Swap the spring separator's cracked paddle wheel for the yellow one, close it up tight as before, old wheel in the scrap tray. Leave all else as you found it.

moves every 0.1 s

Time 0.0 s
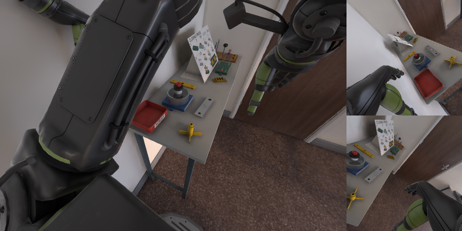C545 R551549317499600500554500584096t515488623i521606624m504606625r487607622l472604602e601518253 L447539350500600501445500416096t515512623i521394624m504394625r487393622l472396602e497497304

R500499499 L500499498
B501499501
R500499498 B503496505
B505491510
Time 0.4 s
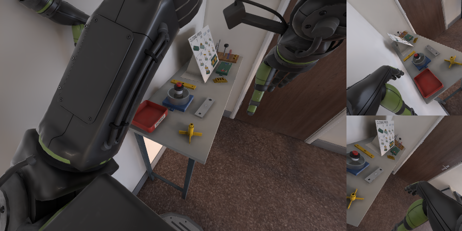C545 R552549317500600500554500584096t515488623i521606624m504606625r487607622l472604602e601518253 L447539350500600500446500416096t515512623i521394624m504394625r487393622l472396602e498497304

L502498499 B508487515
B511483520
B513479525
B516475529
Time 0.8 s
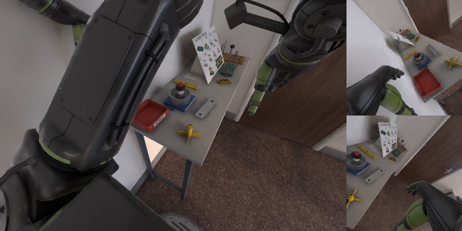C545 R552549317499600500554500584096t515488623i521606624m504606625r487607622l472604602e600518252 L447539350500600501445500416096t515512623i521394624m504394625r487393622l472396602e497497304

B519471534
B521467538
B523464542
B526461546
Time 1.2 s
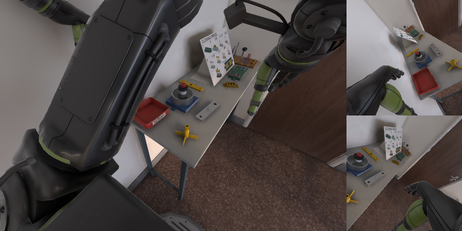C545 R552549317499600500554500584096t515488623i521606624m504606625r487607622l472604602e599518252 L447539350500600501445500416096t515512623i521394624m504394625r487393622l472396602e496497304

B528458550
B530455554
B532452557
B534450560
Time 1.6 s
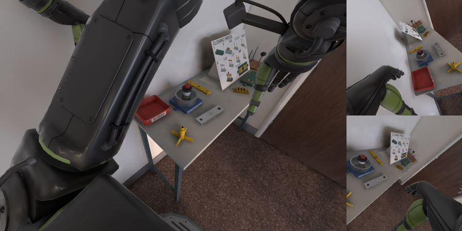C545 R552549317499600500554500584096t515488623i521606624m504606625r487607622l472604602e598518251 L447539350500600501445500416096t515512623i521394624m504394625r487393622l472396602e496497304

B536447563
B537445565
B539444567
B540443569
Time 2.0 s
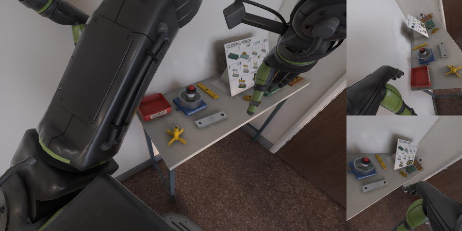C545 R552549317499600500554500584096t515488623i521606624m504606625r487607622l472604602e597518251 L447539350500600501445501416096t515512623i521394624m504394625r487393622l472396602e495497305

B541441571
B541440572
B542440572
B542439573
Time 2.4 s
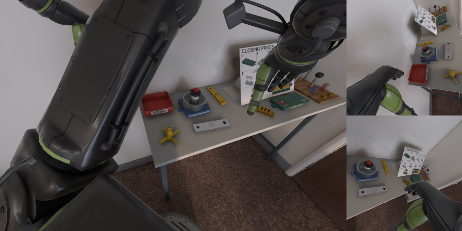C545 R552549317499600500554500584096t515488623i521606624m504606625r487607622l472604602e597518251 L447539350500600501445501416096t515512623i521394624m504394625r487393622l472396602e495497305

B542439574
B542439573
B542440572
B542440572
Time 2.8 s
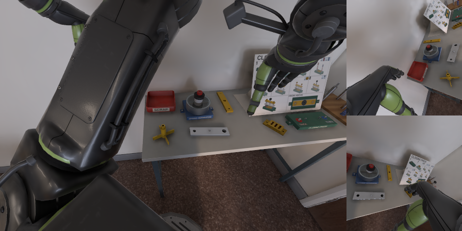C545 R551549317499600500554500584096t515488623i521606624m504606625r487607622l472604602e597518251 L447539350500600501445500416096t515512623i521394624m504394625r487393622l472396602e495497305

B541441571
B540442569
B539444567
B538446566
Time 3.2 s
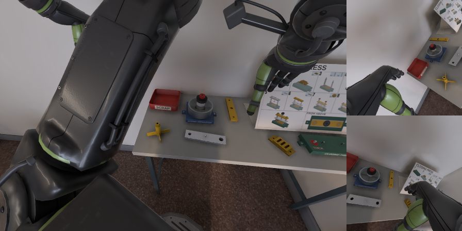C545 R551549317499600500554500584096t515488623i521606624m504606625r487607622l472604602e597518251 L447539350500600501445500416096t515512623i521394624m504394625r487393622l472396602e495497305

B536448563
B534450560
B532452557
B530454554
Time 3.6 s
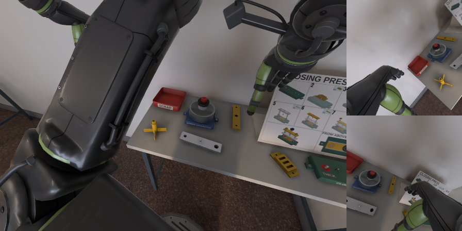C545 R551549317499600500554500584096t515488623i521606624m504606625r487607622l472604602e598518252 L447539350500600501445500416096t515512623i521394624m504394625r487393622l472396602e495497304

B528457550
B526461546
B524464543
B521468539
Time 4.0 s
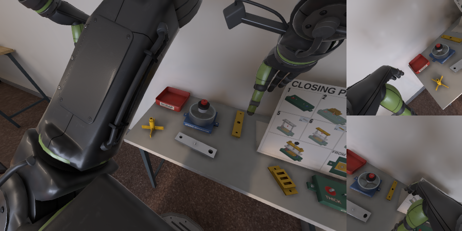C545 R551549317499600500554500584096t515488623i521606624m504606625r487607622l472604602e598518252 L447539350500600501446500416096t515512623i521394624m504394625r487393622l472396602e496497304

B519471534
B516475529
B513479525
B511483520
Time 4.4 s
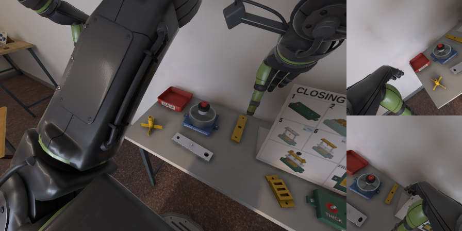C545 R551549317499600500554500584096t515488623i521606624m504606625r487607622l472604602e599517253 L447539350500600501445500416096t515512623i521394624m504394625r487393622l472396602e496497304

B508487515
B505491511
B503495506
hold
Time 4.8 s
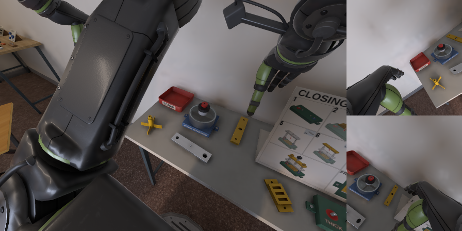C545 R551549317499600500554500584096t515488623i521606624m504606625r487607622l472604602e600517253 L447539350500600501446500416096t515512623i521394624m504394625r487393622l472396602e496497304

hold
hold
hold
Li501500500r500508501l500501501
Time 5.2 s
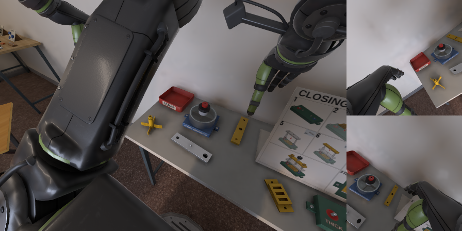C545 R551549317499600500554500584096t515488623i521606624m504606625r487607622l472604602e601518253 L447539350500600501446500416096t515512623i521394624m504394625r487393622l472396602e497497304

Li502500500m501500500r500538496l502520507
Li502500500m502500500r502563471l505552498
Lr502553450l507562471
Lr502526452l505541452
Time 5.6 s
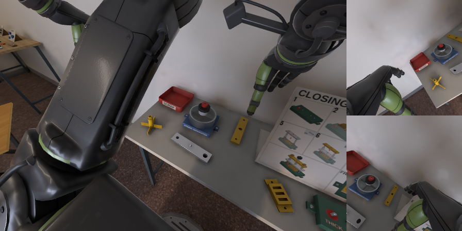C545 R551549317499600500554500584096t515488623i521606624m504606625r487607622l472604602e601518253 L447539350500600500445500416096t515512623i523394624m506394625r489459583l478457589e497497304

Lr501505473l502513464
Ll500500485
Ll501500498
R503499496 L496500501500499502500t500489501i501515501m500512500r500499498l501500496e500504505
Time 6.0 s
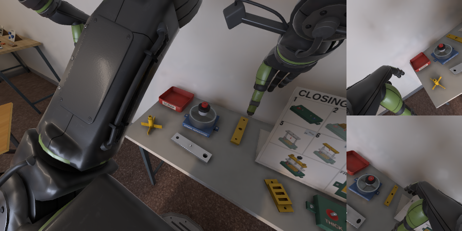C545 R552549317499600500554500584096t515488623i521606624m504606625r487607622l472604602e601518253 L447539350499600501446500416096t515512623i523395624m506394625r490460567l479462563e497497304

R508499493e506493488 L489503506501498505500t500488501e500512515
R517499486e513492479 L479506513502497509500t500486501i500513500m500512500l500499497e499522528
R528498478e522499472 L468508520502496514500t500488500i500511500m500512500e495534539
R536499473 L462509523501496517500t500488500i500512500m500512500e491542543
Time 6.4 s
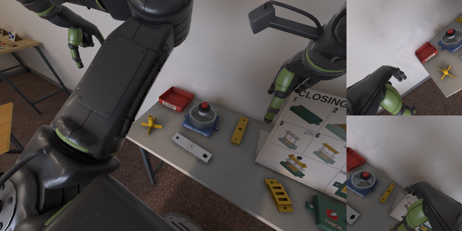C545 R561549310500600500554500584096t515488623i521606624m504606625r487607622l472604602e606516245 L435542358483599502450493413066t515494624i524415626m506412625r490459566l479461560e496506315

R539499470 L460509522501496518500t500488500i500511500m500512500e489540537
R540499468 L460507520501496519500t500490500i500505500m500506500
R541499467 L460506517501496519500t500497500i500503500m500505500
R542499467 L460504516501496519500t500498500m500504500
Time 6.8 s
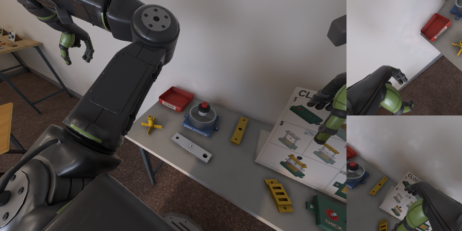C545 R579549297499600501554500584096t515488623i521606624m504606625r487607622l472604602e618522227 L416546367456590501459481411048t515485624i524423625m506421625r490459566l479461560e491520328

R541499468 L461502516501497519500t500497500i500503500
R541499469 L462501515500498519500t501485498i499508499m500507498r500500498l500500498
R541499469499500500500 L462500514499498519500t500495499i500503499m500503499r500501500l501500500
R541499468 L463498513499498519500t500503500i500498500m500499500r500500501l500500501
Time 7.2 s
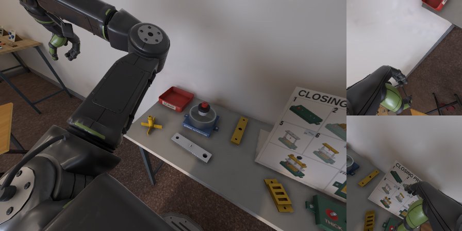C545 R597549283499600500554500584096t515488623i521606624m504606625r487607622l472604602e625530207 L399546374433574498470470410034t516476623i523428625m506427624r490460565l479461559e485528334

R540499468 L464497511499499519500l500500501
R540499468 L465495510498499519500
R541500469 L466494510498499518500
R540499470 L468493510498499518500
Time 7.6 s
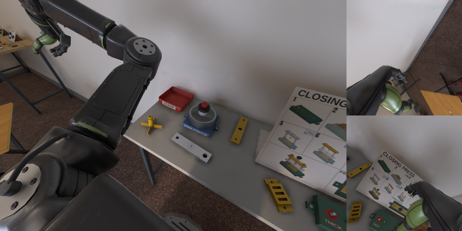C545 R615549270499600500554500584096t515488623i521606624m504606625r487607622l472604602e625538189 L383543379415553494481460410043t515483624i524424625m506424625r490459566l478461560e479536338

R537499471 L469492510498500519500
R530499477500500500500 L470491510497500519500
R520499484 L472490509497500519500
R510499491 L473489509496501518500
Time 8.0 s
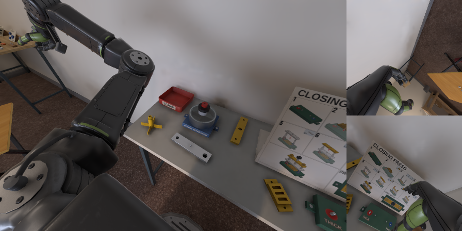C545 R626549262499600501554500584096t515488623i521606624m504606625r487607622l472604602e623543179 L370538384404527492494453412044t515483624i524424625m506424625r490459566l478461560e473544341

R503499496 L475488509496501518500
R500499499 L477488509496501518500
L478487509496501519500
L480486508496501519500
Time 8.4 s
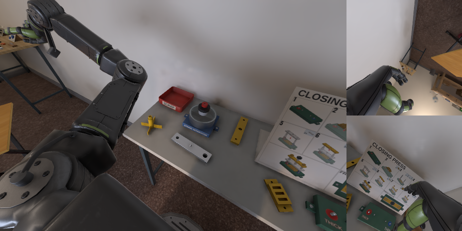C545 R627549261499600500554500584096t515488623i521606624m504606625r487607622l472604602e623544178 L360532389400499493507447415044t515483624i524424625m506424625r490459566l478461560e466552343

L482486508495501518500
L484486509495501518500
L485486510495502518500
L487487510494502518500
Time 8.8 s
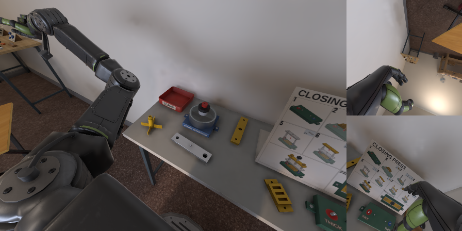C545 R627549261499600500554500584096t515488623i521606624m504606625r487607622l472604602e623544178 L353525393404472496520444419044t515483624i524424625m506424625r490459566l478461560e459559343

L489487510494502517500e482517498
L491487510494502517500e480516498
L491487510494502518500
L493488510494503518500
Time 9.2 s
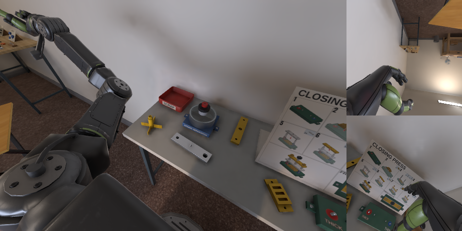C545 R627549261499600500554500584096t515488623i521606624m504606625r487607622l472604602e623544178 L350519399415447502533444424044t515483624i524424625m506424625r490459566l478461560e451566342

L495489510494503517500
L496490511494502517500
L497490511494502518500
L499491511493503518500
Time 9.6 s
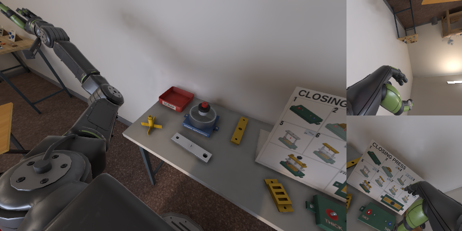C545 R627549261499600500554500584096t515488623i521606624m504606625r487607622l472604602e623544178 L349515404432427510545448427044t515483624i524424625m506424625r490459566l478461560e443571340

L500493511493503517500
L501494511493503517500
L502495511493503517500
L502496510493503517500
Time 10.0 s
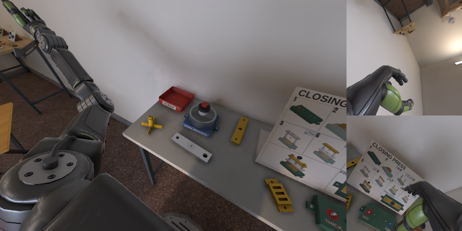C545 R627549261499600500554500584096t515488623i521606624m504606625r487607622l472604602e623544178 L350512410453414521555453431044t515483624i524424625m506424625r490459566l478461560e434575337

L503497510493503517500
L504498510493504517500
L505500510492504517500
L505501509492503517500
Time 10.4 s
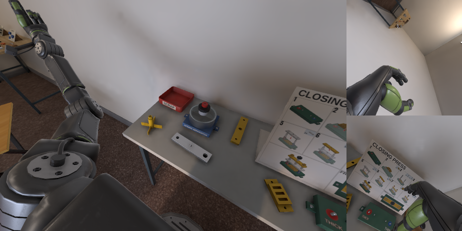C545 R627549261499600500554500584096t515488623i521606624m504606625r487607622l472604602e623544178 L353513415478408533562461432044t515483624i524424625m506424625r490459566l478461560e425578332

L506502508493504517500
L506503507493504516500
L506504506492504516500
L506505505492504517500
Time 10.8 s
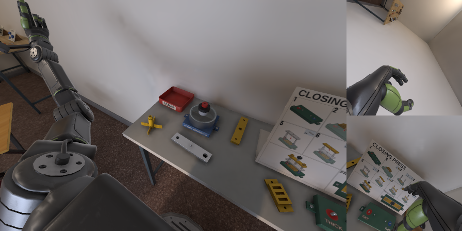C545 R627549261499600500554500584096t515488623i521606624m504606625r487607622l472604602e623544178 L356515419503410544567469432044t515483624i524424625m506424625r490459566l478461560e418578329

L506505504493504517500
L508504503493504517500
L510503502493504517500
L512503502494505517500
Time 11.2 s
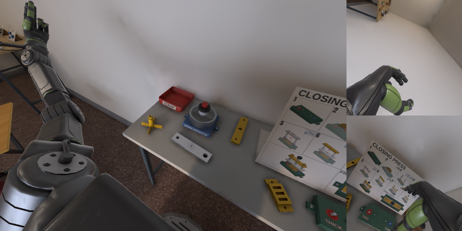C545 R627549261500600500554500584096t515488623i521606624m504606625r487607622l472604602e623544178 L360517421525418551569479431044t515483624i524424625m506424625r490459566l478461560e412576325

L515502501494506517500
L515501501495505515500
L512499500497504511500
L508499499498503506500
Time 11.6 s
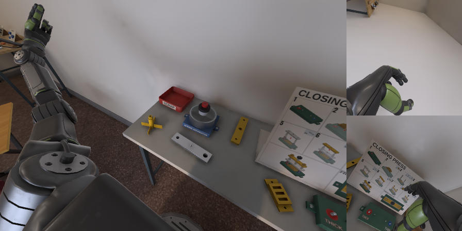C545 R627549261500600500554500584096t515488623i521606624m504606625r487607622l472604602e623544178 L367519421547430553567489427044t515483624i524424625m506424625r490459566l478461560e408573323

L504499499499501503500
hold
L501498499
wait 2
L501498499
R502499498 L502497498
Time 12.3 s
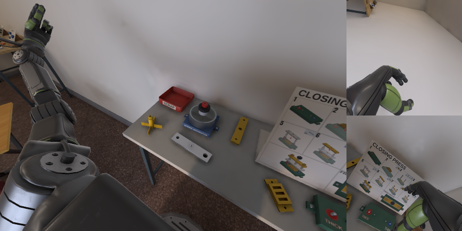C545 R627549261500600500554500584096t515488623i521606624m504606625r487607622l472604602e623544178 L367519421548431554567490426044t515483624i524424625m506424625r490459566l478461560e408573323

L502496498
hold
hold
hold
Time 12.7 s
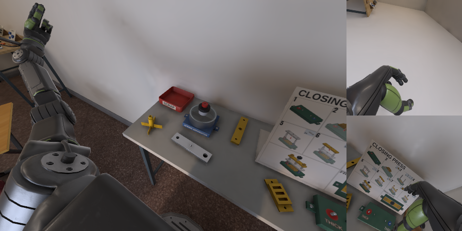C545 R627549261500600500554500584096t515488623i521606624m504606625r487607622l472604602e623544178 L368519421548431554567490426044t515483624i524424625m506424625r490459566l478461560e408573323

L505499499499502503500
L511500500498503507500
L518500500498505512500
L525500500497507516500
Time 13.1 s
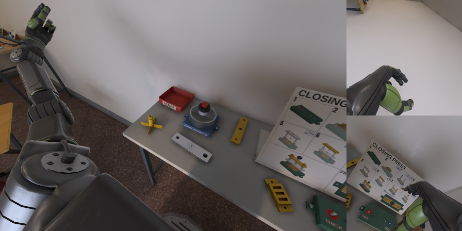C545 R627549261500600500554500584096t515488623i521606624m504606625r487607622l472604602e623544178 L374519421560439552563496423044t515483624i524424625m506424625r490459566l478461560e407572322

L530500500496508517500
L533501500496509517500
L536502499497510517500
L538502498498511516500
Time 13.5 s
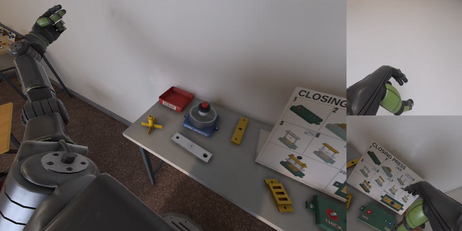C545 R627549261500600500554500584096t515488623i521606624m504606625r487607622l472604602e623544178 L387521422577457546553505416044t515483624i524424625m506424625r490459566l478461560e405570322

L541502498498511516500e497495499
L543502497498511516500
L546502496499511516500
L548501495500512515500
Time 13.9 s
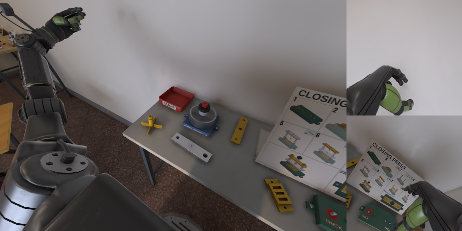C545 R627549261500600500554500584096t515488623i521606624m504606625r487607622l472604602e623544178 L409524420593481530533515407044t515483624i524424625m506424625r490459566l478461560e405569322

L550501494500512515500
L550501493500512515500
L549501492501512515500
L549501490501511516500
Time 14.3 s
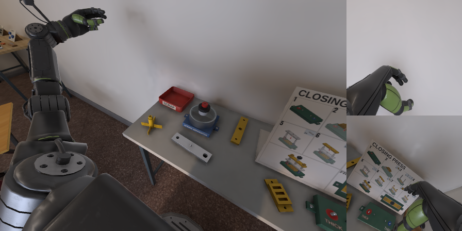C545 R627549261500600500554500584096t515488623i521606624m504606625r487607622l472604602e623544178 L431525416599503513512521403044t515483624i524424625m506424625r490459566l478461560e407568324

L547502488501511516500
L545503486501511516500
L543504485502510516500
L541504485502510516500
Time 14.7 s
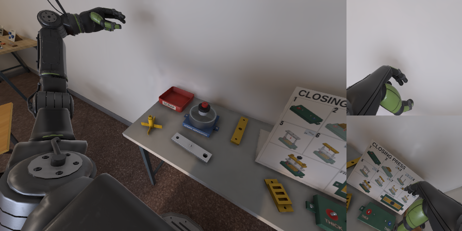C545 R627549261500600500554500584096t515488623i521606624m504606625r487607622l472604602e623544178 L451528409596527497491524403044t515483624i524424625m506424625r490459566l478461560e410566326

L538505484502510516500e504493504
L536505483503509516500
L533506482503508517500
L532506482503508517500
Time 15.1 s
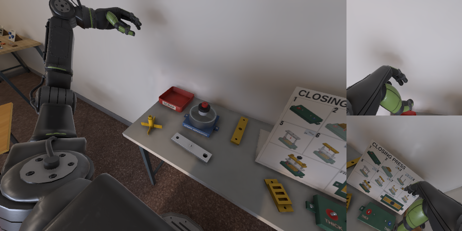C545 R627549261500600500554500584096t515488623i521606624m504606625r487607622l472604602e623544178 L466532402585551486471523407044t515483624i524424625m506424625r490459566l478461560e412564328

L529506482503508517500
L527506481503508517500
L524506481504507518500
L522507482504506518500
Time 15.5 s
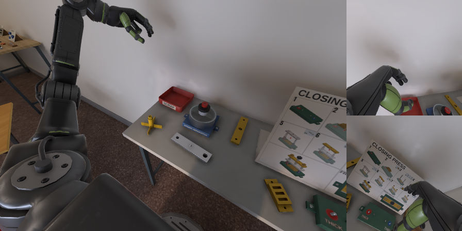C545 R627549261500600500554500584096t515488623i521606624m504606625r487607622l472604602e623544178 L476536394567572481456518412044t515483624i524424625m506424625r490459566l478461560e415561331

L520507483504505517500
L519507483504505517500
L519509483504504518500
L520511484504503519500
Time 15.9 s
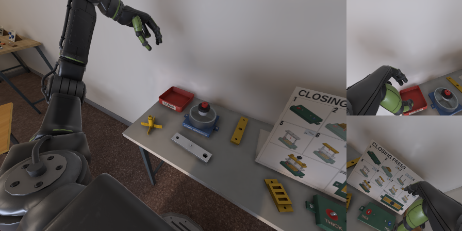C545 R627549261500600500554500584096t515488623i521606624m504606625r487607622l472604602e623544178 L484541386544588482446510416044t515483624i524424625m506424625r490459566l478461560e419558334

L521513485505502519500
L522514486505501518500
L525517487505500518500
L530521486505499518500
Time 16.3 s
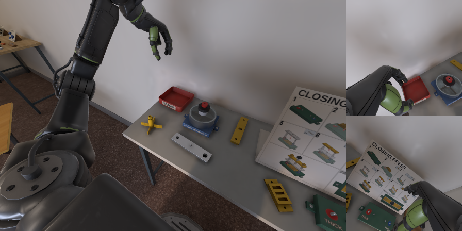C545 R627549261500600500554500584096t515488623i521606624m504606625r487607622l472604602e623544178 L492548382520597488443502418044t515483624i524424625m506424625r490459566l478461560e426557337

L536525486505498516500
L540529486505497514500
L542531485505497510500
L541531485504498506500
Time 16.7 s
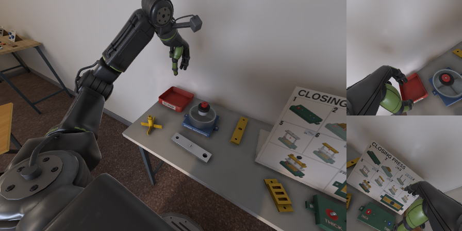C545 R627549261499600500554500584096t515488623i521606624m504606625r487607622l472604602e623544178 L511563375499600497447497415044t515483624i524424625m506424625r490459566l478461560e437559341

L539531484503499503500
L538530483502499500500e521513502
L537531481501499499500e520514501
L535529479501499498500e521516500
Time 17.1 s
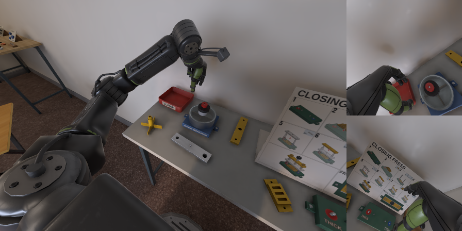C545 R627549261499600500554500584096t515488623i521606624m504606625r487607622l472604602e623544178 L527577367497600500449498414044t515483624i524424625m506424625r490459566l478461560e447564342

L527523482501500498500e517515499
L518514487500500498500e511510499
L508507493e504503500
Re499498499 L501502498500500499500e501501500
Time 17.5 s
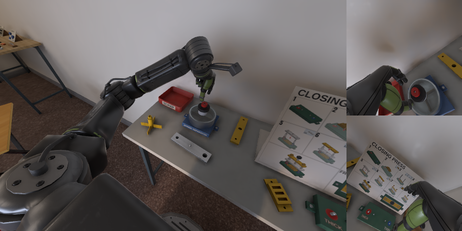C545 R627549261499600500554500584096t515488623i521606624m504606625r487607622l472604602e622544178 L534582362500600500449500414044t515483624i524424625m506424625r490459566l478461560e453568342

hold
hold
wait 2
L499499499
L499499499500512500500
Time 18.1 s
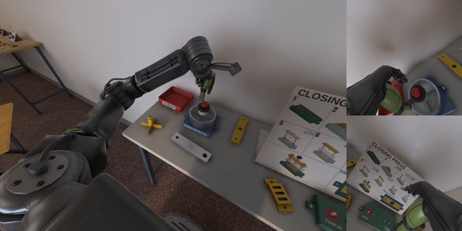C545 R627549261499600500554500584096t515488623i521606624m504606625r487607622l472604602e622543177 L534582362500600500449500414044t515483624i524424625m506424625r490459566l478461560e452569342

L500500499500531500500
L499501500499544500500
L499501500499549500500
L499500500500550500500
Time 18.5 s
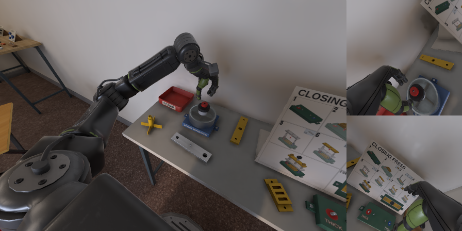C545 R627549261499600500554500584096t515488623i521606624m504606625r487607622l472604602e622543177 L535583362499600499410499456044t515483624i524424625m506424625r490459566l478461560e447570341

L500501499500550500500
L501501499500549500500
L500500499500549499500
L500500498500550499500
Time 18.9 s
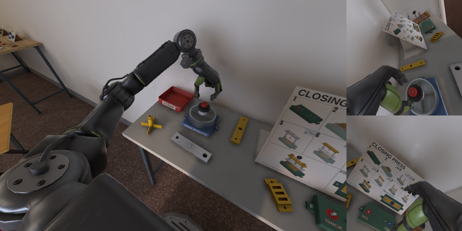C545 R627549261499600500554500584096t515488623i521606624m504606625r487607622l472604602e622543177 L535583362500600499404500528044t515483624i524424625m506424625r490459566l478461560e454569342

L500501498500550500500
L500501498500550500500e541476500
L500501498500549500500e539464499
L500499499500538500500e532465497
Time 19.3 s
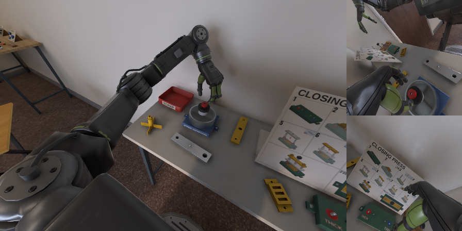C545 R627549261499600500554500584096t515488623i521606624m504606625r487607622l472604602e622543177 L536584361500600499449500586044t515483624i524424625m506424625r490459566l478461560e470559342

L499498500500518499500
hold
hold
hold
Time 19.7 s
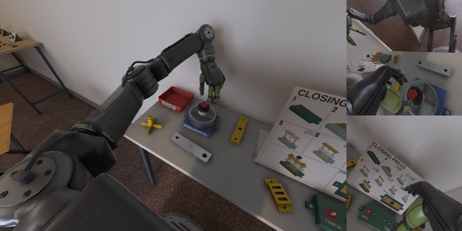C545 R627549261499600500554500584096t515488623i521606624m504606625r487607622l472604602e622543177 L536584361500600499464501593044t515483624i524424625m506424625r490459566l478461560e474554341

hold
L499499500
L498500501501500500500
L497500501
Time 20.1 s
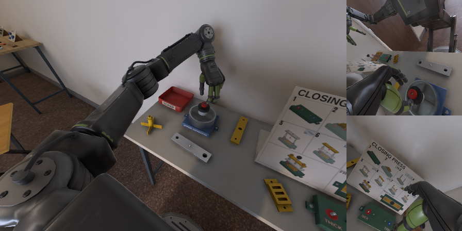C545 R627549261499600500554500584096t515488623i521606624m504606625r487607622l472604602e622543177 L536584362500600500464500593044t515483624i524424625m506424625r490459566l478461560e474554341

L497500500
hold
hold
L499500500500477500500
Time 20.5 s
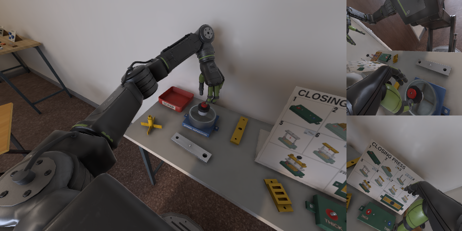C545 R627549261499600500554500584096t515488623i521606624m504606625r487607622l472604602e622543177 L535585362500600500463500593044t515483624i524424625m506424625r490459566l478461560e474555341

L500500500500458500500
L497499500500468499500
L498499499500488499500
hold
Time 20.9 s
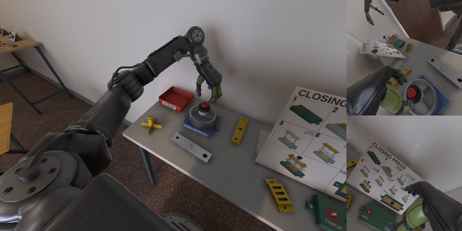C545 R627549261500600500554500584096t515488623i521606624m504606625r487607622l472604602e623543177 L536585362500600500429500570044t515483624i524424625m506424625r490459566l478461560e462560343

hold
L500503500t500498500
L499508500t500494500i500502500m500502500r500500499l501500499
L499515500t500499500i501500500m501500500r500501500l501500500
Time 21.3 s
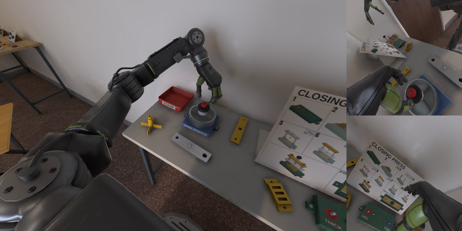C545 R627549261499600500554500584096t515488623i521606624m504606625r487607622l472604602e622543177 L536587362500600500429500571041t515481624i524425625m506424625r490459566l479461560e461561343

L499518500t500494500i500503500m500503500r500500499l500500499
L500515500t500502500i499500500m500501500r500500501l500500501
L499510500t500496500i500505500m500504500e498501500
L499504499t500496500i500505500m500504500e500499501
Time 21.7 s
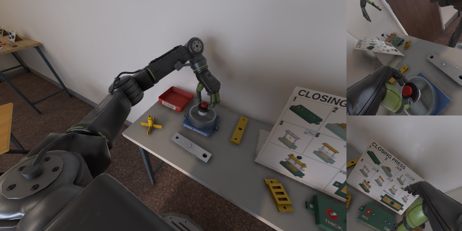C545 R627549261499600500554500584096t515488623i521606624m504606625r487607622l472604602e622543177 L536594362500600500429500571037t515479624i523427625m506426625r490460566l479461560e461564343

L499501500t500496500m500504500
Lt500496500i500505500m500504500
Lt500496500i500505500m500504500
Li500505500m500504500
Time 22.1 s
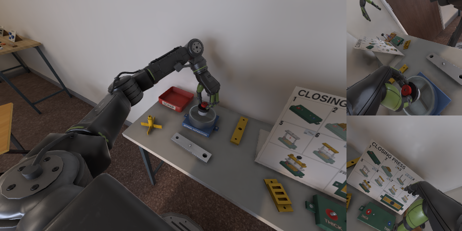C545 R627549261499600500554500584096t515488623i521606624m504606625r487607622l472604602e622543177 L536594362500600500429500571025t515473624i524434625m506432625r490460567l479461560e461564343

Lt500496500i500505500m500504500
L498499499t499501500i500500499m500504500
Li500499500m500504501
L498499500500498500500m500502501
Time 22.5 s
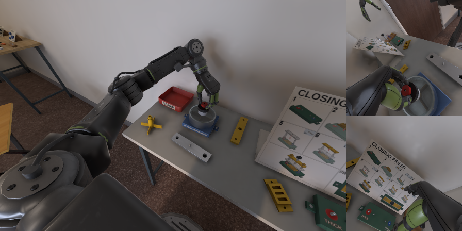C545 R627549261499600500554500584096t515488623i521606624m504606625r487607622l472604602e622543177 L536594362500600500429500571023t515473625i524434625m506436625r490460567l479461560e460564343

L498499500500488500500t501487497i499507499m500504498r500500498l500500498
L498500500500478500500t502478493i498512496m500508495r500500497
L498499500500473500500t502485496i499508498m500506497l501500497
L498499500500472500500t504484496i499509498m500508497r500500497
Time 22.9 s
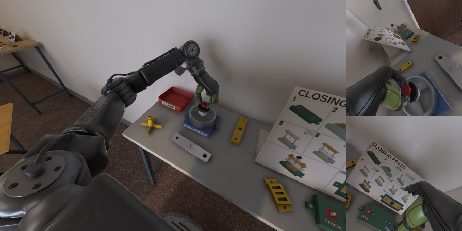C545 R627549261499600500554500584096t515488623i521606624m504606625r487607622l472604602e622543177 L536594362499600500413500549019t511470624i524436625m507436625r490460564l479461558e453566342

L499499500500470499500t507481494i498510497m499510496r500500497l501499497e475500498
L499499500501467499500t509478493i498511497m499512495r500500497
L499499501501461500500t511475491i497511496m499514494r500500497l500500498
L499499501500455500500t512471489i497514495m499516493r500500497l500500498
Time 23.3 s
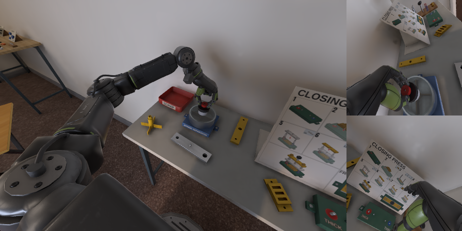C545 R627549261499600500554500584096t515488623i521606624m504606625r487607622l472604602e622543177 L536594361499600500400499501017t510469623i525438625m506435625r490460561l479460555e443565342

L499498502500453499500l500500498
L499498502501452499500t513472489r500499497l500499498
L498498502501451499500t514472488l500499498
L499498501500450499500
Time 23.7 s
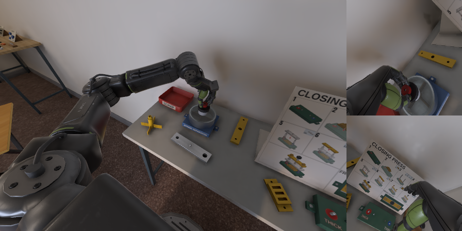C545 R627549261499600500554500584096t515488623i521606624m504606625r487607622l472604602e622543177 L536594361500600500417500444017t515469624i525437625m505437625r490459558l479459553e442564341

L500498500500450499500t505472488i496516494m500513494r500499499l500499499e531496505
L501498499500450500500t501472489l500499499
L501498499500450500500
L501498499500450500500m501511495r499499499e545486501
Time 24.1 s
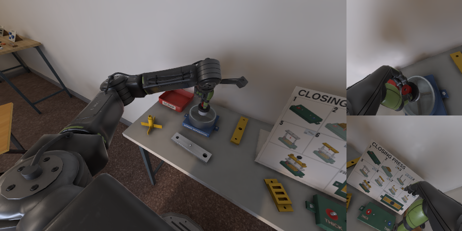C545 R627549261499600500554500584096t515488623i521606624m504606625r487607622l472604602e622543177 L536594361501600500487500401017t518469624i524437625m504438625r490458556l478458551e457563343

R499499500 L501498499500451500500e542468500
Re500500500 L501498499500451500500e540460497
L500498499499451500500e539457493
L500498499499451500500
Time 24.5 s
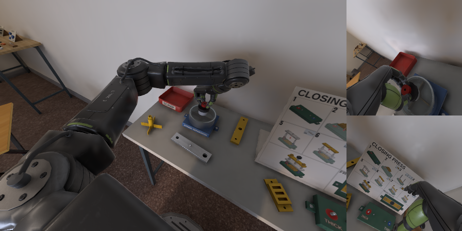C545 R627549261499600500554500584096t515488623i521606624m504606625r487607622l472604602e622543177 L536595362501600500557500418017t516469624i524437625m505437625r490458556l478458551e473549342

L500498499499451500500
L500498499499450500500
L500498499499450500500
L500499499499452500500t503476491i497514495m500511495r500499500
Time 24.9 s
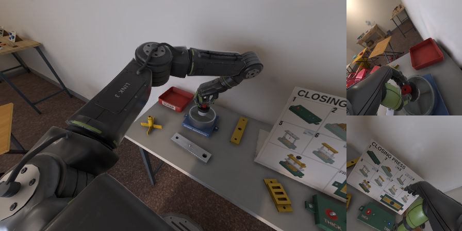C545 R627549261499600500554500584096t515488623i521606624m504606625r487607622l472604602e622543177 L536595362500600500598500478017t516469624i525436625m505437625r490458556l478458551e489537335

L500498499500470500500t501490497i499506498m500505498e523490485
L499498498500494500500t500501500i500499500m500499500r500501500
L499498498500520499500t500503500i500498500m500498500r500501500
L499498499500541499500t499505500i499496500m500496500e480480504
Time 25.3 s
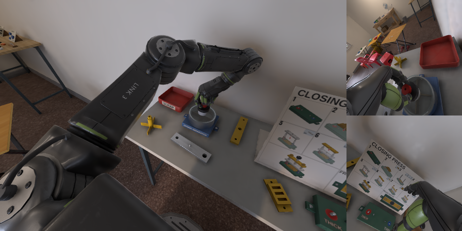C545 R627549261499600500554500584096t515488623i521606624m504606625r487607622l472604602e622543177 L536594361500600500600500492021t517471624i525433626m505435626r490458556l478458551e492532332

L499498500500552500500t499508500i499494500m501493500r500500503l500501503
L499499500500554500500t499506500i499495499m501494499r500501503
L499499500500554500500i499498500m501497500r500501507l501502506e464482506
L499498500500553500500i500501500l500501503
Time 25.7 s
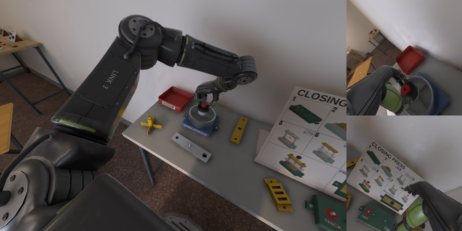C545 R627549261499600500554500584096t515488623i521606624m504606625r487607622l472604602e622543177 L536594362500600500564500423034t516477624i524428625m506428625r490459560l478459554e478523335

L498498499500553500500m500501500l500500503
L498499499500553500500i500501500m500501500r500500502l500500502e453496506
L498499500501553500500r500500502
L498499500500552500500r500500502
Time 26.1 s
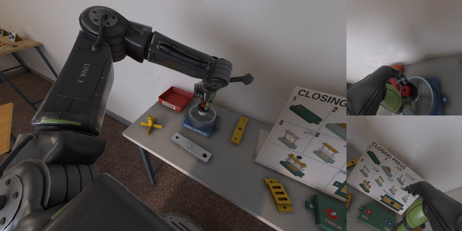C545 R627549261499600500554500584096t515488623i521606624m504606625r487607622l472604602e622543177 L536594362499600500499500400033t515478624i524429625m506429625r490459564l478460558e459521337

L499499500500550500500l501500501e456511503
L498500500500548500500
L498500501500544500500
L498500501500538499500l500501501
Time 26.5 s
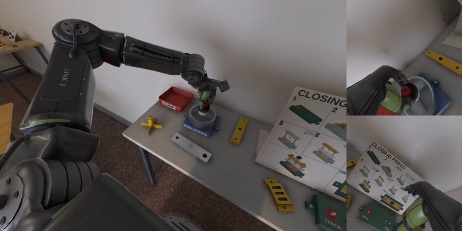C545 R627549261499600500554500584096t515488623i521606624m504606625r487607622l472604602e622543177 L536594361499600500425500433033t515478624i524429625m506429625r490459566l479460559e443527338

L499499501500535499500
L499499501500535500500
L498500501500535501500e496529506
L498499500500536500500e502538508
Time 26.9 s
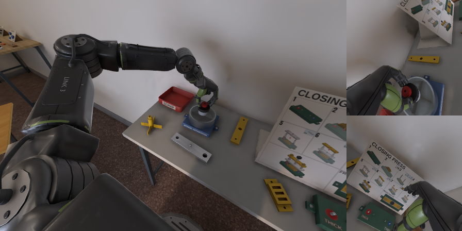C545 R627549261499600500554500584096t515488623i521606624m504606625r487607622l472604602e622543177 L536594362500600500402500480033t515478624i524429625m506429625r490459566l478461560e439536340

L498500500500539500500e510541508
L498500500500545501500
L498500500500550501500t500496501i500505500m500505500
L500499499500553500500
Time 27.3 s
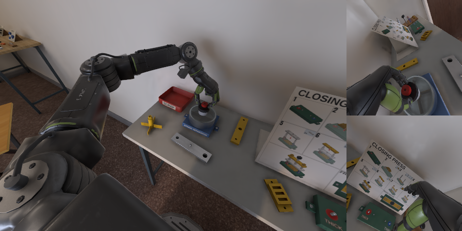C545 R627549261499600500554500584096t515488623i521606624m504606625r487607622l472604602e623543177 L536594362499600499410500544032t516477624i524430626m506430625r490459566l478461560e448549343

L500499499500545499500i500506500m500505500
L500499499500525499500t499495500i500506500m500505500
Lt499494500i500506500m500505500
Lt499499500i500501500m500505500
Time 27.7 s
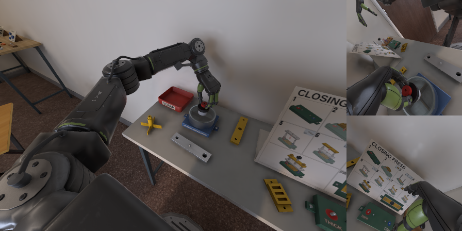C545 R627549261499600500554500584096t515488623i521606624m504606625r487607622l472604602e622543177 L536594362501600499436501577022t515474625i524437626m506436626r490459566l478461560e460551343

L498499500t500494498i499503499m500502499
Lt502482494i498509497m500507496r500500498l501500498
Lt503475492i498512496m500510495r500500497
L498499500i498512496m500511495l501499497
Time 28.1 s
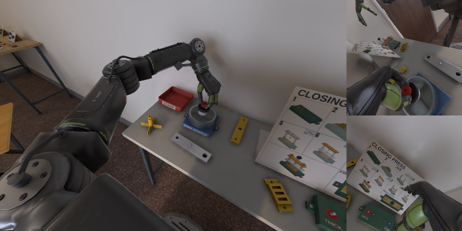C545 R627549261499600500554500584096t515488623i521606624m504606625r487607622l472604602e622543177 L536594362500600499436501577019t516471624i524437626m506437625r490459564l479461558e460551343

L498499500501500500500t502477492i498513495r500500497
Lt502477492m499512495r500500497l501499498
Lt502476492l500500498
Li498513496r500500497l500500498
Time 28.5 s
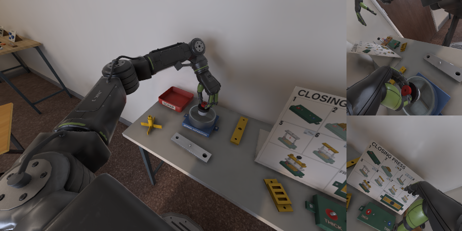C545 R627549261499600500554500584096t515488623i521606624m504606625r487607622l472604602e622543177 L536594362500600500436500577018t516471624i524438625m506437625r490459561l479460555e460551343

L498498501500499500500l500500498
L498499501500482500500t502479493i498512497m500511496r500499497l500499498
L498499501500460500500i498512496l500499498e459497499
L497499500501450500500m500511495r500499498l500499498
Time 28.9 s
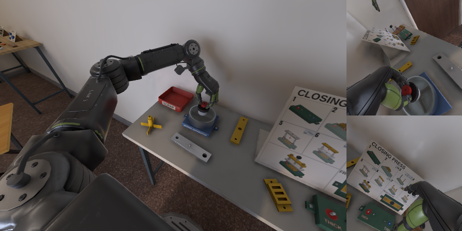C545 R627549261499600500554500584096t515488623i521606624m504606625r487607622l472604602e622543177 L536594362499600500412499547018t516471624i525437626m506436626r490459558l478459552e451551343

L498499500501450499500t501480494r500499498e459485494
L498499500500454499500t502481494i497511496m500511495l500499499
L498498500500458499500t502482494m500510496r499499499e480481494
L498498500500460499500i498510497
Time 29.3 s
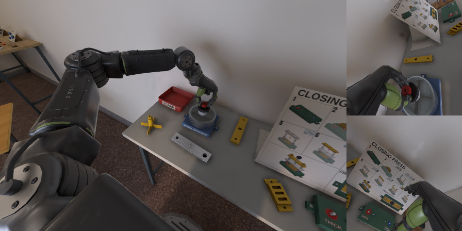C545 R627549261499600500554500584096t515488623i521606624m504606625r487607622l472604602e622543177 L536594362499600500401499483019t515471624i524437626m506437625r490458556l478458551e439544341

L499498500500460499500t502483495
L499498500500460499500e505481498
L499498499501461499500r500499500
L499498499500457499500e521485501
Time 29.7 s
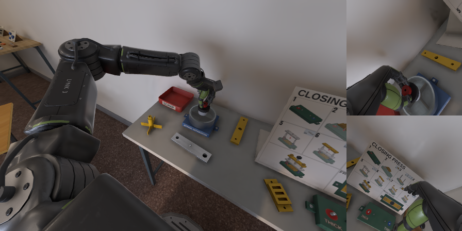C545 R627549261499600500554500584096t515488623i521606624m504606625r487607622l472604602e622543177 L536594362500600500428500430019t516471624i524438626m506437625r490457556l478458551e440537340

L500498499500452499500
L500498499500449500500e540488502
L500498499500447499500
L500498499500446499500e550492498
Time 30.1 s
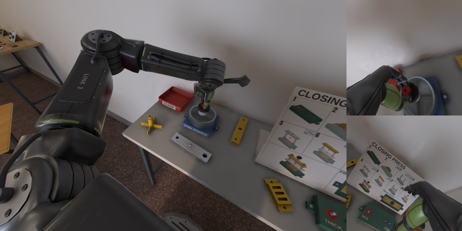C545 R627549261499600500554500584096t515488623i521606624m504606625r487607622l472604602e622543177 L536594362500600500497500400019t515471624i524438626m506437625r490457556l478458551e455532341

L500498499499446500500
L500498499499446500500e550500493
L500499498499446500500e549495488
L500499498499445500500e548490483
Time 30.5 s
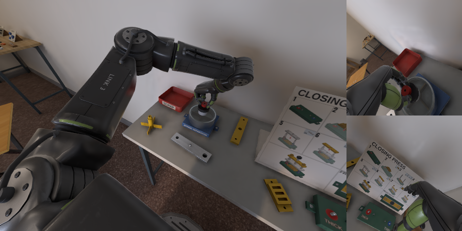C545 R627549261499600500554500584096t515488623i521606624m504606625r487607622l472604602e622543177 L535594362500600500570501429019t515471624i524438626m506437625r490457556l478458551e476530338

L500498499499445500500e545495482
L500498499499446499500
L500499499499447499500t503484495i498508497m499509496e533519491
L500499499499464499500t501493499i499504499m500504499
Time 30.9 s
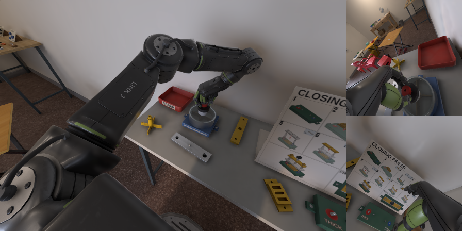C545 R627549261499600500554500584096t515488623i521606624m504606625r487607622l472604602e622543177 L535594362499600500600501499019t515471624i524438626m506436625r490457556l478458551e492533332

L500499499500489499500t500501500i500499500m500499500
L500499499500517499500t500503500i500498500m500498500
L500499499500539499500t500505500i500496500m500496500e482480503
L500498499500551499500t500507499i500492499m500494499r500501502l500501501
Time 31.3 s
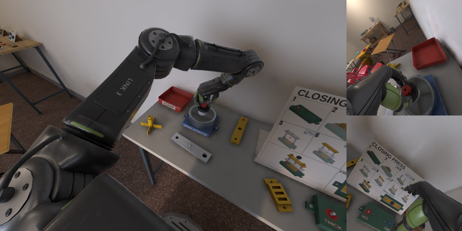C545 R627549261499600500554500584096t515488623i521606624m504606625r487607622l472604602e622543177 L536594362500600501594500466027t515475625i524433626m506433626r490457556l478458551e490530332

L499499499500554500500t500504500i499493499m500494499r500502506l501502505
L499499499500553500500t500501500m500497500r500501504l500501503e465483506
L499499500500553500500i499500500r501503504l501501505
L498499500500553500500m500501500r500502504l501501504e457490506
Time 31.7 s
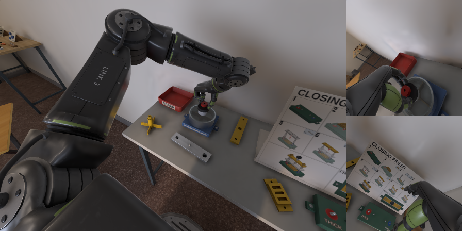C545 R627549261499600500554500584096t515488623i521606624m504606625r487607622l472604602e622543177 L536594362500600500540500408034t515478624i523428625m506428625r490460562l478460556e474522335

L498499499500553500500m500501500
L498499499500553500500r500500502l500500502
L498499500500553500500r500499502l500500501e452507504
L498499500500550500500
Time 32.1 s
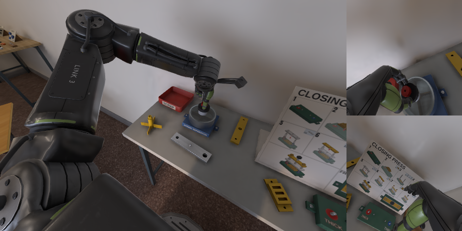C545 R627549261499600500554500584096t515488623i521606624m504606625r487607622l472604602e622543177 L536594362500600500462500408033t515478624i523429625m506429625r490460565l478461559e454522338

L498499500500548500500
L498500500500544500500e471513501
L498500501500539500500
L499500501500535500500
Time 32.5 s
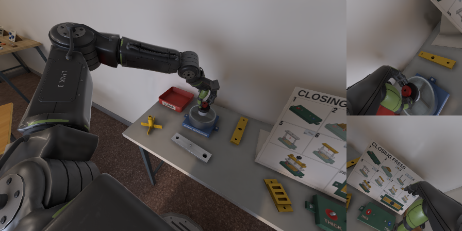C545 R627549261499600500554500584096t515488623i521606624m504606625r487607622l472604602e622543177 L536594362499600500414499448033t515478624i523429625m506429625r490460566l479461559e441528338

L499500501500534500500
L498499501500535500500e496532507
L498499500500536500500e500539508
L497500501500539500500e509541508
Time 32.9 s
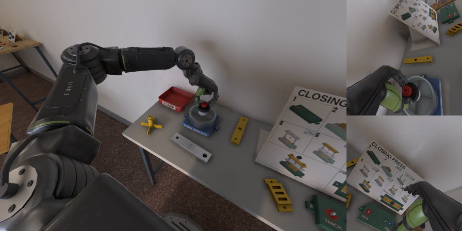C545 R627549261499600500554500584096t515488623i521606624m504606625r487607622l472604602e622543177 L536594362500600500400500499033t515478624i523429625m506429625r490460566l479461559e439540341

L498500500500545500500
L498500500500549500500t500495500i500504500m500505500
L500498499501552500500
L500499499500547500500t500495500i500504500m500505500
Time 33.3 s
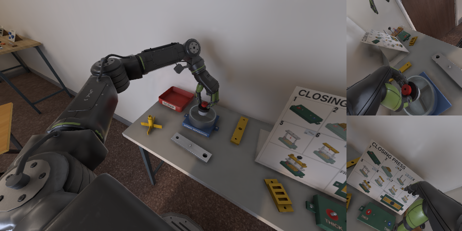C545 R627549261499600500554500584096t515488623i521606624m504606625r487607622l472604602e622543177 L536594362500600500425500566026t515474624i523432625m506433625r490460566l479461559e452550343

L499499499500528500500t500495500i500499500m500500499
L498499499t500495500m500499500
Lt500496499i500502500m500502500
Lt501490497i500506499m500506499r500500498l500500498
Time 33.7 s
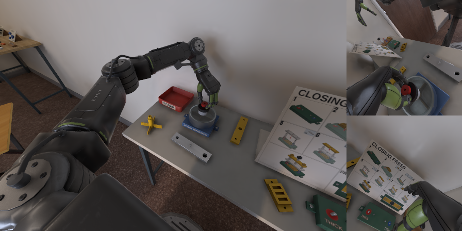C545 R627549261499600500554500584096t515488623i521606624m504606625r487607622l472604602e622543177 L536594362500600500436500577023t514471625i523433625m506433626r490460566l479461559e460551343

L499499500500493500500t502489497i500507499m500507498r500500497l501500497
L499499500500473500500t501489497i500506499m500508498
L499499500501455500500t501489497r500500497l501499497e455496498
L498499500501451500500i499504499r500500497
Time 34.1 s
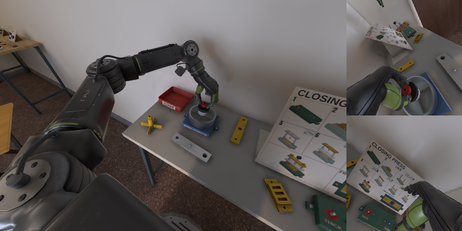C545 R627549261499600500554500584096t515488623i521606624m504606625r487607622l472604602e622543177 L536594362499600500408499540020t515470624i524435625m507435626r490460562l479460556e449551343

L499499500500453499500t501487496i499505499m499508497l500500498e466483494
L499499500500457499500t501485495i499506498m499509496r500500497l500500498
L499498500500459499500t501486496l500500498
L500498500500460499500t500489497i499504499m500507497r500499497l500499498
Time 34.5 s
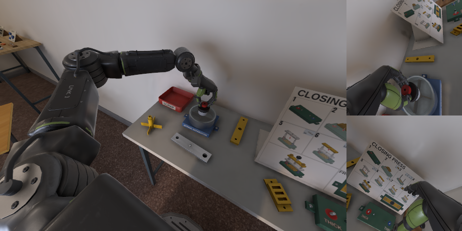C545 R627549261499600500554500584096t515488623i521606624m504606625r487607622l472604602e622543177 L536594362499600500402499478019t515470624i524436625m506435625r490460559l479460553e438544341

L500498501500461499500l500499498e500480497
L500498501500461499500
L500498500500459499500t500487497i499504499r500499499l500499499e515484500
L500498500500455499500t501485495i499505498m499508497
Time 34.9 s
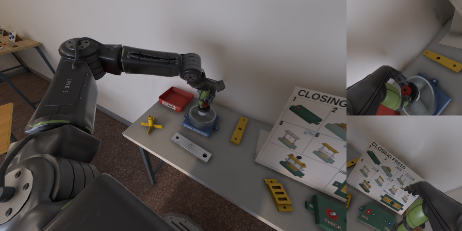C545 R627549261499600500554500584096t515488623i521606624m504606625r487607622l472604602e622543177 L536594362500600500432500427020t515471624i524436625m506435625r490459557l478458551e440536340

L500498500500452500500t501486496i499504499m500507497r499499499e533486502
L500498501500449500500t501485496i499505499m500508497r499499499
L500497501500446499500t501483495m500509497e549489499
L500498500500445499500r500499499
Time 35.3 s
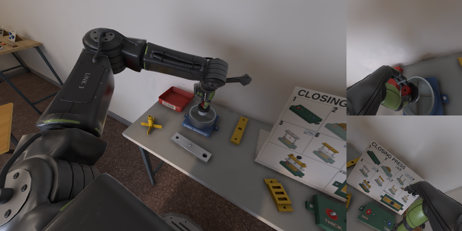C545 R627549261499600500554500584096t515488623i521606624m504606625r487607622l472604602e622543177 L536594362501600500503500400019t514471624i523437625m507435625r490458556l478458551e457531341

L499498500500445500500t502483495
L499498500499445500500e549502493
L499499500499445500500e549491486
L499499499499446500500e548488482
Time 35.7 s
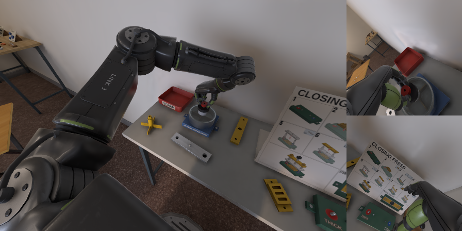C545 R627549261499600500554500584096t515488623i521606624m504606625r487607622l472604602e622543177 L536594362500600501575500434019t513471624i523437625m507435626r490457556l478458551e477530337

L499498499499445500500t504483495m499509496e543498483
L499498499499445500500
L498499499499450500500t502487496m500507497e529518491
L498499499499472500500t500496499i500502499m500503499
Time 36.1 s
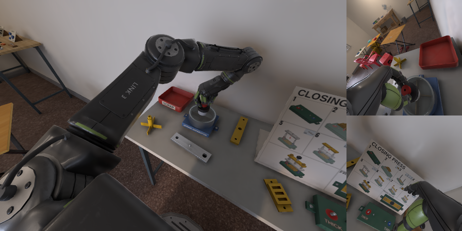C545 R627549261499600500554500584096t515488623i521606624m504606625r487607622l472604602e622543177 L536594362500600500600500503020t515470624i523436625m506435625r490457556l478458551e493533332

L499499499500498500500t499501500i500499500m500499500
L499499499500525499500t499503500i500497500m500497500
L499498499500544499500t499505500i500495500m500495500
L499498499500552500500t500506500i500494500m500494500r500500503l501502502e472477505
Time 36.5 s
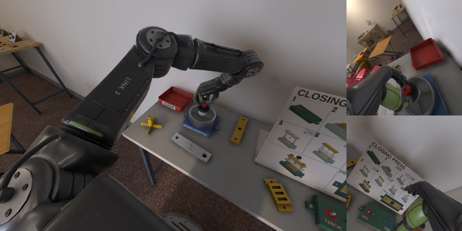C545 R627549261499600500554500584096t515488623i521606624m504606625r487607622l472604602e622543177 L536594362500600500592500460028t514475624i524432625m506431626r490457556l478458551e489529333

L499499500500554500500t501504500i500496500m500497500r500501503l500501503
L499499500500553500500i500499500r500502507l501502506
L499499499500553499500r500501503l500501504e459487506
L498499499500553499500r500500502
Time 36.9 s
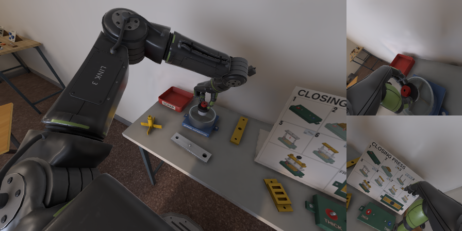C545 R627549261499600500554500584096t515488623i521606624m504606625r487607622l472604602e622543177 L536594362500600500534500406033t515477624i524429625m506429626r490459562l478461556e473522335

L498499499501553500500r500500502l500500502
L498499499501553500500e452503505
L498499500500552500500r500500502
L498499500500550500500r500500502l501500501e457511502
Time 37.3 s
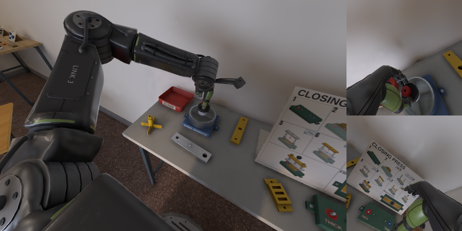C545 R627549261499600500554500584096t515488623i521606624m504606625r487607622l472604602e622543177 L536594362500600500457500410033t515477624i524429625m506429626r490459564l478461558e452523338

L498500500500548500500l501500501
L498500501500543500500
L498500501500537500500r500501501l500500501
L498500501500534500500
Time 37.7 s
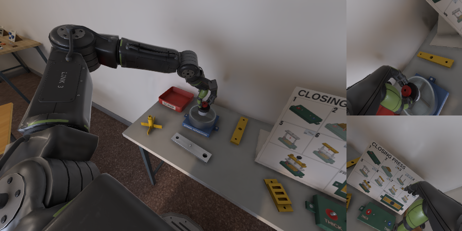C545 R627549261499600500554500584096t515488623i521606624m504606625r487607622l472604602e622543177 L536594362500600500412500452033t515477624i524429625m506429626r490460566l479461559e440529338

L499499501500535500500
L499499500500536500500e497533507
L498499500500537500500e504542509
L497501501500542501500e514540508
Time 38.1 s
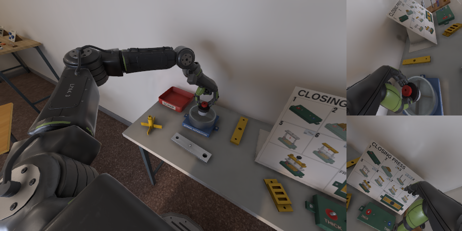C545 R627549261499600500554500584096t515488623i521606624m504606625r487607622l472604602e622543177 L536594362500600500400500504033t515477624i524429625m506429626r490460566l479461560e439542341

L498500500500547500500t500499500i500501500m500502500
L499499500500551500500t500495500i500505500m500506500
L499498500501553500500
L500499498500540500500t500495500i500502500m500506500
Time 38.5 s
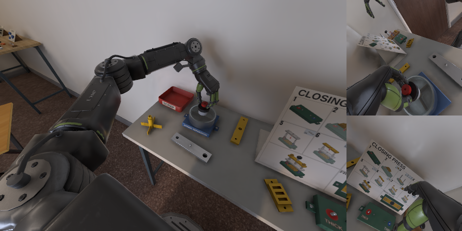C545 R627549261499600500554500584096t515488623i521606624m504606625r487607622l472604602e622543177 L536594362500600500429500571025t515473624i524433625m506433626r490460566l479461560e455551343

L499499498500519500500t500496500i500499500m500500499
Lt500500499i500501500m500501499
Lt500493498i499504499m500504498r500500499l500500499
Lt501487496i499508498m500508497r500500497l501500497
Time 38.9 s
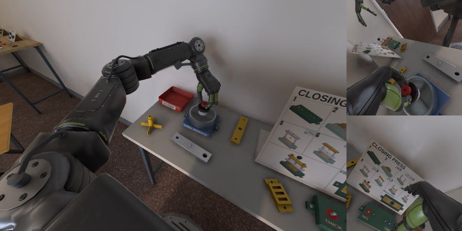C545 R627549261499600500554500584096t515488623i521606624m504606625r487607622l472604602e622543177 L536594362500600500436500577022t515471624i523435625m506435625r490460565l478461559e460551343

Lt501487496i499507498
Lt501488497m499508498r500500497
Lt500491498i500504499m499506498r500500497l501500498
Ll501500498
Lm500506498r500500497l500500498
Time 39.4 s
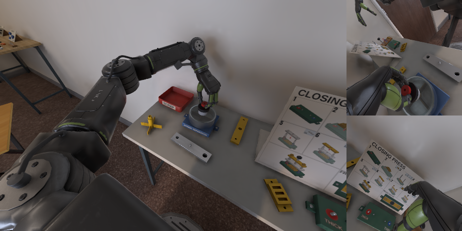C545 R627549261499600500554500584096t515488623i521606624m504606625r487607622l472604602e622543177 L536594362500600500436500577020t515471624i524436625m506435625r490460561l479461555e460551343

Lr500500497l500500498
hold
L499499500500495500500r500499498l500499498
L499499500500475500500
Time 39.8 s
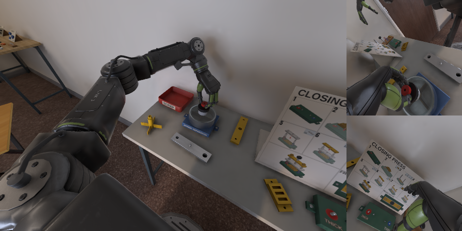C545 R627549261499600500554500584096t515488623i521606624m504606625r487607622l472604602e622543177 L536594362500600500434500575020t515471624i524436625m506435625r490460558l479460553e459551343

L499499500501456500500e455496498
L499499500501450499500r499499499l500499499
L499498500500451499500t500488497i499505499m500507498e464483494
L499498500500455499500t501486496m500508497r500499499l500499499
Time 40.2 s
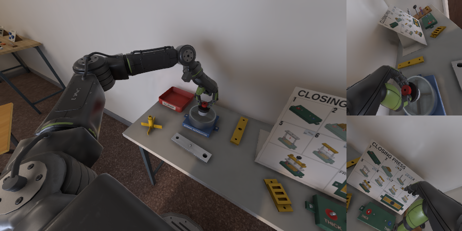C545 R627549261499600500554500584096t515488623i521606624m504606625r487607622l472604602e623543177 L536594362499600500401499516020t515471624i524436625m506435625r490459557l478459552e442547342

L500498500500459499500t501485496i498506499m500509497r500499499e483479494
L500498500500461499500t501484495i498507498m499510496
L500498500500461499500r500498499
L500498500500461499500t500487496i499505498m500508497e506481498
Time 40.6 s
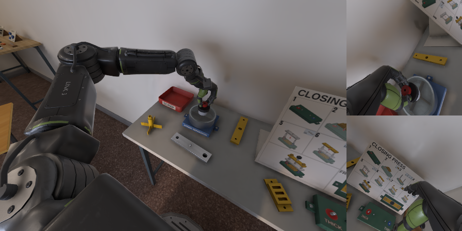C545 R627549261499600500554500584096t515488623i521606624m504606625r487607622l472604602e622543177 L536594361500600500413500451019t515471624i523437625m506436625r490457556l478458551e438539340

L500498500500459499500t500488497i499505499
L500498500500455499500t500489497i500504499m500507497
L500498500500451499500t501488497e533488502
L500498500500448500500t502486496i499505499m499508497
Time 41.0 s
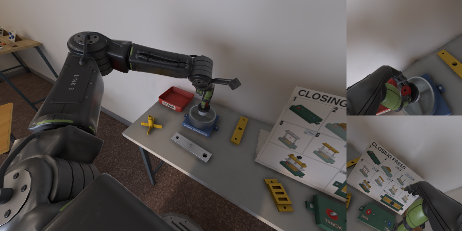C545 R627549261499600500554500584096t515488623i521606624m504606625r487607622l472604602e622543177 L536594362500600500463500407020t514471624i524437625m506436625r490457556l478458551e447533341

L500498500500447500500t502484496m500509497e550489499
L500498500500446500500t502483495i499506498
L499498500500445500500
L499499499499445500500t503483495m499510496e549502493
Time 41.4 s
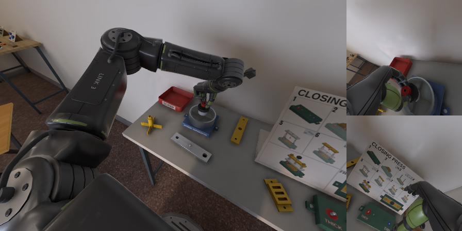C545 R627549261499600500554500584096t515488623i521606624m504606625r487607622l472604602e622543177 L536594362500600500542500409019t514471624i524437625m507436626r490457556l478458551e468531340

L499499499499445500500e549492486
L499499499499446500500e547489482
L499499499500446500500e542500484
L499499499500446499500
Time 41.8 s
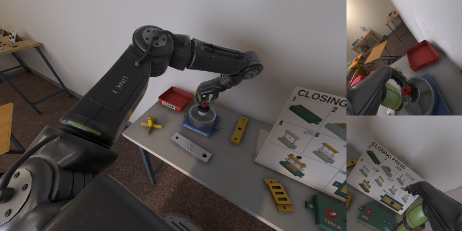C545 R627549261499600500554500584096t515488623i521606624m504606625r487607622l472604602e622543177 L536594362500600500592501460019t515470624i524437625m506436626r490457556l478458551e487529334

L499499499499450499500t502488497i499504499m500508497e529518491
L499499499499472500500t500496499i500502500m500503499
L499499498500498500500t499501500i500499500m500499500
L499499499500525499500t499503500i500497500m500497500
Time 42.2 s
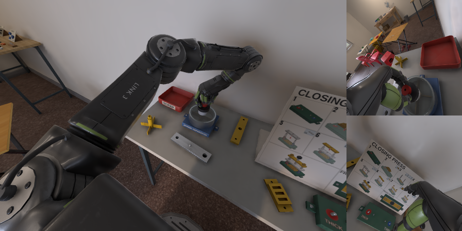C545 R627549261499600500554500584096t515488623i521606624m504606625r487607622l472604602e622543177 L536593362500600500600500497022t515472624i525435625m506434626r490457556l478458551e494533331

L499499499500545499500t499505500i500496500m500495500e478479505
L499499499501553500500t500506500i499495500m500494500r500502504l500501501
L499498500501554500500t500504500i499495499m500496499r500501503l501502505
L499499500500553500500i499498500m500499500r500502507l500501504e464483506
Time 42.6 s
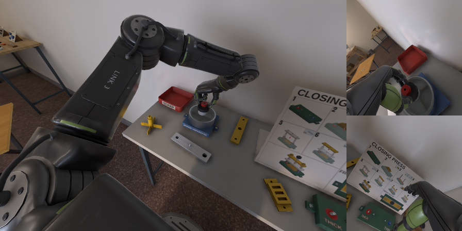C545 R627549261499600500554500584096t515488623i521606624m504606625r487607622l472604602e622543177 L536593362500600500568500427033t515477624i524429625m506428625r490458559l478460554e482524334

L499499500500553500500r500501504l500501503
L498499499500553500500m500501500l500500502
L498498499500553500500r500500502e453497506
L498498500500553500500l500500502
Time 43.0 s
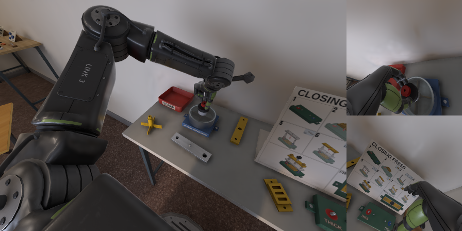C545 R627549261499600500554500584096t515488623i521606624m504606625r487607622l472604602e622543177 L536594362499600500495500400033t515477624i523429625m506429625r490459563l478460557e463521337

L498499500500552500500r500500502e452508504
L498500500500550500500r500500502l500500502
L498500500500547500500
L498500501500542499500r500501501l501500501e473513500
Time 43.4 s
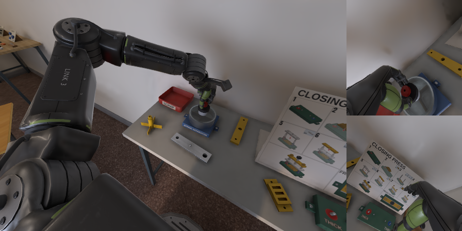C545 R627549261499600500554500584096t515488623i521606624m504606625r487607622l472604602e622543177 L536594361499600500429499430033t515477624i523429625m506429625r490459565l478460559e445526338

L499499501500538499500
L499499501500535500500l501501501
L498499501500535500500e493526506
L498499501500536500500e497535508
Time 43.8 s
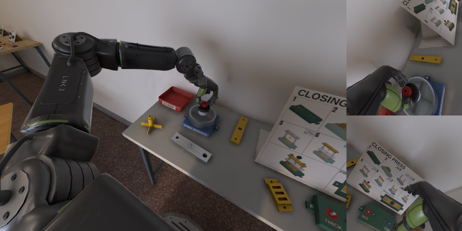C545 R627549261499600500554500584096t515488623i521606624m504606625r487607622l472604602e622543177 L536593362500600500403500476033t515477624i523429625m506429625r490460566l479461560e439533339

L498500500500537500500e503538508
L497500500500541501500e513541508
L498500500500547501500t500499500i500501500m500501500
L499500500500552500500t500496500i500505500m500505500
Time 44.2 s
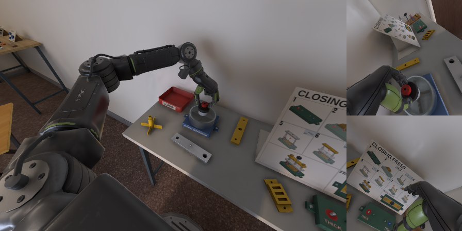C545 R627549261499600500554500584096t515488623i521606624m504606625r487607622l472604602e622543177 L536594362499600499408499540032t515477624i523430625m506430625r490460566l479461560e445549343

L500499500501553499500
L500499499500540499500t500496500i500505500m500505500
L499498499500519500500t500496500i500505500m500505500
Lt500496500i500505500m500505500
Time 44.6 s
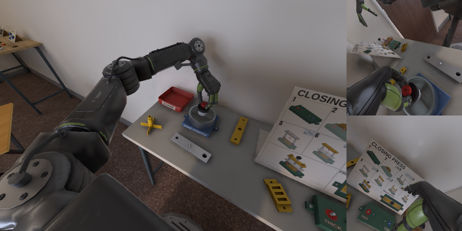C545 R627549261499600500554500584096t515488623i521606624m504606625r487607622l472604602e622543177 L536594362500600499436501577023t515473624i524435626m506436626r490460566l479461560e460552343

Lt500501500i500501500m500503500
Lt501494498i500504498m500503498l500500499
L498500500501485500500t501487497i499507498m500506497r500500497l500500497e484498501
L498500500501463500500t502482495i499509497m500508496l501500497
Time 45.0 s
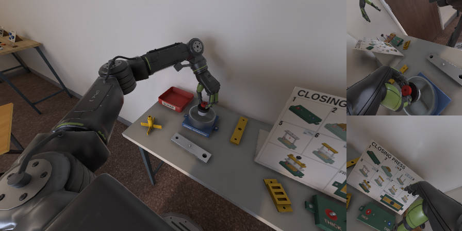C545 R627549261499600500554500584096t515488623i521606624m504606625r487607622l472604602e622543177 L536594362500600500424500566020t515472624i524436625m507436625r490460564l479461558e457551343

L497498500500452500500r500500497e454493497
L498498500500451499500i499509497m499509496r500500497l501499497e461485495
L499498500500453499500m499510496
L499498499500456499500r500500497l500500498e479481494
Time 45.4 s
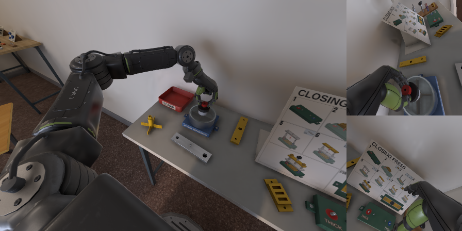C545 R627549261499600500554500584096t515488623i521606624m504606625r487607622l472604602e622543177 L536594362499600500400499500019t514471624i525436625m506436625r491460561l479460555e441546342

L500498499500459499500r500500497l500500498
L500498499501461499500
L500498499501461499500e502479497
L500497499500461499500t503484496i498509498r499499498l500499498
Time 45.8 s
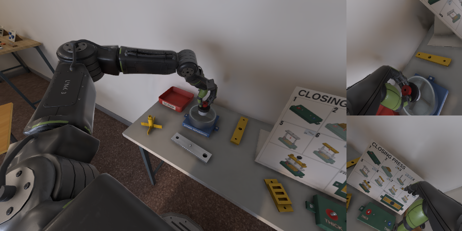C545 R627549261499600500554500584096t515488623i521606624m504606625r487607622l472604602e622543177 L536594362499600500417500445019t514471624i525437625m506436625r491460558l479460553e438538340

L500497499500458499500
L500498500500454499500e528487502
L501498499500450499500t503484495r500498499l500499499
L501498499500447499500
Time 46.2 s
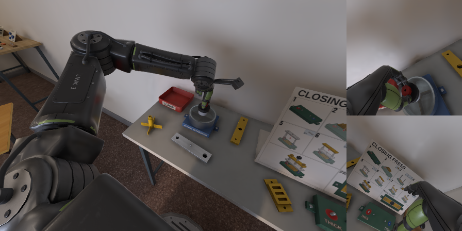C545 R627549261499600500554500584096t515488623i521606624m504606625r487607622l472604602e622543177 L536594362500600500472500404019t514472624i524437626m506437625r490459556l478459551e449532341

L501498499500446500500e551492498
L500498499499445500500
L500498499499445500500e551501494
L500498499499445500500t505483495m500508497r500499499e550495489
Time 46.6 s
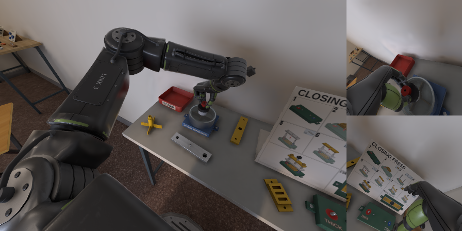C545 R627549261499600500554500584096t515488623i521606624m504606625r487607622l472604602e622543177 L536594362500600500551500414019t514472624i524438625m506437625r490458556l478459551e470531339

L500499499499446500500e549490484
L500498499499446500500e546493482
L500498499499445500500
L500499499499445500500e536519490
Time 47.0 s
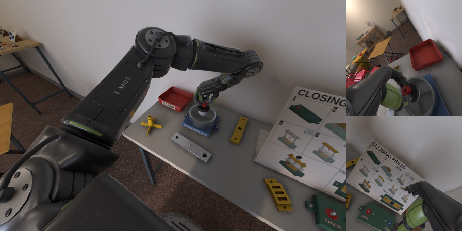C545 R627549261499600500554500584096t515488623i521606624m504606625r487607622l472604602e622543178 L536593362500600501598501478019t516471624i524437626m506436626r490457556l478459551e488530333

L500499499499459500500t501492498i499504499m500505498
L500499499499484499500t499501500i500501500m500501500
L500499498499511499500t499503500i500498500m500499500
L500499498499535499500t500505500i500496499m500497499e484481502
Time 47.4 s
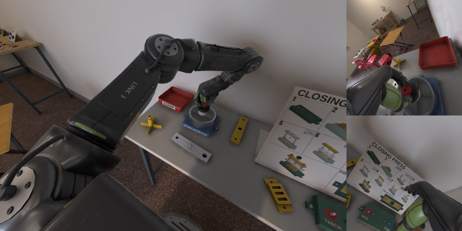C545 R627549261499600500554500584096t515488623i521606624m504606625r487607622l472604602e622543177 L536593362500600500599501488023t515473624i524435626m506434626r490457556l478459551e493533332

L500499498500549499500t500507500i500492499m500494499r500501502l500501501
L499499499500553500500t500504500i499493499m500494499r500502506l500502505
L499499499500553500500i500496500r500501504e466482506
L499499499500553500500i500500501m500499500r500501503
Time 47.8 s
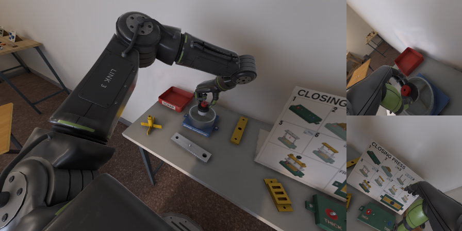C545 R627549261499600500554500584096t515488623i521606624m504606625r487607622l472604602e622543177 L536593362500600500561500420035t515478624i524428625m506428625r490459560l478461555e480523334

L499499499500553500500i500501500r500501505l501500502
L499499499500552500500t500499500m500501500e455495506
L498499499500552500500r500500504l500500502
L498499499500553500500l500500502
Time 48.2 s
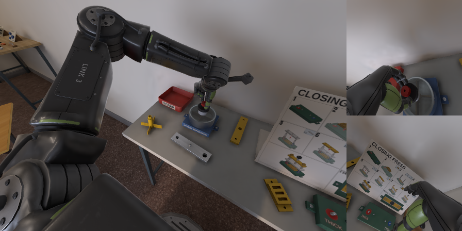C545 R627549261499600500554500584096t515488623i521606624m504606625r487607622l472604602e622543177 L536593362500600500485500401033t515477624i524429625m506429625r490460565l478461557e460521337

L498499500500551500500e454510503
L497500500500548500500l500500502
L498499500500545500500
L499499501500540500500e478513501
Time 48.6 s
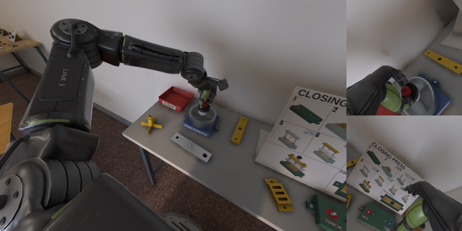C545 R627549261499600500554500584096t515488623i521606624m504606625r487607622l472604602e622543177 L536593361499600500424500435033t515477624i524429625m506429625r490460566l478461559e443526338

L498500501500537500500
L498500501500536500500
L498500501500536500500l501500500e494531507
L499499500500536500500e501540509
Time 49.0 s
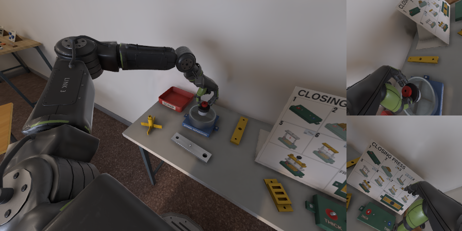C545 R627549261499600500554500584096t515488623i521606624m504606625r487607622l472604602e622543177 L536593362500600500401500483033t515477624i524429625m506429625r490460566l479461560e439535340

L497500501500539500500e510542509
L497500501500545500500
L498500500500549500500t500496500i500504500m500504500
L500499499500552500500
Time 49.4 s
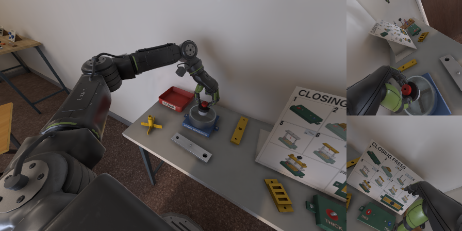C545 R627549261499600500554500584096t515488623i521606624m504606625r487607622l472604602e623543177 L536593362500600499413500549029t515475624i524431625m506431625r490460566l479461560e447549343

L500499499500547500500m500504500
L500499499500527500500t500497500i500504500m500504500
L499498499501509500500t500497500i500504500m500504500
Lt500502500i500504500m500504500
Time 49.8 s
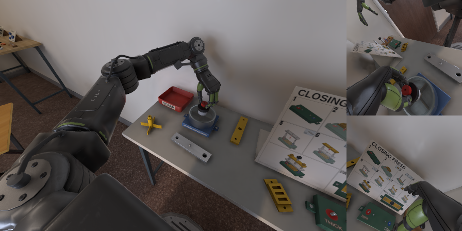C545 R627549261499600500554500584096t515488623i521606624m504606625r487607622l472604602e622543177 L536593362500600500435500576023t515473624i524435625m506435625r490460566l479461560e459551343

Li500504500m500499500
Lt500495499i500501500m500502499
Lt501488498i499504499m500505498r500500498l500500498
L498500500500499500500t501485497i499505498m500507498r500500497
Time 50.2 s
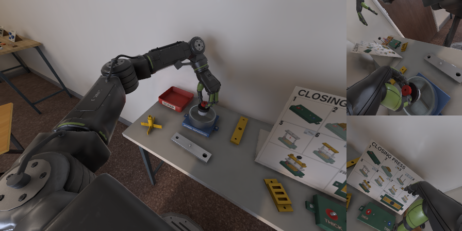C545 R627549261499600500554500584096t515488623i521606624m504606625r487607622l472604602e622543177 L536593362500600500435500576021t515471624i524436625m507435625r491460565l479461559e459550343

L498500500500483500500t501490497m500506498l501500497
L499499500500462500500t501489497i499506498m499507498r500500497
L498499500501452500500t501488497r499500497l501500498e454493496
L499499500501452499500t501486496i499507498m499508497l500500498e460485494
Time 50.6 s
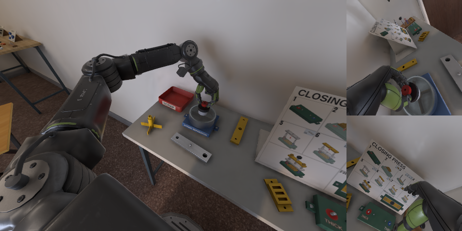C545 R627549261499600500554500584096t515488623i521606624m504606625r487607622l472604602e622543177 L536593362499600500405499531020t515471624i524436625m506435625r490460561l479461556e447549343

L499499500500455499500t501485496i499508498m500509497r500500497l500500498
L499499500500459499500t501486496m500508497l500500498e480481494
L500499500500461499500m500509497r500499497l500500498
L500498500500461499500t501490498i499505499m500506498l500499498
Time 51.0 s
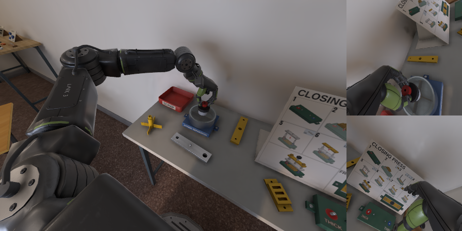C545 R627549261499600500554500584096t515488623i521606624m504606625r487607622l472604602e622543177 L536593362499600500405500470019t515471624i524437625m506436625r490459558l479460553e438542341

L500498500500461499500l500499498e505482498
L500498500500461499500t501488497r500499499
L500498500500457499500t501488497l500499499e520485501
L500498500500453499500r500499499
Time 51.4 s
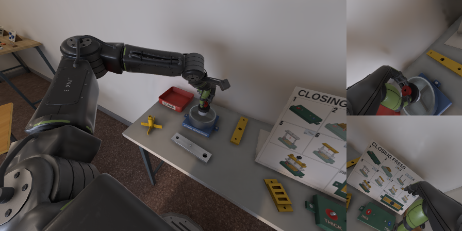C545 R627549261499600500554500584096t515488623i521606624m504606625r487607622l472604602e622543177 L536594362500600500440500420020t514472624i524437625m507436625r490458557l478459551e442535340

L500498500500450499500t502486496i499505498m499507497r499499499l500499499e538486501
L500498500500447499500t502484496i499506498m499508497r499499499
L500498500500446500500t503483495m499509497
L500498500499446500500r500499500e552496496
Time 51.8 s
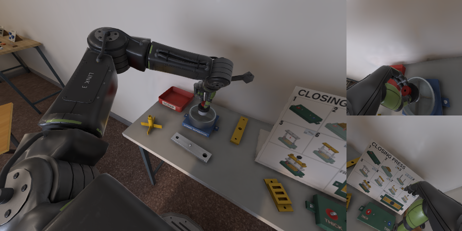C545 R627549261499600500554500584096t515488623i521606624m504606625r487607622l472604602e622543177 L536593362500600500513500401019t514471624i524438625m506436625r490457556l478458551e460531341

L500499499499445500500
L499499499499445500500e548498490
L499500499499446500500e548491484
L499499499499446500500e546492482
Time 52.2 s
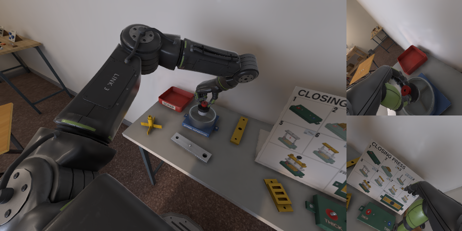C545 R627549261499600500554500584096t515488623i521606624m504606625r487607622l472604602e622543177 L536593362500600500581500442019t514471624i524437625m506436626r490457556l478458551e480529336

L500499499499446500500
L500499499499446500500e534518489
L499499499500460499500t501492498i499504499m500505498
L499500499500485499500t500501500i500501500m500501500
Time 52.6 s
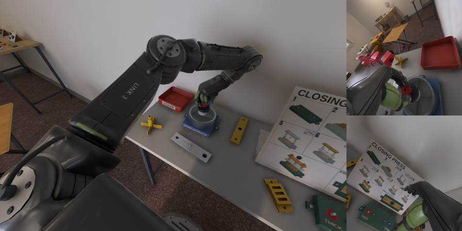C545 R627549261499600500554500584096t515488623i521606624m504606625r487607622l472604602e622543177 L536593362500600501600500504020t514471624i524436625m506435626r490457556l478458551e494533331

L499499498500512500500t500503500i500498500m500498500
L500499499500536500500t500504500i500496500m500496500e485482502
L500499499500549499500t500505500i500494500m500493500r500501502l500501501
L499499499500553499500i499495499m500494499r500500504l501503503
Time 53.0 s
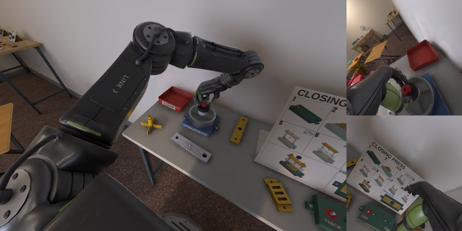C545 R627549261499600500554500584096t515488623i521606624m504606625r487607622l472604602e622543177 L536593362500600500592500460028t515475624i524432625m506431626r490457556l478458551e487527333

L498499499500554500500i499497500m500497499r500501504l501502505e465481506
L499499500500553500500i500499500m500500499r500503504
L499499500500553500500m500501500r500502504l500500502e459489506
L498499499500553500500r500501505l500499503
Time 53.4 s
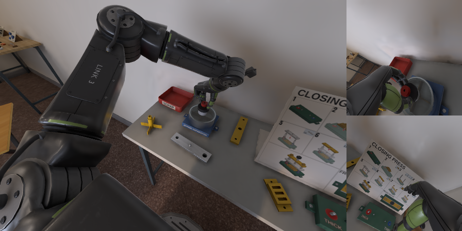C545 R627549261499600500554500584096t515488623i521606624m504606625r487607622l472604602e622543177 L536593362500600500525500403034t515477624i524429625m506428625r490460562l478461556e471521335

L498498499501553500500
L498499499501553500500l500500502e451507505
L498499500500551500500r500500501l500500501
L498499500500548500500e461512501
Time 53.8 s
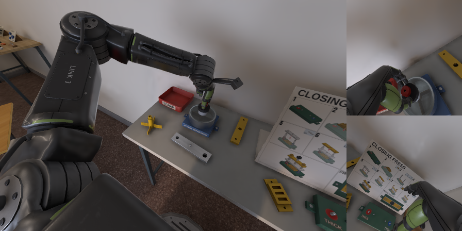C545 R627549261499600500554500584096t515488623i521606624m504606625r487607622l472604602e622543177 L536593361499600500449500414034t515477624i524429625m506429625r490460566l478460558e450523338

L498500501500545500500l501500501
L498500501500540500500
L498499501499536500500
L498499501499535500500l500501501
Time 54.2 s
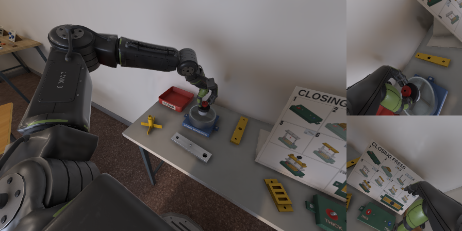C545 R627549261499600500554500584096t515488623i521606624m504606625r487607622l472604602e622543177 L536593362499600500409499458033t515477624i524429625m506429625r490460566l479460559e440529338

L499499501500535500500e495529507
L499500500501536500500e499537508
L497500501500539500500e507541508
L497500501500544500500e520535508
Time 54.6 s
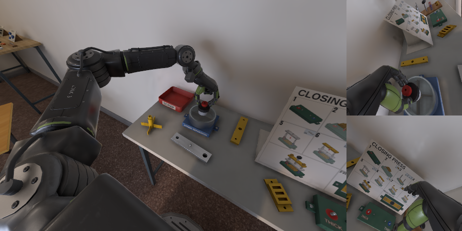C545 R627549261499600500554500584096t515488623i521606624m504606625r487607622l472604602e622543177 L536593362500600499401500513033t515477624i524429625m506429625r490460566l478461560e440544341

L498500500500549500500t500496500i500505500m500505500
L500499499500553500500
L500499499500549500500t500496500i500505500m500505500
L500499499501529500500t500496500i499500500m501500500
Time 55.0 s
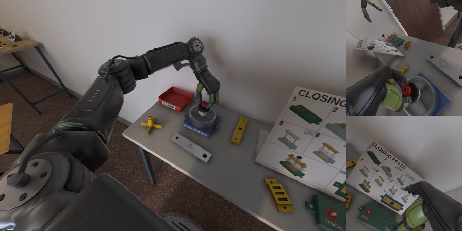C545 R627549261499600500554500584096t515488623i521606624m504606625r487607622l472604602e622543177 L536593362500600499429501570025t515474624i524434625m506433625r490460566l478461560e457551343

L499499499501510500500
Lt500499500i500501500m500501500
Lt501493498i500505499m500505499r500500499l501499498
Lt502487496i499508498m499508497r500500497l501500497
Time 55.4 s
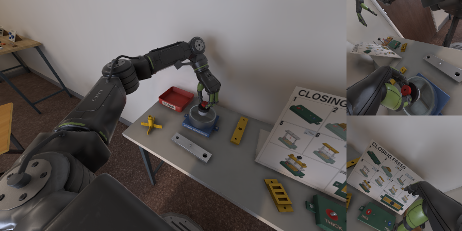C545 R627549261499600500554500584096t515488623i521606624m504606625r487607622l472604602e622543177 L536593362500600500436500577022t515472624i524435625m506435625r490460565l479461559e460551343

L499499500500495500500t502485495i499508498m500508497l501500497
L499499500500476500500t501485496i499508498m500508497r500500497l501500497
L499498500501457500500r500500497e456494498
L498498500501449500500m499507498l500500498
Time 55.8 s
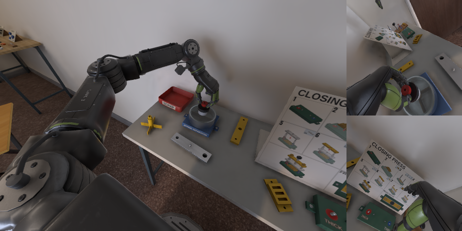C545 R627549261499600500554500584096t515488623i521606624m504606625r487607622l472604602e622543177 L536593362499600500409499542020t515471624i524436625m507435625r490460561l479461555e450550343

L499498500500450499500r500500497l500500498e464482494
L500498500500454499500
L500498500500458499500r500499497l500499498
L500498500500461499500
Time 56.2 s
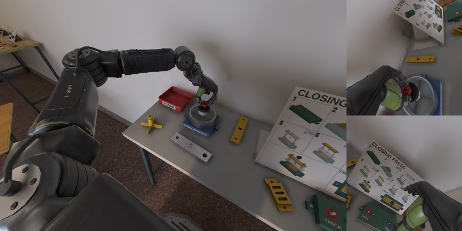C545 R627549261499600500554500584096t515488623i521606624m504606625r487607622l472604602e622543177 L536593362499600500403499477020t515471624i524436625m506436625r490460558l479460553e438543341

L500498500500461499500e500481497
L500498500500460499500r500499498l500499499e507479498
L500498500500458499500
L500498500500455499500t501487497i499505499m500506498l500499499e525485501
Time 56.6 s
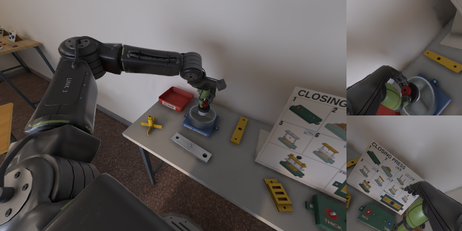C545 R627549261499600500554500584096t515488623i521606624m504606625r487607622l472604602e622543177 L536594361500600499433500426020t514471624i524437625m506436625r490459557l478459552e441536340

L500498500500451500500t502485495i499506498m500507497r499499499l500499499
L500497500500449500500
L500498500500447500500t503483495i499508498m500509497r499498499e547492500
L500500500500447500500
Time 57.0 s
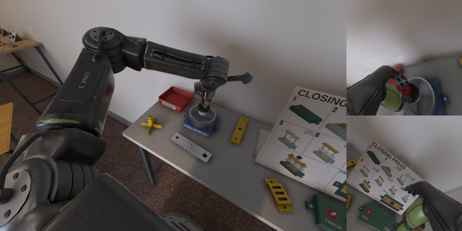C545 R627549261499600500554500584096t515488623i521606624m504606625r487607622l472604602e622543177 L536593362500600500503500400019t514471624i524437625m506436625r490457556l478458551e457531341

L500500499499447500500e550498495
L499500499499447500500e549499492
L499500499499447501500e548495487
L499501498499447501500e547492483
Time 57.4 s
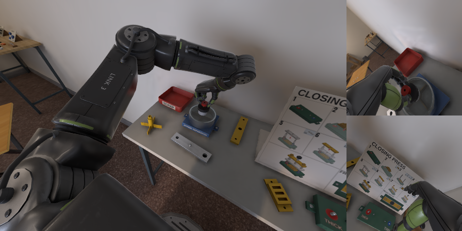C545 R627549261499600500554500584096t515488623i521606624m504606625r487607622l472604602e622543177 L536593362500600500574500432019t515471624i524437625m506436625r489457555l478458551e477529337

L499499499499447500500e542498484
L499498499499447499500
L499499499499458500500
L499496499500479500500
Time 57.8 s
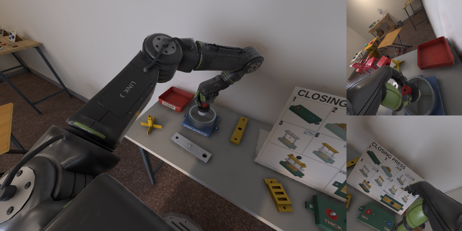C545 R627549261499600500554500584096t515488623i521606624m504606625r487607622l472604602e622543177 L536593362500600500600500493019t515470624i524437625m507435626r489457555l478458551e492532332

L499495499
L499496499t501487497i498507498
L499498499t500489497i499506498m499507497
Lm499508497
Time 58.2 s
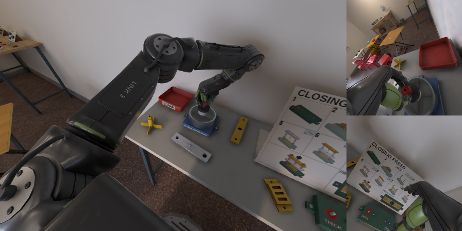C545 R627549261499600500554500584096t515488623i521606624m504606625r487607622l472604602e622543177 L536592362500600501600500495019t515471624i524437625m506436625r489457555l478458551e492533332

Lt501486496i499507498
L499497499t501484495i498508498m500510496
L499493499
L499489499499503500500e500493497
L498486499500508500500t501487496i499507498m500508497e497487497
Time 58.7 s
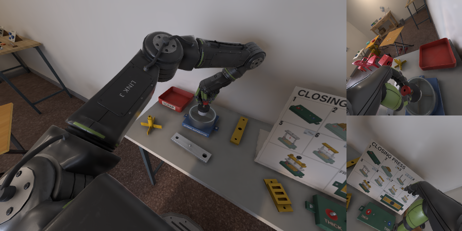C545 R627549261499600500554500584096t515488623i521606624m504606625r487607622l472604602e622543177 L536589362500600500600500493018t515470624i523438625m506436625r489457555l478458551e492531331

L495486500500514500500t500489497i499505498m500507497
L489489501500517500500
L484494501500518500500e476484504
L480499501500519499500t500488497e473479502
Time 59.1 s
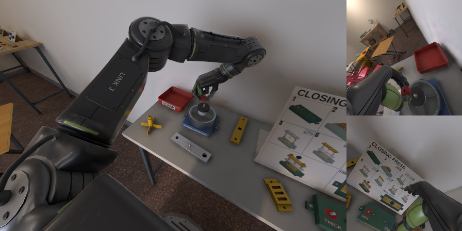C545 R627549261499600500554500584096t515488623i521606624m504606625r487607622l472604602e622543177 L532585362500600500595500469019t515471624i523438625m506436625r489457555l478458551e485524332

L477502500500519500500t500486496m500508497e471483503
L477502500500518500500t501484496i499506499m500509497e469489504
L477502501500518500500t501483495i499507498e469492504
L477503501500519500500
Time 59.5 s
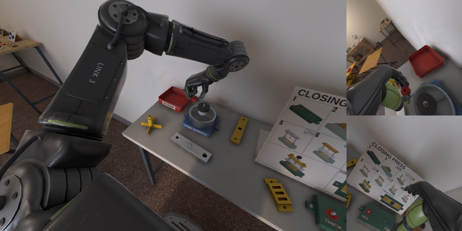C545 R627549261499600500554500584096t515488623i521606624m504606625r487607622l472604602e622543177 L523586363500600500583500444019t515470624i523438625m507436626r489457555l478458551e471518334

L477503501500519500500m499510496
L477503501500518500500e465502505
L477503501500518500500
L478505501500518500500
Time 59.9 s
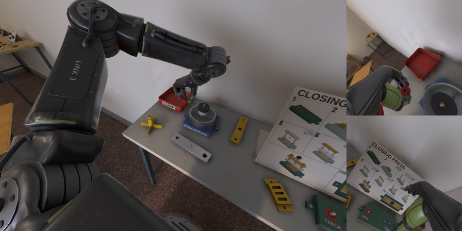C545 R627549261499600500554500584096t515488623i521606624m504606625r487607622l472604602e622543177 L513589363500600500563500423018t515470624i524438625m506436625r489457555l478458551e456518336

L479507500500518500500
L481510500500519500500
L482513501501519500500
L484517501501518500500e468522502
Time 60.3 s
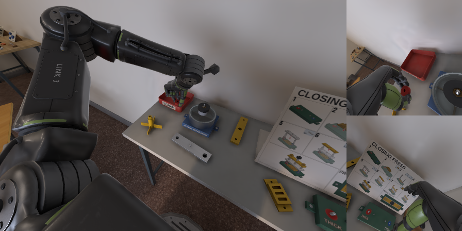C545 R627549261499600500554500584096t515488623i521606624m504606625r487607622l472604602e622543177 L505593364500600500539500408018t515470624i524438625m506436625r489457555l478458551e441521336

L487523500500518500500t500489497i499504499m500507497e470529503
L491531500500518500500e476527502
L495537500500518500500e481531503
L498541500500518500500e486529503
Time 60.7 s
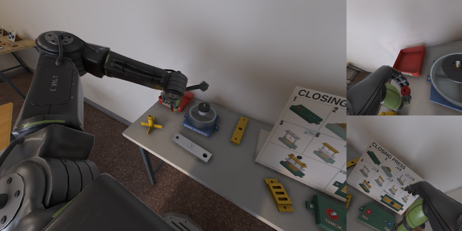C545 R627549261499600500554500584096t515488623i521606624m504606625r487607622l472604602e623543177 L502604364500600500515500401019t515471624i523438625m506436625r489457555l478458551e431534337

L498537500501515500500t500487497m500508497e489522501
L499528500501510500500t500485496i499506498m500509497e493520501
L499520500500505500500t500487496i499505498m500508497e494518501
L499514500t500489497i500504499e498511501
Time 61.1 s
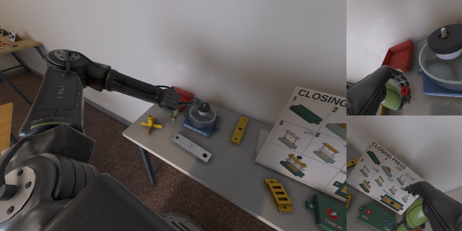C545 R627549261499600500554500584096t515488623i521606624m504606625r487607622l472604602e623543177 L502619364500600500495500400019t514471624i523438625m506436625r489457555l478458551e428543338

L499509499e500505501
L500503499e501501501
Lt500488497i499504499
Lt501486496i499505499
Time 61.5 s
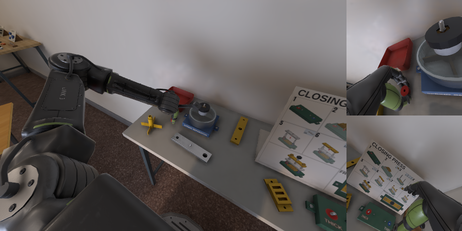C545 R627549261499600500554500584096t515488623i521606624m504606625r487607622l472604602e623543178 L502622364500600500495500400019t514471624i524438625m506436625r489457555l478458551e428544338

Lt501484495i499506498m500509496
L499501500500501500500t501491498i499503499m500505498
L499500500t500499500i500500499m500501500
Lt500502500i500498500m500498500
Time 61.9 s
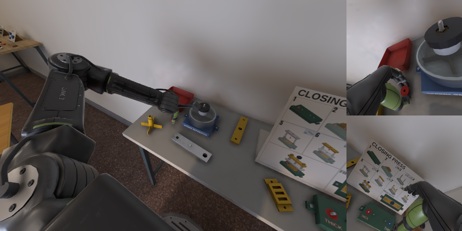C545 R627549261499600500554500584096t515488623i521606624m504606625r487607622l472604602e623543177 L502622364500600500494500400020t514472624i524437625m506435625r489457555l478458551e428544338

L499499499t500504500i500496500m500496500
L499495499t500508500i500491501m500492500r500501502l500501501
L499489500500502500500t501507500r500502504l501502503
L499478500500506500500t501504500m500496500r501504505l501502506
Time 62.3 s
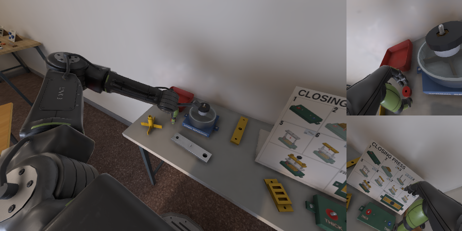C545 R627549261499600500554500584096t515488623i521606624m504606625r487607622l472604602e622543177 L502619364500600500492500400036t514479624i524429626m506427625r490458558l478460553e427544337

L499465499500511500500i500498500r500501506l501501503
L499455499500514500500t500499500r500500503l500500502e480485488
L500450499500516500500r500500502l500500502e480484487
L504452499500517500500t500510500i500490500m500490500r500500502e484487489
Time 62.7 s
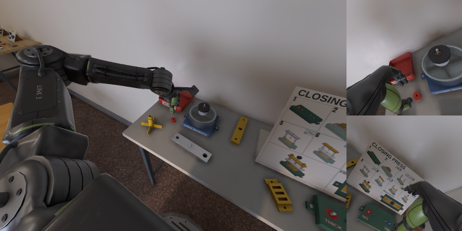C545 R627549261499600500554500584096t515488623i521606624m504606625r487607622l472604602e623543177 L502599364500600500470500405037t515479624i524427626m506427625r490460563l478460557e419538333

L511461499500517500500t500513500i500487500m500488500e493488494
L518472499499518500500r500500502l500500502
L524480498499518500500r500500502
L527487498500518500500l501500501
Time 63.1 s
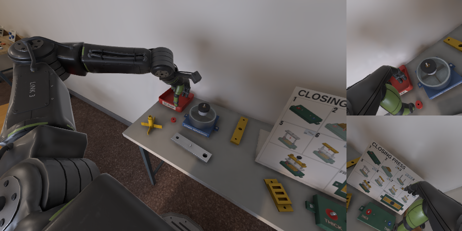C545 R627549261499600500554500584096t515488623i521606624m504606625r487607622l472604602e623543177 L511588363500600500446500416061t515491624i524415626m506415625r490460565l478460559e420534332

L529492498501518500500m500499500
L531495498500518500500l501501501
L533497498500518500500
L533498498500518499500
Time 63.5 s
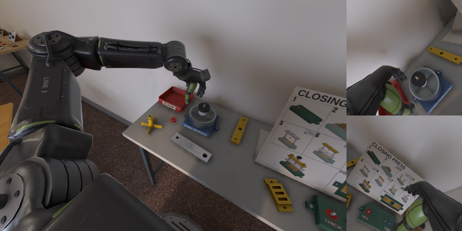C545 R627549261499600500554500584096t515488623i521606624m504606625r487607622l472604602e622543177 L525587362499600500425499434062t515492624i524415626m506415625r490460566l479461560e429532336

L532499498500517499500
L526505498500516500500e522501507
L518515499501514500500e514504505
L509521499501510499500
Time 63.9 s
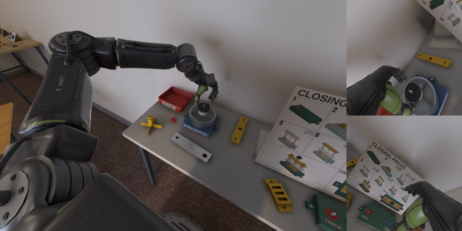C545 R627549261499600500554500584096t515488623i521606624m504606625r487607622l472604602e622543177 L535591362499600500412500452062t515492624i524415626m506415625r490460566l479461560e438532339

L502521499500505499500
L499517500
L498510500
L499505500t500495500i500504500m500505500
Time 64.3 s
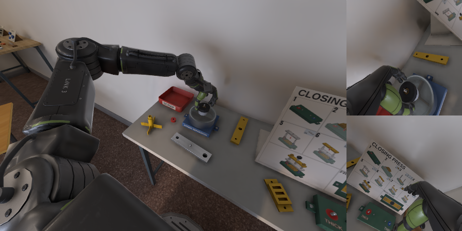C545 R627549261499600500554500584096t515488623i521606624m504606625r487607622l472604602e622543177 L536597362500600500411500455062t515492624i524415626m506415625r490460566l479461560e439536340

L499502500
L499501499t500495500i500504500m500505500
Lt500496500i500505500m500505500
Lt500496500i500505500m500505500
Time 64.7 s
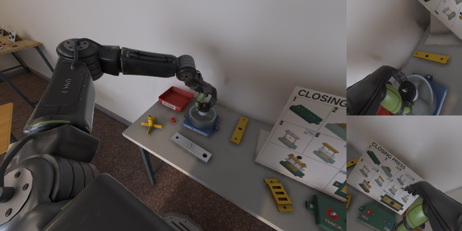C545 R627549261499600500554500584096t515488623i521606624m504606625r487607622l472604602e622543177 L536598362500600500411500455050t515486624i524421626m506421625r490460566l479461560e439536340

L499499500t500496500i500505500m500505500
Lt500499500i500501500m500501500
Lt501493499i500503499m500503499r500500499l500500499
Lt501486498i499506499m500505498r500500497l500500497
L499498499t501481497i499508499m500508498l501500497
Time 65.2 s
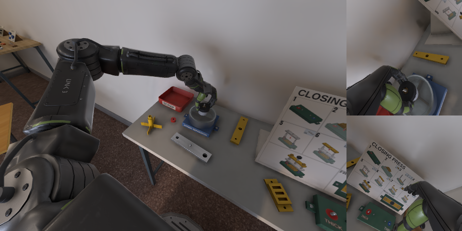C545 R627549261499600500554500584096t515488623i521606624m504606625r487607622l472604602e622543177 L536598362500600500411500455047t515485624i524423625m506423625r490460564l479461558e439536340

L499496499i499508499r500500497
L499493500i499510498m500509498r500500497l501499497
L499490500
L499486500i499510499r500500497l500500498
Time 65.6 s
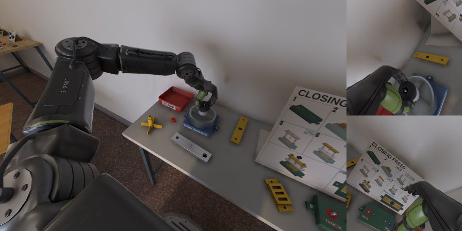C545 R627549261499600500554500584096t515488623i521606624m504606625r487607622l472604602e622543177 L536595362500600500411500455046t515485624i524423625m506423625r490460561l479460555e439536340

L499480499t501482497i499509499r500500497l500500498
L501477494
L506478484e506487498
L513485471r500499498l500499498e511484498
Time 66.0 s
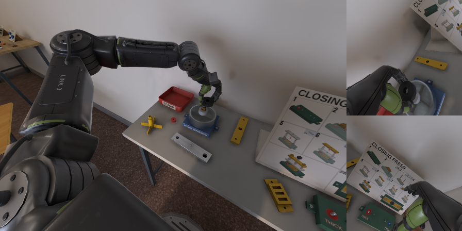C545 R627549261499600500554500584096t515488623i521606624m504606625r487607622l472604602e622543177 L538587357500600500411500455046t515485624i524423625m506423625r490460558l479460553e439532339

L519495459
L522503452
L523505451r499499499l500499499
L522509452
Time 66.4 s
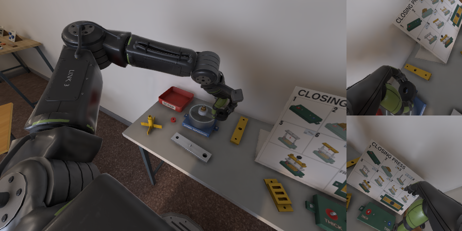C545 R627549261499600500554500584096t515488623i521606624m504606625r487607622l472604602e622543177 L547588337500600500411500455046t515485624i524423625m506423625r490459557l478459551e448527339

L521514454e534495500
L518524461r500498499e534501501
L512537472e529514504
L505547484e521525506
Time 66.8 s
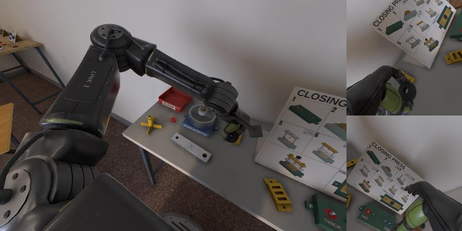C545 R627549261499600500554500584096t515488623i521606624m504606625r487607622l472604602e622543178 L554602322499600500411499455046t515485624i524423625m506423625r490457556l478459551e462529340

L501550495e515531506
L499544499e510529505
L499532500e507522503
L499521500e504516502
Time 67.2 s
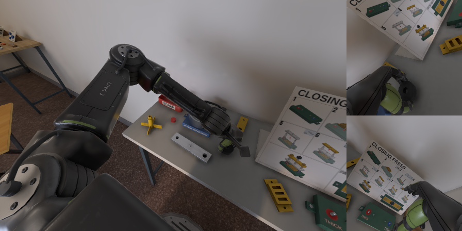C545 R627549261499600500554500584096t515488623i521606624m504606625r487607622l472604602e622543177 L555619321500600500411499455046t515485624i524423625m506423625r490457556l478459551e467541342

L499514500e503511501
L498509500e503507500
L498504500
hold
hold
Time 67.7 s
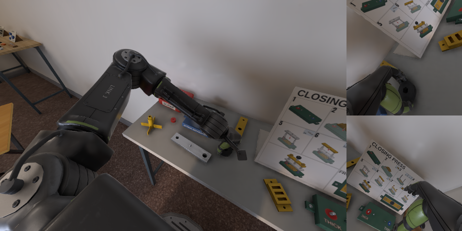C545 R627549261499600500554500584096t515488623i521606624m504606625r487607622l472604602e622543177 L555622321500600500411500455046t515485624i524423625m506423625r490457556l478459551e468544342

Lt500490499i500505499m500505499
L498500500t500499500i500501500m500501500
L498499500t500502500i500498500m500498500
L499497500t500504500i500496500m500496500
L499492500t500506500i500492500m500492500r500501502l500501501
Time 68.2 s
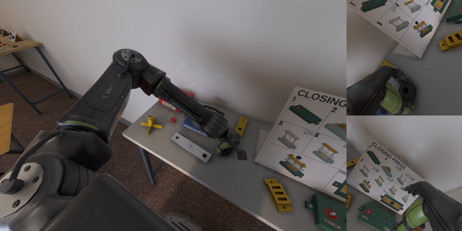C545 R627549261499600500554500584096t515488623i521606624m504606625r487607622l472604602e622543177 L554622321500600500411499455051t515488624i524421625m506421625r490457556l478459551e468544342

L499484500t500506500r500502504l500501503
L498471499t500503500r500503505l501502506
L498459499m500499500r500501506e492472496
L498451500t500499500e490467494
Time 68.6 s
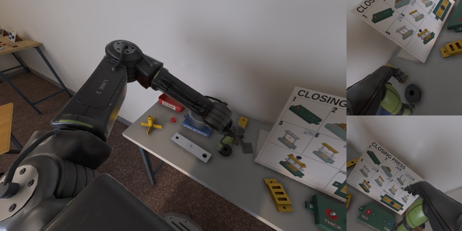C545 R627549261499600500554500584096t515488623i521606624m504606625r487607622l472604602e622543177 L554610321500600500411500455063t515492624i524415625m506415625r490460561l479461556e466536341

L497449502t500494500i500505500m500505500r500500505l500500504e488469493
L493453512e481475494
L488460524t500495500i500505500m500505500e475482495
L482473535t500496500i499502500m500502500
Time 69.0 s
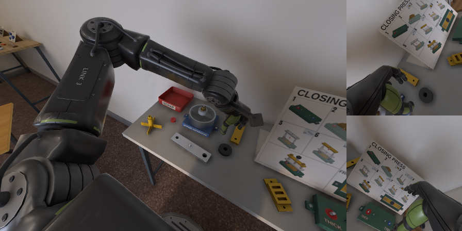C545 R627549261499600500554500584096t515488623i521606624m504606625r487607622l472604602e622543178 L552591327500600500411500455053t515487624i524419625m506419625r490460566l478461560e457525339

L478485542t500501500
L476493546t500494500i499504500m500503500r500500499l501500499
L477497546t501500500i500501500m500501500r500501500l501500500
L477499545t501500500r500501500e478509499
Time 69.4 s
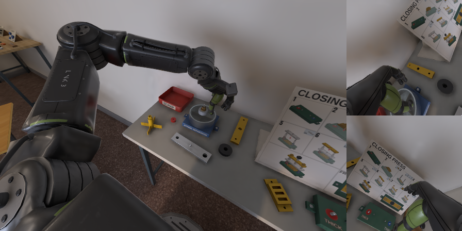C545 R627549261499600500554500584096t515488623i521606624m504606625r487607622l472604602e622543177 L543586346500600500411500455046t515483624i523422625m506422625r490460566l479461559e444528339

L478500544t500502500m500499500r500500501e481508499
L482510534r500499500e488511501
L488522521e494513502
L494530509
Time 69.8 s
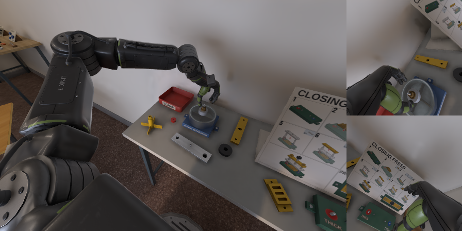C545 R627549261499600500554500584096t515488623i521606624m504606625r487607622l472604602e623543177 L536591361500600500411500455049t515485624i523421625m506421625r490460566l479461560e439533339

L498531502
L499524499
L499516499t500495500i500505500m500505500
L499508500
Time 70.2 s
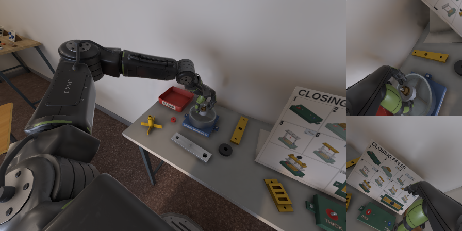C545 R627549261499600500554500584096t515488623i521606624m504606625r487607622l472604602e622543177 L536602362500600500411500455047t515485624i523422625m506422625r490460566l479461560e439538340

Lt500495500i500505500m500505500
L499500499t500496500i500505500m500505500
Lt500496500i500505500m500505500
Lt500496500i500505500m500505500
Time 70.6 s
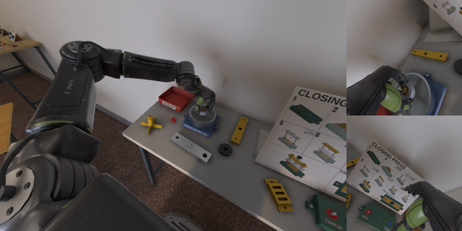C545 R627549261499600500554500584096t515488623i521606624m504606625r487607622l472604602e622543177 L536603362500600500411500455036t515480624i524428626m506429625r490460566l479461560e439538340

L499499500t500499500i500501500m500501500
Lt500492499i500503499m500502499r500500499l500500499
Lt501485497i499506498m500505498r500500497l500500497
Lt501482496i499508498m500507497
L499497500m500508497r500500497l501500497
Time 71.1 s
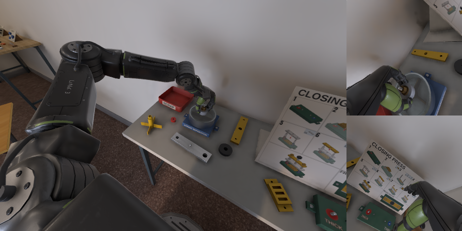C545 R627549261499600500554500584096t515488623i521606624m504606625r487607622l472604602e622543177 L536603362500600500411500455033t515478624i524429625m506429625r490460563l479461557e439538340

L499494499t501483496i499510498m500509497r500500497l501500498
L499488499l501500498
L499483499r500500497l500500498
L499477499i499509498l500500498e500490498
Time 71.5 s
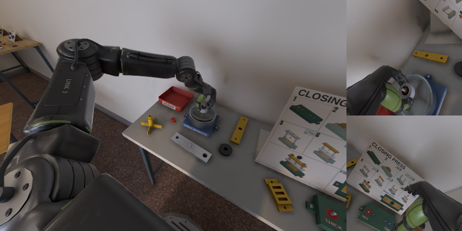C545 R627549261499600500554500584096t515488623i521606624m504606625r487607622l472604602e622543177 L536598362500600500411500455033t515478624i524430625m507430625r490460560l479461554e439537340

L499472500e499487497
L499470500r500499497l500499498e499488497
L500471497e500489497
L503474489e502488497
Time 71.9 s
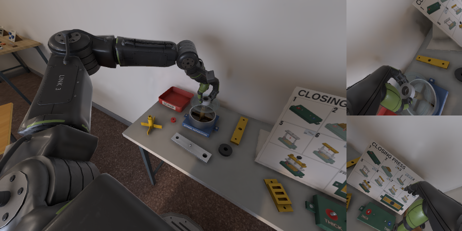C545 R627549261499600500554500584096t515488623i521606624m504606625r487607622l472604602e622543177 L536586361500600500411500455033t515478624i524430625m507430625r491459557l479460552e438532339

L507478478
L512488465r499499499l500499499
L515498456
L517503452
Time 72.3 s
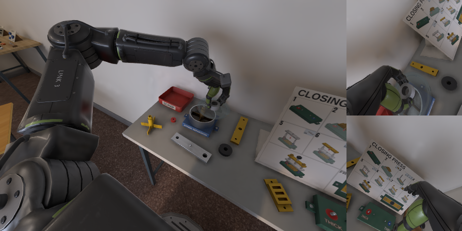C545 R627549261499600500554500584096t515488623i521606624m504606625r487607622l472604602e622543177 L542583345500600500411500455033t515478624i524430625m507430625r490458556l478459551e442527338

L517503451t502482496r500498499e522487499
L517503451e526486498
L516502452e529487497
L516502452e532489497
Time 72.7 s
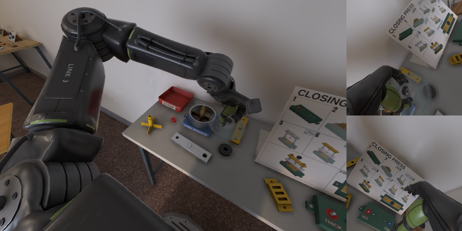C545 R627549261499600500554500584096t515488623i521606624m504606625r487607622l472604602e622543177 L549584324499600500411500455033t516478624i524430625m507430625r490457556l478459551e453521337

L516503452e536490495
L516503451e538490493
L516504452499500499500e540491490
L515512455
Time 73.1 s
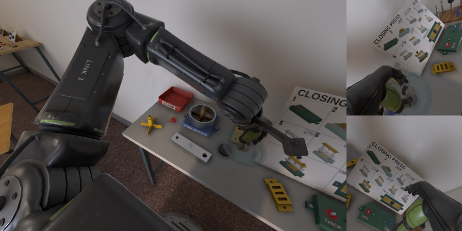C545 R627549261499600500554500584096t515488623i521606624m504606625r487607622l472604602e622543178 L556587303500600500411500455033t516478624i524430625m507430625r490457556l478459551e469517334

L513523461
L508535474
L504544487
L500546496e520527503
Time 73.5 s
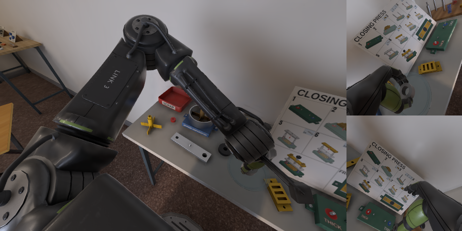C545 R627549261499600500554500584096t515488623i521606624m504606625r487607622l472604602e622543178 L560604293500600499411499455033t516478624i524430625m507430625r490457556l478459551e485524333

L499542499
L499532500
L499522500
L498515500
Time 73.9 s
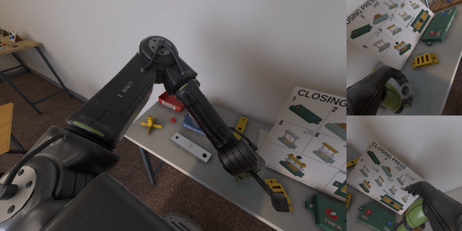C545 R627549261499600500554500584096t515488623i521606624m504606625r487607622l472604602e622543178 L560617293500600499411500455033t516478624i524430625m507430625r490457556l478459551e489534334

L498510500
L499505500
hold
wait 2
L498500500t501491498i499504499m500504499
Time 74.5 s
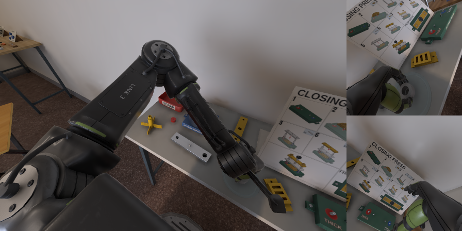C545 R627549261499600500554500584096t515488623i521606624m504606625r487607622l472604602e622543178 L560619293500600499411500455033t516478624i524430625m507430625r490457556l478459551e490536334

L498500500501500500500t500499500i500501500m500501500
L498499500t500502500i500498500m500498500
L498497500t500504500i500496500m500496500
L498491500t500507500i500492500m500492500r500501502l500501502e499490498
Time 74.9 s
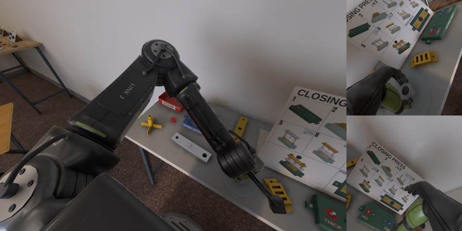C545 R627549261499600500554500584096t515488623i521606624m504606625r487607622l472604602e622543178 L559618293500600500411500455039t516481624i524427625m507427625r490457556l478459551e490536334

L499483500i500492500m500493500r500504503l501503503
L499470499i500495500r500501505l500502505
L498458500t500501500i500499500r500501503l500501503
L497451502r500499505l500500502e483466495
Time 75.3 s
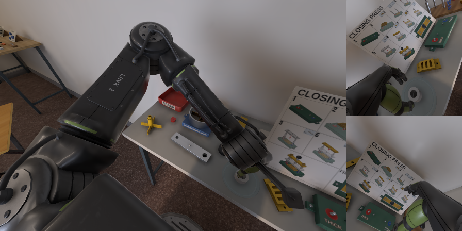C545 R627549261499600500554500584096t515488623i521606624m504606625r487607622l472604602e622543178 L559604294500600500411500455050t516486625i524421625m507421625r490459561l478461556e487527333

L496450506t499493500i500506500m500506500r500501506l501500504e478467495
L491458520t499494500i500507500m500510500e468477501
L486469535t500495500i500505500m500505500
L483482545t500495500i500505500m500505500
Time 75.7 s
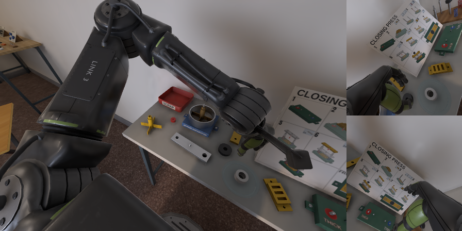C545 R627549261499600500554500584096t515488623i521606624m504606625r487607622l472604602e622543178 L556588305500600500411501455038t515480625i524427625m507428625r490460566l479461559e473517334

L481492549i500504500
L481497549t500499500i499500500m499500500
L481499549t500495499i499503500m500502500r500500499e464509505
L481499549t500499500i500501500m499500500
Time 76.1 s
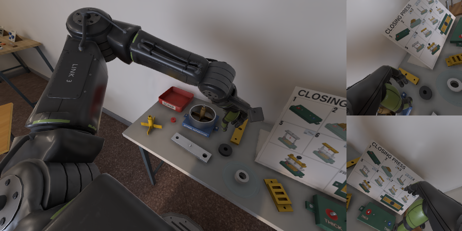C545 R627549261499600500554500584096t515488623i521606624m504606625r487607622l472604602e622543177 L548587326500600500411500455030t515476624i523430625m506430625r490460566l479461559e455521337

L481498549t500493498i500504499m500503499l500500499
L480499549500500501500t500501500i501500500m500500501l500500501
L480499549t500501500i500499500m500500501l500500501
L480499549e481510500
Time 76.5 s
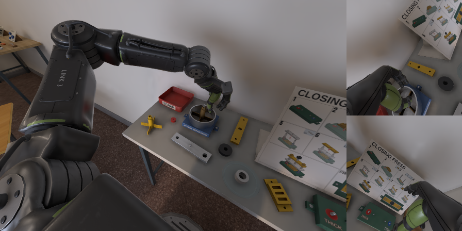C545 R627549261499600500554500584096t515488623i521606624m504606625r487607622l472604602e622543177 L541586348500600499411500455029t515475624i524431625m506431626r490460566l479461560e443527338

L481500547e485509500
L486510535m500500499e490510501
L491522522
L495530510
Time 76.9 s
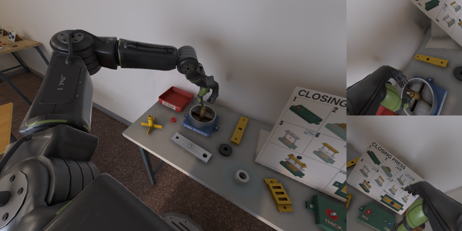C545 R627549261499600500554500584096t515488623i521606624m504606625r487607622l472604602e622543177 L536593362500600500411500455029t515476624i524431625m506431625r490460566l479461560e439532339

L498531503
L499524499
L499516499t500496500i500504500m500504500
L499508499
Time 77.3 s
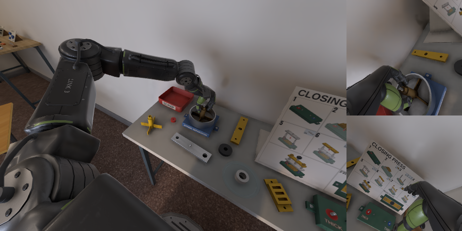C545 R627549261499600500554500584096t515488623i521606624m504606625r487607622l472604602e622543177 L536603362500600500411500455026t515474624i524432625m506433625r490460566l479461560e439537340

L499503499i500504500m500504500
Lt500497500i500504500m500504500
Lt500497500i500504500m500504500
Lt500497500i500504500m500504500
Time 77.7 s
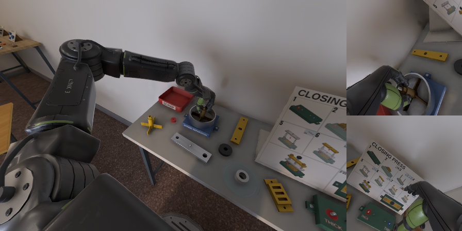C545 R627549261499600500554500584096t515488623i521606624m504606625r487607622l472604602e622543177 L536603362500600500411500455018t515471624i524438625m506437625r490460566l479461560e440537340

Lt500501500i500505500m500499500
L499499500i500505500m500499500
Lt500499500i499500500m500501500
Lt501492498i499501499m500504499r500500499l500500498
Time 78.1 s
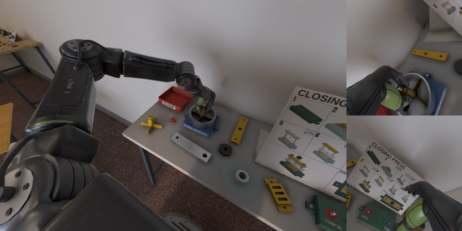C545 R627549261499600500554500584096t515488623i521606624m504606625r487607622l472604602e622543177 L536603362500600500411500455018t515472624i523440626m506438625r490460566l479461560e440537340

Lt501490498m500505499r500500497l501500497
Li500503499
Lt501491498i500504499m500505498r500500497l501499497
Lt501490497i499505498r500500497
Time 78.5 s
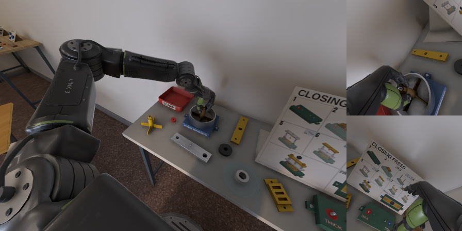C545 R627549261499600500554500584096t515488623i521606624m504606625r487607622l472604602e622543177 L536603362500600500411500455015t515469624i524440625m506438625r490460562l479460556e440537340

Lt501489497i499505498m500506497l500500498
Lm500506498r500500497l500500498
Lt500489497l500500498
L499497500r500499497l500499498
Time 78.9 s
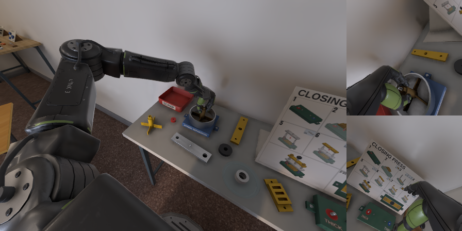C545 R627549261499600500554500584096t515488623i521606624m504606625r487607622l472604602e622543177 L536603362500600500411500455015t515469624i523440625m506439625r490460559l479460554e440537340

L499494500
L499488499l500499498
L499482499r499499499
L499471499e498486496
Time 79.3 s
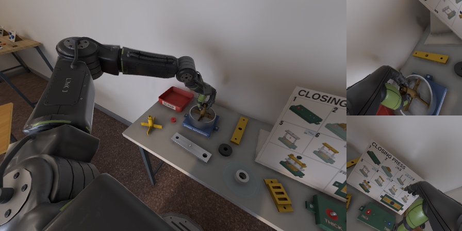C545 R627549261499600500554500584096t515488623i521606624m504606625r487607622l472604602e622543177 L536598362500600500411500455015t515469624i523440625m506439625r490459557l478459552e439536340

L499460500e498482495
L499455499r500499499l500499499e498483495
L498456501e498486495
L490466511e495492496
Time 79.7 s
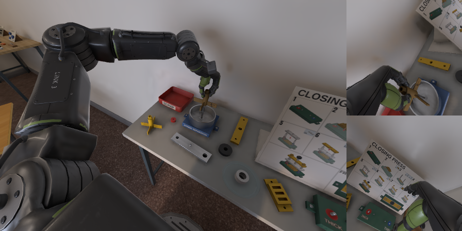C545 R627549261499600500554500584096t515488623i521606624m504606625r487607622l472604602e622543177 L535579363500600500411500455015t515469624i523440625m506439625r490458556l478458551e438528338

L481477522e490499497
L473490533e486506498
L469501538e488511500
L467506540e488513500
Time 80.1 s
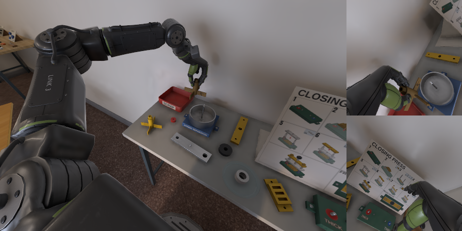C545 R627549261499600500554500584096t515488623i521606624m504606625r487607622l472604602e622543177 L524577377500600500411500455015t515469624i523440625m506439625r490458556l478458551e433530337

L467505540t501487497i499505499m499507497r500499500e492512501
L468505540t501485496i499506499m499508497e495511501
L468506539t501484495i499507498m499509496e499511503
L470513537m500509496e502512504
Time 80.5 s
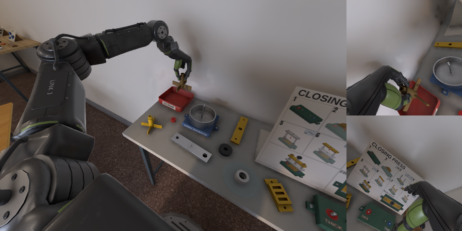C545 R627549261499600500554500584096t515488623i521606624m504606625r487607622l472604602e622543177 L511580395500600500411500455014t515468624i524440625m505439625r490457556l478458551e430535337

L473522533i499508497e504513505
L483532521
L492537509
L497530502t501487496i499505498m500508497
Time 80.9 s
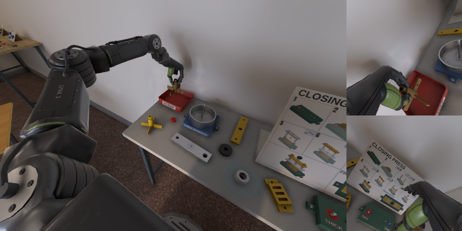C545 R627549261499600500554500584096t515488623i521606624m504606625r487607622l472604602e623543177 L504594403500600500411500455014t515469624i524440625m506439625r490457556l478458551e431542338

L499519499t500489497i499504499m500506497
L500508498
hold
hold
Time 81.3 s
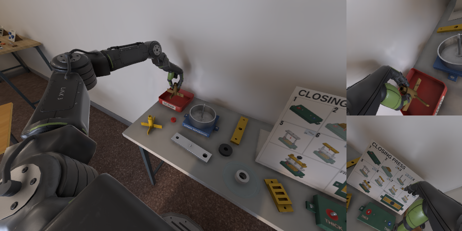C545 R627549261499600500554500584096t515488623i521606624m504606625r487607622l472604602e623543177 L505598403500600500411501455014t515469624i524440625m506438625r490457556l478458551e431544339

hold
hold
L500498499
hold
L500498498
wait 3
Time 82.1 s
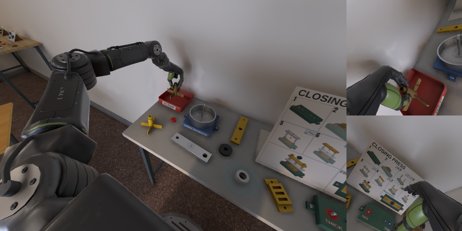C545 R627549261499600500554500584096t515488623i521606624m504606625r487607622l472604602e623543177 L505597403500600500411500455014t515469624i524440625m506438625r490457556l478458551e430544339

L500507500
L501515501
L502522501
L502525501500500500500
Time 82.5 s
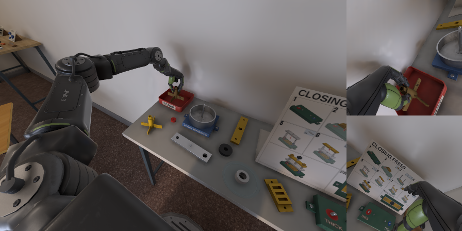C545 R627549261499600500554500584096t515488623i521606624m504606625r487607622l472604602e623543177 L505605403500600500411500455014t515469624i524440625m506438625r490457556l478458551e431547339

L501522501
L500514500e504504502
L500506499e502500501
hold
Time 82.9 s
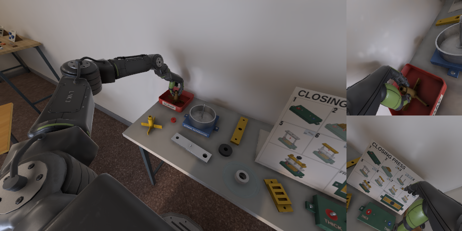C545 R627549261499600500554500584096t515488623i521606624m504606625r487607622l472604602e623543177 L506611404501600500411501454014t515469624i524440625m506438625r490457556l478458551e433550340

Lt501487496i499506498m500507497
Lt502486496m500508497
Lt501488497i499505499m500506498
L499500499t500496499i500501499m500502499
Lt500501500i500499500m500499500
L499499499t500503500i500496500m500497500
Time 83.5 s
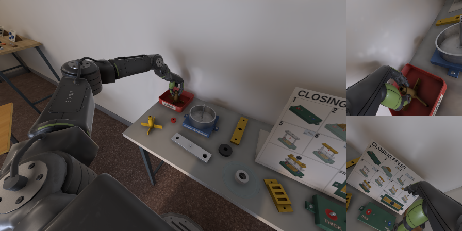C545 R627549261499600500554500584096t515488623i521606624m504606625r487607622l472604602e622543177 L506611404500600500411500454017t515470624i524439625m507437625r490457556l478458551e433550340

L499497499t500505500i500495500m500495500
L499491499t500506500i500491500m500493500r500502503l500502504
L499483498t500504500i500494500m500495500r500503504l500501503
L499470498r500502506l501502506
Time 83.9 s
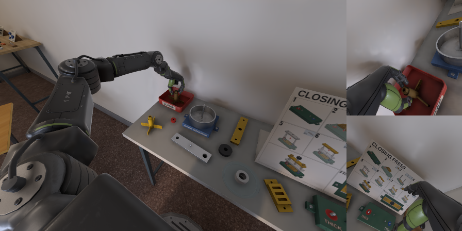C545 R627549261499600500554500584096t515488623i521606624m504606625r487607622l472604602e622543177 L506606404500600500411500455030t515476624i524431625m507431625r490460559l478460554e432548339

L497463494l501500503
L488472479r500500502l500500503e477486490
L477487463r500500502l500500502e460492482
L471496455r500500502e454500477
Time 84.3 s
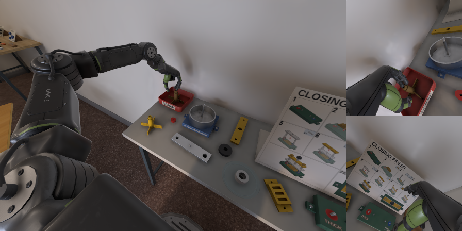C545 R627549261499600500554500584096t515488623i521606624m504606625r487607622l472604602e622543177 L499596393500600501411500455030t515476624i524431625m507430625r490460563l478460558e422543335

L471498454r500500502e456503474
L472499454r500500502l500500501
L473499454r500500502
L472498454
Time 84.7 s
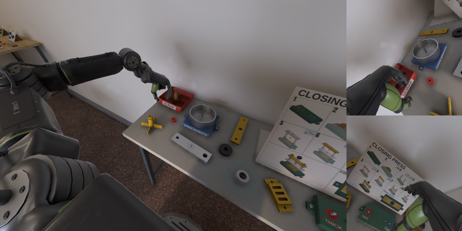C545 R627549261499600500554500584096t515488623i521606624m504606625r487607622l472604602e623543177 L487596373500600501411501455030t515476624i524431625m507430625r490460566l478460559e403546323

L472499455l501501501
L473502457
L477505462
L486510476499500501500
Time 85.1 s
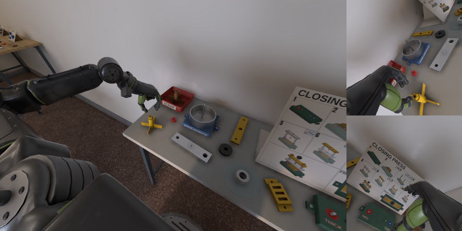C545 R627549261499600500554500584096t515488623i521606624m504606625r487607622l472604602e623543178 L476597356501600500411501455030t515476624i524431625m507430625r490460566l479461560e391554308

L494512491
L499509499
hold
hold
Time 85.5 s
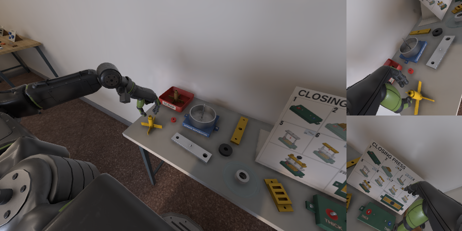C545 R627549261500600500554500584096t515488623i521606624m504606625r487607622l472604602e623543177 L476600355500600500411500455030t515476624i524431625m507430625r490460566l479461560e389555306

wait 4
L500500501
hold
hold
hold
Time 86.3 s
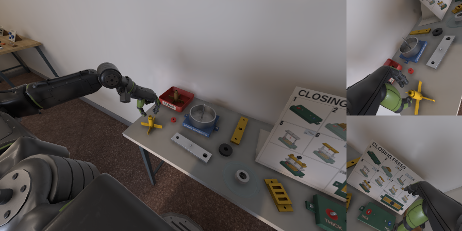C545 R627549261500600500554500584096t515488623i521606624m504606625r487607622l472604602e623543177 L475600355500600500411500455030t515476624i524431625m507430625r490460566l479461560e389555306

L499504500
L498510500
L498518500
L499522500
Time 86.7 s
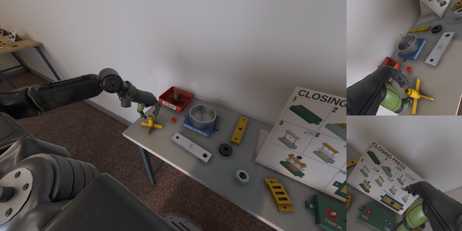C545 R627549261500600500554500584096t515488623i521606624m504606625r487607622l472604602e623543177 L475606355500600500411500455030t515476624i524431625m507430625r490460566l479461560e389555305

L499519500
L500512500t500495500i500504500m500504500
L500506500
L500502500t500495500i500504500m500504500
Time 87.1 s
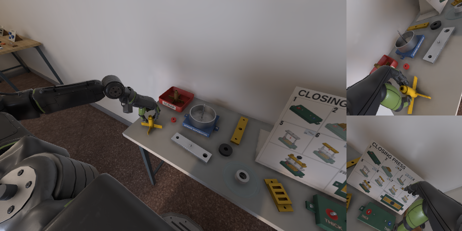C545 R627549261500600500554500584096t515488623i521606624m504606625r487607622l472604602e623543177 L475611355500600500411500455024t515473624i524434625m507433625r490460566l479461560e389555306

Lt500496500i500505500m500504500
Lt500496500m500504500
Lt500496500i500505500m500504500
Lt500501500i499500500m500504500
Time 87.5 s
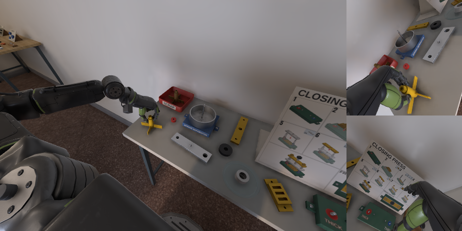C545 R627549261500600500554500584096t515488623i521606624m504606625r487607622l472604602e623543177 L475611355500600500411500455017t515470625i524438626m507438625r490460566l479461560e389555306

Lm500505500
L500500500t501495498i499503499m500501499
Lt501487497i500506499m500502499r500500497l500500498
L500498500t501489498i500505499m500500499l501500497
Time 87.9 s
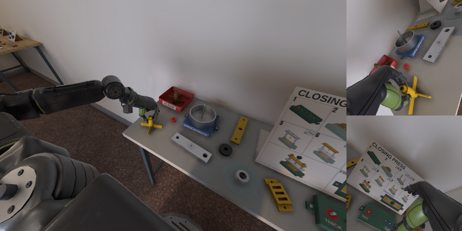C545 R627549261500600500554500584096t515488623i521606624m504606625r487607622l472604602e623543177 L475611356500600500411500455015t515469624i524438626m507439625r490460566l479461559e389555306

L500495500t501489498i499506499m499503499r500500497
L501490500t501489497i499508498m499504498r500500497l501500497
L501484500500501500500t501488496m499505497r500500497
L500472499500502500500t502487496i498510497m500506498r500500497l500500498
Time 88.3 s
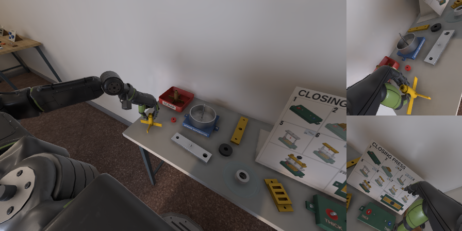C545 R627549261500600500554500584096t515488623i521606624m504606625r487607622l472604602e623543177 L475606355500600500410500455014t514468624i525438626m506440624r490460561l479461555e389555305

L500460499500503500500r500500497l500500498
L501453499500504500500t502486496l500500498
L504450500500505500500r500499497l500499498
L514453502500505500500t502484495i498511496l500499498
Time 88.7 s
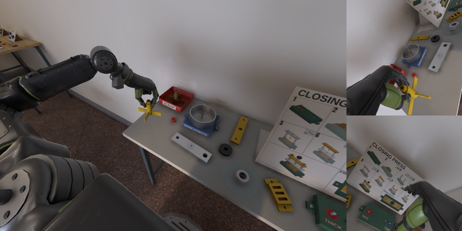C545 R627549261500600500554500584096t515488623i521606624m504606625r487607622l472604602e623543178 L476586356500600500408500461014t515468624i524438626m506440625r491460558l479460553e390553307

L525460503500505500500t502482494i498512496m500506497
L538474504499505500500r499499499l500499499e525478529
L546486506500505500500e530475531
L550493506500504500500r499499499l500499499
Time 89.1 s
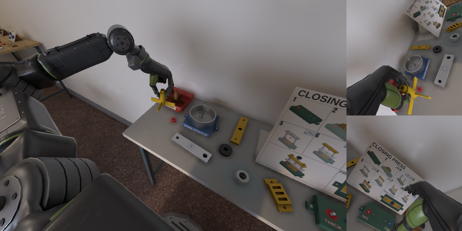C545 R627549261500600500554500584096t515488623i521606624m504606625r487607622l472604602e623543177 L493576358500600500405500468013t515468624i524438626m506440625r490459557l478459551e400545320

L551498505500504500500
L551499505500504499500
L550499505501504499500r500498499l500499500
L549498505501504499500e541485520
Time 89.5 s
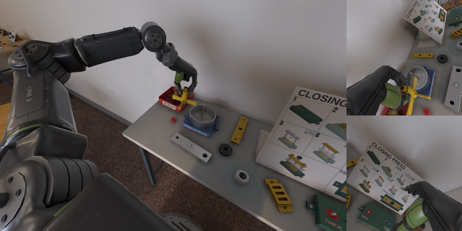C545 R627549261500600500554500584096t515488623i521606624m504606625r487607622l472604602e623543177 L516576360500600500403500474013t515468624i524438626m506440625r490457556l478458551e417537331

L549498505500504499500e544486518
L546499505500504500500e543490515
L541500504501503500500
L527504502501502499500
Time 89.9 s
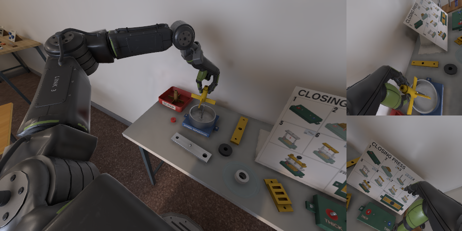C545 R627549261499600500554500584096t515488623i521606624m504606625r487607622l472604602e622543177 L535576362499600500402499479013t515468624i524438626m506440625r490457556l478458551e436532338

L511507500500502499500
L501505500
hold
hold
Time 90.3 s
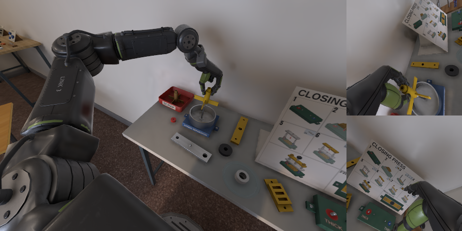C545 R627549261499600500554500584096t515488623i521606624m504606625r487607622l472604602e622543177 L536578362500600499402500481013t515468624i524438626m506440625r490457556l478458551e439533339

hold
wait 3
L498499499
hold
hold
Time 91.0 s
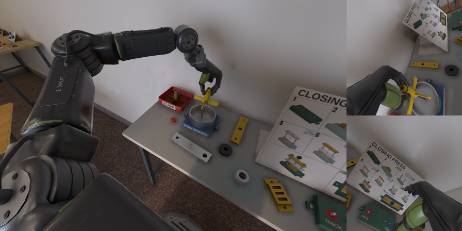C545 R627549261499600500554500584096t515488623i521606624m504606625r487607622l472604602e622543177 L536578362500600499402500481013t515468624i524438626m506440625r490457556l478458551e439533339

hold
L497501501499500498500
L496503502499500497500
L496506501499500498500
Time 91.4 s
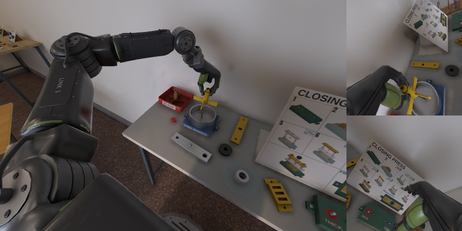C545 R627549261499600500554500584096t515488623i521606624m504606625r487607622l472604602e622543177 L536580362502600498402502481013t515468624i524438626m506440625r490457556l478458551e437534339

L498508500499500499500
L502508501498500502500
L505507501498500505500
L505505500499500505500i498513495m500505498
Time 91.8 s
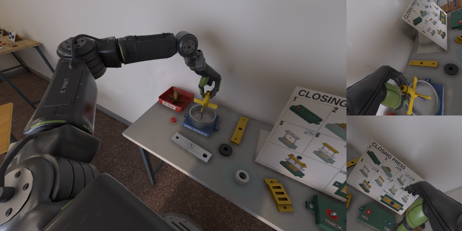C545 R627549261499600500554500584096t515488623i521606624m504606625r487607622l472604602e622543177 L537583363498600496402497481013t515468624i524438626m506440625r490457556l478458551e440536340

L503503500499500504500
L500502499500500503500
L498502499500500500500
L495503498501500495500
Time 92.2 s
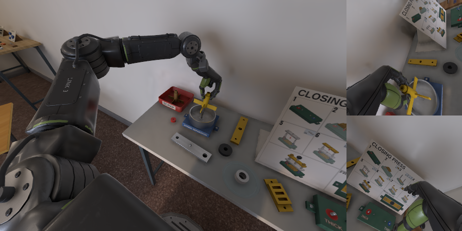C545 R627549261499600500554500584096t515488623i521606624m504606625r487607622l472604602e622543177 L537585362496600496402495481013t514468624i524439626m507440625r490457556l478458551e442535340

L492503498502500491500
L493501499
L496500499
L499499499500500499500
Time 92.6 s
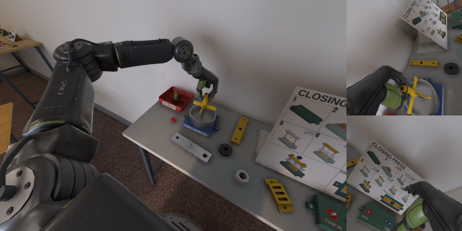C545 R627549261499600500554500584096t515488623i521606624m504606625r487607622l472604602e623543177 L535586362503600497402503481013t514468624i524439625m507440625r490457556l478458551e437538340

hold
Lt504483495
L499500499
L499506500
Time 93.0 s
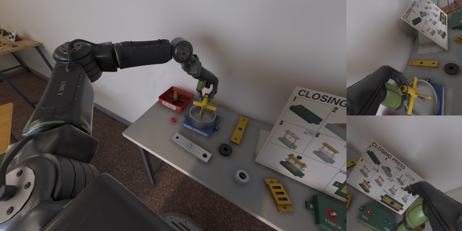C545 R627549261499600500554500584096t515488623i521606624m504606625r487607622l472604602e622543177 L535586362504600497402503481013t515468624i524439625m507440625r490457556l478458551e436538340

L499513500e502502501
L499522500e501504501
L499528500
L499527500
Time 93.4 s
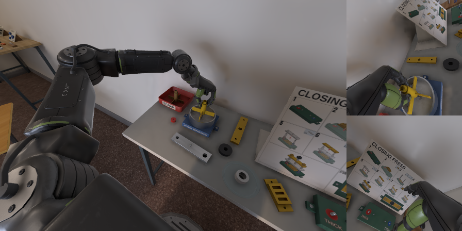C545 R627549261499600500554500584096t515488623i521606624m504606625r487607622l472604602e622543177 L535597362504600497402503481013t515468624i524439626m507440625r490457556l478458551e436541340

L499522499
L498516499
L498511499
hold
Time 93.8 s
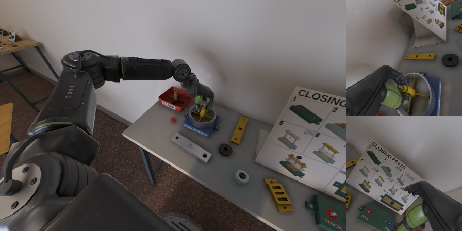C545 R627549261499600500554500584096t515488623i521606624m504606625r487607622l472604602e622543177 L535603362504600497402503481013t515468624i524438626m507440625r490457556l478458551e437544341

L499501500
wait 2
L499501499
L499502499
hold
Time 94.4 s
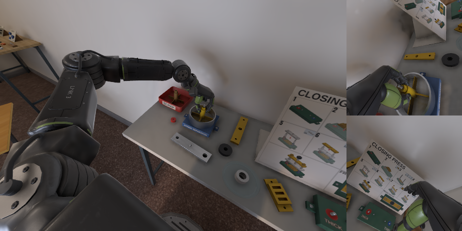C545 R627549261499600500554500584096t515488623i521606624m504606625r487607622l472604602e622543177 L536604362504600497402504481013t515468624i524438626m507440625r490457556l478458551e437544341

hold
Lt501491498i499507498m500502500
L498500500t500499500i500500501m500500501
Lt500502500i500498500m500498500
L499498500500500501500t500504500i500496500m500496500
L499493499t500508499i500493499m500492499r500501502l500501501
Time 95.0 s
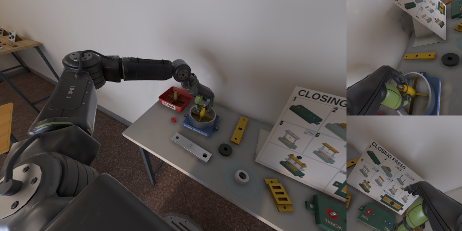C545 R627549261499600500554500584096t515488623i521606624m504606625r487607622l472604602e622543177 L535603362503600497402502481020t515471625i524435626m507437625r490457556l478458551e437544341

L499484499501499501500m500492500r500504504l501502505
L499472499502498502500t500504500i500497500m500495500r500501505l500501503
L500464496502498502500r500501503l501502505e502479497
L505468485502496501500t500499500r500499504l501501504
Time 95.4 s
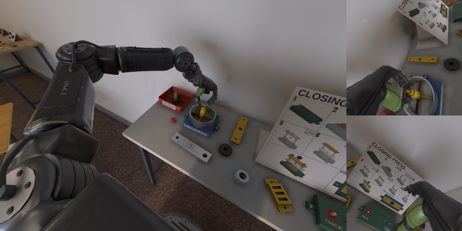C545 R627549261499600500554500584096t515488623i521606624m504606625r487607622l472604602e622543177 L536591361501600500403501478031t515477624i524430626m507431625r490459561l478460556e437538340

L510479472501495501500t500499500
L514491461500495501500r500499503
L516499454500496500500t500506500i500494499m500494500r500500502l500500502
L517503452500497499500t500510500i500490499m500490500
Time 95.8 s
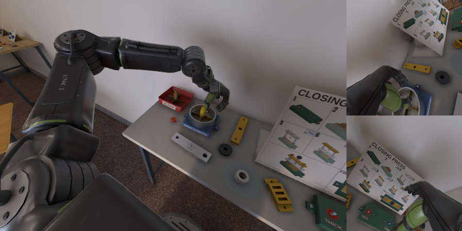C545 R627549261499600500554500584096t515488623i521606624m504606625r487607622l472604602e622543177 L542589344500600500404500471036t515479624i524428625m507428625r490459564l479461559e441532339

L517504451500497499500i500491500r500501501e523487500
L517503451500496500500r500501501
L517502451500496500500
L516503451499497499500
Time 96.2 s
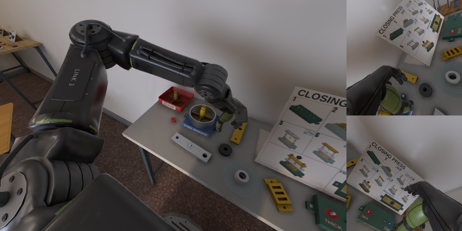C545 R627549261499600500554500584096t515488623i521606624m504606625r487607622l472604602e622543177 L549591323500600501406500466050t515486624i524420626m507421625r490460565l478461560e452527339

L516504452499497499500r500500501
L516504452499496500500e543491494
L516505452499496500500e545491491
L515513455500496499500
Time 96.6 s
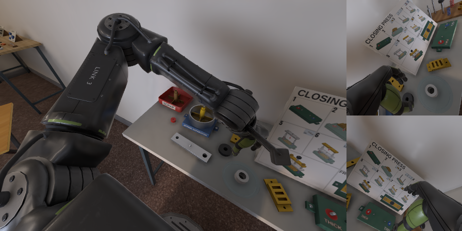C545 R627549261499600500554500584096t515488623i521606624m504606625r487607622l472604602e622543177 L556594302500600500408500461050t515486624i524420626m507421625r490460566l478461560e470524337

L513523462500496499500
L508532477500495500500
L502538491500496500500
L499531498499497500500e514519500
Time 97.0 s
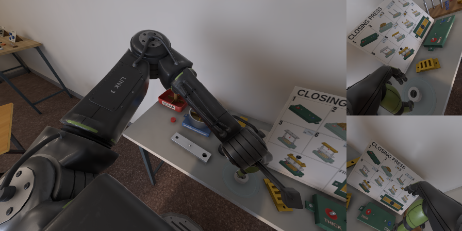C545 R627549261499600500554500584096t515488623i521606624m504606625r487607622l472604602e622543178 L559608293499600500410500456050t515486624i524420626m507421625r490460566l478461560e486531335

L498519500
L499508500500499499500
hold
hold
hold
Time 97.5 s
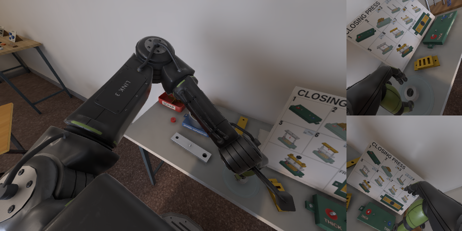C545 R627549261499600500554500584096t515488623i521606624m504606625r487607622l472604602e622543178 L560612293500600500411500455050t515486624i524420626m507421625r490460566l478461560e488534335

L498505500
L498512500
L498515500
L498513500t500495500i500505500m500505500
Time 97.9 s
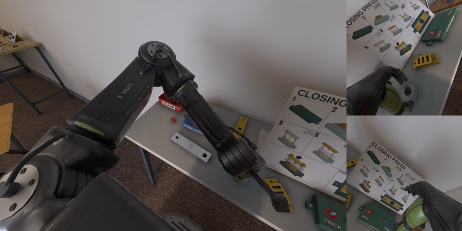C545 R627549261499600500554500584096t515488623i521606624m504606625r487607622l472604602e622543178 L559616293500600500411500455050t515486624i524420626m507421625r490460566l478461560e488538335

L499508499
L499503499t500495500i500506500
Lt500496500i500506500m500504500
Lt500496500i500506500m500504500
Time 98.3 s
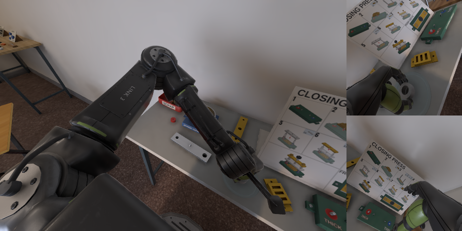C545 R627549261499600500554500584096t515488623i521606624m504606625r487607622l472604602e622543178 L559619293500600500411500455039t515480624i524427626m507426625r490460566l478461560e489540336

Lt500496500i500506500m500504500
Lt500501500i499501499m500504500
Lt500497499i499503499m500501500
Lt501490498i499506499m499503499r500500498l501500498
Lt501483496i499508498m499505498r500500497
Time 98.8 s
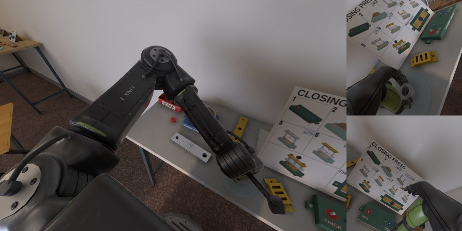C545 R627549261499600500554500584096t515488623i521606624m504606625r487607622l472604602e622543178 L559619293500600500411500455034t515479624i524430625m506430625r490460565l479461559e489540336

L499497500t501482496i499509498m499507498l501500497
L499494500t501482496i499510498m500507498r500500497
L499488500r500500497l501500497
L498481499r500500497e497483498
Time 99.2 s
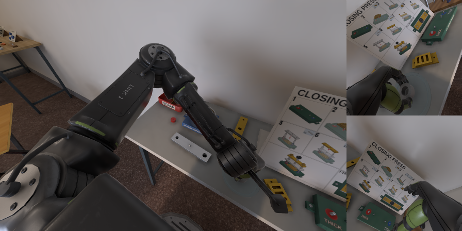C545 R627549261499600500554500584096t515488623i521606624m504606625r487607622l472604602e622543178 L559616293500600500411500455033t515478624i524431626m506430625r490460562l479461556e488538335

L498466499r500500497l500500498
L499453500r500500497l500500498
L498446503
L495446507r500499498l500499498e479467495
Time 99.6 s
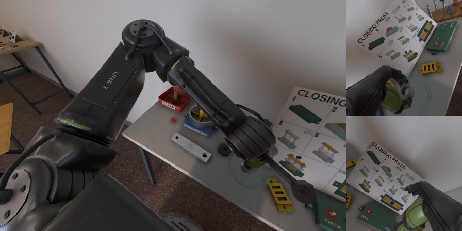C545 R627549261499600500554500584096t515488623i521606624m504606625r487607622l472604602e622543178 L559595294500600500411500454033t515478624i524431626m506430625r490460559l479461553e483526334

L491454520e469475500
L486466535e460488505
L482481546500500501500r500499499l500499499
L481492551
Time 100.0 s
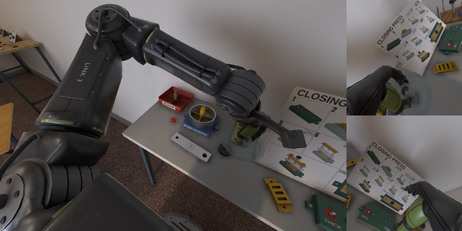C545 R627549261499600500554500584096t515488623i521606624m504606625r487607622l472604602e622543178 L553583310500600500411500455033t515478624i524431626m506430625r490459557l479459552e467520336

L480498553
L480499553r499499499l500499499
L480499552e465512503
L480499551e470511501
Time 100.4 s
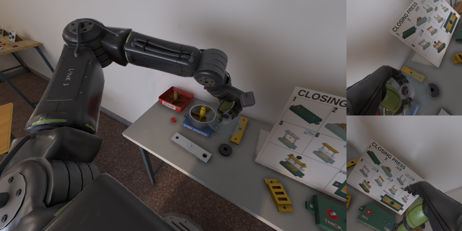C545 R627549261499600500554500584096t515488623i521606624m504606625r487607622l472604602e622543177 L546583333500600500411500455033t515478624i524431626m506430625r490458556l478458551e450526339

L480498552e474511500
L480499552e478512500
L480499550e482509499
L482500545
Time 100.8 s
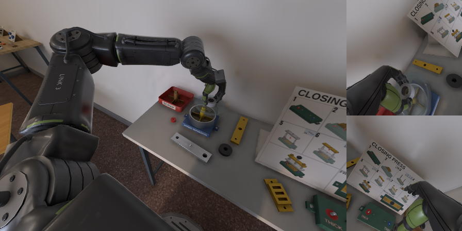C545 R627549261499600500554500584096t515488623i521606624m504606625r487607622l472604602e622543177 L538583356500600500411500454033t515478624i524431626m506430625r490458556l478458551e440531339

L488504530
L493507514
L497505504
L499501501
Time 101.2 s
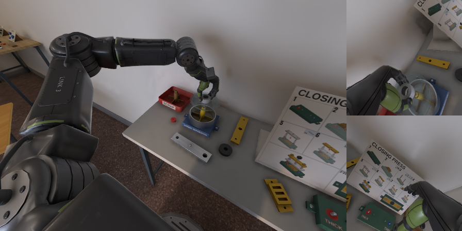C545 R627549261499600500554500584096t515488623i521606624m504606625r487607622l472604602e622543177 L536586362500600500411500455033t515478624i524431626m506430625r490458556l478458551e438534339

hold
hold
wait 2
L500501499498500500500
L500504499496500500500
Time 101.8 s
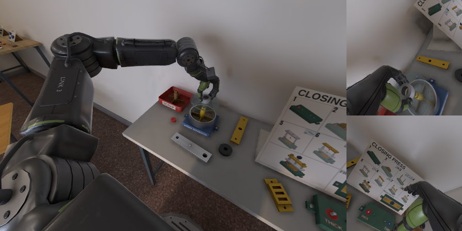C545 R627549261499600500554500584096t515488623i521606624m504606625r487607622l472604602e622543177 L536586362500600498411499455033t515478624i524431626m506430625r490458556l478458551e438534339

L501512500495500502500
L502520501494500503500
L502520501496500504500
L501515501498500503500
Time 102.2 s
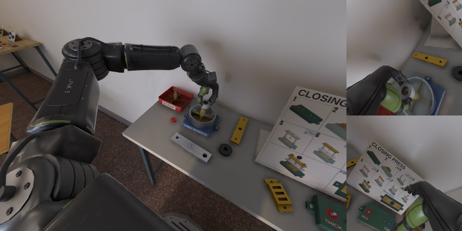C545 R627549261499600500554500584096t515488623i521606624m504606625r487607622l472604602e622543177 L537594362495600491411492455033t515478624i524431626m506430625r490458556l478458551e442537340

L500508500499500502500
L499505499
L498502499
L496501498
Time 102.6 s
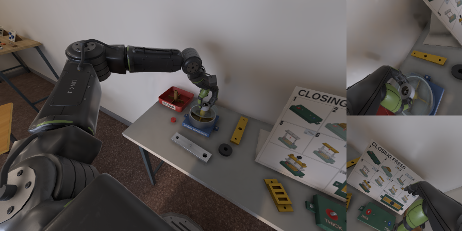C545 R627549261499600500554500584096t515488623i521606624m504606625r487607622l472604602e622543177 L537596362494599491411490455033t515478624i524431626m506430625r490458556l478458551e443538341

L496500498
L496499498
L496499499501500498500t502484496m500508497r500499500
L496500499502500496500
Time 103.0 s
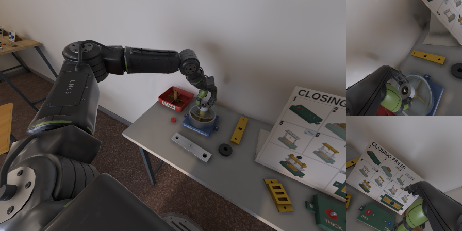C545 R627549261499600500554500584096t515488623i521606624m504606625r487607622l472604602e622543177 L536597361495599491411492455032t515478624i524431626m506429625r490458556l478458551e441538341

L497501498503500495500
L498502499503500495500
L499502500502500496500
L500502500501500497500
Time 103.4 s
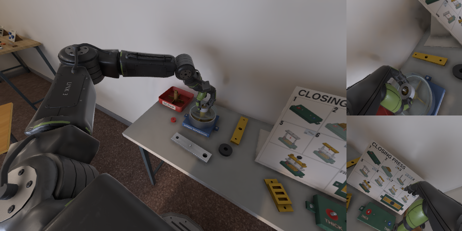C545 R627549261499600500554500584096t515488623i521606624m504606625r487607622l472604602e622543177 L536598361503600495411500455033t515478624i524431626m506430625r490457556l478458551e438540340

hold
hold
hold
L499502499e501497500
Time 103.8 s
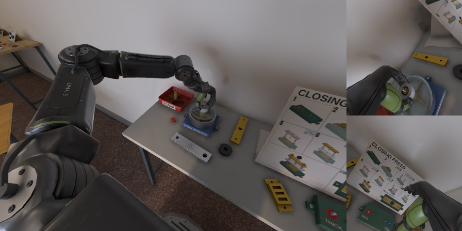C545 R627549261499600500554500584096t515488623i521606624m504606625r487607622l472604602e622543177 L536598361503600495411501455033t515478624i524431626m506430625r490457556l478458551e437540340

L498505499
L498506499500500501500
L498505499499500501500
L500503500499500501500
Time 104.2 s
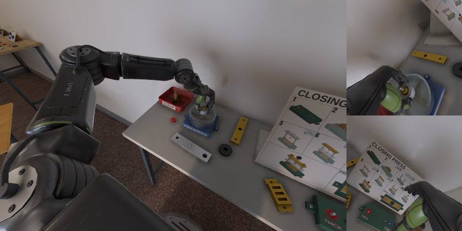C545 R627549261499600500554500584096t515488623i521606624m504606625r487607622l472604602e622543177 L536602361502600494411499455032t515478624i524431626m506430625r490457556l478458551e438541340

L501502501
L502501501
L502501500
L500502499501500499500
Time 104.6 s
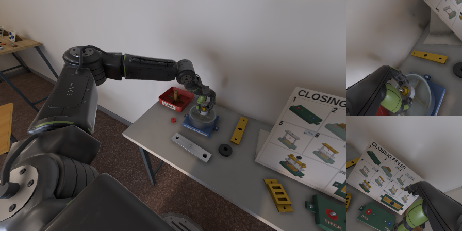C545 R627549261499600500554500584096t515488623i521606624m504606625r487607622l472604602e622543177 L537603362502600494411499455033t515479624i524431626m506430624r490457556l478458551e439541341

L497503499501500498500
L497503499501500498500
hold
hold
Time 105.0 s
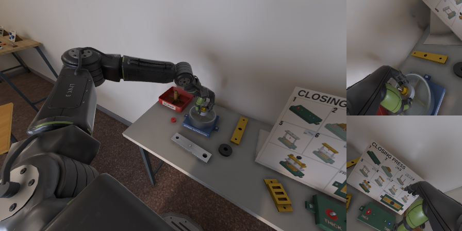C545 R627549261499600500554500584096t515488623i521606624m504606625r487607622l472604602e622543177 L536604362504600496411502455032t515478624i524431626m506430624r490457556l478458551e438542341

hold
L499500500t501491499i499505499m500504499
L498499500t499500500i500501500m500501500
Lt500502500i500498500m500498500
L498497499t500504500i500496500m500496500
L499490499501500501500t500507500i500489500m500491500r500501502l500501501
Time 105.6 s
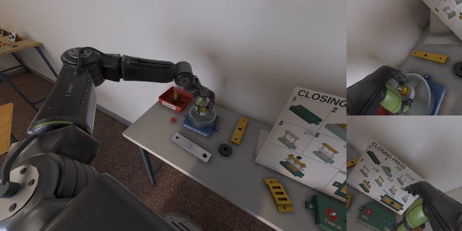C545 R627549261499600500554500584096t515488623i521606624m504606625r487607622l472604602e622543177 L536603362503600496411501455039t515482624i524428626m506427625r490457556l478458551e438542341

L500481499502500501500t500506500r500500504l501503503
L500469499503500502500t500503500r500501504l500501504
L501461495503500503500i499499499r500503504l500501503
L509472479502500502500r500502504l501501505e509481498
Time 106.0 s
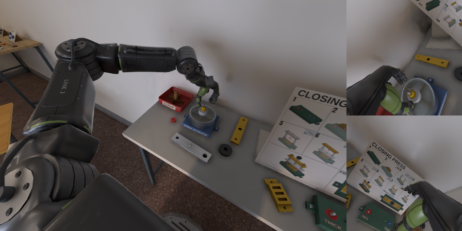C545 R627549261499600500554500584096t515488623i521606624m504606625r487607622l472604602e622543177 L537590360500600500411500454051t515486624i524420625m506421625r490460561l478460555e438537340

L517489461t500505501i500495500m500494501r500501505e515483499
L521501452t500505500l501500504
L523505450l500500502
L523507450r500500501
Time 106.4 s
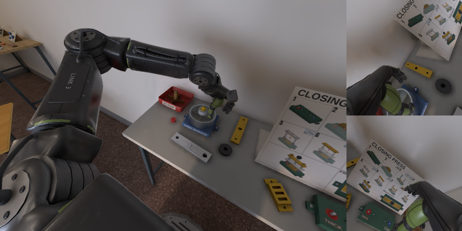C545 R627549261499600500554500584096t515488623i521606624m504606625r487607622l472604602e622543177 L546591340499600500411500455061t514491624i524415626m506415626r490460566l479461559e447531340

L522510451
L520519456e536501501
L516531463e534509502
L508541478e524521504
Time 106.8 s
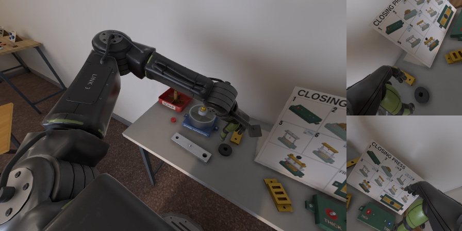C545 R627549261499600500554500584096t515488623i521606624m504606625r487607622l472604602e622543178 L554602322499600500411499455061t515491624i524415626m506415626r490460566l479461560e462532341

L502545492e515525504
L499536499
L499522500
L499510500
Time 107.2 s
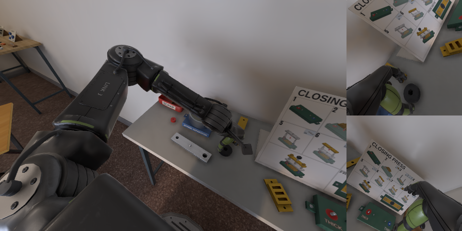C545 R627549261499600500554500584096t515488623i521606624m504606625r487607622l472604602e622543177 L554615321499600500411499455061t515491624i524415626m506415626r490460566l479461560e466541342

hold
hold
hold
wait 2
L498505500
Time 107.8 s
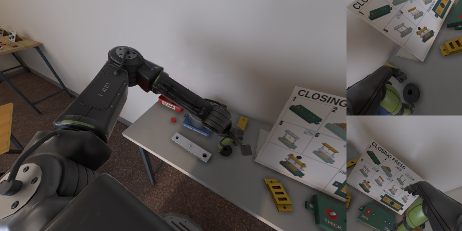C545 R627549261499600500554500584096t515488623i521606624m504606625r487607622l472604602e622543177 L554615321499600500411499455061t515491624i524415626m506415626r490460566l479461560e466542342

L498511500
L498513500
L499511500t500494501i500505500m500505500
L499507500
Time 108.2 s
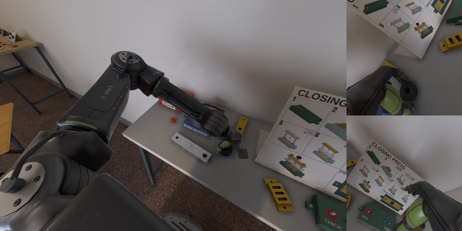C545 R627549261499600500554500584096t515488623i521606624m504606625r487607622l472604602e622543177 L554621321499600500411499455059t515490624i524416626m506416626r490460566l479461560e466546343

L499503499t500495500m500505500
Lt500497500i500505500m500506500
Lt500497500i500505500m500506500
Lt500501500i500505500m500501500
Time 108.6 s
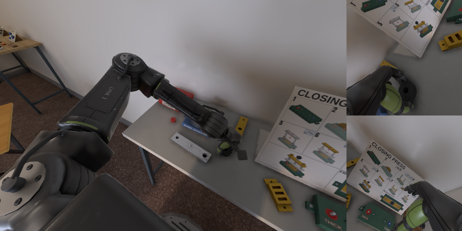C545 R627549261499600500554500584096t515488623i521606624m504606625r487607622l472604602e622543177 L554622321500600500411499455049t515486625i524422626m506422626r490460566l479461560e467546343

Lt501496499i499501499m500502499
Lt501488498i499503499m500504498r500500498l500499498
Lt502481497i499506499m500508498r500500497l501500497
Li499508499l501499497
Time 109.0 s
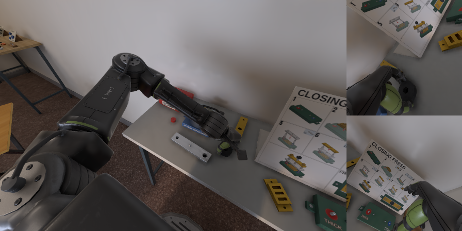C545 R627549261499600500554500584096t515488623i521606624m504606625r487607622l472604602e622543177 L554622321499600500411499455047t515484624i524422625m506423625r490460564l479461558e467546343

L498497500t501482497i499510499m500510498r500500497l501499497
L498494500r500500497
L499489500t500483497l500500498
L499482500r500500497l500500498
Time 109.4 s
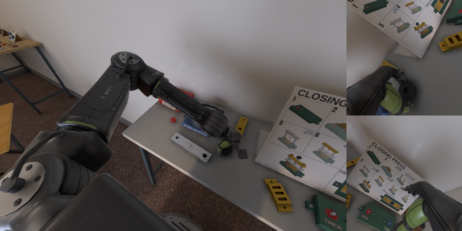C545 R627549261499600500554500584096t515488623i521606624m504606625r487607622l472604602e622543177 L554620321500600500411500455046t515484624i524423625m506423625r490460561l479460555e466545343

L499469499e496479498
L499457499r500499497l500499498e494469496
L498449501e492467494
L496447505500501500500e486470494
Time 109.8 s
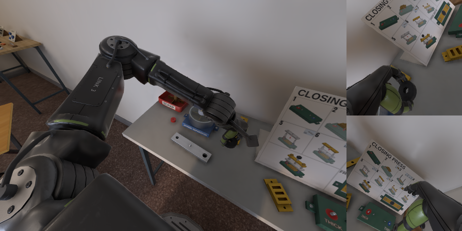C545 R627549261499600500554500584096t515488623i521606624m504606625r487607622l472604602e622543177 L554603321500600500411500455046t515484624i524423625m506423625r490459558l478459552e463534341

L490453517r500499498l500499498e477478495
L484463529e470488497
L480478539500501500500e468498499
L477490546r499498499e468506500
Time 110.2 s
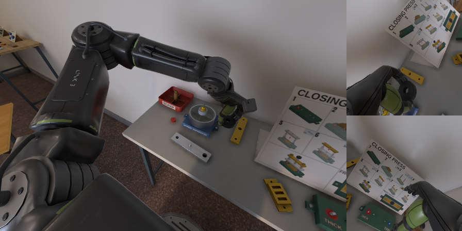C545 R627549261499600500554500584096t515488623i521606624m504606625r487607622l472604602e622543178 L549587333500600500410500456046t515484624i524423625m506423625r490458556l478458551e451528340

L476497548e471508499
L476499548
L477499545
L479500541
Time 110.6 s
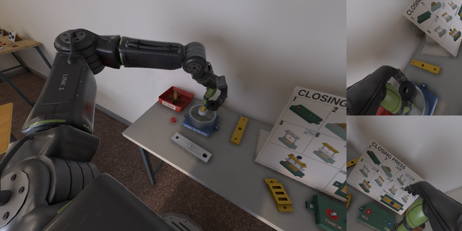C545 R627549261499600500554500584096t515488623i521606624m504606625r487607622l472604602e622543177 L540586352500600500410500456046t515484624i524423625m506423625r490457555l478458550e440532339

L486504527
L492508513501501500500
L497506504
hold
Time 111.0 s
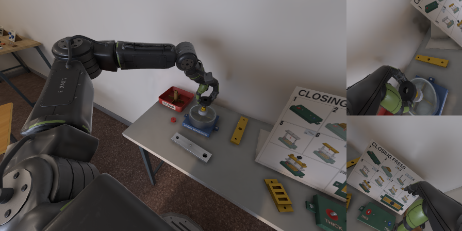C545 R627549261499600500554500584096t515488623i521606624m504606625r487607622l472604602e622543177 L536589362500600500410500457046t515484624i524423625m506423625r490457556l478458550e438535339

hold
hold
hold
hold
L499502500498501502500
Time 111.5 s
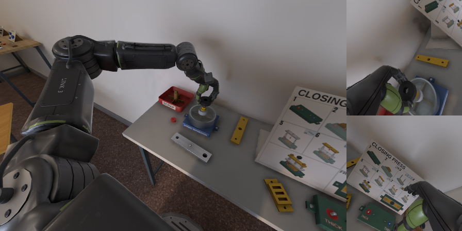C545 R627549261499600500554500584096t515488623i521606624m504606625r487607622l472604602e622543177 L536589362500600500410500457046t515484624i524423625m506423625r490457556l478458550e438535339

L500505500497501505500
L502508501496501507500
L503509501495500508500
L502508501496500508500
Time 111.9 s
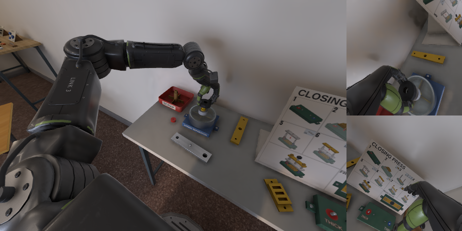C545 R627549261499600500554500584096t515488623i521606624m504606625r487607622l472604602e622543177 L536593362489599494410487458046t515484624i524423625m506423625r490457556l478458550e444535341

L501506500497500506500
L500504500499500503500
L499503500
L497502499
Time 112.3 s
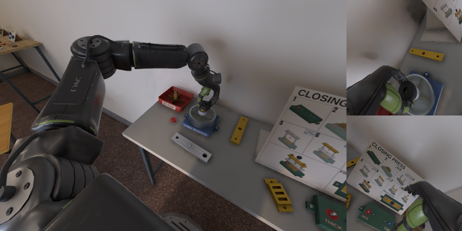C545 R627549261499600500554500584096t515488623i521606624m504606625r487607622l472604602e622543177 L537595362484598493411483459046t515484624i524423625m506423625r490457556l478458550e447536341

L496501498
L495500498e497497499
L494500498
L494501498501500497500
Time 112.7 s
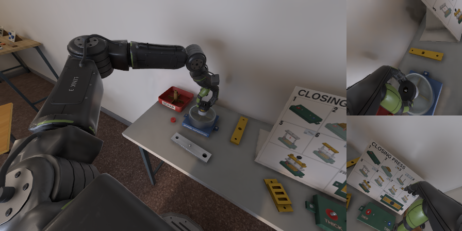C545 R627549261499600500554500584096t515488623i521606624m504606625r487607622l472604602e622543177 L535595362486599493410484459046t514483624i524422625m506422626r490457556l478458550e445535341

L494502497503500494500
L495502498504500492500
L497503499504500492500
L498503499503500494500
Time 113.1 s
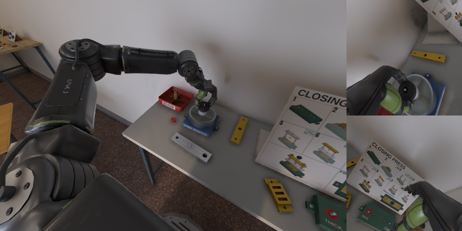C545 R627549261499600500554500584096t515488623i521606624m504606625r487607622l472604602e622543177 L535597362497600499409497458046t514483624i524422625m506422626r490457556l478458550e440537340

L499501499502500495500
hold
hold
L500499500
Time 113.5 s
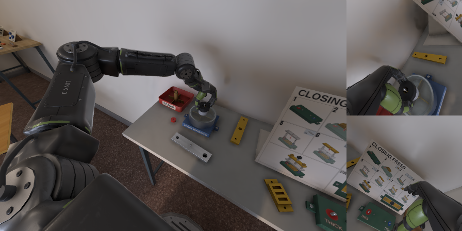C545 R627549261499600500554500584096t515488623i521606624m504606625r487607622l472604602e622543177 L536597362500600500409500458046t514484624i524422625m506423626r490457556l478458550e438538340

hold
hold
L499501499
L499502500
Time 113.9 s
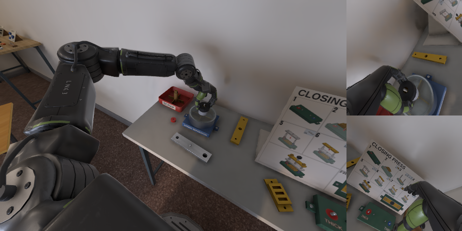C545 R627549261499600500554500584096t515488623i521606624m504606625r487607622l472604602e622543177 L536598362500600500409500458046t514484624i524422625m506423626r490457556l478458550e438538340

L499503500
L499503500501500500500
hold
hold
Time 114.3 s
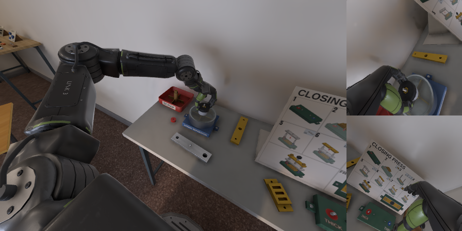C545 R627549261499600500554500584096t515488623i521606624m504606625r487607622l472604602e622543177 L536598362500600501409500458046t514484624i524423625m506423625r490457556l478458550e438539340

hold
Lt501487498i500507499m499508498
L498499499t500496500i500502500m500503500
Lt500501500i500499500m500499500
L499497500t500503500i500496500m500496500
L499493500500498500500t500504500i500495500m500495500
L499488499500495500500t501507500i500493500m500492500r500502504l500502504
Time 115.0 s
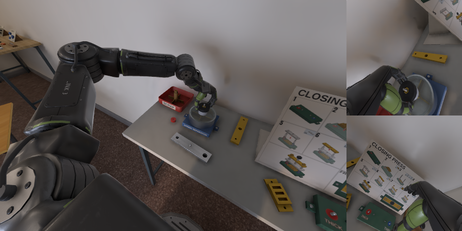C545 R627549261499600500554500584096t515488623i521606624m504606625r487607622l472604602e622543177 L536597362500600500410500457053t514487624i524419625m506420626r490457556l478458550e438538340

L499480499500491500500t501505500i500495500m500495500l500501503
L498476499500487499500r500502507l501502505e501485497
L493480500500484499500r500500504l501501502e498485496
L485489500499483500500t500492500i500506500m500506500r500501506l501501506
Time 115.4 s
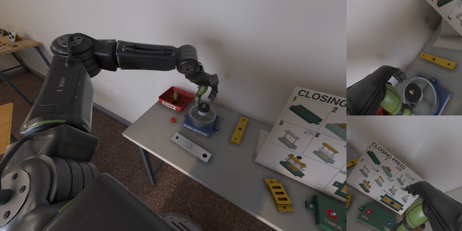C545 R627549261499600500554500584096t515488623i521606624m504606625r487607622l472604602e622543177 L534589362500600500419501441063t515492624i524414625m506415626r490459562l478460555e437533339

L476497501499483500500t500487500i500512500m500512500
L469502501500483500500t500488500i500512500m500512500
L466505501500482500500t500497500i499501500m500502499l500500501
L466506501500482500500t501492499i499503499m500503499r500499498l500500498
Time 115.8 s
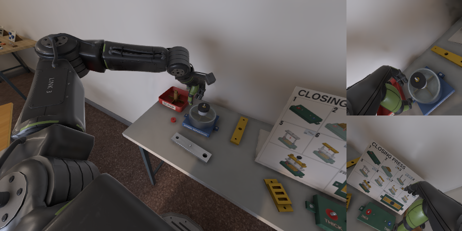C545 R627549261499600500554500584096t515488623i521606624m504606625r487607622l472604602e622543177 L523590362501600500438500422040t515481624i524425626m506426625r490460566l479461560e430534336

L467505501500483500500t500501500i500502500r501500500l501500500
L468506501500483500500t500495499i500506499m500506499r500500499l501500499e482501492
L470509501500483501500t499501500i500501500m500501500r500500501l500500501e485503494
L472513500500482501500t500495500i500501500m500501500l500500499e488506496
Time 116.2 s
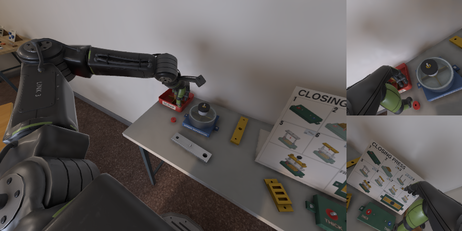C545 R627549261499600500554500584096t515488623i521606624m504606625r487607622l472604602e623543177 L509593363500600500460500408033t515477624i523429625m506429624r490460565l479461559e421536333

L476521500500482500500t500502501i500498501m500499501l500500501
L482529501500483500500t500502501i500500501m500499501
L490536501500485500500
L497539500500487500500t500501500
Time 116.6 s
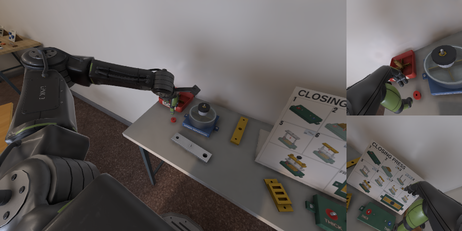C545 R627549261499600500554500584096t515488623i521606624m504606625r487607622l472604602e623543177 L501605364501600500485500401036t515479625i523428626m506428625r490460566l479461560e421540334

L499531500500490501500e516507509
L500519499500494500500e510502505
L500508499e505501502
L499501499e500502500
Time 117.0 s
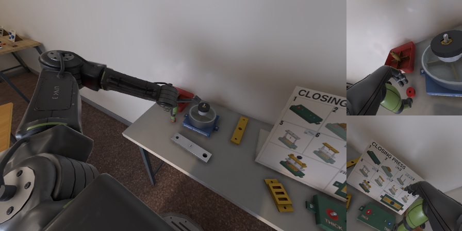C545 R627549261499600500554500584096t515488623i521606624m504606625r487607622l472604602e622543177 L501615364500600500495500400036t515479624i523428626m506428626r490460566l479461560e425542337

L499498500500500500500
hold
L500499500
L499505499
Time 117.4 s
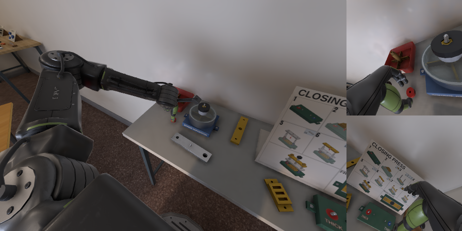C545 R627549261499600500554500584096t515488623i521606624m504606625r487607622l472604602e623543177 L501615364500600500495500400036t515479624i523428626m506428626r490460566l479461560e425542337

L499511499
L499513500
L499512500t500495500i500507500m500505500
L499507499
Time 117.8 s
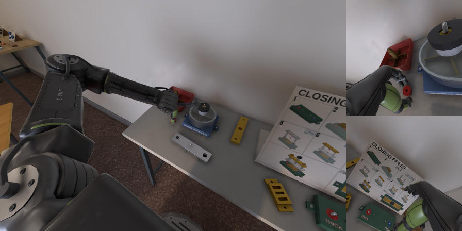C545 R627549261499600500554500584096t515488623i521606624m504606625r487607622l472604602e623543177 L501621364500600500495500400030t515477624i523432626m506430626r490460566l479461560e426545337

L499503499t500495500i500507499m500506500
Lt500496500i500507499m500506500
Lt500496500i500506500m500506500
Lt500501500i500501500m500506500
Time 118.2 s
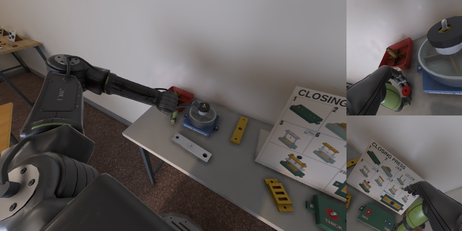C545 R627549261499600500554500584096t515488623i521606624m504606625r487607622l472604602e623543177 L501621364500600500495500400022t515474625i524437626m506437626r490460566l479461560e426545337

Lt500498499i500502499m500501499
Lt501490498i499504498m500503498r500500499l500500499
Lt502483496i499507498m500505497r500500497l501500497
Lt501485497i499506499m500505498
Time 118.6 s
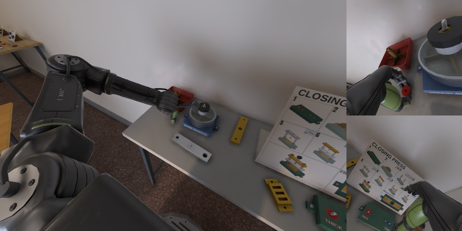C545 R627549261499600500554500584096t515488623i521606624m504606625r487607622l472604602e623543177 L501621364500600500495500400020t515473624i524438625m506437625r490460564l479461558e426545337

L499497499m500506498r500500497l501499497
L499495499i499507498r500500497l501500497
L500489500
L500481500500499500500r500500497l500500498
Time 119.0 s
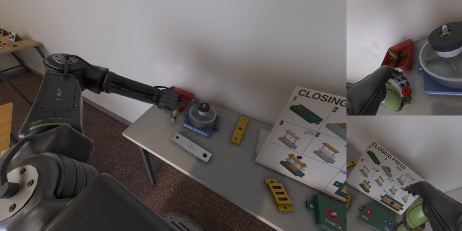C545 R627549261499600500554500584096t515488623i521606624m504606625r487607622l472604602e623543177 L501618364500600500495500400020t515472625i524438626m507437625r490460561l479461555e426544337

L499468499500496500500e497484497
L499455499500494500500r500499497l500500498
L502448499500493500500
L507447498500492500500t502485496i498508498m499507497r500499498l500499498
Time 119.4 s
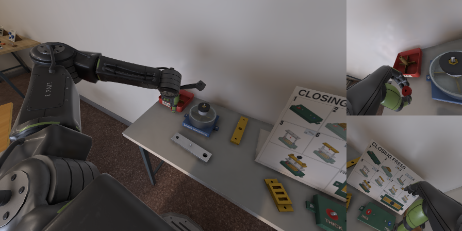C545 R627549261499600500554500584096t515488623i521606624m504606625r487607622l472604602e623543178 L502598364500600500504500400020t515472625i524438626m507437625r490459558l479460553e425537336

L521454498500490500500t502484495i498508497m499508497
L536464498499488500500t502482495i498509497r499499499e547473508
L547479497499487500500l500499499
L552491497500488501500t502483495r500499499
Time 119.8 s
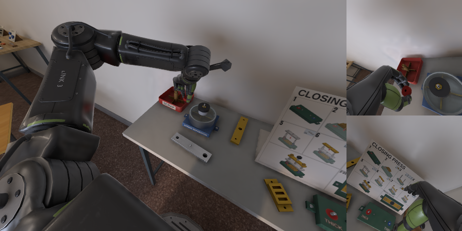C545 R627549261499600500554500584096t515488623i521606624m504606625r487607622l472604602e622543177 L518586363500600500522500402019t515472624i523438626m506437625r490458557l478459551e443528338

L552498497500489500500r500499499
L547500497500490500500
L531504498500492499500
L514508499501495499500
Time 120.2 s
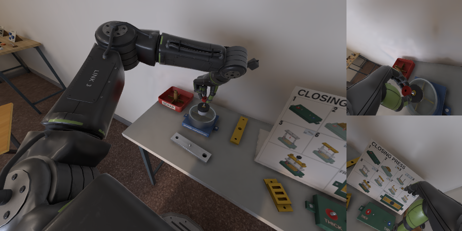C545 R627549261499600500554500584096t515488623i521606624m504606625r487607622l472604602e622543177 L535587362500600499535500406019t515472624i523438626m506437625r490458556l478458551e466527339

L502506500
hold
hold
hold
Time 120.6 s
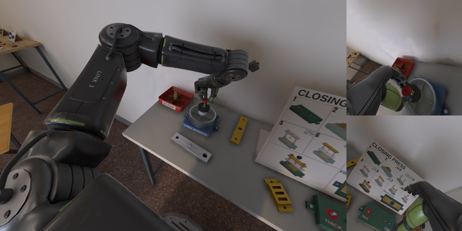C545 R627549261499600500554500584096t515488623i521606624m504606625r487607622l472604602e622543177 L536588362500600500536500407019t515472624i523438626m506437625r490458556l478458551e468528339

L498504501
L497509501e500502501
L497511501e501503501
L498509500e501503501
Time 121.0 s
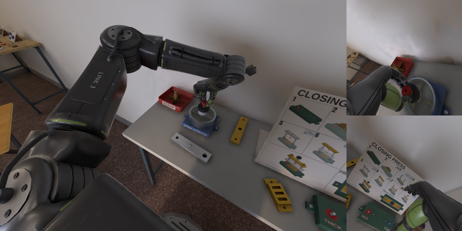C545 R627549261499600500554500584096t515488623i521606624m504606625r487607622l472604602e622543177 L535593362500600500536500407019t515472624i523438626m506437625r490458556l478458551e468530339

L498506499
hold
hold
L499500499500522500500
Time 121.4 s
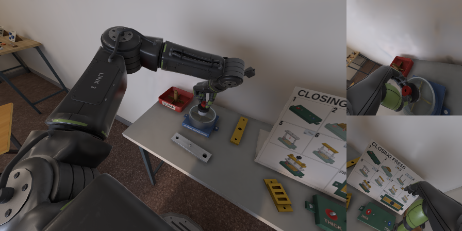C545 R627549261499600500554500584096t515488623i521606624m504606625r487607622l472604602e622543177 L535594362500600500532500405019t515472624i523438626m506437625r490458556l478458551e468530339

L500500499500544500500
L499500499500553500500e453502502
L499500499500554500500t500483495r500499500
L499500499500553500500
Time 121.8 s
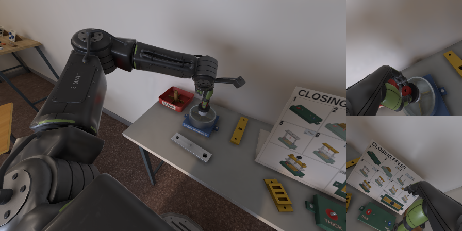C545 R627549261499600500554500584096t515488623i521606624m504606625r487607622l472604602e622543177 L536593362500600500456499410019t515472624i523438626m506437625r490457556l478458551e450531341

L499501499500551500500e464508497
L499501499500546500500
L498500499500541500500
L498501500500538500500
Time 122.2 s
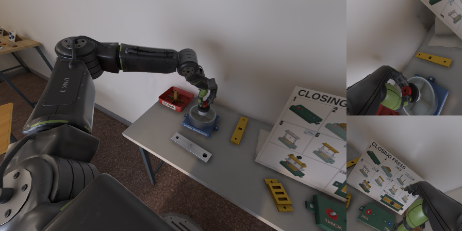C545 R627549261499600500554500584096t515488623i521606624m504606625r487607622l472604602e622543177 L536593362499600500410499456019t515471624i523438626m506437625r490457556l478458551e439535340

L499501500500537500500
L499501500500537500500e504524505
L498501501500538500500e511534507
L498501501499543500500e522539508
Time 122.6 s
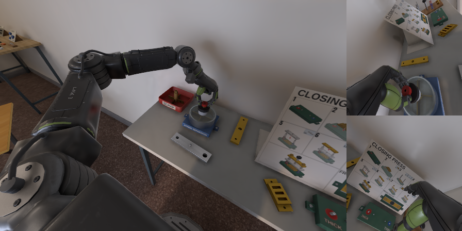C545 R627549261499600500554500584096t515488623i521606624m504606625r487607622l472604602e623543178 L536593362500600501401500511019t515472624i524438626m506437625r490457556l478458551e440546342

L498501501499548501500
L499501501500552501500
L499501500500550500500t499488497i499508498m500506498
L499500500499529500500t499496499i500503499m500502499
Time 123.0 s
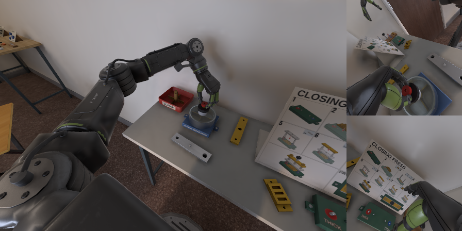C545 R627550261499600500554500584096t515488623i521606624m504606625r487607622l472604602e622543177 L536594362500600501428500569019t516472624i524437626m506437625r490457556l478458551e457554344

L499500501499503500500t500501500i500499500m500499500
L498500501500476501500t500503500i500496500m500496500
L497500500501457501500t499505500i499495500m500495500e457496499
L497499500500451500500t499506500i499493500m500493500r500502503l500501504
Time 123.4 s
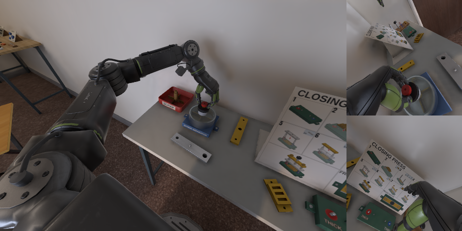C545 R627549261499600500554500584096t515488623i521606624m504606625r487607622l472604602e622543177 L536594362499600501408499540028t515476624i524432626m506433625r490457556l478458551e450553343

L498498499500452499500t499503500i499494499r500501503l500501503
L499498499500455499500i500497500m500498500r500502506l501502506e474488495
L500498498500457499500t500499500r500500504l500500503
L500498499500458499500i500501500r500500504l500500503
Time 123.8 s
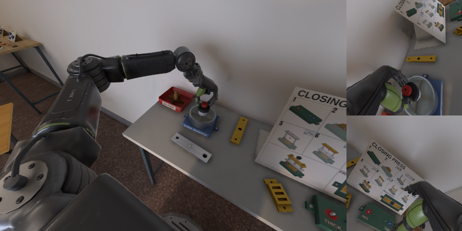C545 R627549261499600500554500584096t515488623i521606624m504606625r487607622l472604602e622543177 L536594362499600500403499475034t515478624i523428626m506429626r490459562l478460557e438548341

L499499499500459499500i500501500r500500502l500500502
L499498499500459499500r500500502
L500498499500456499500
L500499499500451499500r500500502l501500501
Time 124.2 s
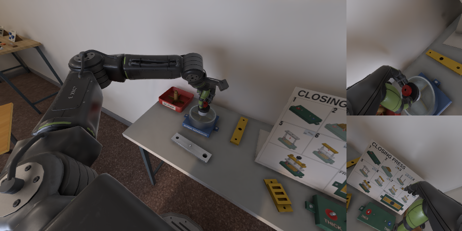C545 R627549261499600500554500584096t515488623i521606624m504606625r487607622l472604602e622543177 L536594361500600500438500422033t515477624i523429626m506429626r490459564l478460558e441545342

L500499499500448499500r500501501
L500498500500447500500r500501501e544492503
L500498500500446500500l500501501
L499499499499446500500e551492497
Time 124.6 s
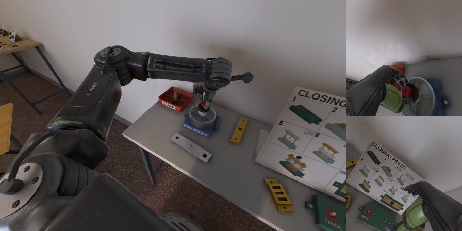C545 R627549261499600500554500584096t515488623i521606624m504606625r487607622l472604602e622543177 L536593362501600500512500401033t515477624i523429626m506429626r490460566l479461560e458542343

L499500498499447500500e551479491
L499499499499447501500e550469485
L499498499499447501500e549471481
L499498499500447500500e546480480
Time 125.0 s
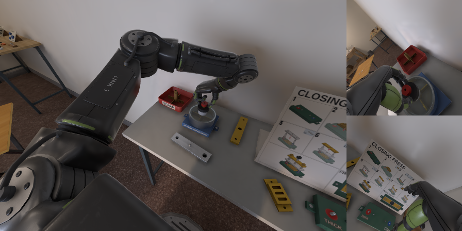C545 R627549261499600500554500584096t515488623i521606624m504606625r487607622l472604602e622543177 L536593362500600500580500440033t515477624i523429626m506429626r490460566l478461560e479532337

L500498500500447500500t500495500i500506500m501505500e540497483
L499498501500448500500
L499500501500460500500t500495500i500506500m500505500e523514491
L499500500500481499500t500495500i500501500m500506500
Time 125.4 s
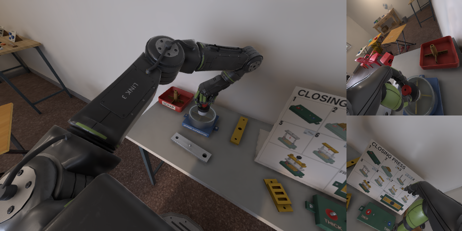C545 R627549261499600500554500584096t515488623i521606624m504606625r487607622l472604602e622543177 L536593362500600500600500502023t515472624i524434626m506433626r490460566l478461560e493533332

L499499499500495499500t500496500m500501500
Lt500496500m500501499
Lt500495499i500506499m500505498l500500499
L499499500500513500500t500489497i499509498m499509497r500500497l501500497
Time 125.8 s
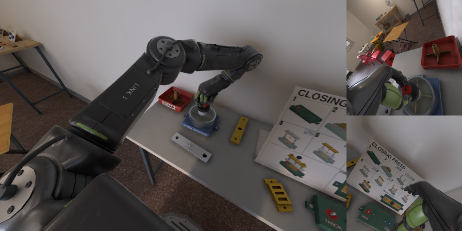C545 R627549261499600500554500584096t515488623i521606624m504606625r487607622l472604602e622543177 L536593362500600500600500501021t516470625i524434626m507434626r490460566l478461559e494534331

L498499499500534500500t501487495i499510497m499510496
L499499499500548500500t501485495i498510497m499510496r500500497l501499497e475478505
L499499499500553500500r500500497l501499497
L499498499500553500500t500484495m500509497
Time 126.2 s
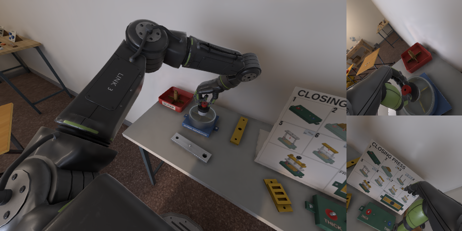C545 R627549261499600500554500584096t515488623i521606624m504606625r487607622l472604602e622543177 L536594362500600500577500436019t517470624i523436625m506435625r490460561l479460555e484526334

L499498499500553499500r500500497l500500498e461485506
L499499499500553499500t499485495r500500497l500500498
L499498499501553500500e455494506
L499499499501553500500t499487496i499508498m500508497r500499497l500499498
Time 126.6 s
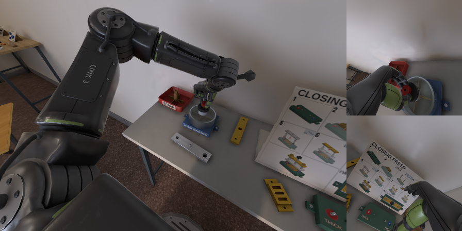C545 R627549261499600500554500584096t515488623i521606624m504606625r487607622l472604602e622543177 L536594362499600500507500400019t516470624i523436625m506435626r490460558l479460553e466522337

L499499500500553500500t499489497i500507498m500507498e451505504
L499499500500551500500i500506498
L499499500500550500500t500489497m500506498r499499499l500499499
L499499500500547500500e468514501
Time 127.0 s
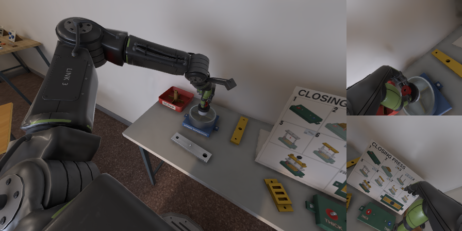C545 R627549261499600500554500584096t515488623i521606624m504606625r487607622l472604602e623543177 L536593362499600500436499423019t515470624i524437625m506435626r490458557l478459551e446526338

L499499500500541500500
L499499500500537500500r500498499
L499499500500536500500
L499500501500536499500i499504499e495524505
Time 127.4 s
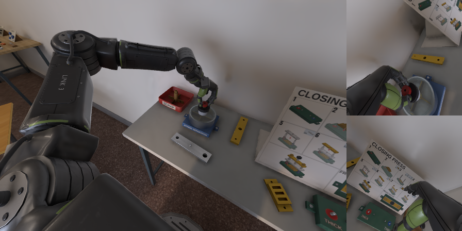C545 R627549261499600500554500584096t515488623i521606624m504606625r487607622l472604602e622543177 L536593362499600499405499469019t515471624i524437625m506436626r490457556l478459551e439532339

L499500501501536500500t500486496i499505499m500507498e500533507
L499499501501538500500t500484495i499506498m500507497e507540508
L499500501500543501500t499482495i498507498e519539508
L499500501500547501500
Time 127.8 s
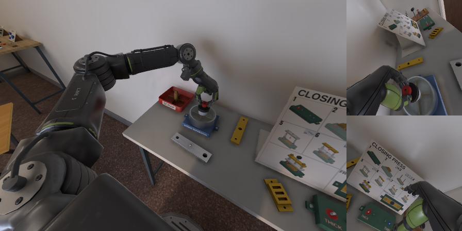C545 R627549261499600500554500584096t515488623i521606624m504606625r487607622l472604602e623543177 L536593362500600500404500528019t516470624i524436625m506436625r490457556l478459551e443547342

L500500500500551501500t499483495
L500500500500548500500t499489496i499506498m500506498
L500500500500527500500t499497499i500502499m500502499
L500500499500500501500t500502500i500499500m500499500
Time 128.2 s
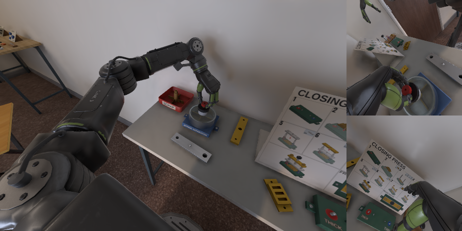C545 R627549261499600500554500584096t515488623i521606624m504606625r487607622l472604602e622543177 L536593362501600500430501571020t517471624i524436625m506436625r490457556l478459551e458552344

L499500500501474501500t499503500i500497500m500496500
L498500500501457501500t499505500i500495500m500494500e459493497
L497499499500453500500t498505500i500494500r500501502l501502503
L498498498500455499500t499503500r500502506l500502505e468483494
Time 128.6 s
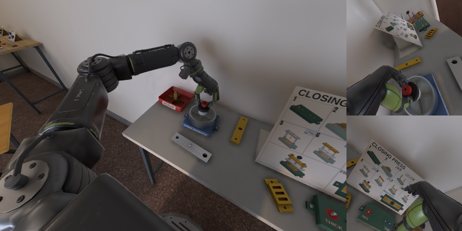C545 R627549261499600500554500584096t515488623i521606624m504606625r487607622l472604602e622543177 L536593362499600500402499519032t516477624i524430625m506430625r490457557l479460553e444549342

L499499498500458499500i500498500r500502504l500501504
L500499499500459499500t499500500r500502506l500500502
L500499499500460499500i500501500r500501505l501500502
L500498499500461499500e501478497
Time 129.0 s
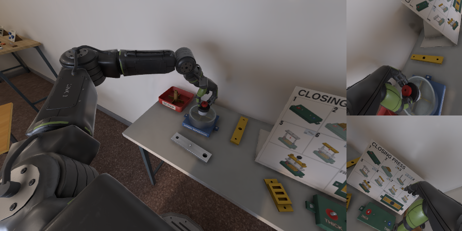C545 R627549261499600500554500584096t515488623i521606624m504606625r487607622l472604602e622543177 L536594362500600500409500459033t515477624i524429625m506429625r490460564l479461557e437542341

L499498499500461499500r500500502l500500502
L500498499500459500500r500500501l500500502
L500499499499455500500r500500501e527487502
L500498500500451499500
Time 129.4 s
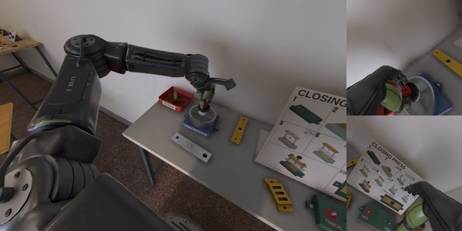C545 R627549261499600500554500584096t515488623i521606624m504606625r487607622l472604602e622543177 L536593362500600499451499413032t515477624i524429625m506429625r490460566l478461559e444534341

L500498499500448499500l500500501
L500499499500447500500e549493500
L499499499499447500500
L499499499499447500500e549499495
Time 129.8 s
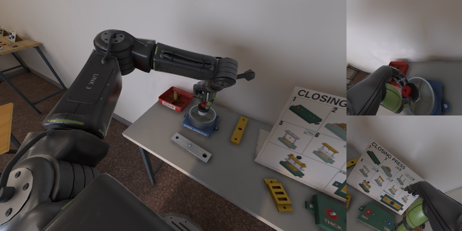C545 R627549261499600500554500584096t515488623i521606624m504606625r487607622l472604602e622543177 L536593362501600500527500404032t515477624i524429625m506429625r490460566l478461559e463532341

L499501499499447501500e549495490
L499500499499447501500e549487484
L500499499500448500500e545489482
L500498500500448500500t500495500i500505500m500505500
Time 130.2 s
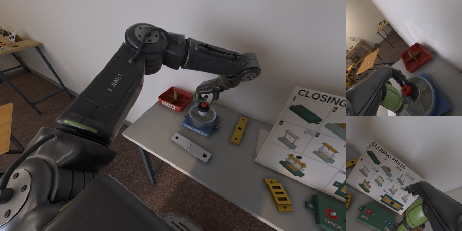C545 R627549261499600500554500584096t515488623i521606624m504606625r487607622l472604602e622543177 L536593362500600500588500452032t515477624i524430625m506429625r490460566l478461559e483528335

L499499500500448500500e533518491
L498500500499455500500i500505500m500505500e527517492
L498499500500474499500t500496500i500501500m500505500
Lt500496500m500501500
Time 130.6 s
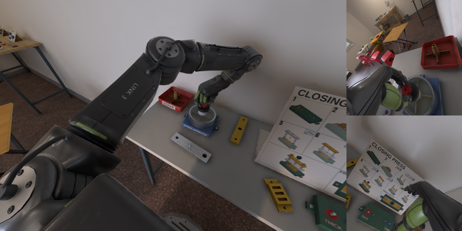C545 R627549261499600500554500584096t515488623i521606624m504606625r487607622l472604602e622543177 L536593362500600500600500503023t515472624i524434626m506434626r490460566l478461559e493534332

Lt500496500
L499499500t500496498i499504499m500504498
Lt501490497i499507498m500507497r500500497l501500498
L499499500500507500500t501489497m500508497
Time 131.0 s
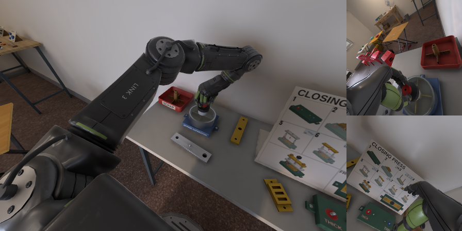C545 R627549261499600500554500584096t515488623i521606624m504606625r487607622l472604602e622543177 L536593362500600500600500502020t515470624i524435625m506435625r490460565l479461558e493534332

L499499499500527500500r500500497l501499497
L499499499500545500500t500490497r500500497e478479504
L499499499500552500500t500489497i499507499r500500497l501500498
L499498499500553500500t500487496i499507498m500508497r500500497l500500498
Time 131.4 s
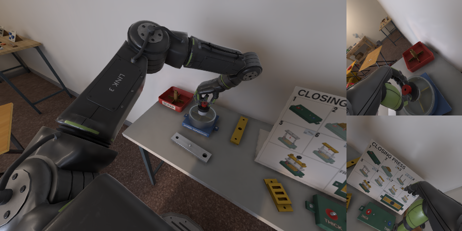C545 R627549261499600500554500584096t515488623i521606624m504606625r487607622l472604602e622543177 L536593362500600500580500440020t516470624i524435625m506435625r490460561l479460556e485527334

L499499500500553500500t500485496i499508498m500509497r500500497l500500498e463483506
L499499500500553499500l500500498
L499498499501552499500r500499497l500499498
L499499499501552500500t501488497i499505499m500507498l500499498e454499506
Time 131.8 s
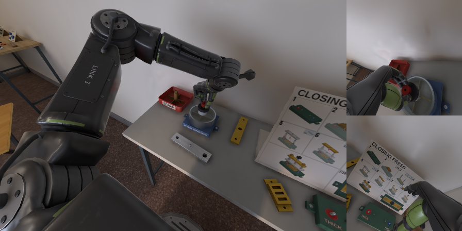C545 R627549261499600500554500584096t515488623i521606624m504606625r487607622l472604602e622543177 L536594362500600500513500401019t515470624i524436625m506435625r490459558l479459553e467522337

L500499500500553500500t500490497l500499498
L500499500500552500500r499499499e453508503
L499499500500550500500i499504499
L499499500500547500500t501489497m500506498r500499499
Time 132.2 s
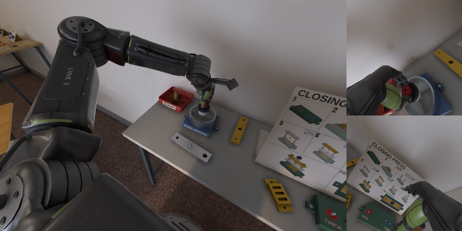C545 R627549261499600500554500584096t515488623i521606624m504606625r487607622l472604602e623543177 L536594362499600500441499420020t515471624i524436625m506436626r490458557l478459551e448525338

L500500500500542500500
L499500500500538500500e484511500
L499500500500536500500t501487497r499499499
L500500500501536500500t501488497m500505498
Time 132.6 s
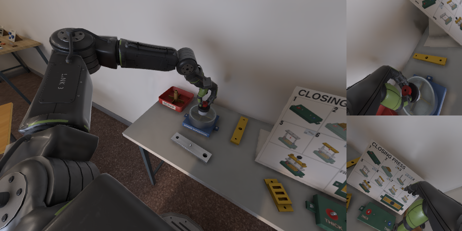C545 R627549261499600500554500584096t515488623i521606624m504606625r487607622l472604602e623543177 L536593362499600499407499464020t515471624i524436625m506436625r490458556l478459551e439531339

L499500500501536500500t501487497e497532507
L499500500500536500500t501485496i500505499m500506498r500499500e505540509
L499500501500541501500t500483495i499505498m500507497e516542509
L499500500500546501500i499506498
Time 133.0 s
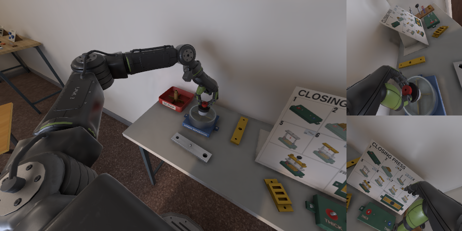C545 R627549261499600500554500584096t515488623i521606624m504606625r487607622l472604602e623543177 L536593362500600500402500522020t516471624i524436625m506436625r490457556l478459551e442546342

L499500500500550500500
L500500500500552500500t499486495
L500500499500536500500t499494498i500503499m500503499
L500500499500511501500t500501500i500499500m500499500
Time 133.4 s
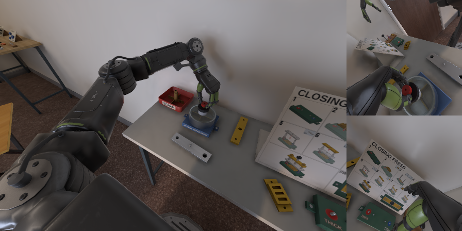C545 R627549261499600500554500584096t515488623i521606624m504606625r487607622l472604602e622543177 L536593362501600500430501572020t517472624i524436625m506436625r490457556l478459551e457551344

L499500499500484501500t500502500i500497500m500497500
L498500499501462501500t500504500i500495500m500495500e462495498
L497500499500453501500t499505500i500494500m500494500r500501502l500501502
L498498499500454500500r500502506l500501503e464486494
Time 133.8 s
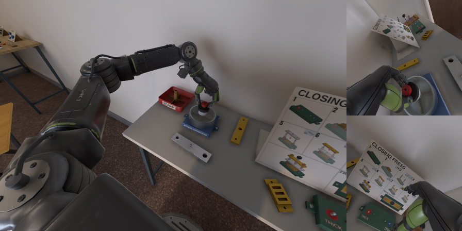C545 R627549261499600500554500584096t515488623i521606624m504606625r487607622l472604602e622543177 L536594362499600500403499525031t516476624i524430625m506430625r490458557l478459552e446550343

L499499499500457499500t499502500i499499500m500498500r500501504l501503504
L500499499500459499500r500503504l501501505e481481494
L500499499500460499500t499500500i500501500r500502504
L500498499500460499500
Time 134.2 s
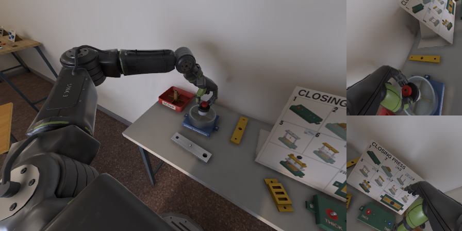C545 R627549261499600500554500584096t515488623i521606624m504606625r487607622l472604602e622543177 L536594362500600500406500465033t515477624i524429625m506429625r490461563l479461557e438542341

L499498499500461499500l500500502e505481498
L499498499500460500500r500500502
L500498499500456500500r500499502
L500499499500452499500
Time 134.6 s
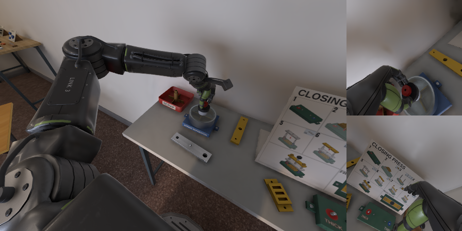C545 R627549261499600500554500584096t515488623i521606624m504606625r487607622l472604602e622543177 L536594362500600500445500417033t515477624i524429625m506429625r490460566l478461559e443535341

L500499499500449499500e540489502
L500499499499448500500
L500498499499447500500e550493498
L499499499499447500500
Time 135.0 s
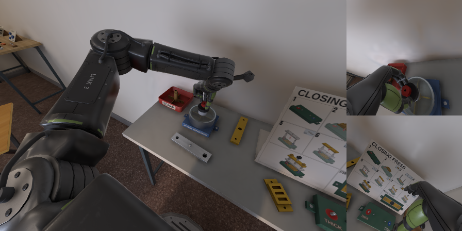C545 R627549261499600500554500584096t515488623i521606624m504606625r487607622l472604602e622543177 L536593362501600500519500402033t515477624i524429625m506429625r490460566l478461559e461532341

L499500499500447501500e549500493
L499501498499447501500e549489486
L499500499499448500500e547487483
L500497500500448500500t500497500i500503500m500504500e541499485
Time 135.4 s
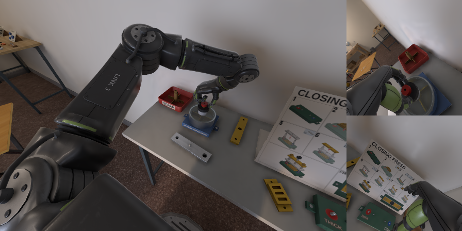C545 R627549261499600500554500584096t515488623i521606624m504606625r487607622l472604602e622543177 L536594362500600500584500445033t515477624i524430625m506429625r490460566l478461559e481529336

L499498500500448500500t500496500i500504500m500505500
L499500500499449500500t500496500i500504500m500505500e531518490
L499500500499465500500t500496500i500504500m500505500
L499499500t500496500i500504500m500505500
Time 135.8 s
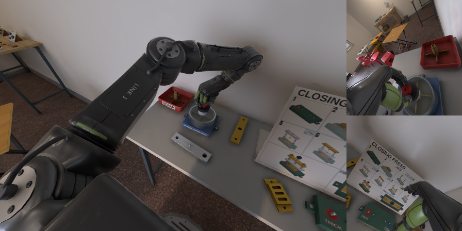C545 R627549261499600500554500584096t515488623i521606624m504606625r487607622l472604602e622543177 L536593362499600500600501503023t515472624i524434625m506434626r490460566l478461559e494534331

L498499500501498499500i500499500m500501499
Lt500501500i499501500m500502499
Lt500495498i499503499m500505498r500500499
L499499500500502500500t501488496i499507498m499508497r500500497l501500498
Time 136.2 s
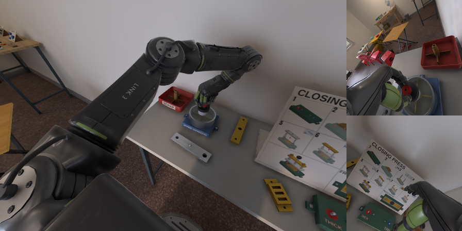C545 R627549261499600500554500584096t515488623i521606624m504606625r487607622l472604602e622543177 L536593362500600500600500503021t515471624i524435625m507435626r490460566l478461559e493534332

L499499499500518500500t501483495i499509497m499510496
L499499499500539500500t501485496r500500497l501499497e482480503
L499499499500551500500t500487497i499507498m500509497r500500497
L499498499500553500500t500486496i499508498m500510497r500500497l500500498
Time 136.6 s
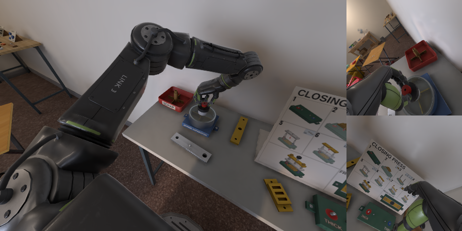C545 R627549261499600500554500584096t515488623i521606624m504606625r487607622l472604602e622543177 L536594362500600500585500447019t516470624i524435625m506435625r490460562l479460556e486528333

L499498499500553500500r500500497l500500498e464482506
L499499499500552500500r500500497l500500498
L499499499500552500500l500499498
L499499499500553499500t500487496i499506498m500509496r500499497l500499498e454496506
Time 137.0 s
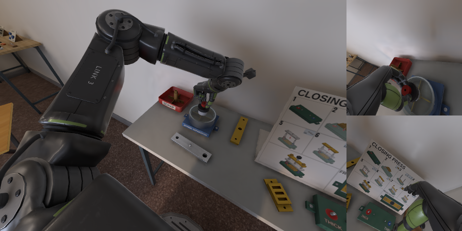C545 R627549261499600500554500584096t515488623i521606624m504606625r487607622l472604602e622543177 L536594362499600500521500402019t516470624i524436625m506436626r490460559l478459553e469522337

L499499499500553499500t499491498i499505499m500507497l500499498
L499499500500552500500l500499498
L499499500500551500500r500499499e456511502
L499500500500549500500t500489497i499504499
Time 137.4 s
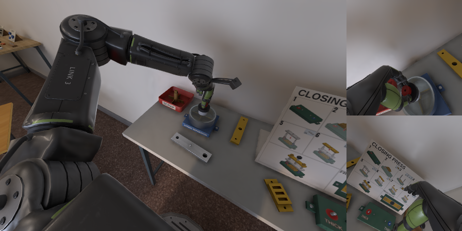C545 R627549261499600500554500584096t515488623i521606624m504606625r487607622l472604602e622543177 L536594362499600499447499416020t515471624i524436625m506436625r490459557l478458551e449524338

L499500500501545500500
L499500500501540500500r499498499
L499500500500537500500t501487496
L499500500500536500500t501489497m500506498
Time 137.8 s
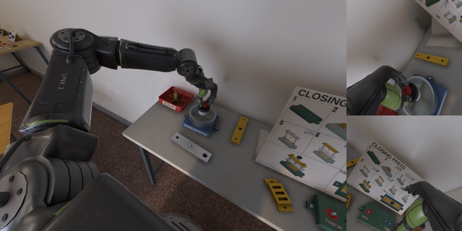C545 R627549261499600500554500584096t515488623i521606624m504606625r487607622l472604602e623543177 L536593362499600499408499460020t515471624i523436625m506436625r490457556l478458551e440531339

L499500501500535500500t501487497i500505499m500507498e497526506
L499500501500535500500t500485496m500508497e503535508
L499500501501539500500t500483495i499506498e510540508
L499500501501545500500e523536508
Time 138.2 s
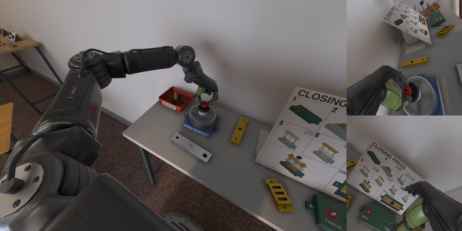C545 R627549261499600500554500584096t515488623i521606624m504606625r487607622l472604602e623543177 L536594362500600500401500515019t516471624i524436625m506436625r490457556l478458551e441545342

L499500501500549501500
L500500500500552501500t499484495i499507498
L500500499500542500500t499492498i499504499m500505498
L500500499500519500500t500499500i500501500m500501500
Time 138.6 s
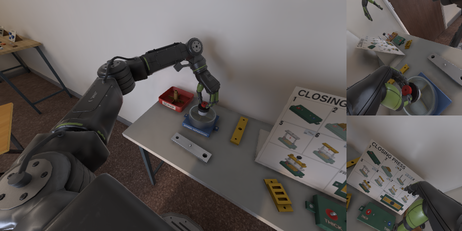C545 R627549261499600500554500584096t515488623i521606624m504606625r487607622l472604602e622543177 L536594362501600500429501571020t517471624i524436625m507436625r490457556l478458551e456552344

L499500500500492501500t500502500i500498500m500498500
L498500500501467501500t499504500i500496500m500496500e468496499
L498500500501455501500t499505500i500494500m500493500r500501502l500501501
L498499499500454500500t499504500i500494500m500494500r500502504l500502504e462485494
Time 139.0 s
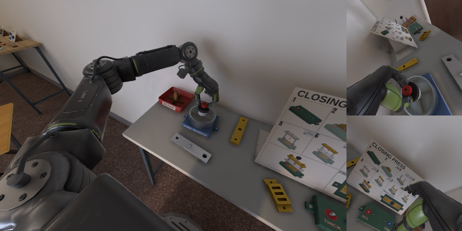C545 R627550261499600500554500584096t515488623i521606624m504606625r487607622l472604602e622543177 L536594362499600500404499529030t517476624i524431625m507431626r490458557l478459551e447551343

L499499498500456499500t499502500i500497500m500497500r501503505l501503504
L499498498500458499500r500501506l501501505
L500498499500460499500t499500500i500501500e490483496
L500499499500461499500r500500504l500500503
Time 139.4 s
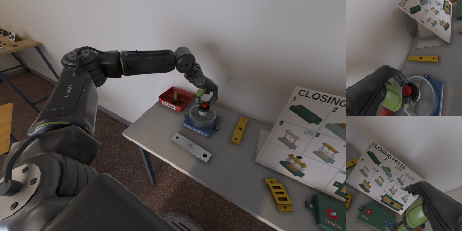C545 R627549261499600500554500584096t515488623i521606624m504606625r487607622l472604602e622543177 L536594362499600500405499468033t516477624i524429625m507429626r490459563l478461557e438543341

L499498499500461499500e504481498
L499499499500461499500r500500502l500500502
L500498499500457499500e520485501
L500499499500452500500r500500501l501500501
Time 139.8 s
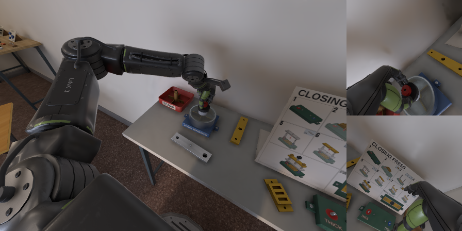C545 R627549261499600500554500584096t515488623i521606624m504606625r487607622l472604602e623543177 L536594362500600500441500419033t515477624i524429625m507429626r490459566l478461559e442536341

L500498499500449500500
L500498499500447499500e546490501
L500499500500447499500
L499499499499447500500e550496496
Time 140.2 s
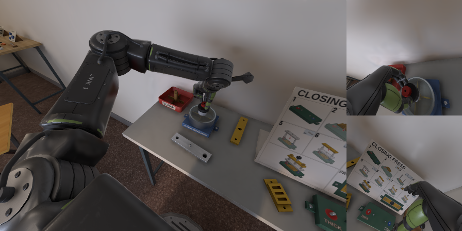C545 R627549261499600500554500584096t515488623i521606624m504606625r487607622l472604602e622543177 L536594362501600500515500401033t515477624i524429625m507429626r490460566l479461559e460532341

L499500499498447500500
L499499499499448501500e548492488
L499500498499448501500e548484482
L500498499500448500500t500499500i500501500m500502500e544492483
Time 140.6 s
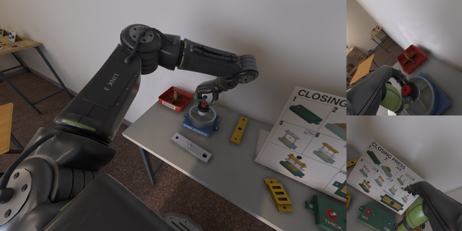C545 R627549261499600500554500584096t515488623i521606624m504606625r487607622l472604602e622543177 L536594362500600500581500442033t515477624i524429625m507429626r490460566l479461559e480529336

L500499500500448500500t500495500i500505500m500506500
L499500501500448500500
L498500501499462500500t500496500i500505500m500506500e523516493
L498499500500483499500t500496500i499500500m500501499
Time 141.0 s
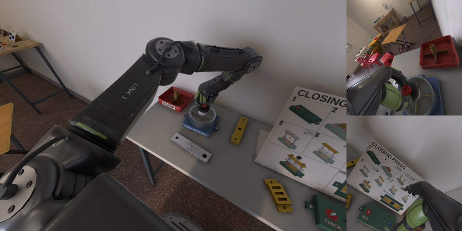C545 R627549261499600500554500584096t515488623i521606624m504606625r487607622l472604602e622543177 L536594362500600500600500501023t515472624i524434625m507434626r490460566l479461559e493534332

Lt500496500i500499500
L499499499t500501500i500501500m500502499
L499499500500501500500t500494498i500505499m499506499r500500499l500500499
L499500500500514500500t500488496i499508498m499509497r500500497l500500497
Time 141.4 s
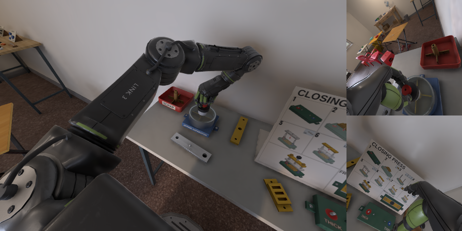C545 R627549261499600500554500584096t515488623i521606624m504606625r487607622l472604602e622543177 L536594362500600500600500500021t516471624i524434625m506435626r490460565l479461559e493534332

L499499500500535500500t501483495i499509498m499510497
L499499499500549500500r500500497l501500497e475478505
L499499499500553500500t500485496i499508498m500509497r500500497l501499498
L499499499500552500500l501499498
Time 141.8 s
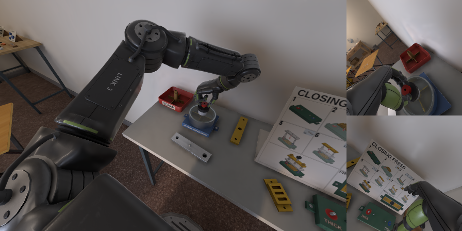C545 R627549261499600500554500584096t515488623i521606624m504606625r487607622l472604602e622543177 L536594362500600500575500434019t516470624i524435625m506435626r490460561l479460555e483527334

L499499499500552500500r500500497l500500498e462486506
L499499499500552499500
L499499499500552500500r500499497l500500498e454495506
L499499500500552500500t500488496i499506498m500508497l500499498
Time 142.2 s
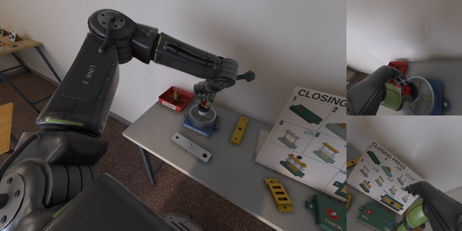C545 R627549261499600500554500584096t515488623i521606624m504606625r487607622l472604602e622543177 L536594362499600500506500400019t515470624i524436625m506435625r490459558l479460553e465522337

L499499500500552500500t500490497i499505498m500507497r500499498e452505504
L499499500500551500500i499504499r499499498l500499499
L499499500500550500500m500506498l500499499
L499499500500546499500r499499499e468512500
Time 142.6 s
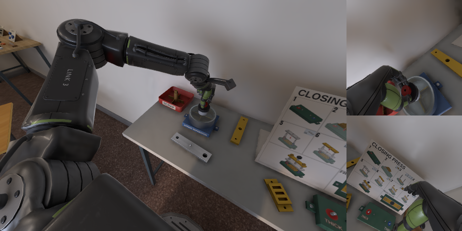C545 R627549261499600500554500584096t515488623i521606624m504606625r487607622l472604602e623543177 L536594362499600499435499424020t515471624i524436625m506436625r490458556l478459551e446527338

L499499500500540499500
L499499500501537500500
L500500501501536500500r500499499
L500500501500535500500e496527506
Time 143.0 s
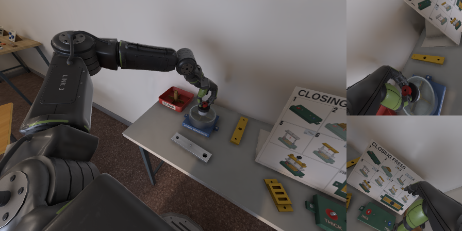C545 R627549261499600500554500584096t515488623i521606624m504606625r487607622l472604602e623543177 L536594362499600500405499469020t516472624i523436625m506437625r490457556l478459551e439532339

L499500501500535500500t500486496i499504499e499535507
L499500501500538500500t500484495i499505498m500506497e508540508
L499500501500543501500t500483495i499506498m500507497e520538508
L499500500500547501500t499483495
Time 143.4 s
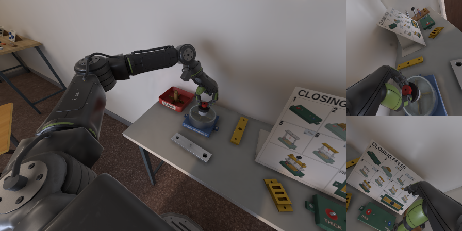C545 R627549261499600500554500584096t515488623i521606624m504606625r487607622l472604602e623543177 L536594362500600500404500528020t517471624i523435625m506437625r490457556l478459551e443548342

L500500500500551500500
L500500499500546500500t499490497i499505499m500505498
Lt500498500i500501500m500501500
L499500499500498501500t500502500i500499500m500498500
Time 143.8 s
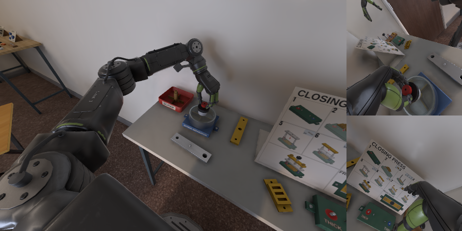C545 R627550261499600500554500584096t515488623i521606624m504606625r487607622l472604602e622543177 L536594362501600500427500569021t518472624i524435625m506436625r490457556l478459551e456552344

L499500499500473501500t499503500i500496500m500496500e473496498
L498500499500456501500t499504500i500495500m500495500
L498499499500453500500e463487495
L499498499500456499500t499502500m500497500r500501502l500501502
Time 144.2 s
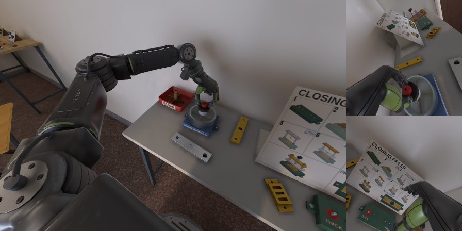C545 R627548261499600500554500584096t515488623i521606624m504606625r487607622l472604602e623543177 L536594362499600500401499515030t517476624i524430625m506431625r490457556l478459551e443548342

L499498499500459499500t499501500m500498500r500502506l501502505e479481494
L500499499500460499500t499501500r500501505l500501504
L500499499500461499500t499501500r500501503
L499499498500461499500r500500502l500500502e503483498
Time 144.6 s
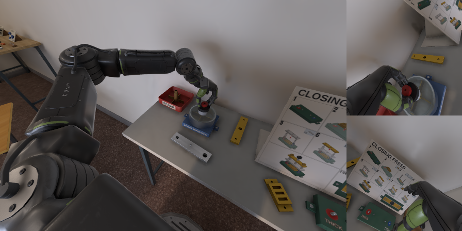C545 R627549261499600500554500584096t515488623i521606624m504606625r487607622l472604602e622543177 L536594362500600500410500457032t516477624i524430625m506430625r490459561l478460555e438541340

L499498499500460499500r500500502
L500498499500457499500r500500502
L500499499500452500500r500500502l501500502e530488503
L500498499500449500500r500500502
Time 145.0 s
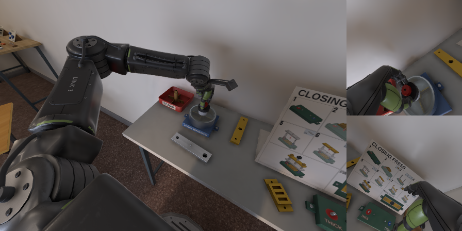C545 R627549261499600500554500584096t515488623i521606624m504606625r487607622l472604602e623543177 L536594362500600500456500410032t515477624i524430625m506430625r490459564l478460558e445535341

L501498500500448499500r500500502e545489501
L500499500500448499500l500500501
L499499499499448500500r500501501e550496496
L499500498499447500500l500501501
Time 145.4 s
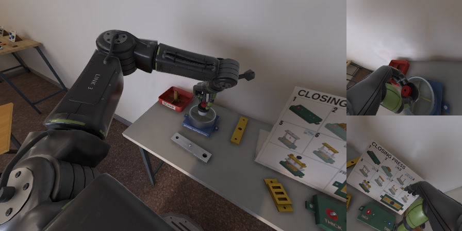C545 R627549261499600500554500584096t515488623i521606624m504606625r487607622l472604602e622543177 L536594362501600500532500405032t515477624i524430625m506430625r490460566l478460559e464532341

L499499499499448501500e548493489
L499500499499448501500e548485483
L500498500500448500500e544491483
L500498500500449499500t500495500i500505500m500505500
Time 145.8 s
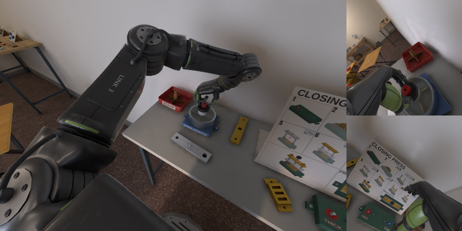C545 R627549261499600500554500584096t515488623i521606624m504606625r487607622l472604602e622543177 L536594362500600501590500456032t515477624i524430625m506430625r490460566l478461560e484529335

L499499500499449499500
L498501500499460500500i500505500m500505500e525517493
L499500500500481500500t499496500i499500500m501499500
L499499499t499496500i500499500
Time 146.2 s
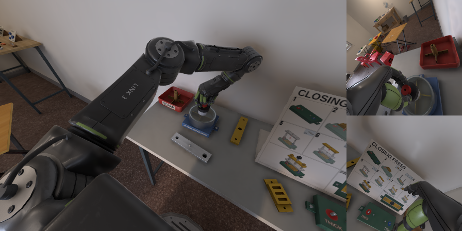C545 R627549261499600500554500584096t515488623i521606624m504606625r487607622l472604602e622543177 L536594362500600500600500501023t515471624i524433626m506433626r490460566l478461560e493534332

hold
Lt500498499i500504499m500503499
L498499500500512500500t501492497i499507498m499506498r500499498l501499498
L498499500500533500500t501489497i499508498m499507498r500500497
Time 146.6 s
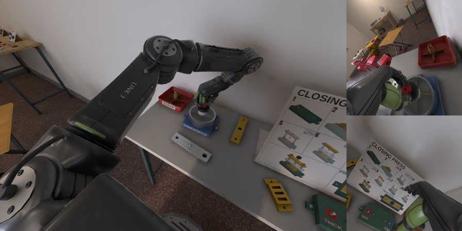C545 R627549261499600500554500584096t515488623i521606624m504606625r487607622l472604602e622543177 L536594362500600500599500486020t515470624i524434625m506434625r490460565l479461559e492534332

L498498500500548500500r500500497l501499497e475479505
L499498499500552500500t501489497r500500497
L499498500501552500500t501487496i499508498m500505498r500500497l500500498
L499498500500552499500t501485495m500506498r500500497l500500498e462486507
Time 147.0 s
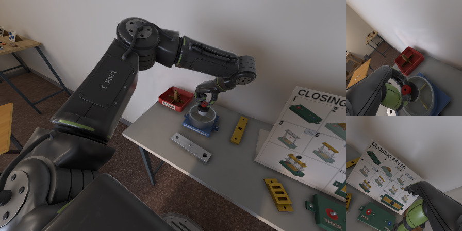C545 R627549261499600500554500584096t515488623i521606624m504606625r487607622l472604602e622543178 L536594362500600500561500420019t515469624i524434625m506435625r490460561l479460556e479526335

L499498500500552500500r500500497l500500498
L499498500501552500500t502484495i499509498l500499498e455494506
L499498500501552500500t502486496i499508498r500499497l500499498
L499499500500552500500t502488497i499507499m500505499l500499498e452506504
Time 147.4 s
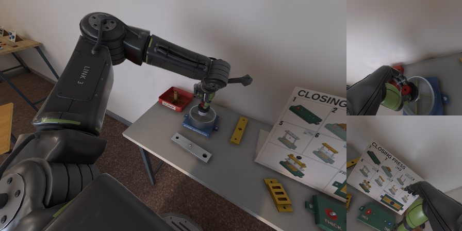C545 R627549261499600500554500584096t515488623i521606624m504606625r487607622l472604602e622543177 L536594362499600500486500401019t514469624i523435625m506435625r490459558l478459553e460524338

L500499501500552500500m500504499l500499498
L500499501500550500500t501489497i500506499r500499499e460511500
L500499500500546500500t501487496
L500499500500541500500t502485496i499506498m500504498r500499499
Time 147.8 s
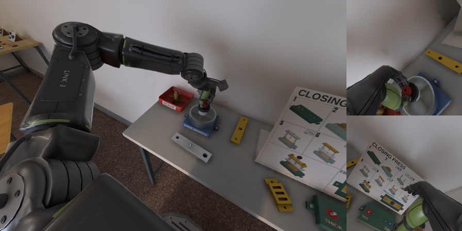C545 R627549261499600500554500584096t515488623i521606624m504606625r487607622l472604602e623543177 L536594362499600500424499435020t514470624i524435626m506436625r490458557l478458551e443528338

L500500500500537499500t502487496i499505498m500503498r499499499l500500499
L500500500500536499500t502486496i499506498m500504498
L500499500500535500500t501484495e496524505
L500499500500535501500t501483495i499508498m500505499r500499500e502532507
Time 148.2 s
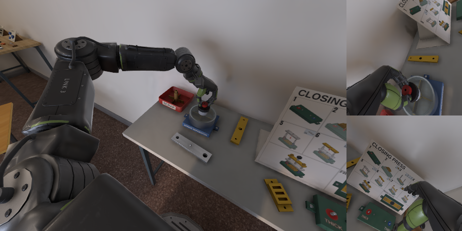C545 R627549261499600500554500584096t515488623i521606624m504606625r487607622l472604602e623543177 L536594362500600500403500476019t515470624i524435625m506436624r490458556l478458551e438536340

L500500500500537501500e509539508
L500500500499543501500e521538508
L500500500499547501500t500483495m500504498
L500500499499551500500
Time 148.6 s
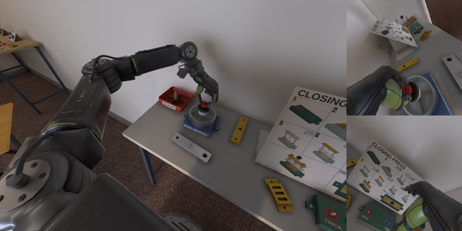C545 R627549261499600500554500584096t515488623i521606624m504606625r487607622l472604602e623543177 L536594362500600501411499545019t516469624i524434626m506436625r490457556l478458551e446550343

L500500499499547500500t499489497i499506499m500503499
L500500498499526500500t500497500i500502500m500501500
L500500498500501501500t500502500i500499500m500499500
L499500498500475501500t500504500i500497500m500497500e475498499
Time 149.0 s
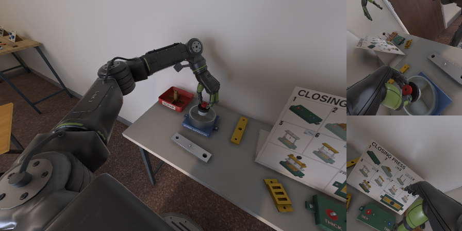C545 R627549261499600500554500584096t515488623i521606624m504606625r487607622l472604602e622543177 L536594362500600501424500565022t516472625i524433626m506436625r490457556l478458551e456552343

L498500499500457501500t500505499i500495499m500494500
L497499498500452500500t500505499r500500503l500501501e459490495
L498499498500454499500t499504500m500496500r500502506l501502505e468482494
L500499498500457499500r500504505l501501504
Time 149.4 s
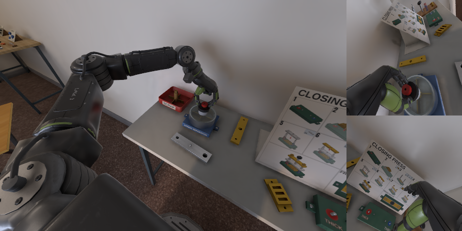C545 R627549261499600500554500584096t515488623i521606624m504606625r487607622l472604602e623543177 L536594362499600501400499501033t516477624i524429625m506430625r490458560l478460554e441547342

L500499499499460499500r500502505l501501506
L500499499499461499500r500499503
L500498499500461499500r500499503l501501504e503481498
L500498499500461499500r500500502l500500502
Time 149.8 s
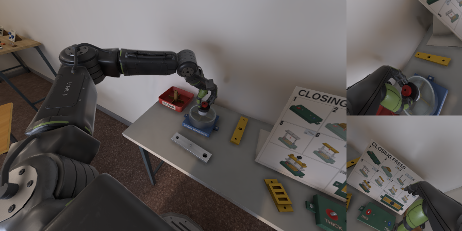C545 R627549261499600500554500584096t515488623i521606624m504606625r487607622l472604602e622543177 L536594362500600500416500446034t515478624i524429625m506429625r490459565l479461559e438540340

L499498499500459499500e517486501
L500499499500455499500r500501501
L500498499500451499500e535489503
L500499499500449500500
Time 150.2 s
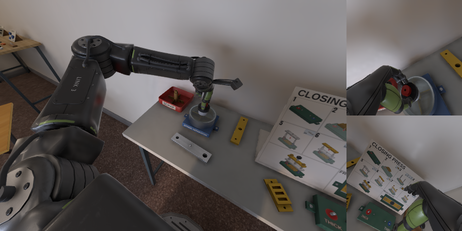C545 R627549261499600500554500584096t515488623i521606624m504606625r487607622l472604602e622543177 L536594362500600500469500405034t515478624i524429625m506429625r490460566l478461559e448535341

L500498500500448500500e549491499
L500499499499447500500
L499499499499447500500
L499500498499448500500e548492490
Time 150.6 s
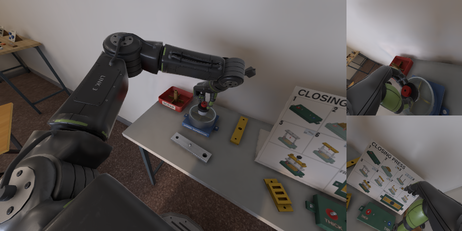C545 R627549261499600500554500584096t515488623i521606624m504606625r487607622l472604602e622543177 L536594362501600500545500411034t515478624i524429625m506429625r490460566l478461559e468533340

L499501499499448501500e548484484
L500498500500448500500e545489483
L500498500500449500500t500495500i500504500m501504500
L499499500499449500500e533513489
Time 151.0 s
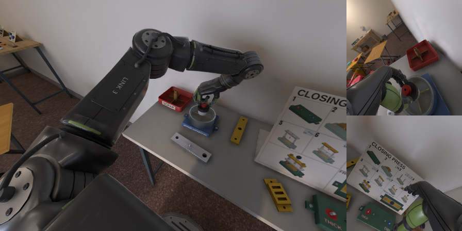C545 R627549261499600500554500584096t515488623i521606624m504606625r487607622l472604602e622543178 L536594362500600500595500469029t515475624i524431625m506431625r490460566l478461559e486531334

L498501500499457500500i500504500m500504500e527512490
L499499500500477500500t500496500i500504500m500505500
Lt500496500i499499500m500499500
Lt500496500m500499500
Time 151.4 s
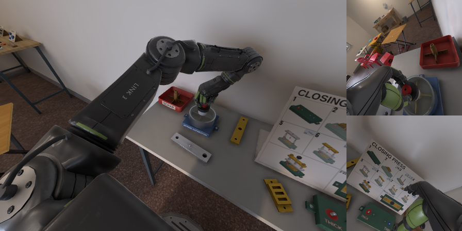C545 R627549261499600500554500584096t515488623i521606624m504606625r487607622l472604602e622543177 L536594362499600500600500499023t515471624i524432625m507433625r490460566l478461559e494534332

L499499499500500499500t500499500
Lt500496499i500504500m500504499
Lt500490497i500508499m500508498r500500497l501500498
L498499500500509500500t501482494i499511498m499511497
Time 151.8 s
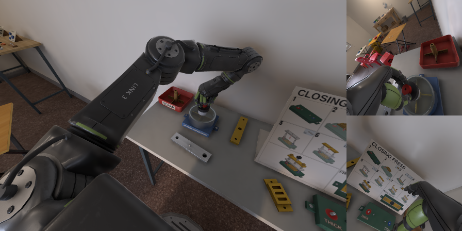C545 R627549261499600500554500584096t515488623i521606624m504606625r487607622l472604602e622543177 L536594362500600500600500498020t515469624i524433625m507435625r490460564l479461558e493534332

L499499500501529500500t503473488i498515495m499514494r500500497l501500497e487485502
L499499500501546500500t503472488i498515495r500500497
L498498500500553500500t503472488i498516494m500514494l501500498
L498498500500555499500i498516495r500500497l500500498e464479506
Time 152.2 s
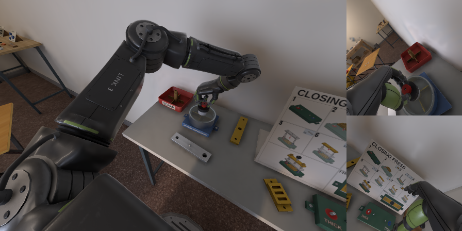C545 R627549261499600500554500584096t515488623i521606624m504606625r487607622l472604602e622543178 L536594362500600500576500435018t515468624i524434625m506436625r490460561l479461555e484527334

L499498501500554499500l500500498
L499498500501553500500t505472488r500499497l500500498
L500498500501554500500e454495506
L500498501500554500500r500499498l500499498
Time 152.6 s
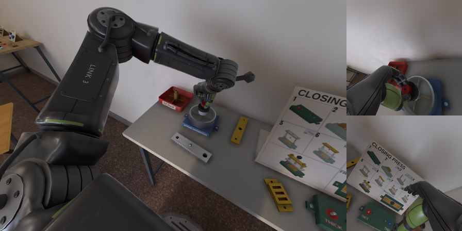C545 R627549261499600500554500584096t515488623i521606624m504606625r487607622l472604602e623543178 L535594361499600500505500400018t514468624i524434625m506436625r490460558l479460553e466521337

L500498501500553500500e451507505
L501499501500552499500e454509503
L501499501500548499500r500499499l500499499
L501499500500544499500
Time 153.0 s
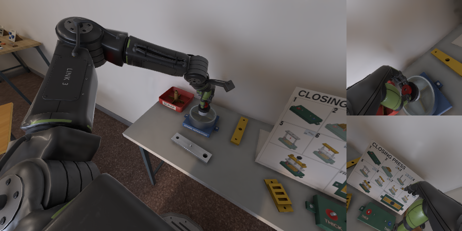C545 R627549261499600500554500584096t515488623i521606624m504606625r487607622l472604602e623543177 L536595362499600500435499424018t515469624i524435625m506437625r490459557l478459552e447525338

L501499500500540500500
L501499500500537500500t505471488r499499499l500499499
L501499500499535500500
L501499500499535500500e496528506
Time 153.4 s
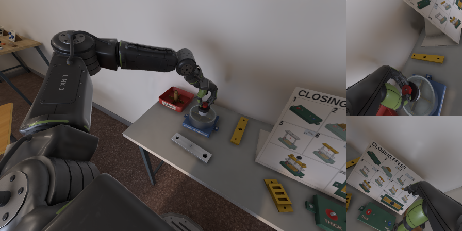C545 R627549261499600500554500584096t515488623i521606624m504606625r487607622l472604602e623543177 L536594362499600501405499470018t516469624i524435625m506437624r490458556l478458551e439532339

L501499500499536500500e501538508
L501499499499537500500t503471488m499511495r500499500e508541508
L500500498499534500500
L500500498498529500500t499470487m500509496
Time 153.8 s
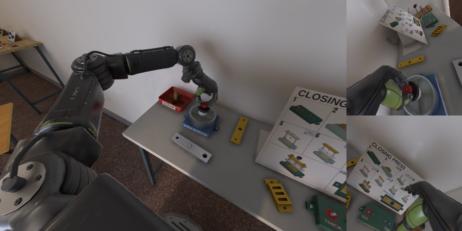C545 R627549261499600500554500584096t515488623i521606624m504606625r487607622l472604602e622543177 L536594362500600501402499520016t522468624i524434625m505439624r490457556l478458551e442546342

L500499498498526500500t496471488i498516495
L500499497499524500500
L500499496499521500500t493473488i497517494
L500499496499519500500
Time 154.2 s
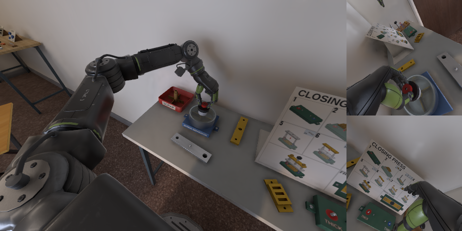C545 R627549261499600500554500584096t515488623i521606624m504606625r487607622l472604602e622543177 L536594362500600501414500551016t524467623i523433625m505440624r490457556l478458551e449550343

L499499496499518501500t491473489
L499499496499516501500
L499499496499513501500t489474489i499518494m501507497
L499499496499511500500
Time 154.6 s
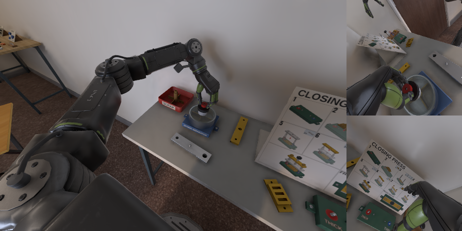C545 R627549261499600500554500584096t515488623i521606624m504606625r487607622l472604602e622543177 L536594363500600501426499567015t524467624i523433625m505440624r490457556l478458551e455551343

L499499496499507500500t487474488
Lt486473488
Lt485473488
hold
Lt489477490i498515495m501505497
L498499496499496501500t493490497i499506498m500502499
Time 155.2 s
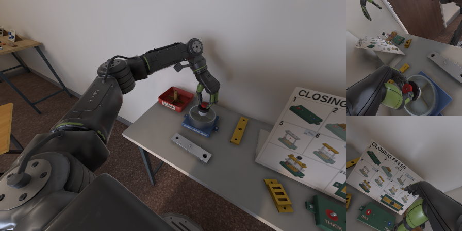C545 R627549261499600500554500584096t515488623i521606624m504606625r487607622l472604602e622543176 L536594363501600501428500569015t524467623i524433625m505441624r490457556l478458551e456551343

L498499496499488501500t500501500i500499500m500499500
L498498496499484500500t500503500i500497500m500497500
L498498496499482500500t500504500i500495500m500495500
L499498497498481500500t497514500i500487500m501484500r500501504l501502503
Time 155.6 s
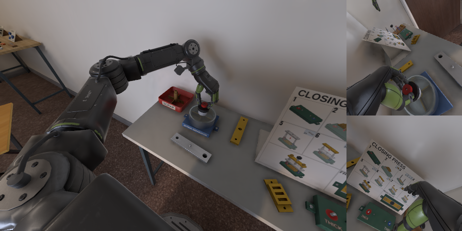C545 R627549261499600500554500584096t515488623i521606624m504606625r487607622l472604602e622543177 L536594362500600501415500552022t524471624i524430625m505437624r490457556l478458551e450551343

L499498498499482500500t493508500i500498500m501490501l500501503
L499495499499488500500t493515501i500490500m501483501r500503504l501503504e492494499
L499489500499495500500t495517501i500487500m501483501r500501505l501501505e497491499
L499477498500497500500t497514500r500500504l500500503
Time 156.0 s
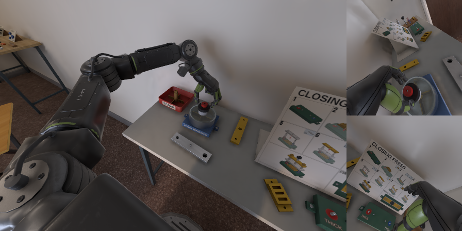C545 R627549261499600500554500584096t515488623i521606624m504606625r487607622l472604602e622543177 L536591362500600500407500536055t517488625i524418626m506418625r490460561l479461555e446548343

L497465494500496500500r500499503l500500503
L495464486500492500500m500498500r500500502
L493469478500487500500
L492474474500484500500l501500501
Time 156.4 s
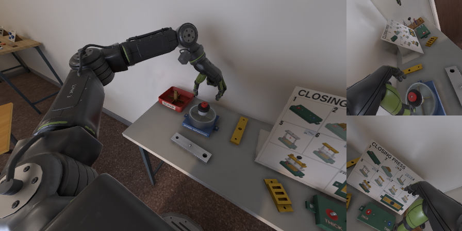C545 R627549261499600500554500584096t515488623i521606624m504606625r487607622l472604602e622543177 L534578356500600500403500524069t515495624i524410625m506410626r490459565l478461558e441542341

L491478474500483499500r500501501l501500501e478483492
L492481475500483499500
L493482477499485500500
L494486483499489500500
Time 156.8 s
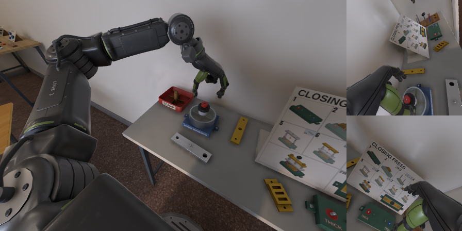C545 R627549261499600500554500584096t515488623i521606624m504606625r487607622l472604602e622543177 L532570347500600501400500502070t515495624i524410625m506410626r490460566l479461559e433535338

L496490489500493500500
L498495494500496500500
hold
hold
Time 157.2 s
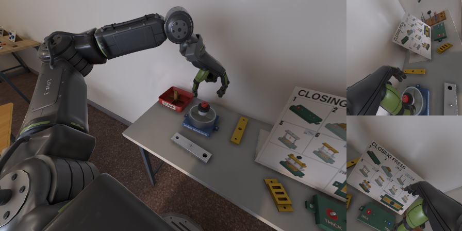C545 R627549261499600500554500584096t515488623i521606624m504606625r487607622l472604602e622543177 L531567343500600500400500492070t515495624i524410625m506410626r490460566l479461559e432534337

hold
hold
hold
hold
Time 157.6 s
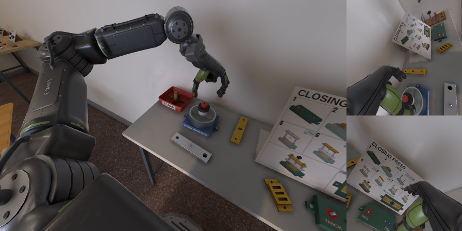C545 R627549261499600500554500584096t515488623i521606624m504606625r487607622l472604602e622543177 L531567343500600500400500493070t515495624i524410625m506410626r490460566l479461559e432534337

hold
hold
hold
hold
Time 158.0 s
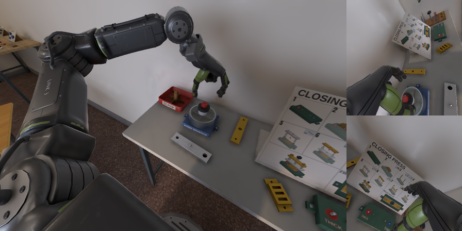C545 R627549261499600500554500584096t515488623i521606624m504606625r487607622l472604602e622543177 L531567343500600500400500493070t515495624i524410625m506410626r490460566l479461559e432534337

done
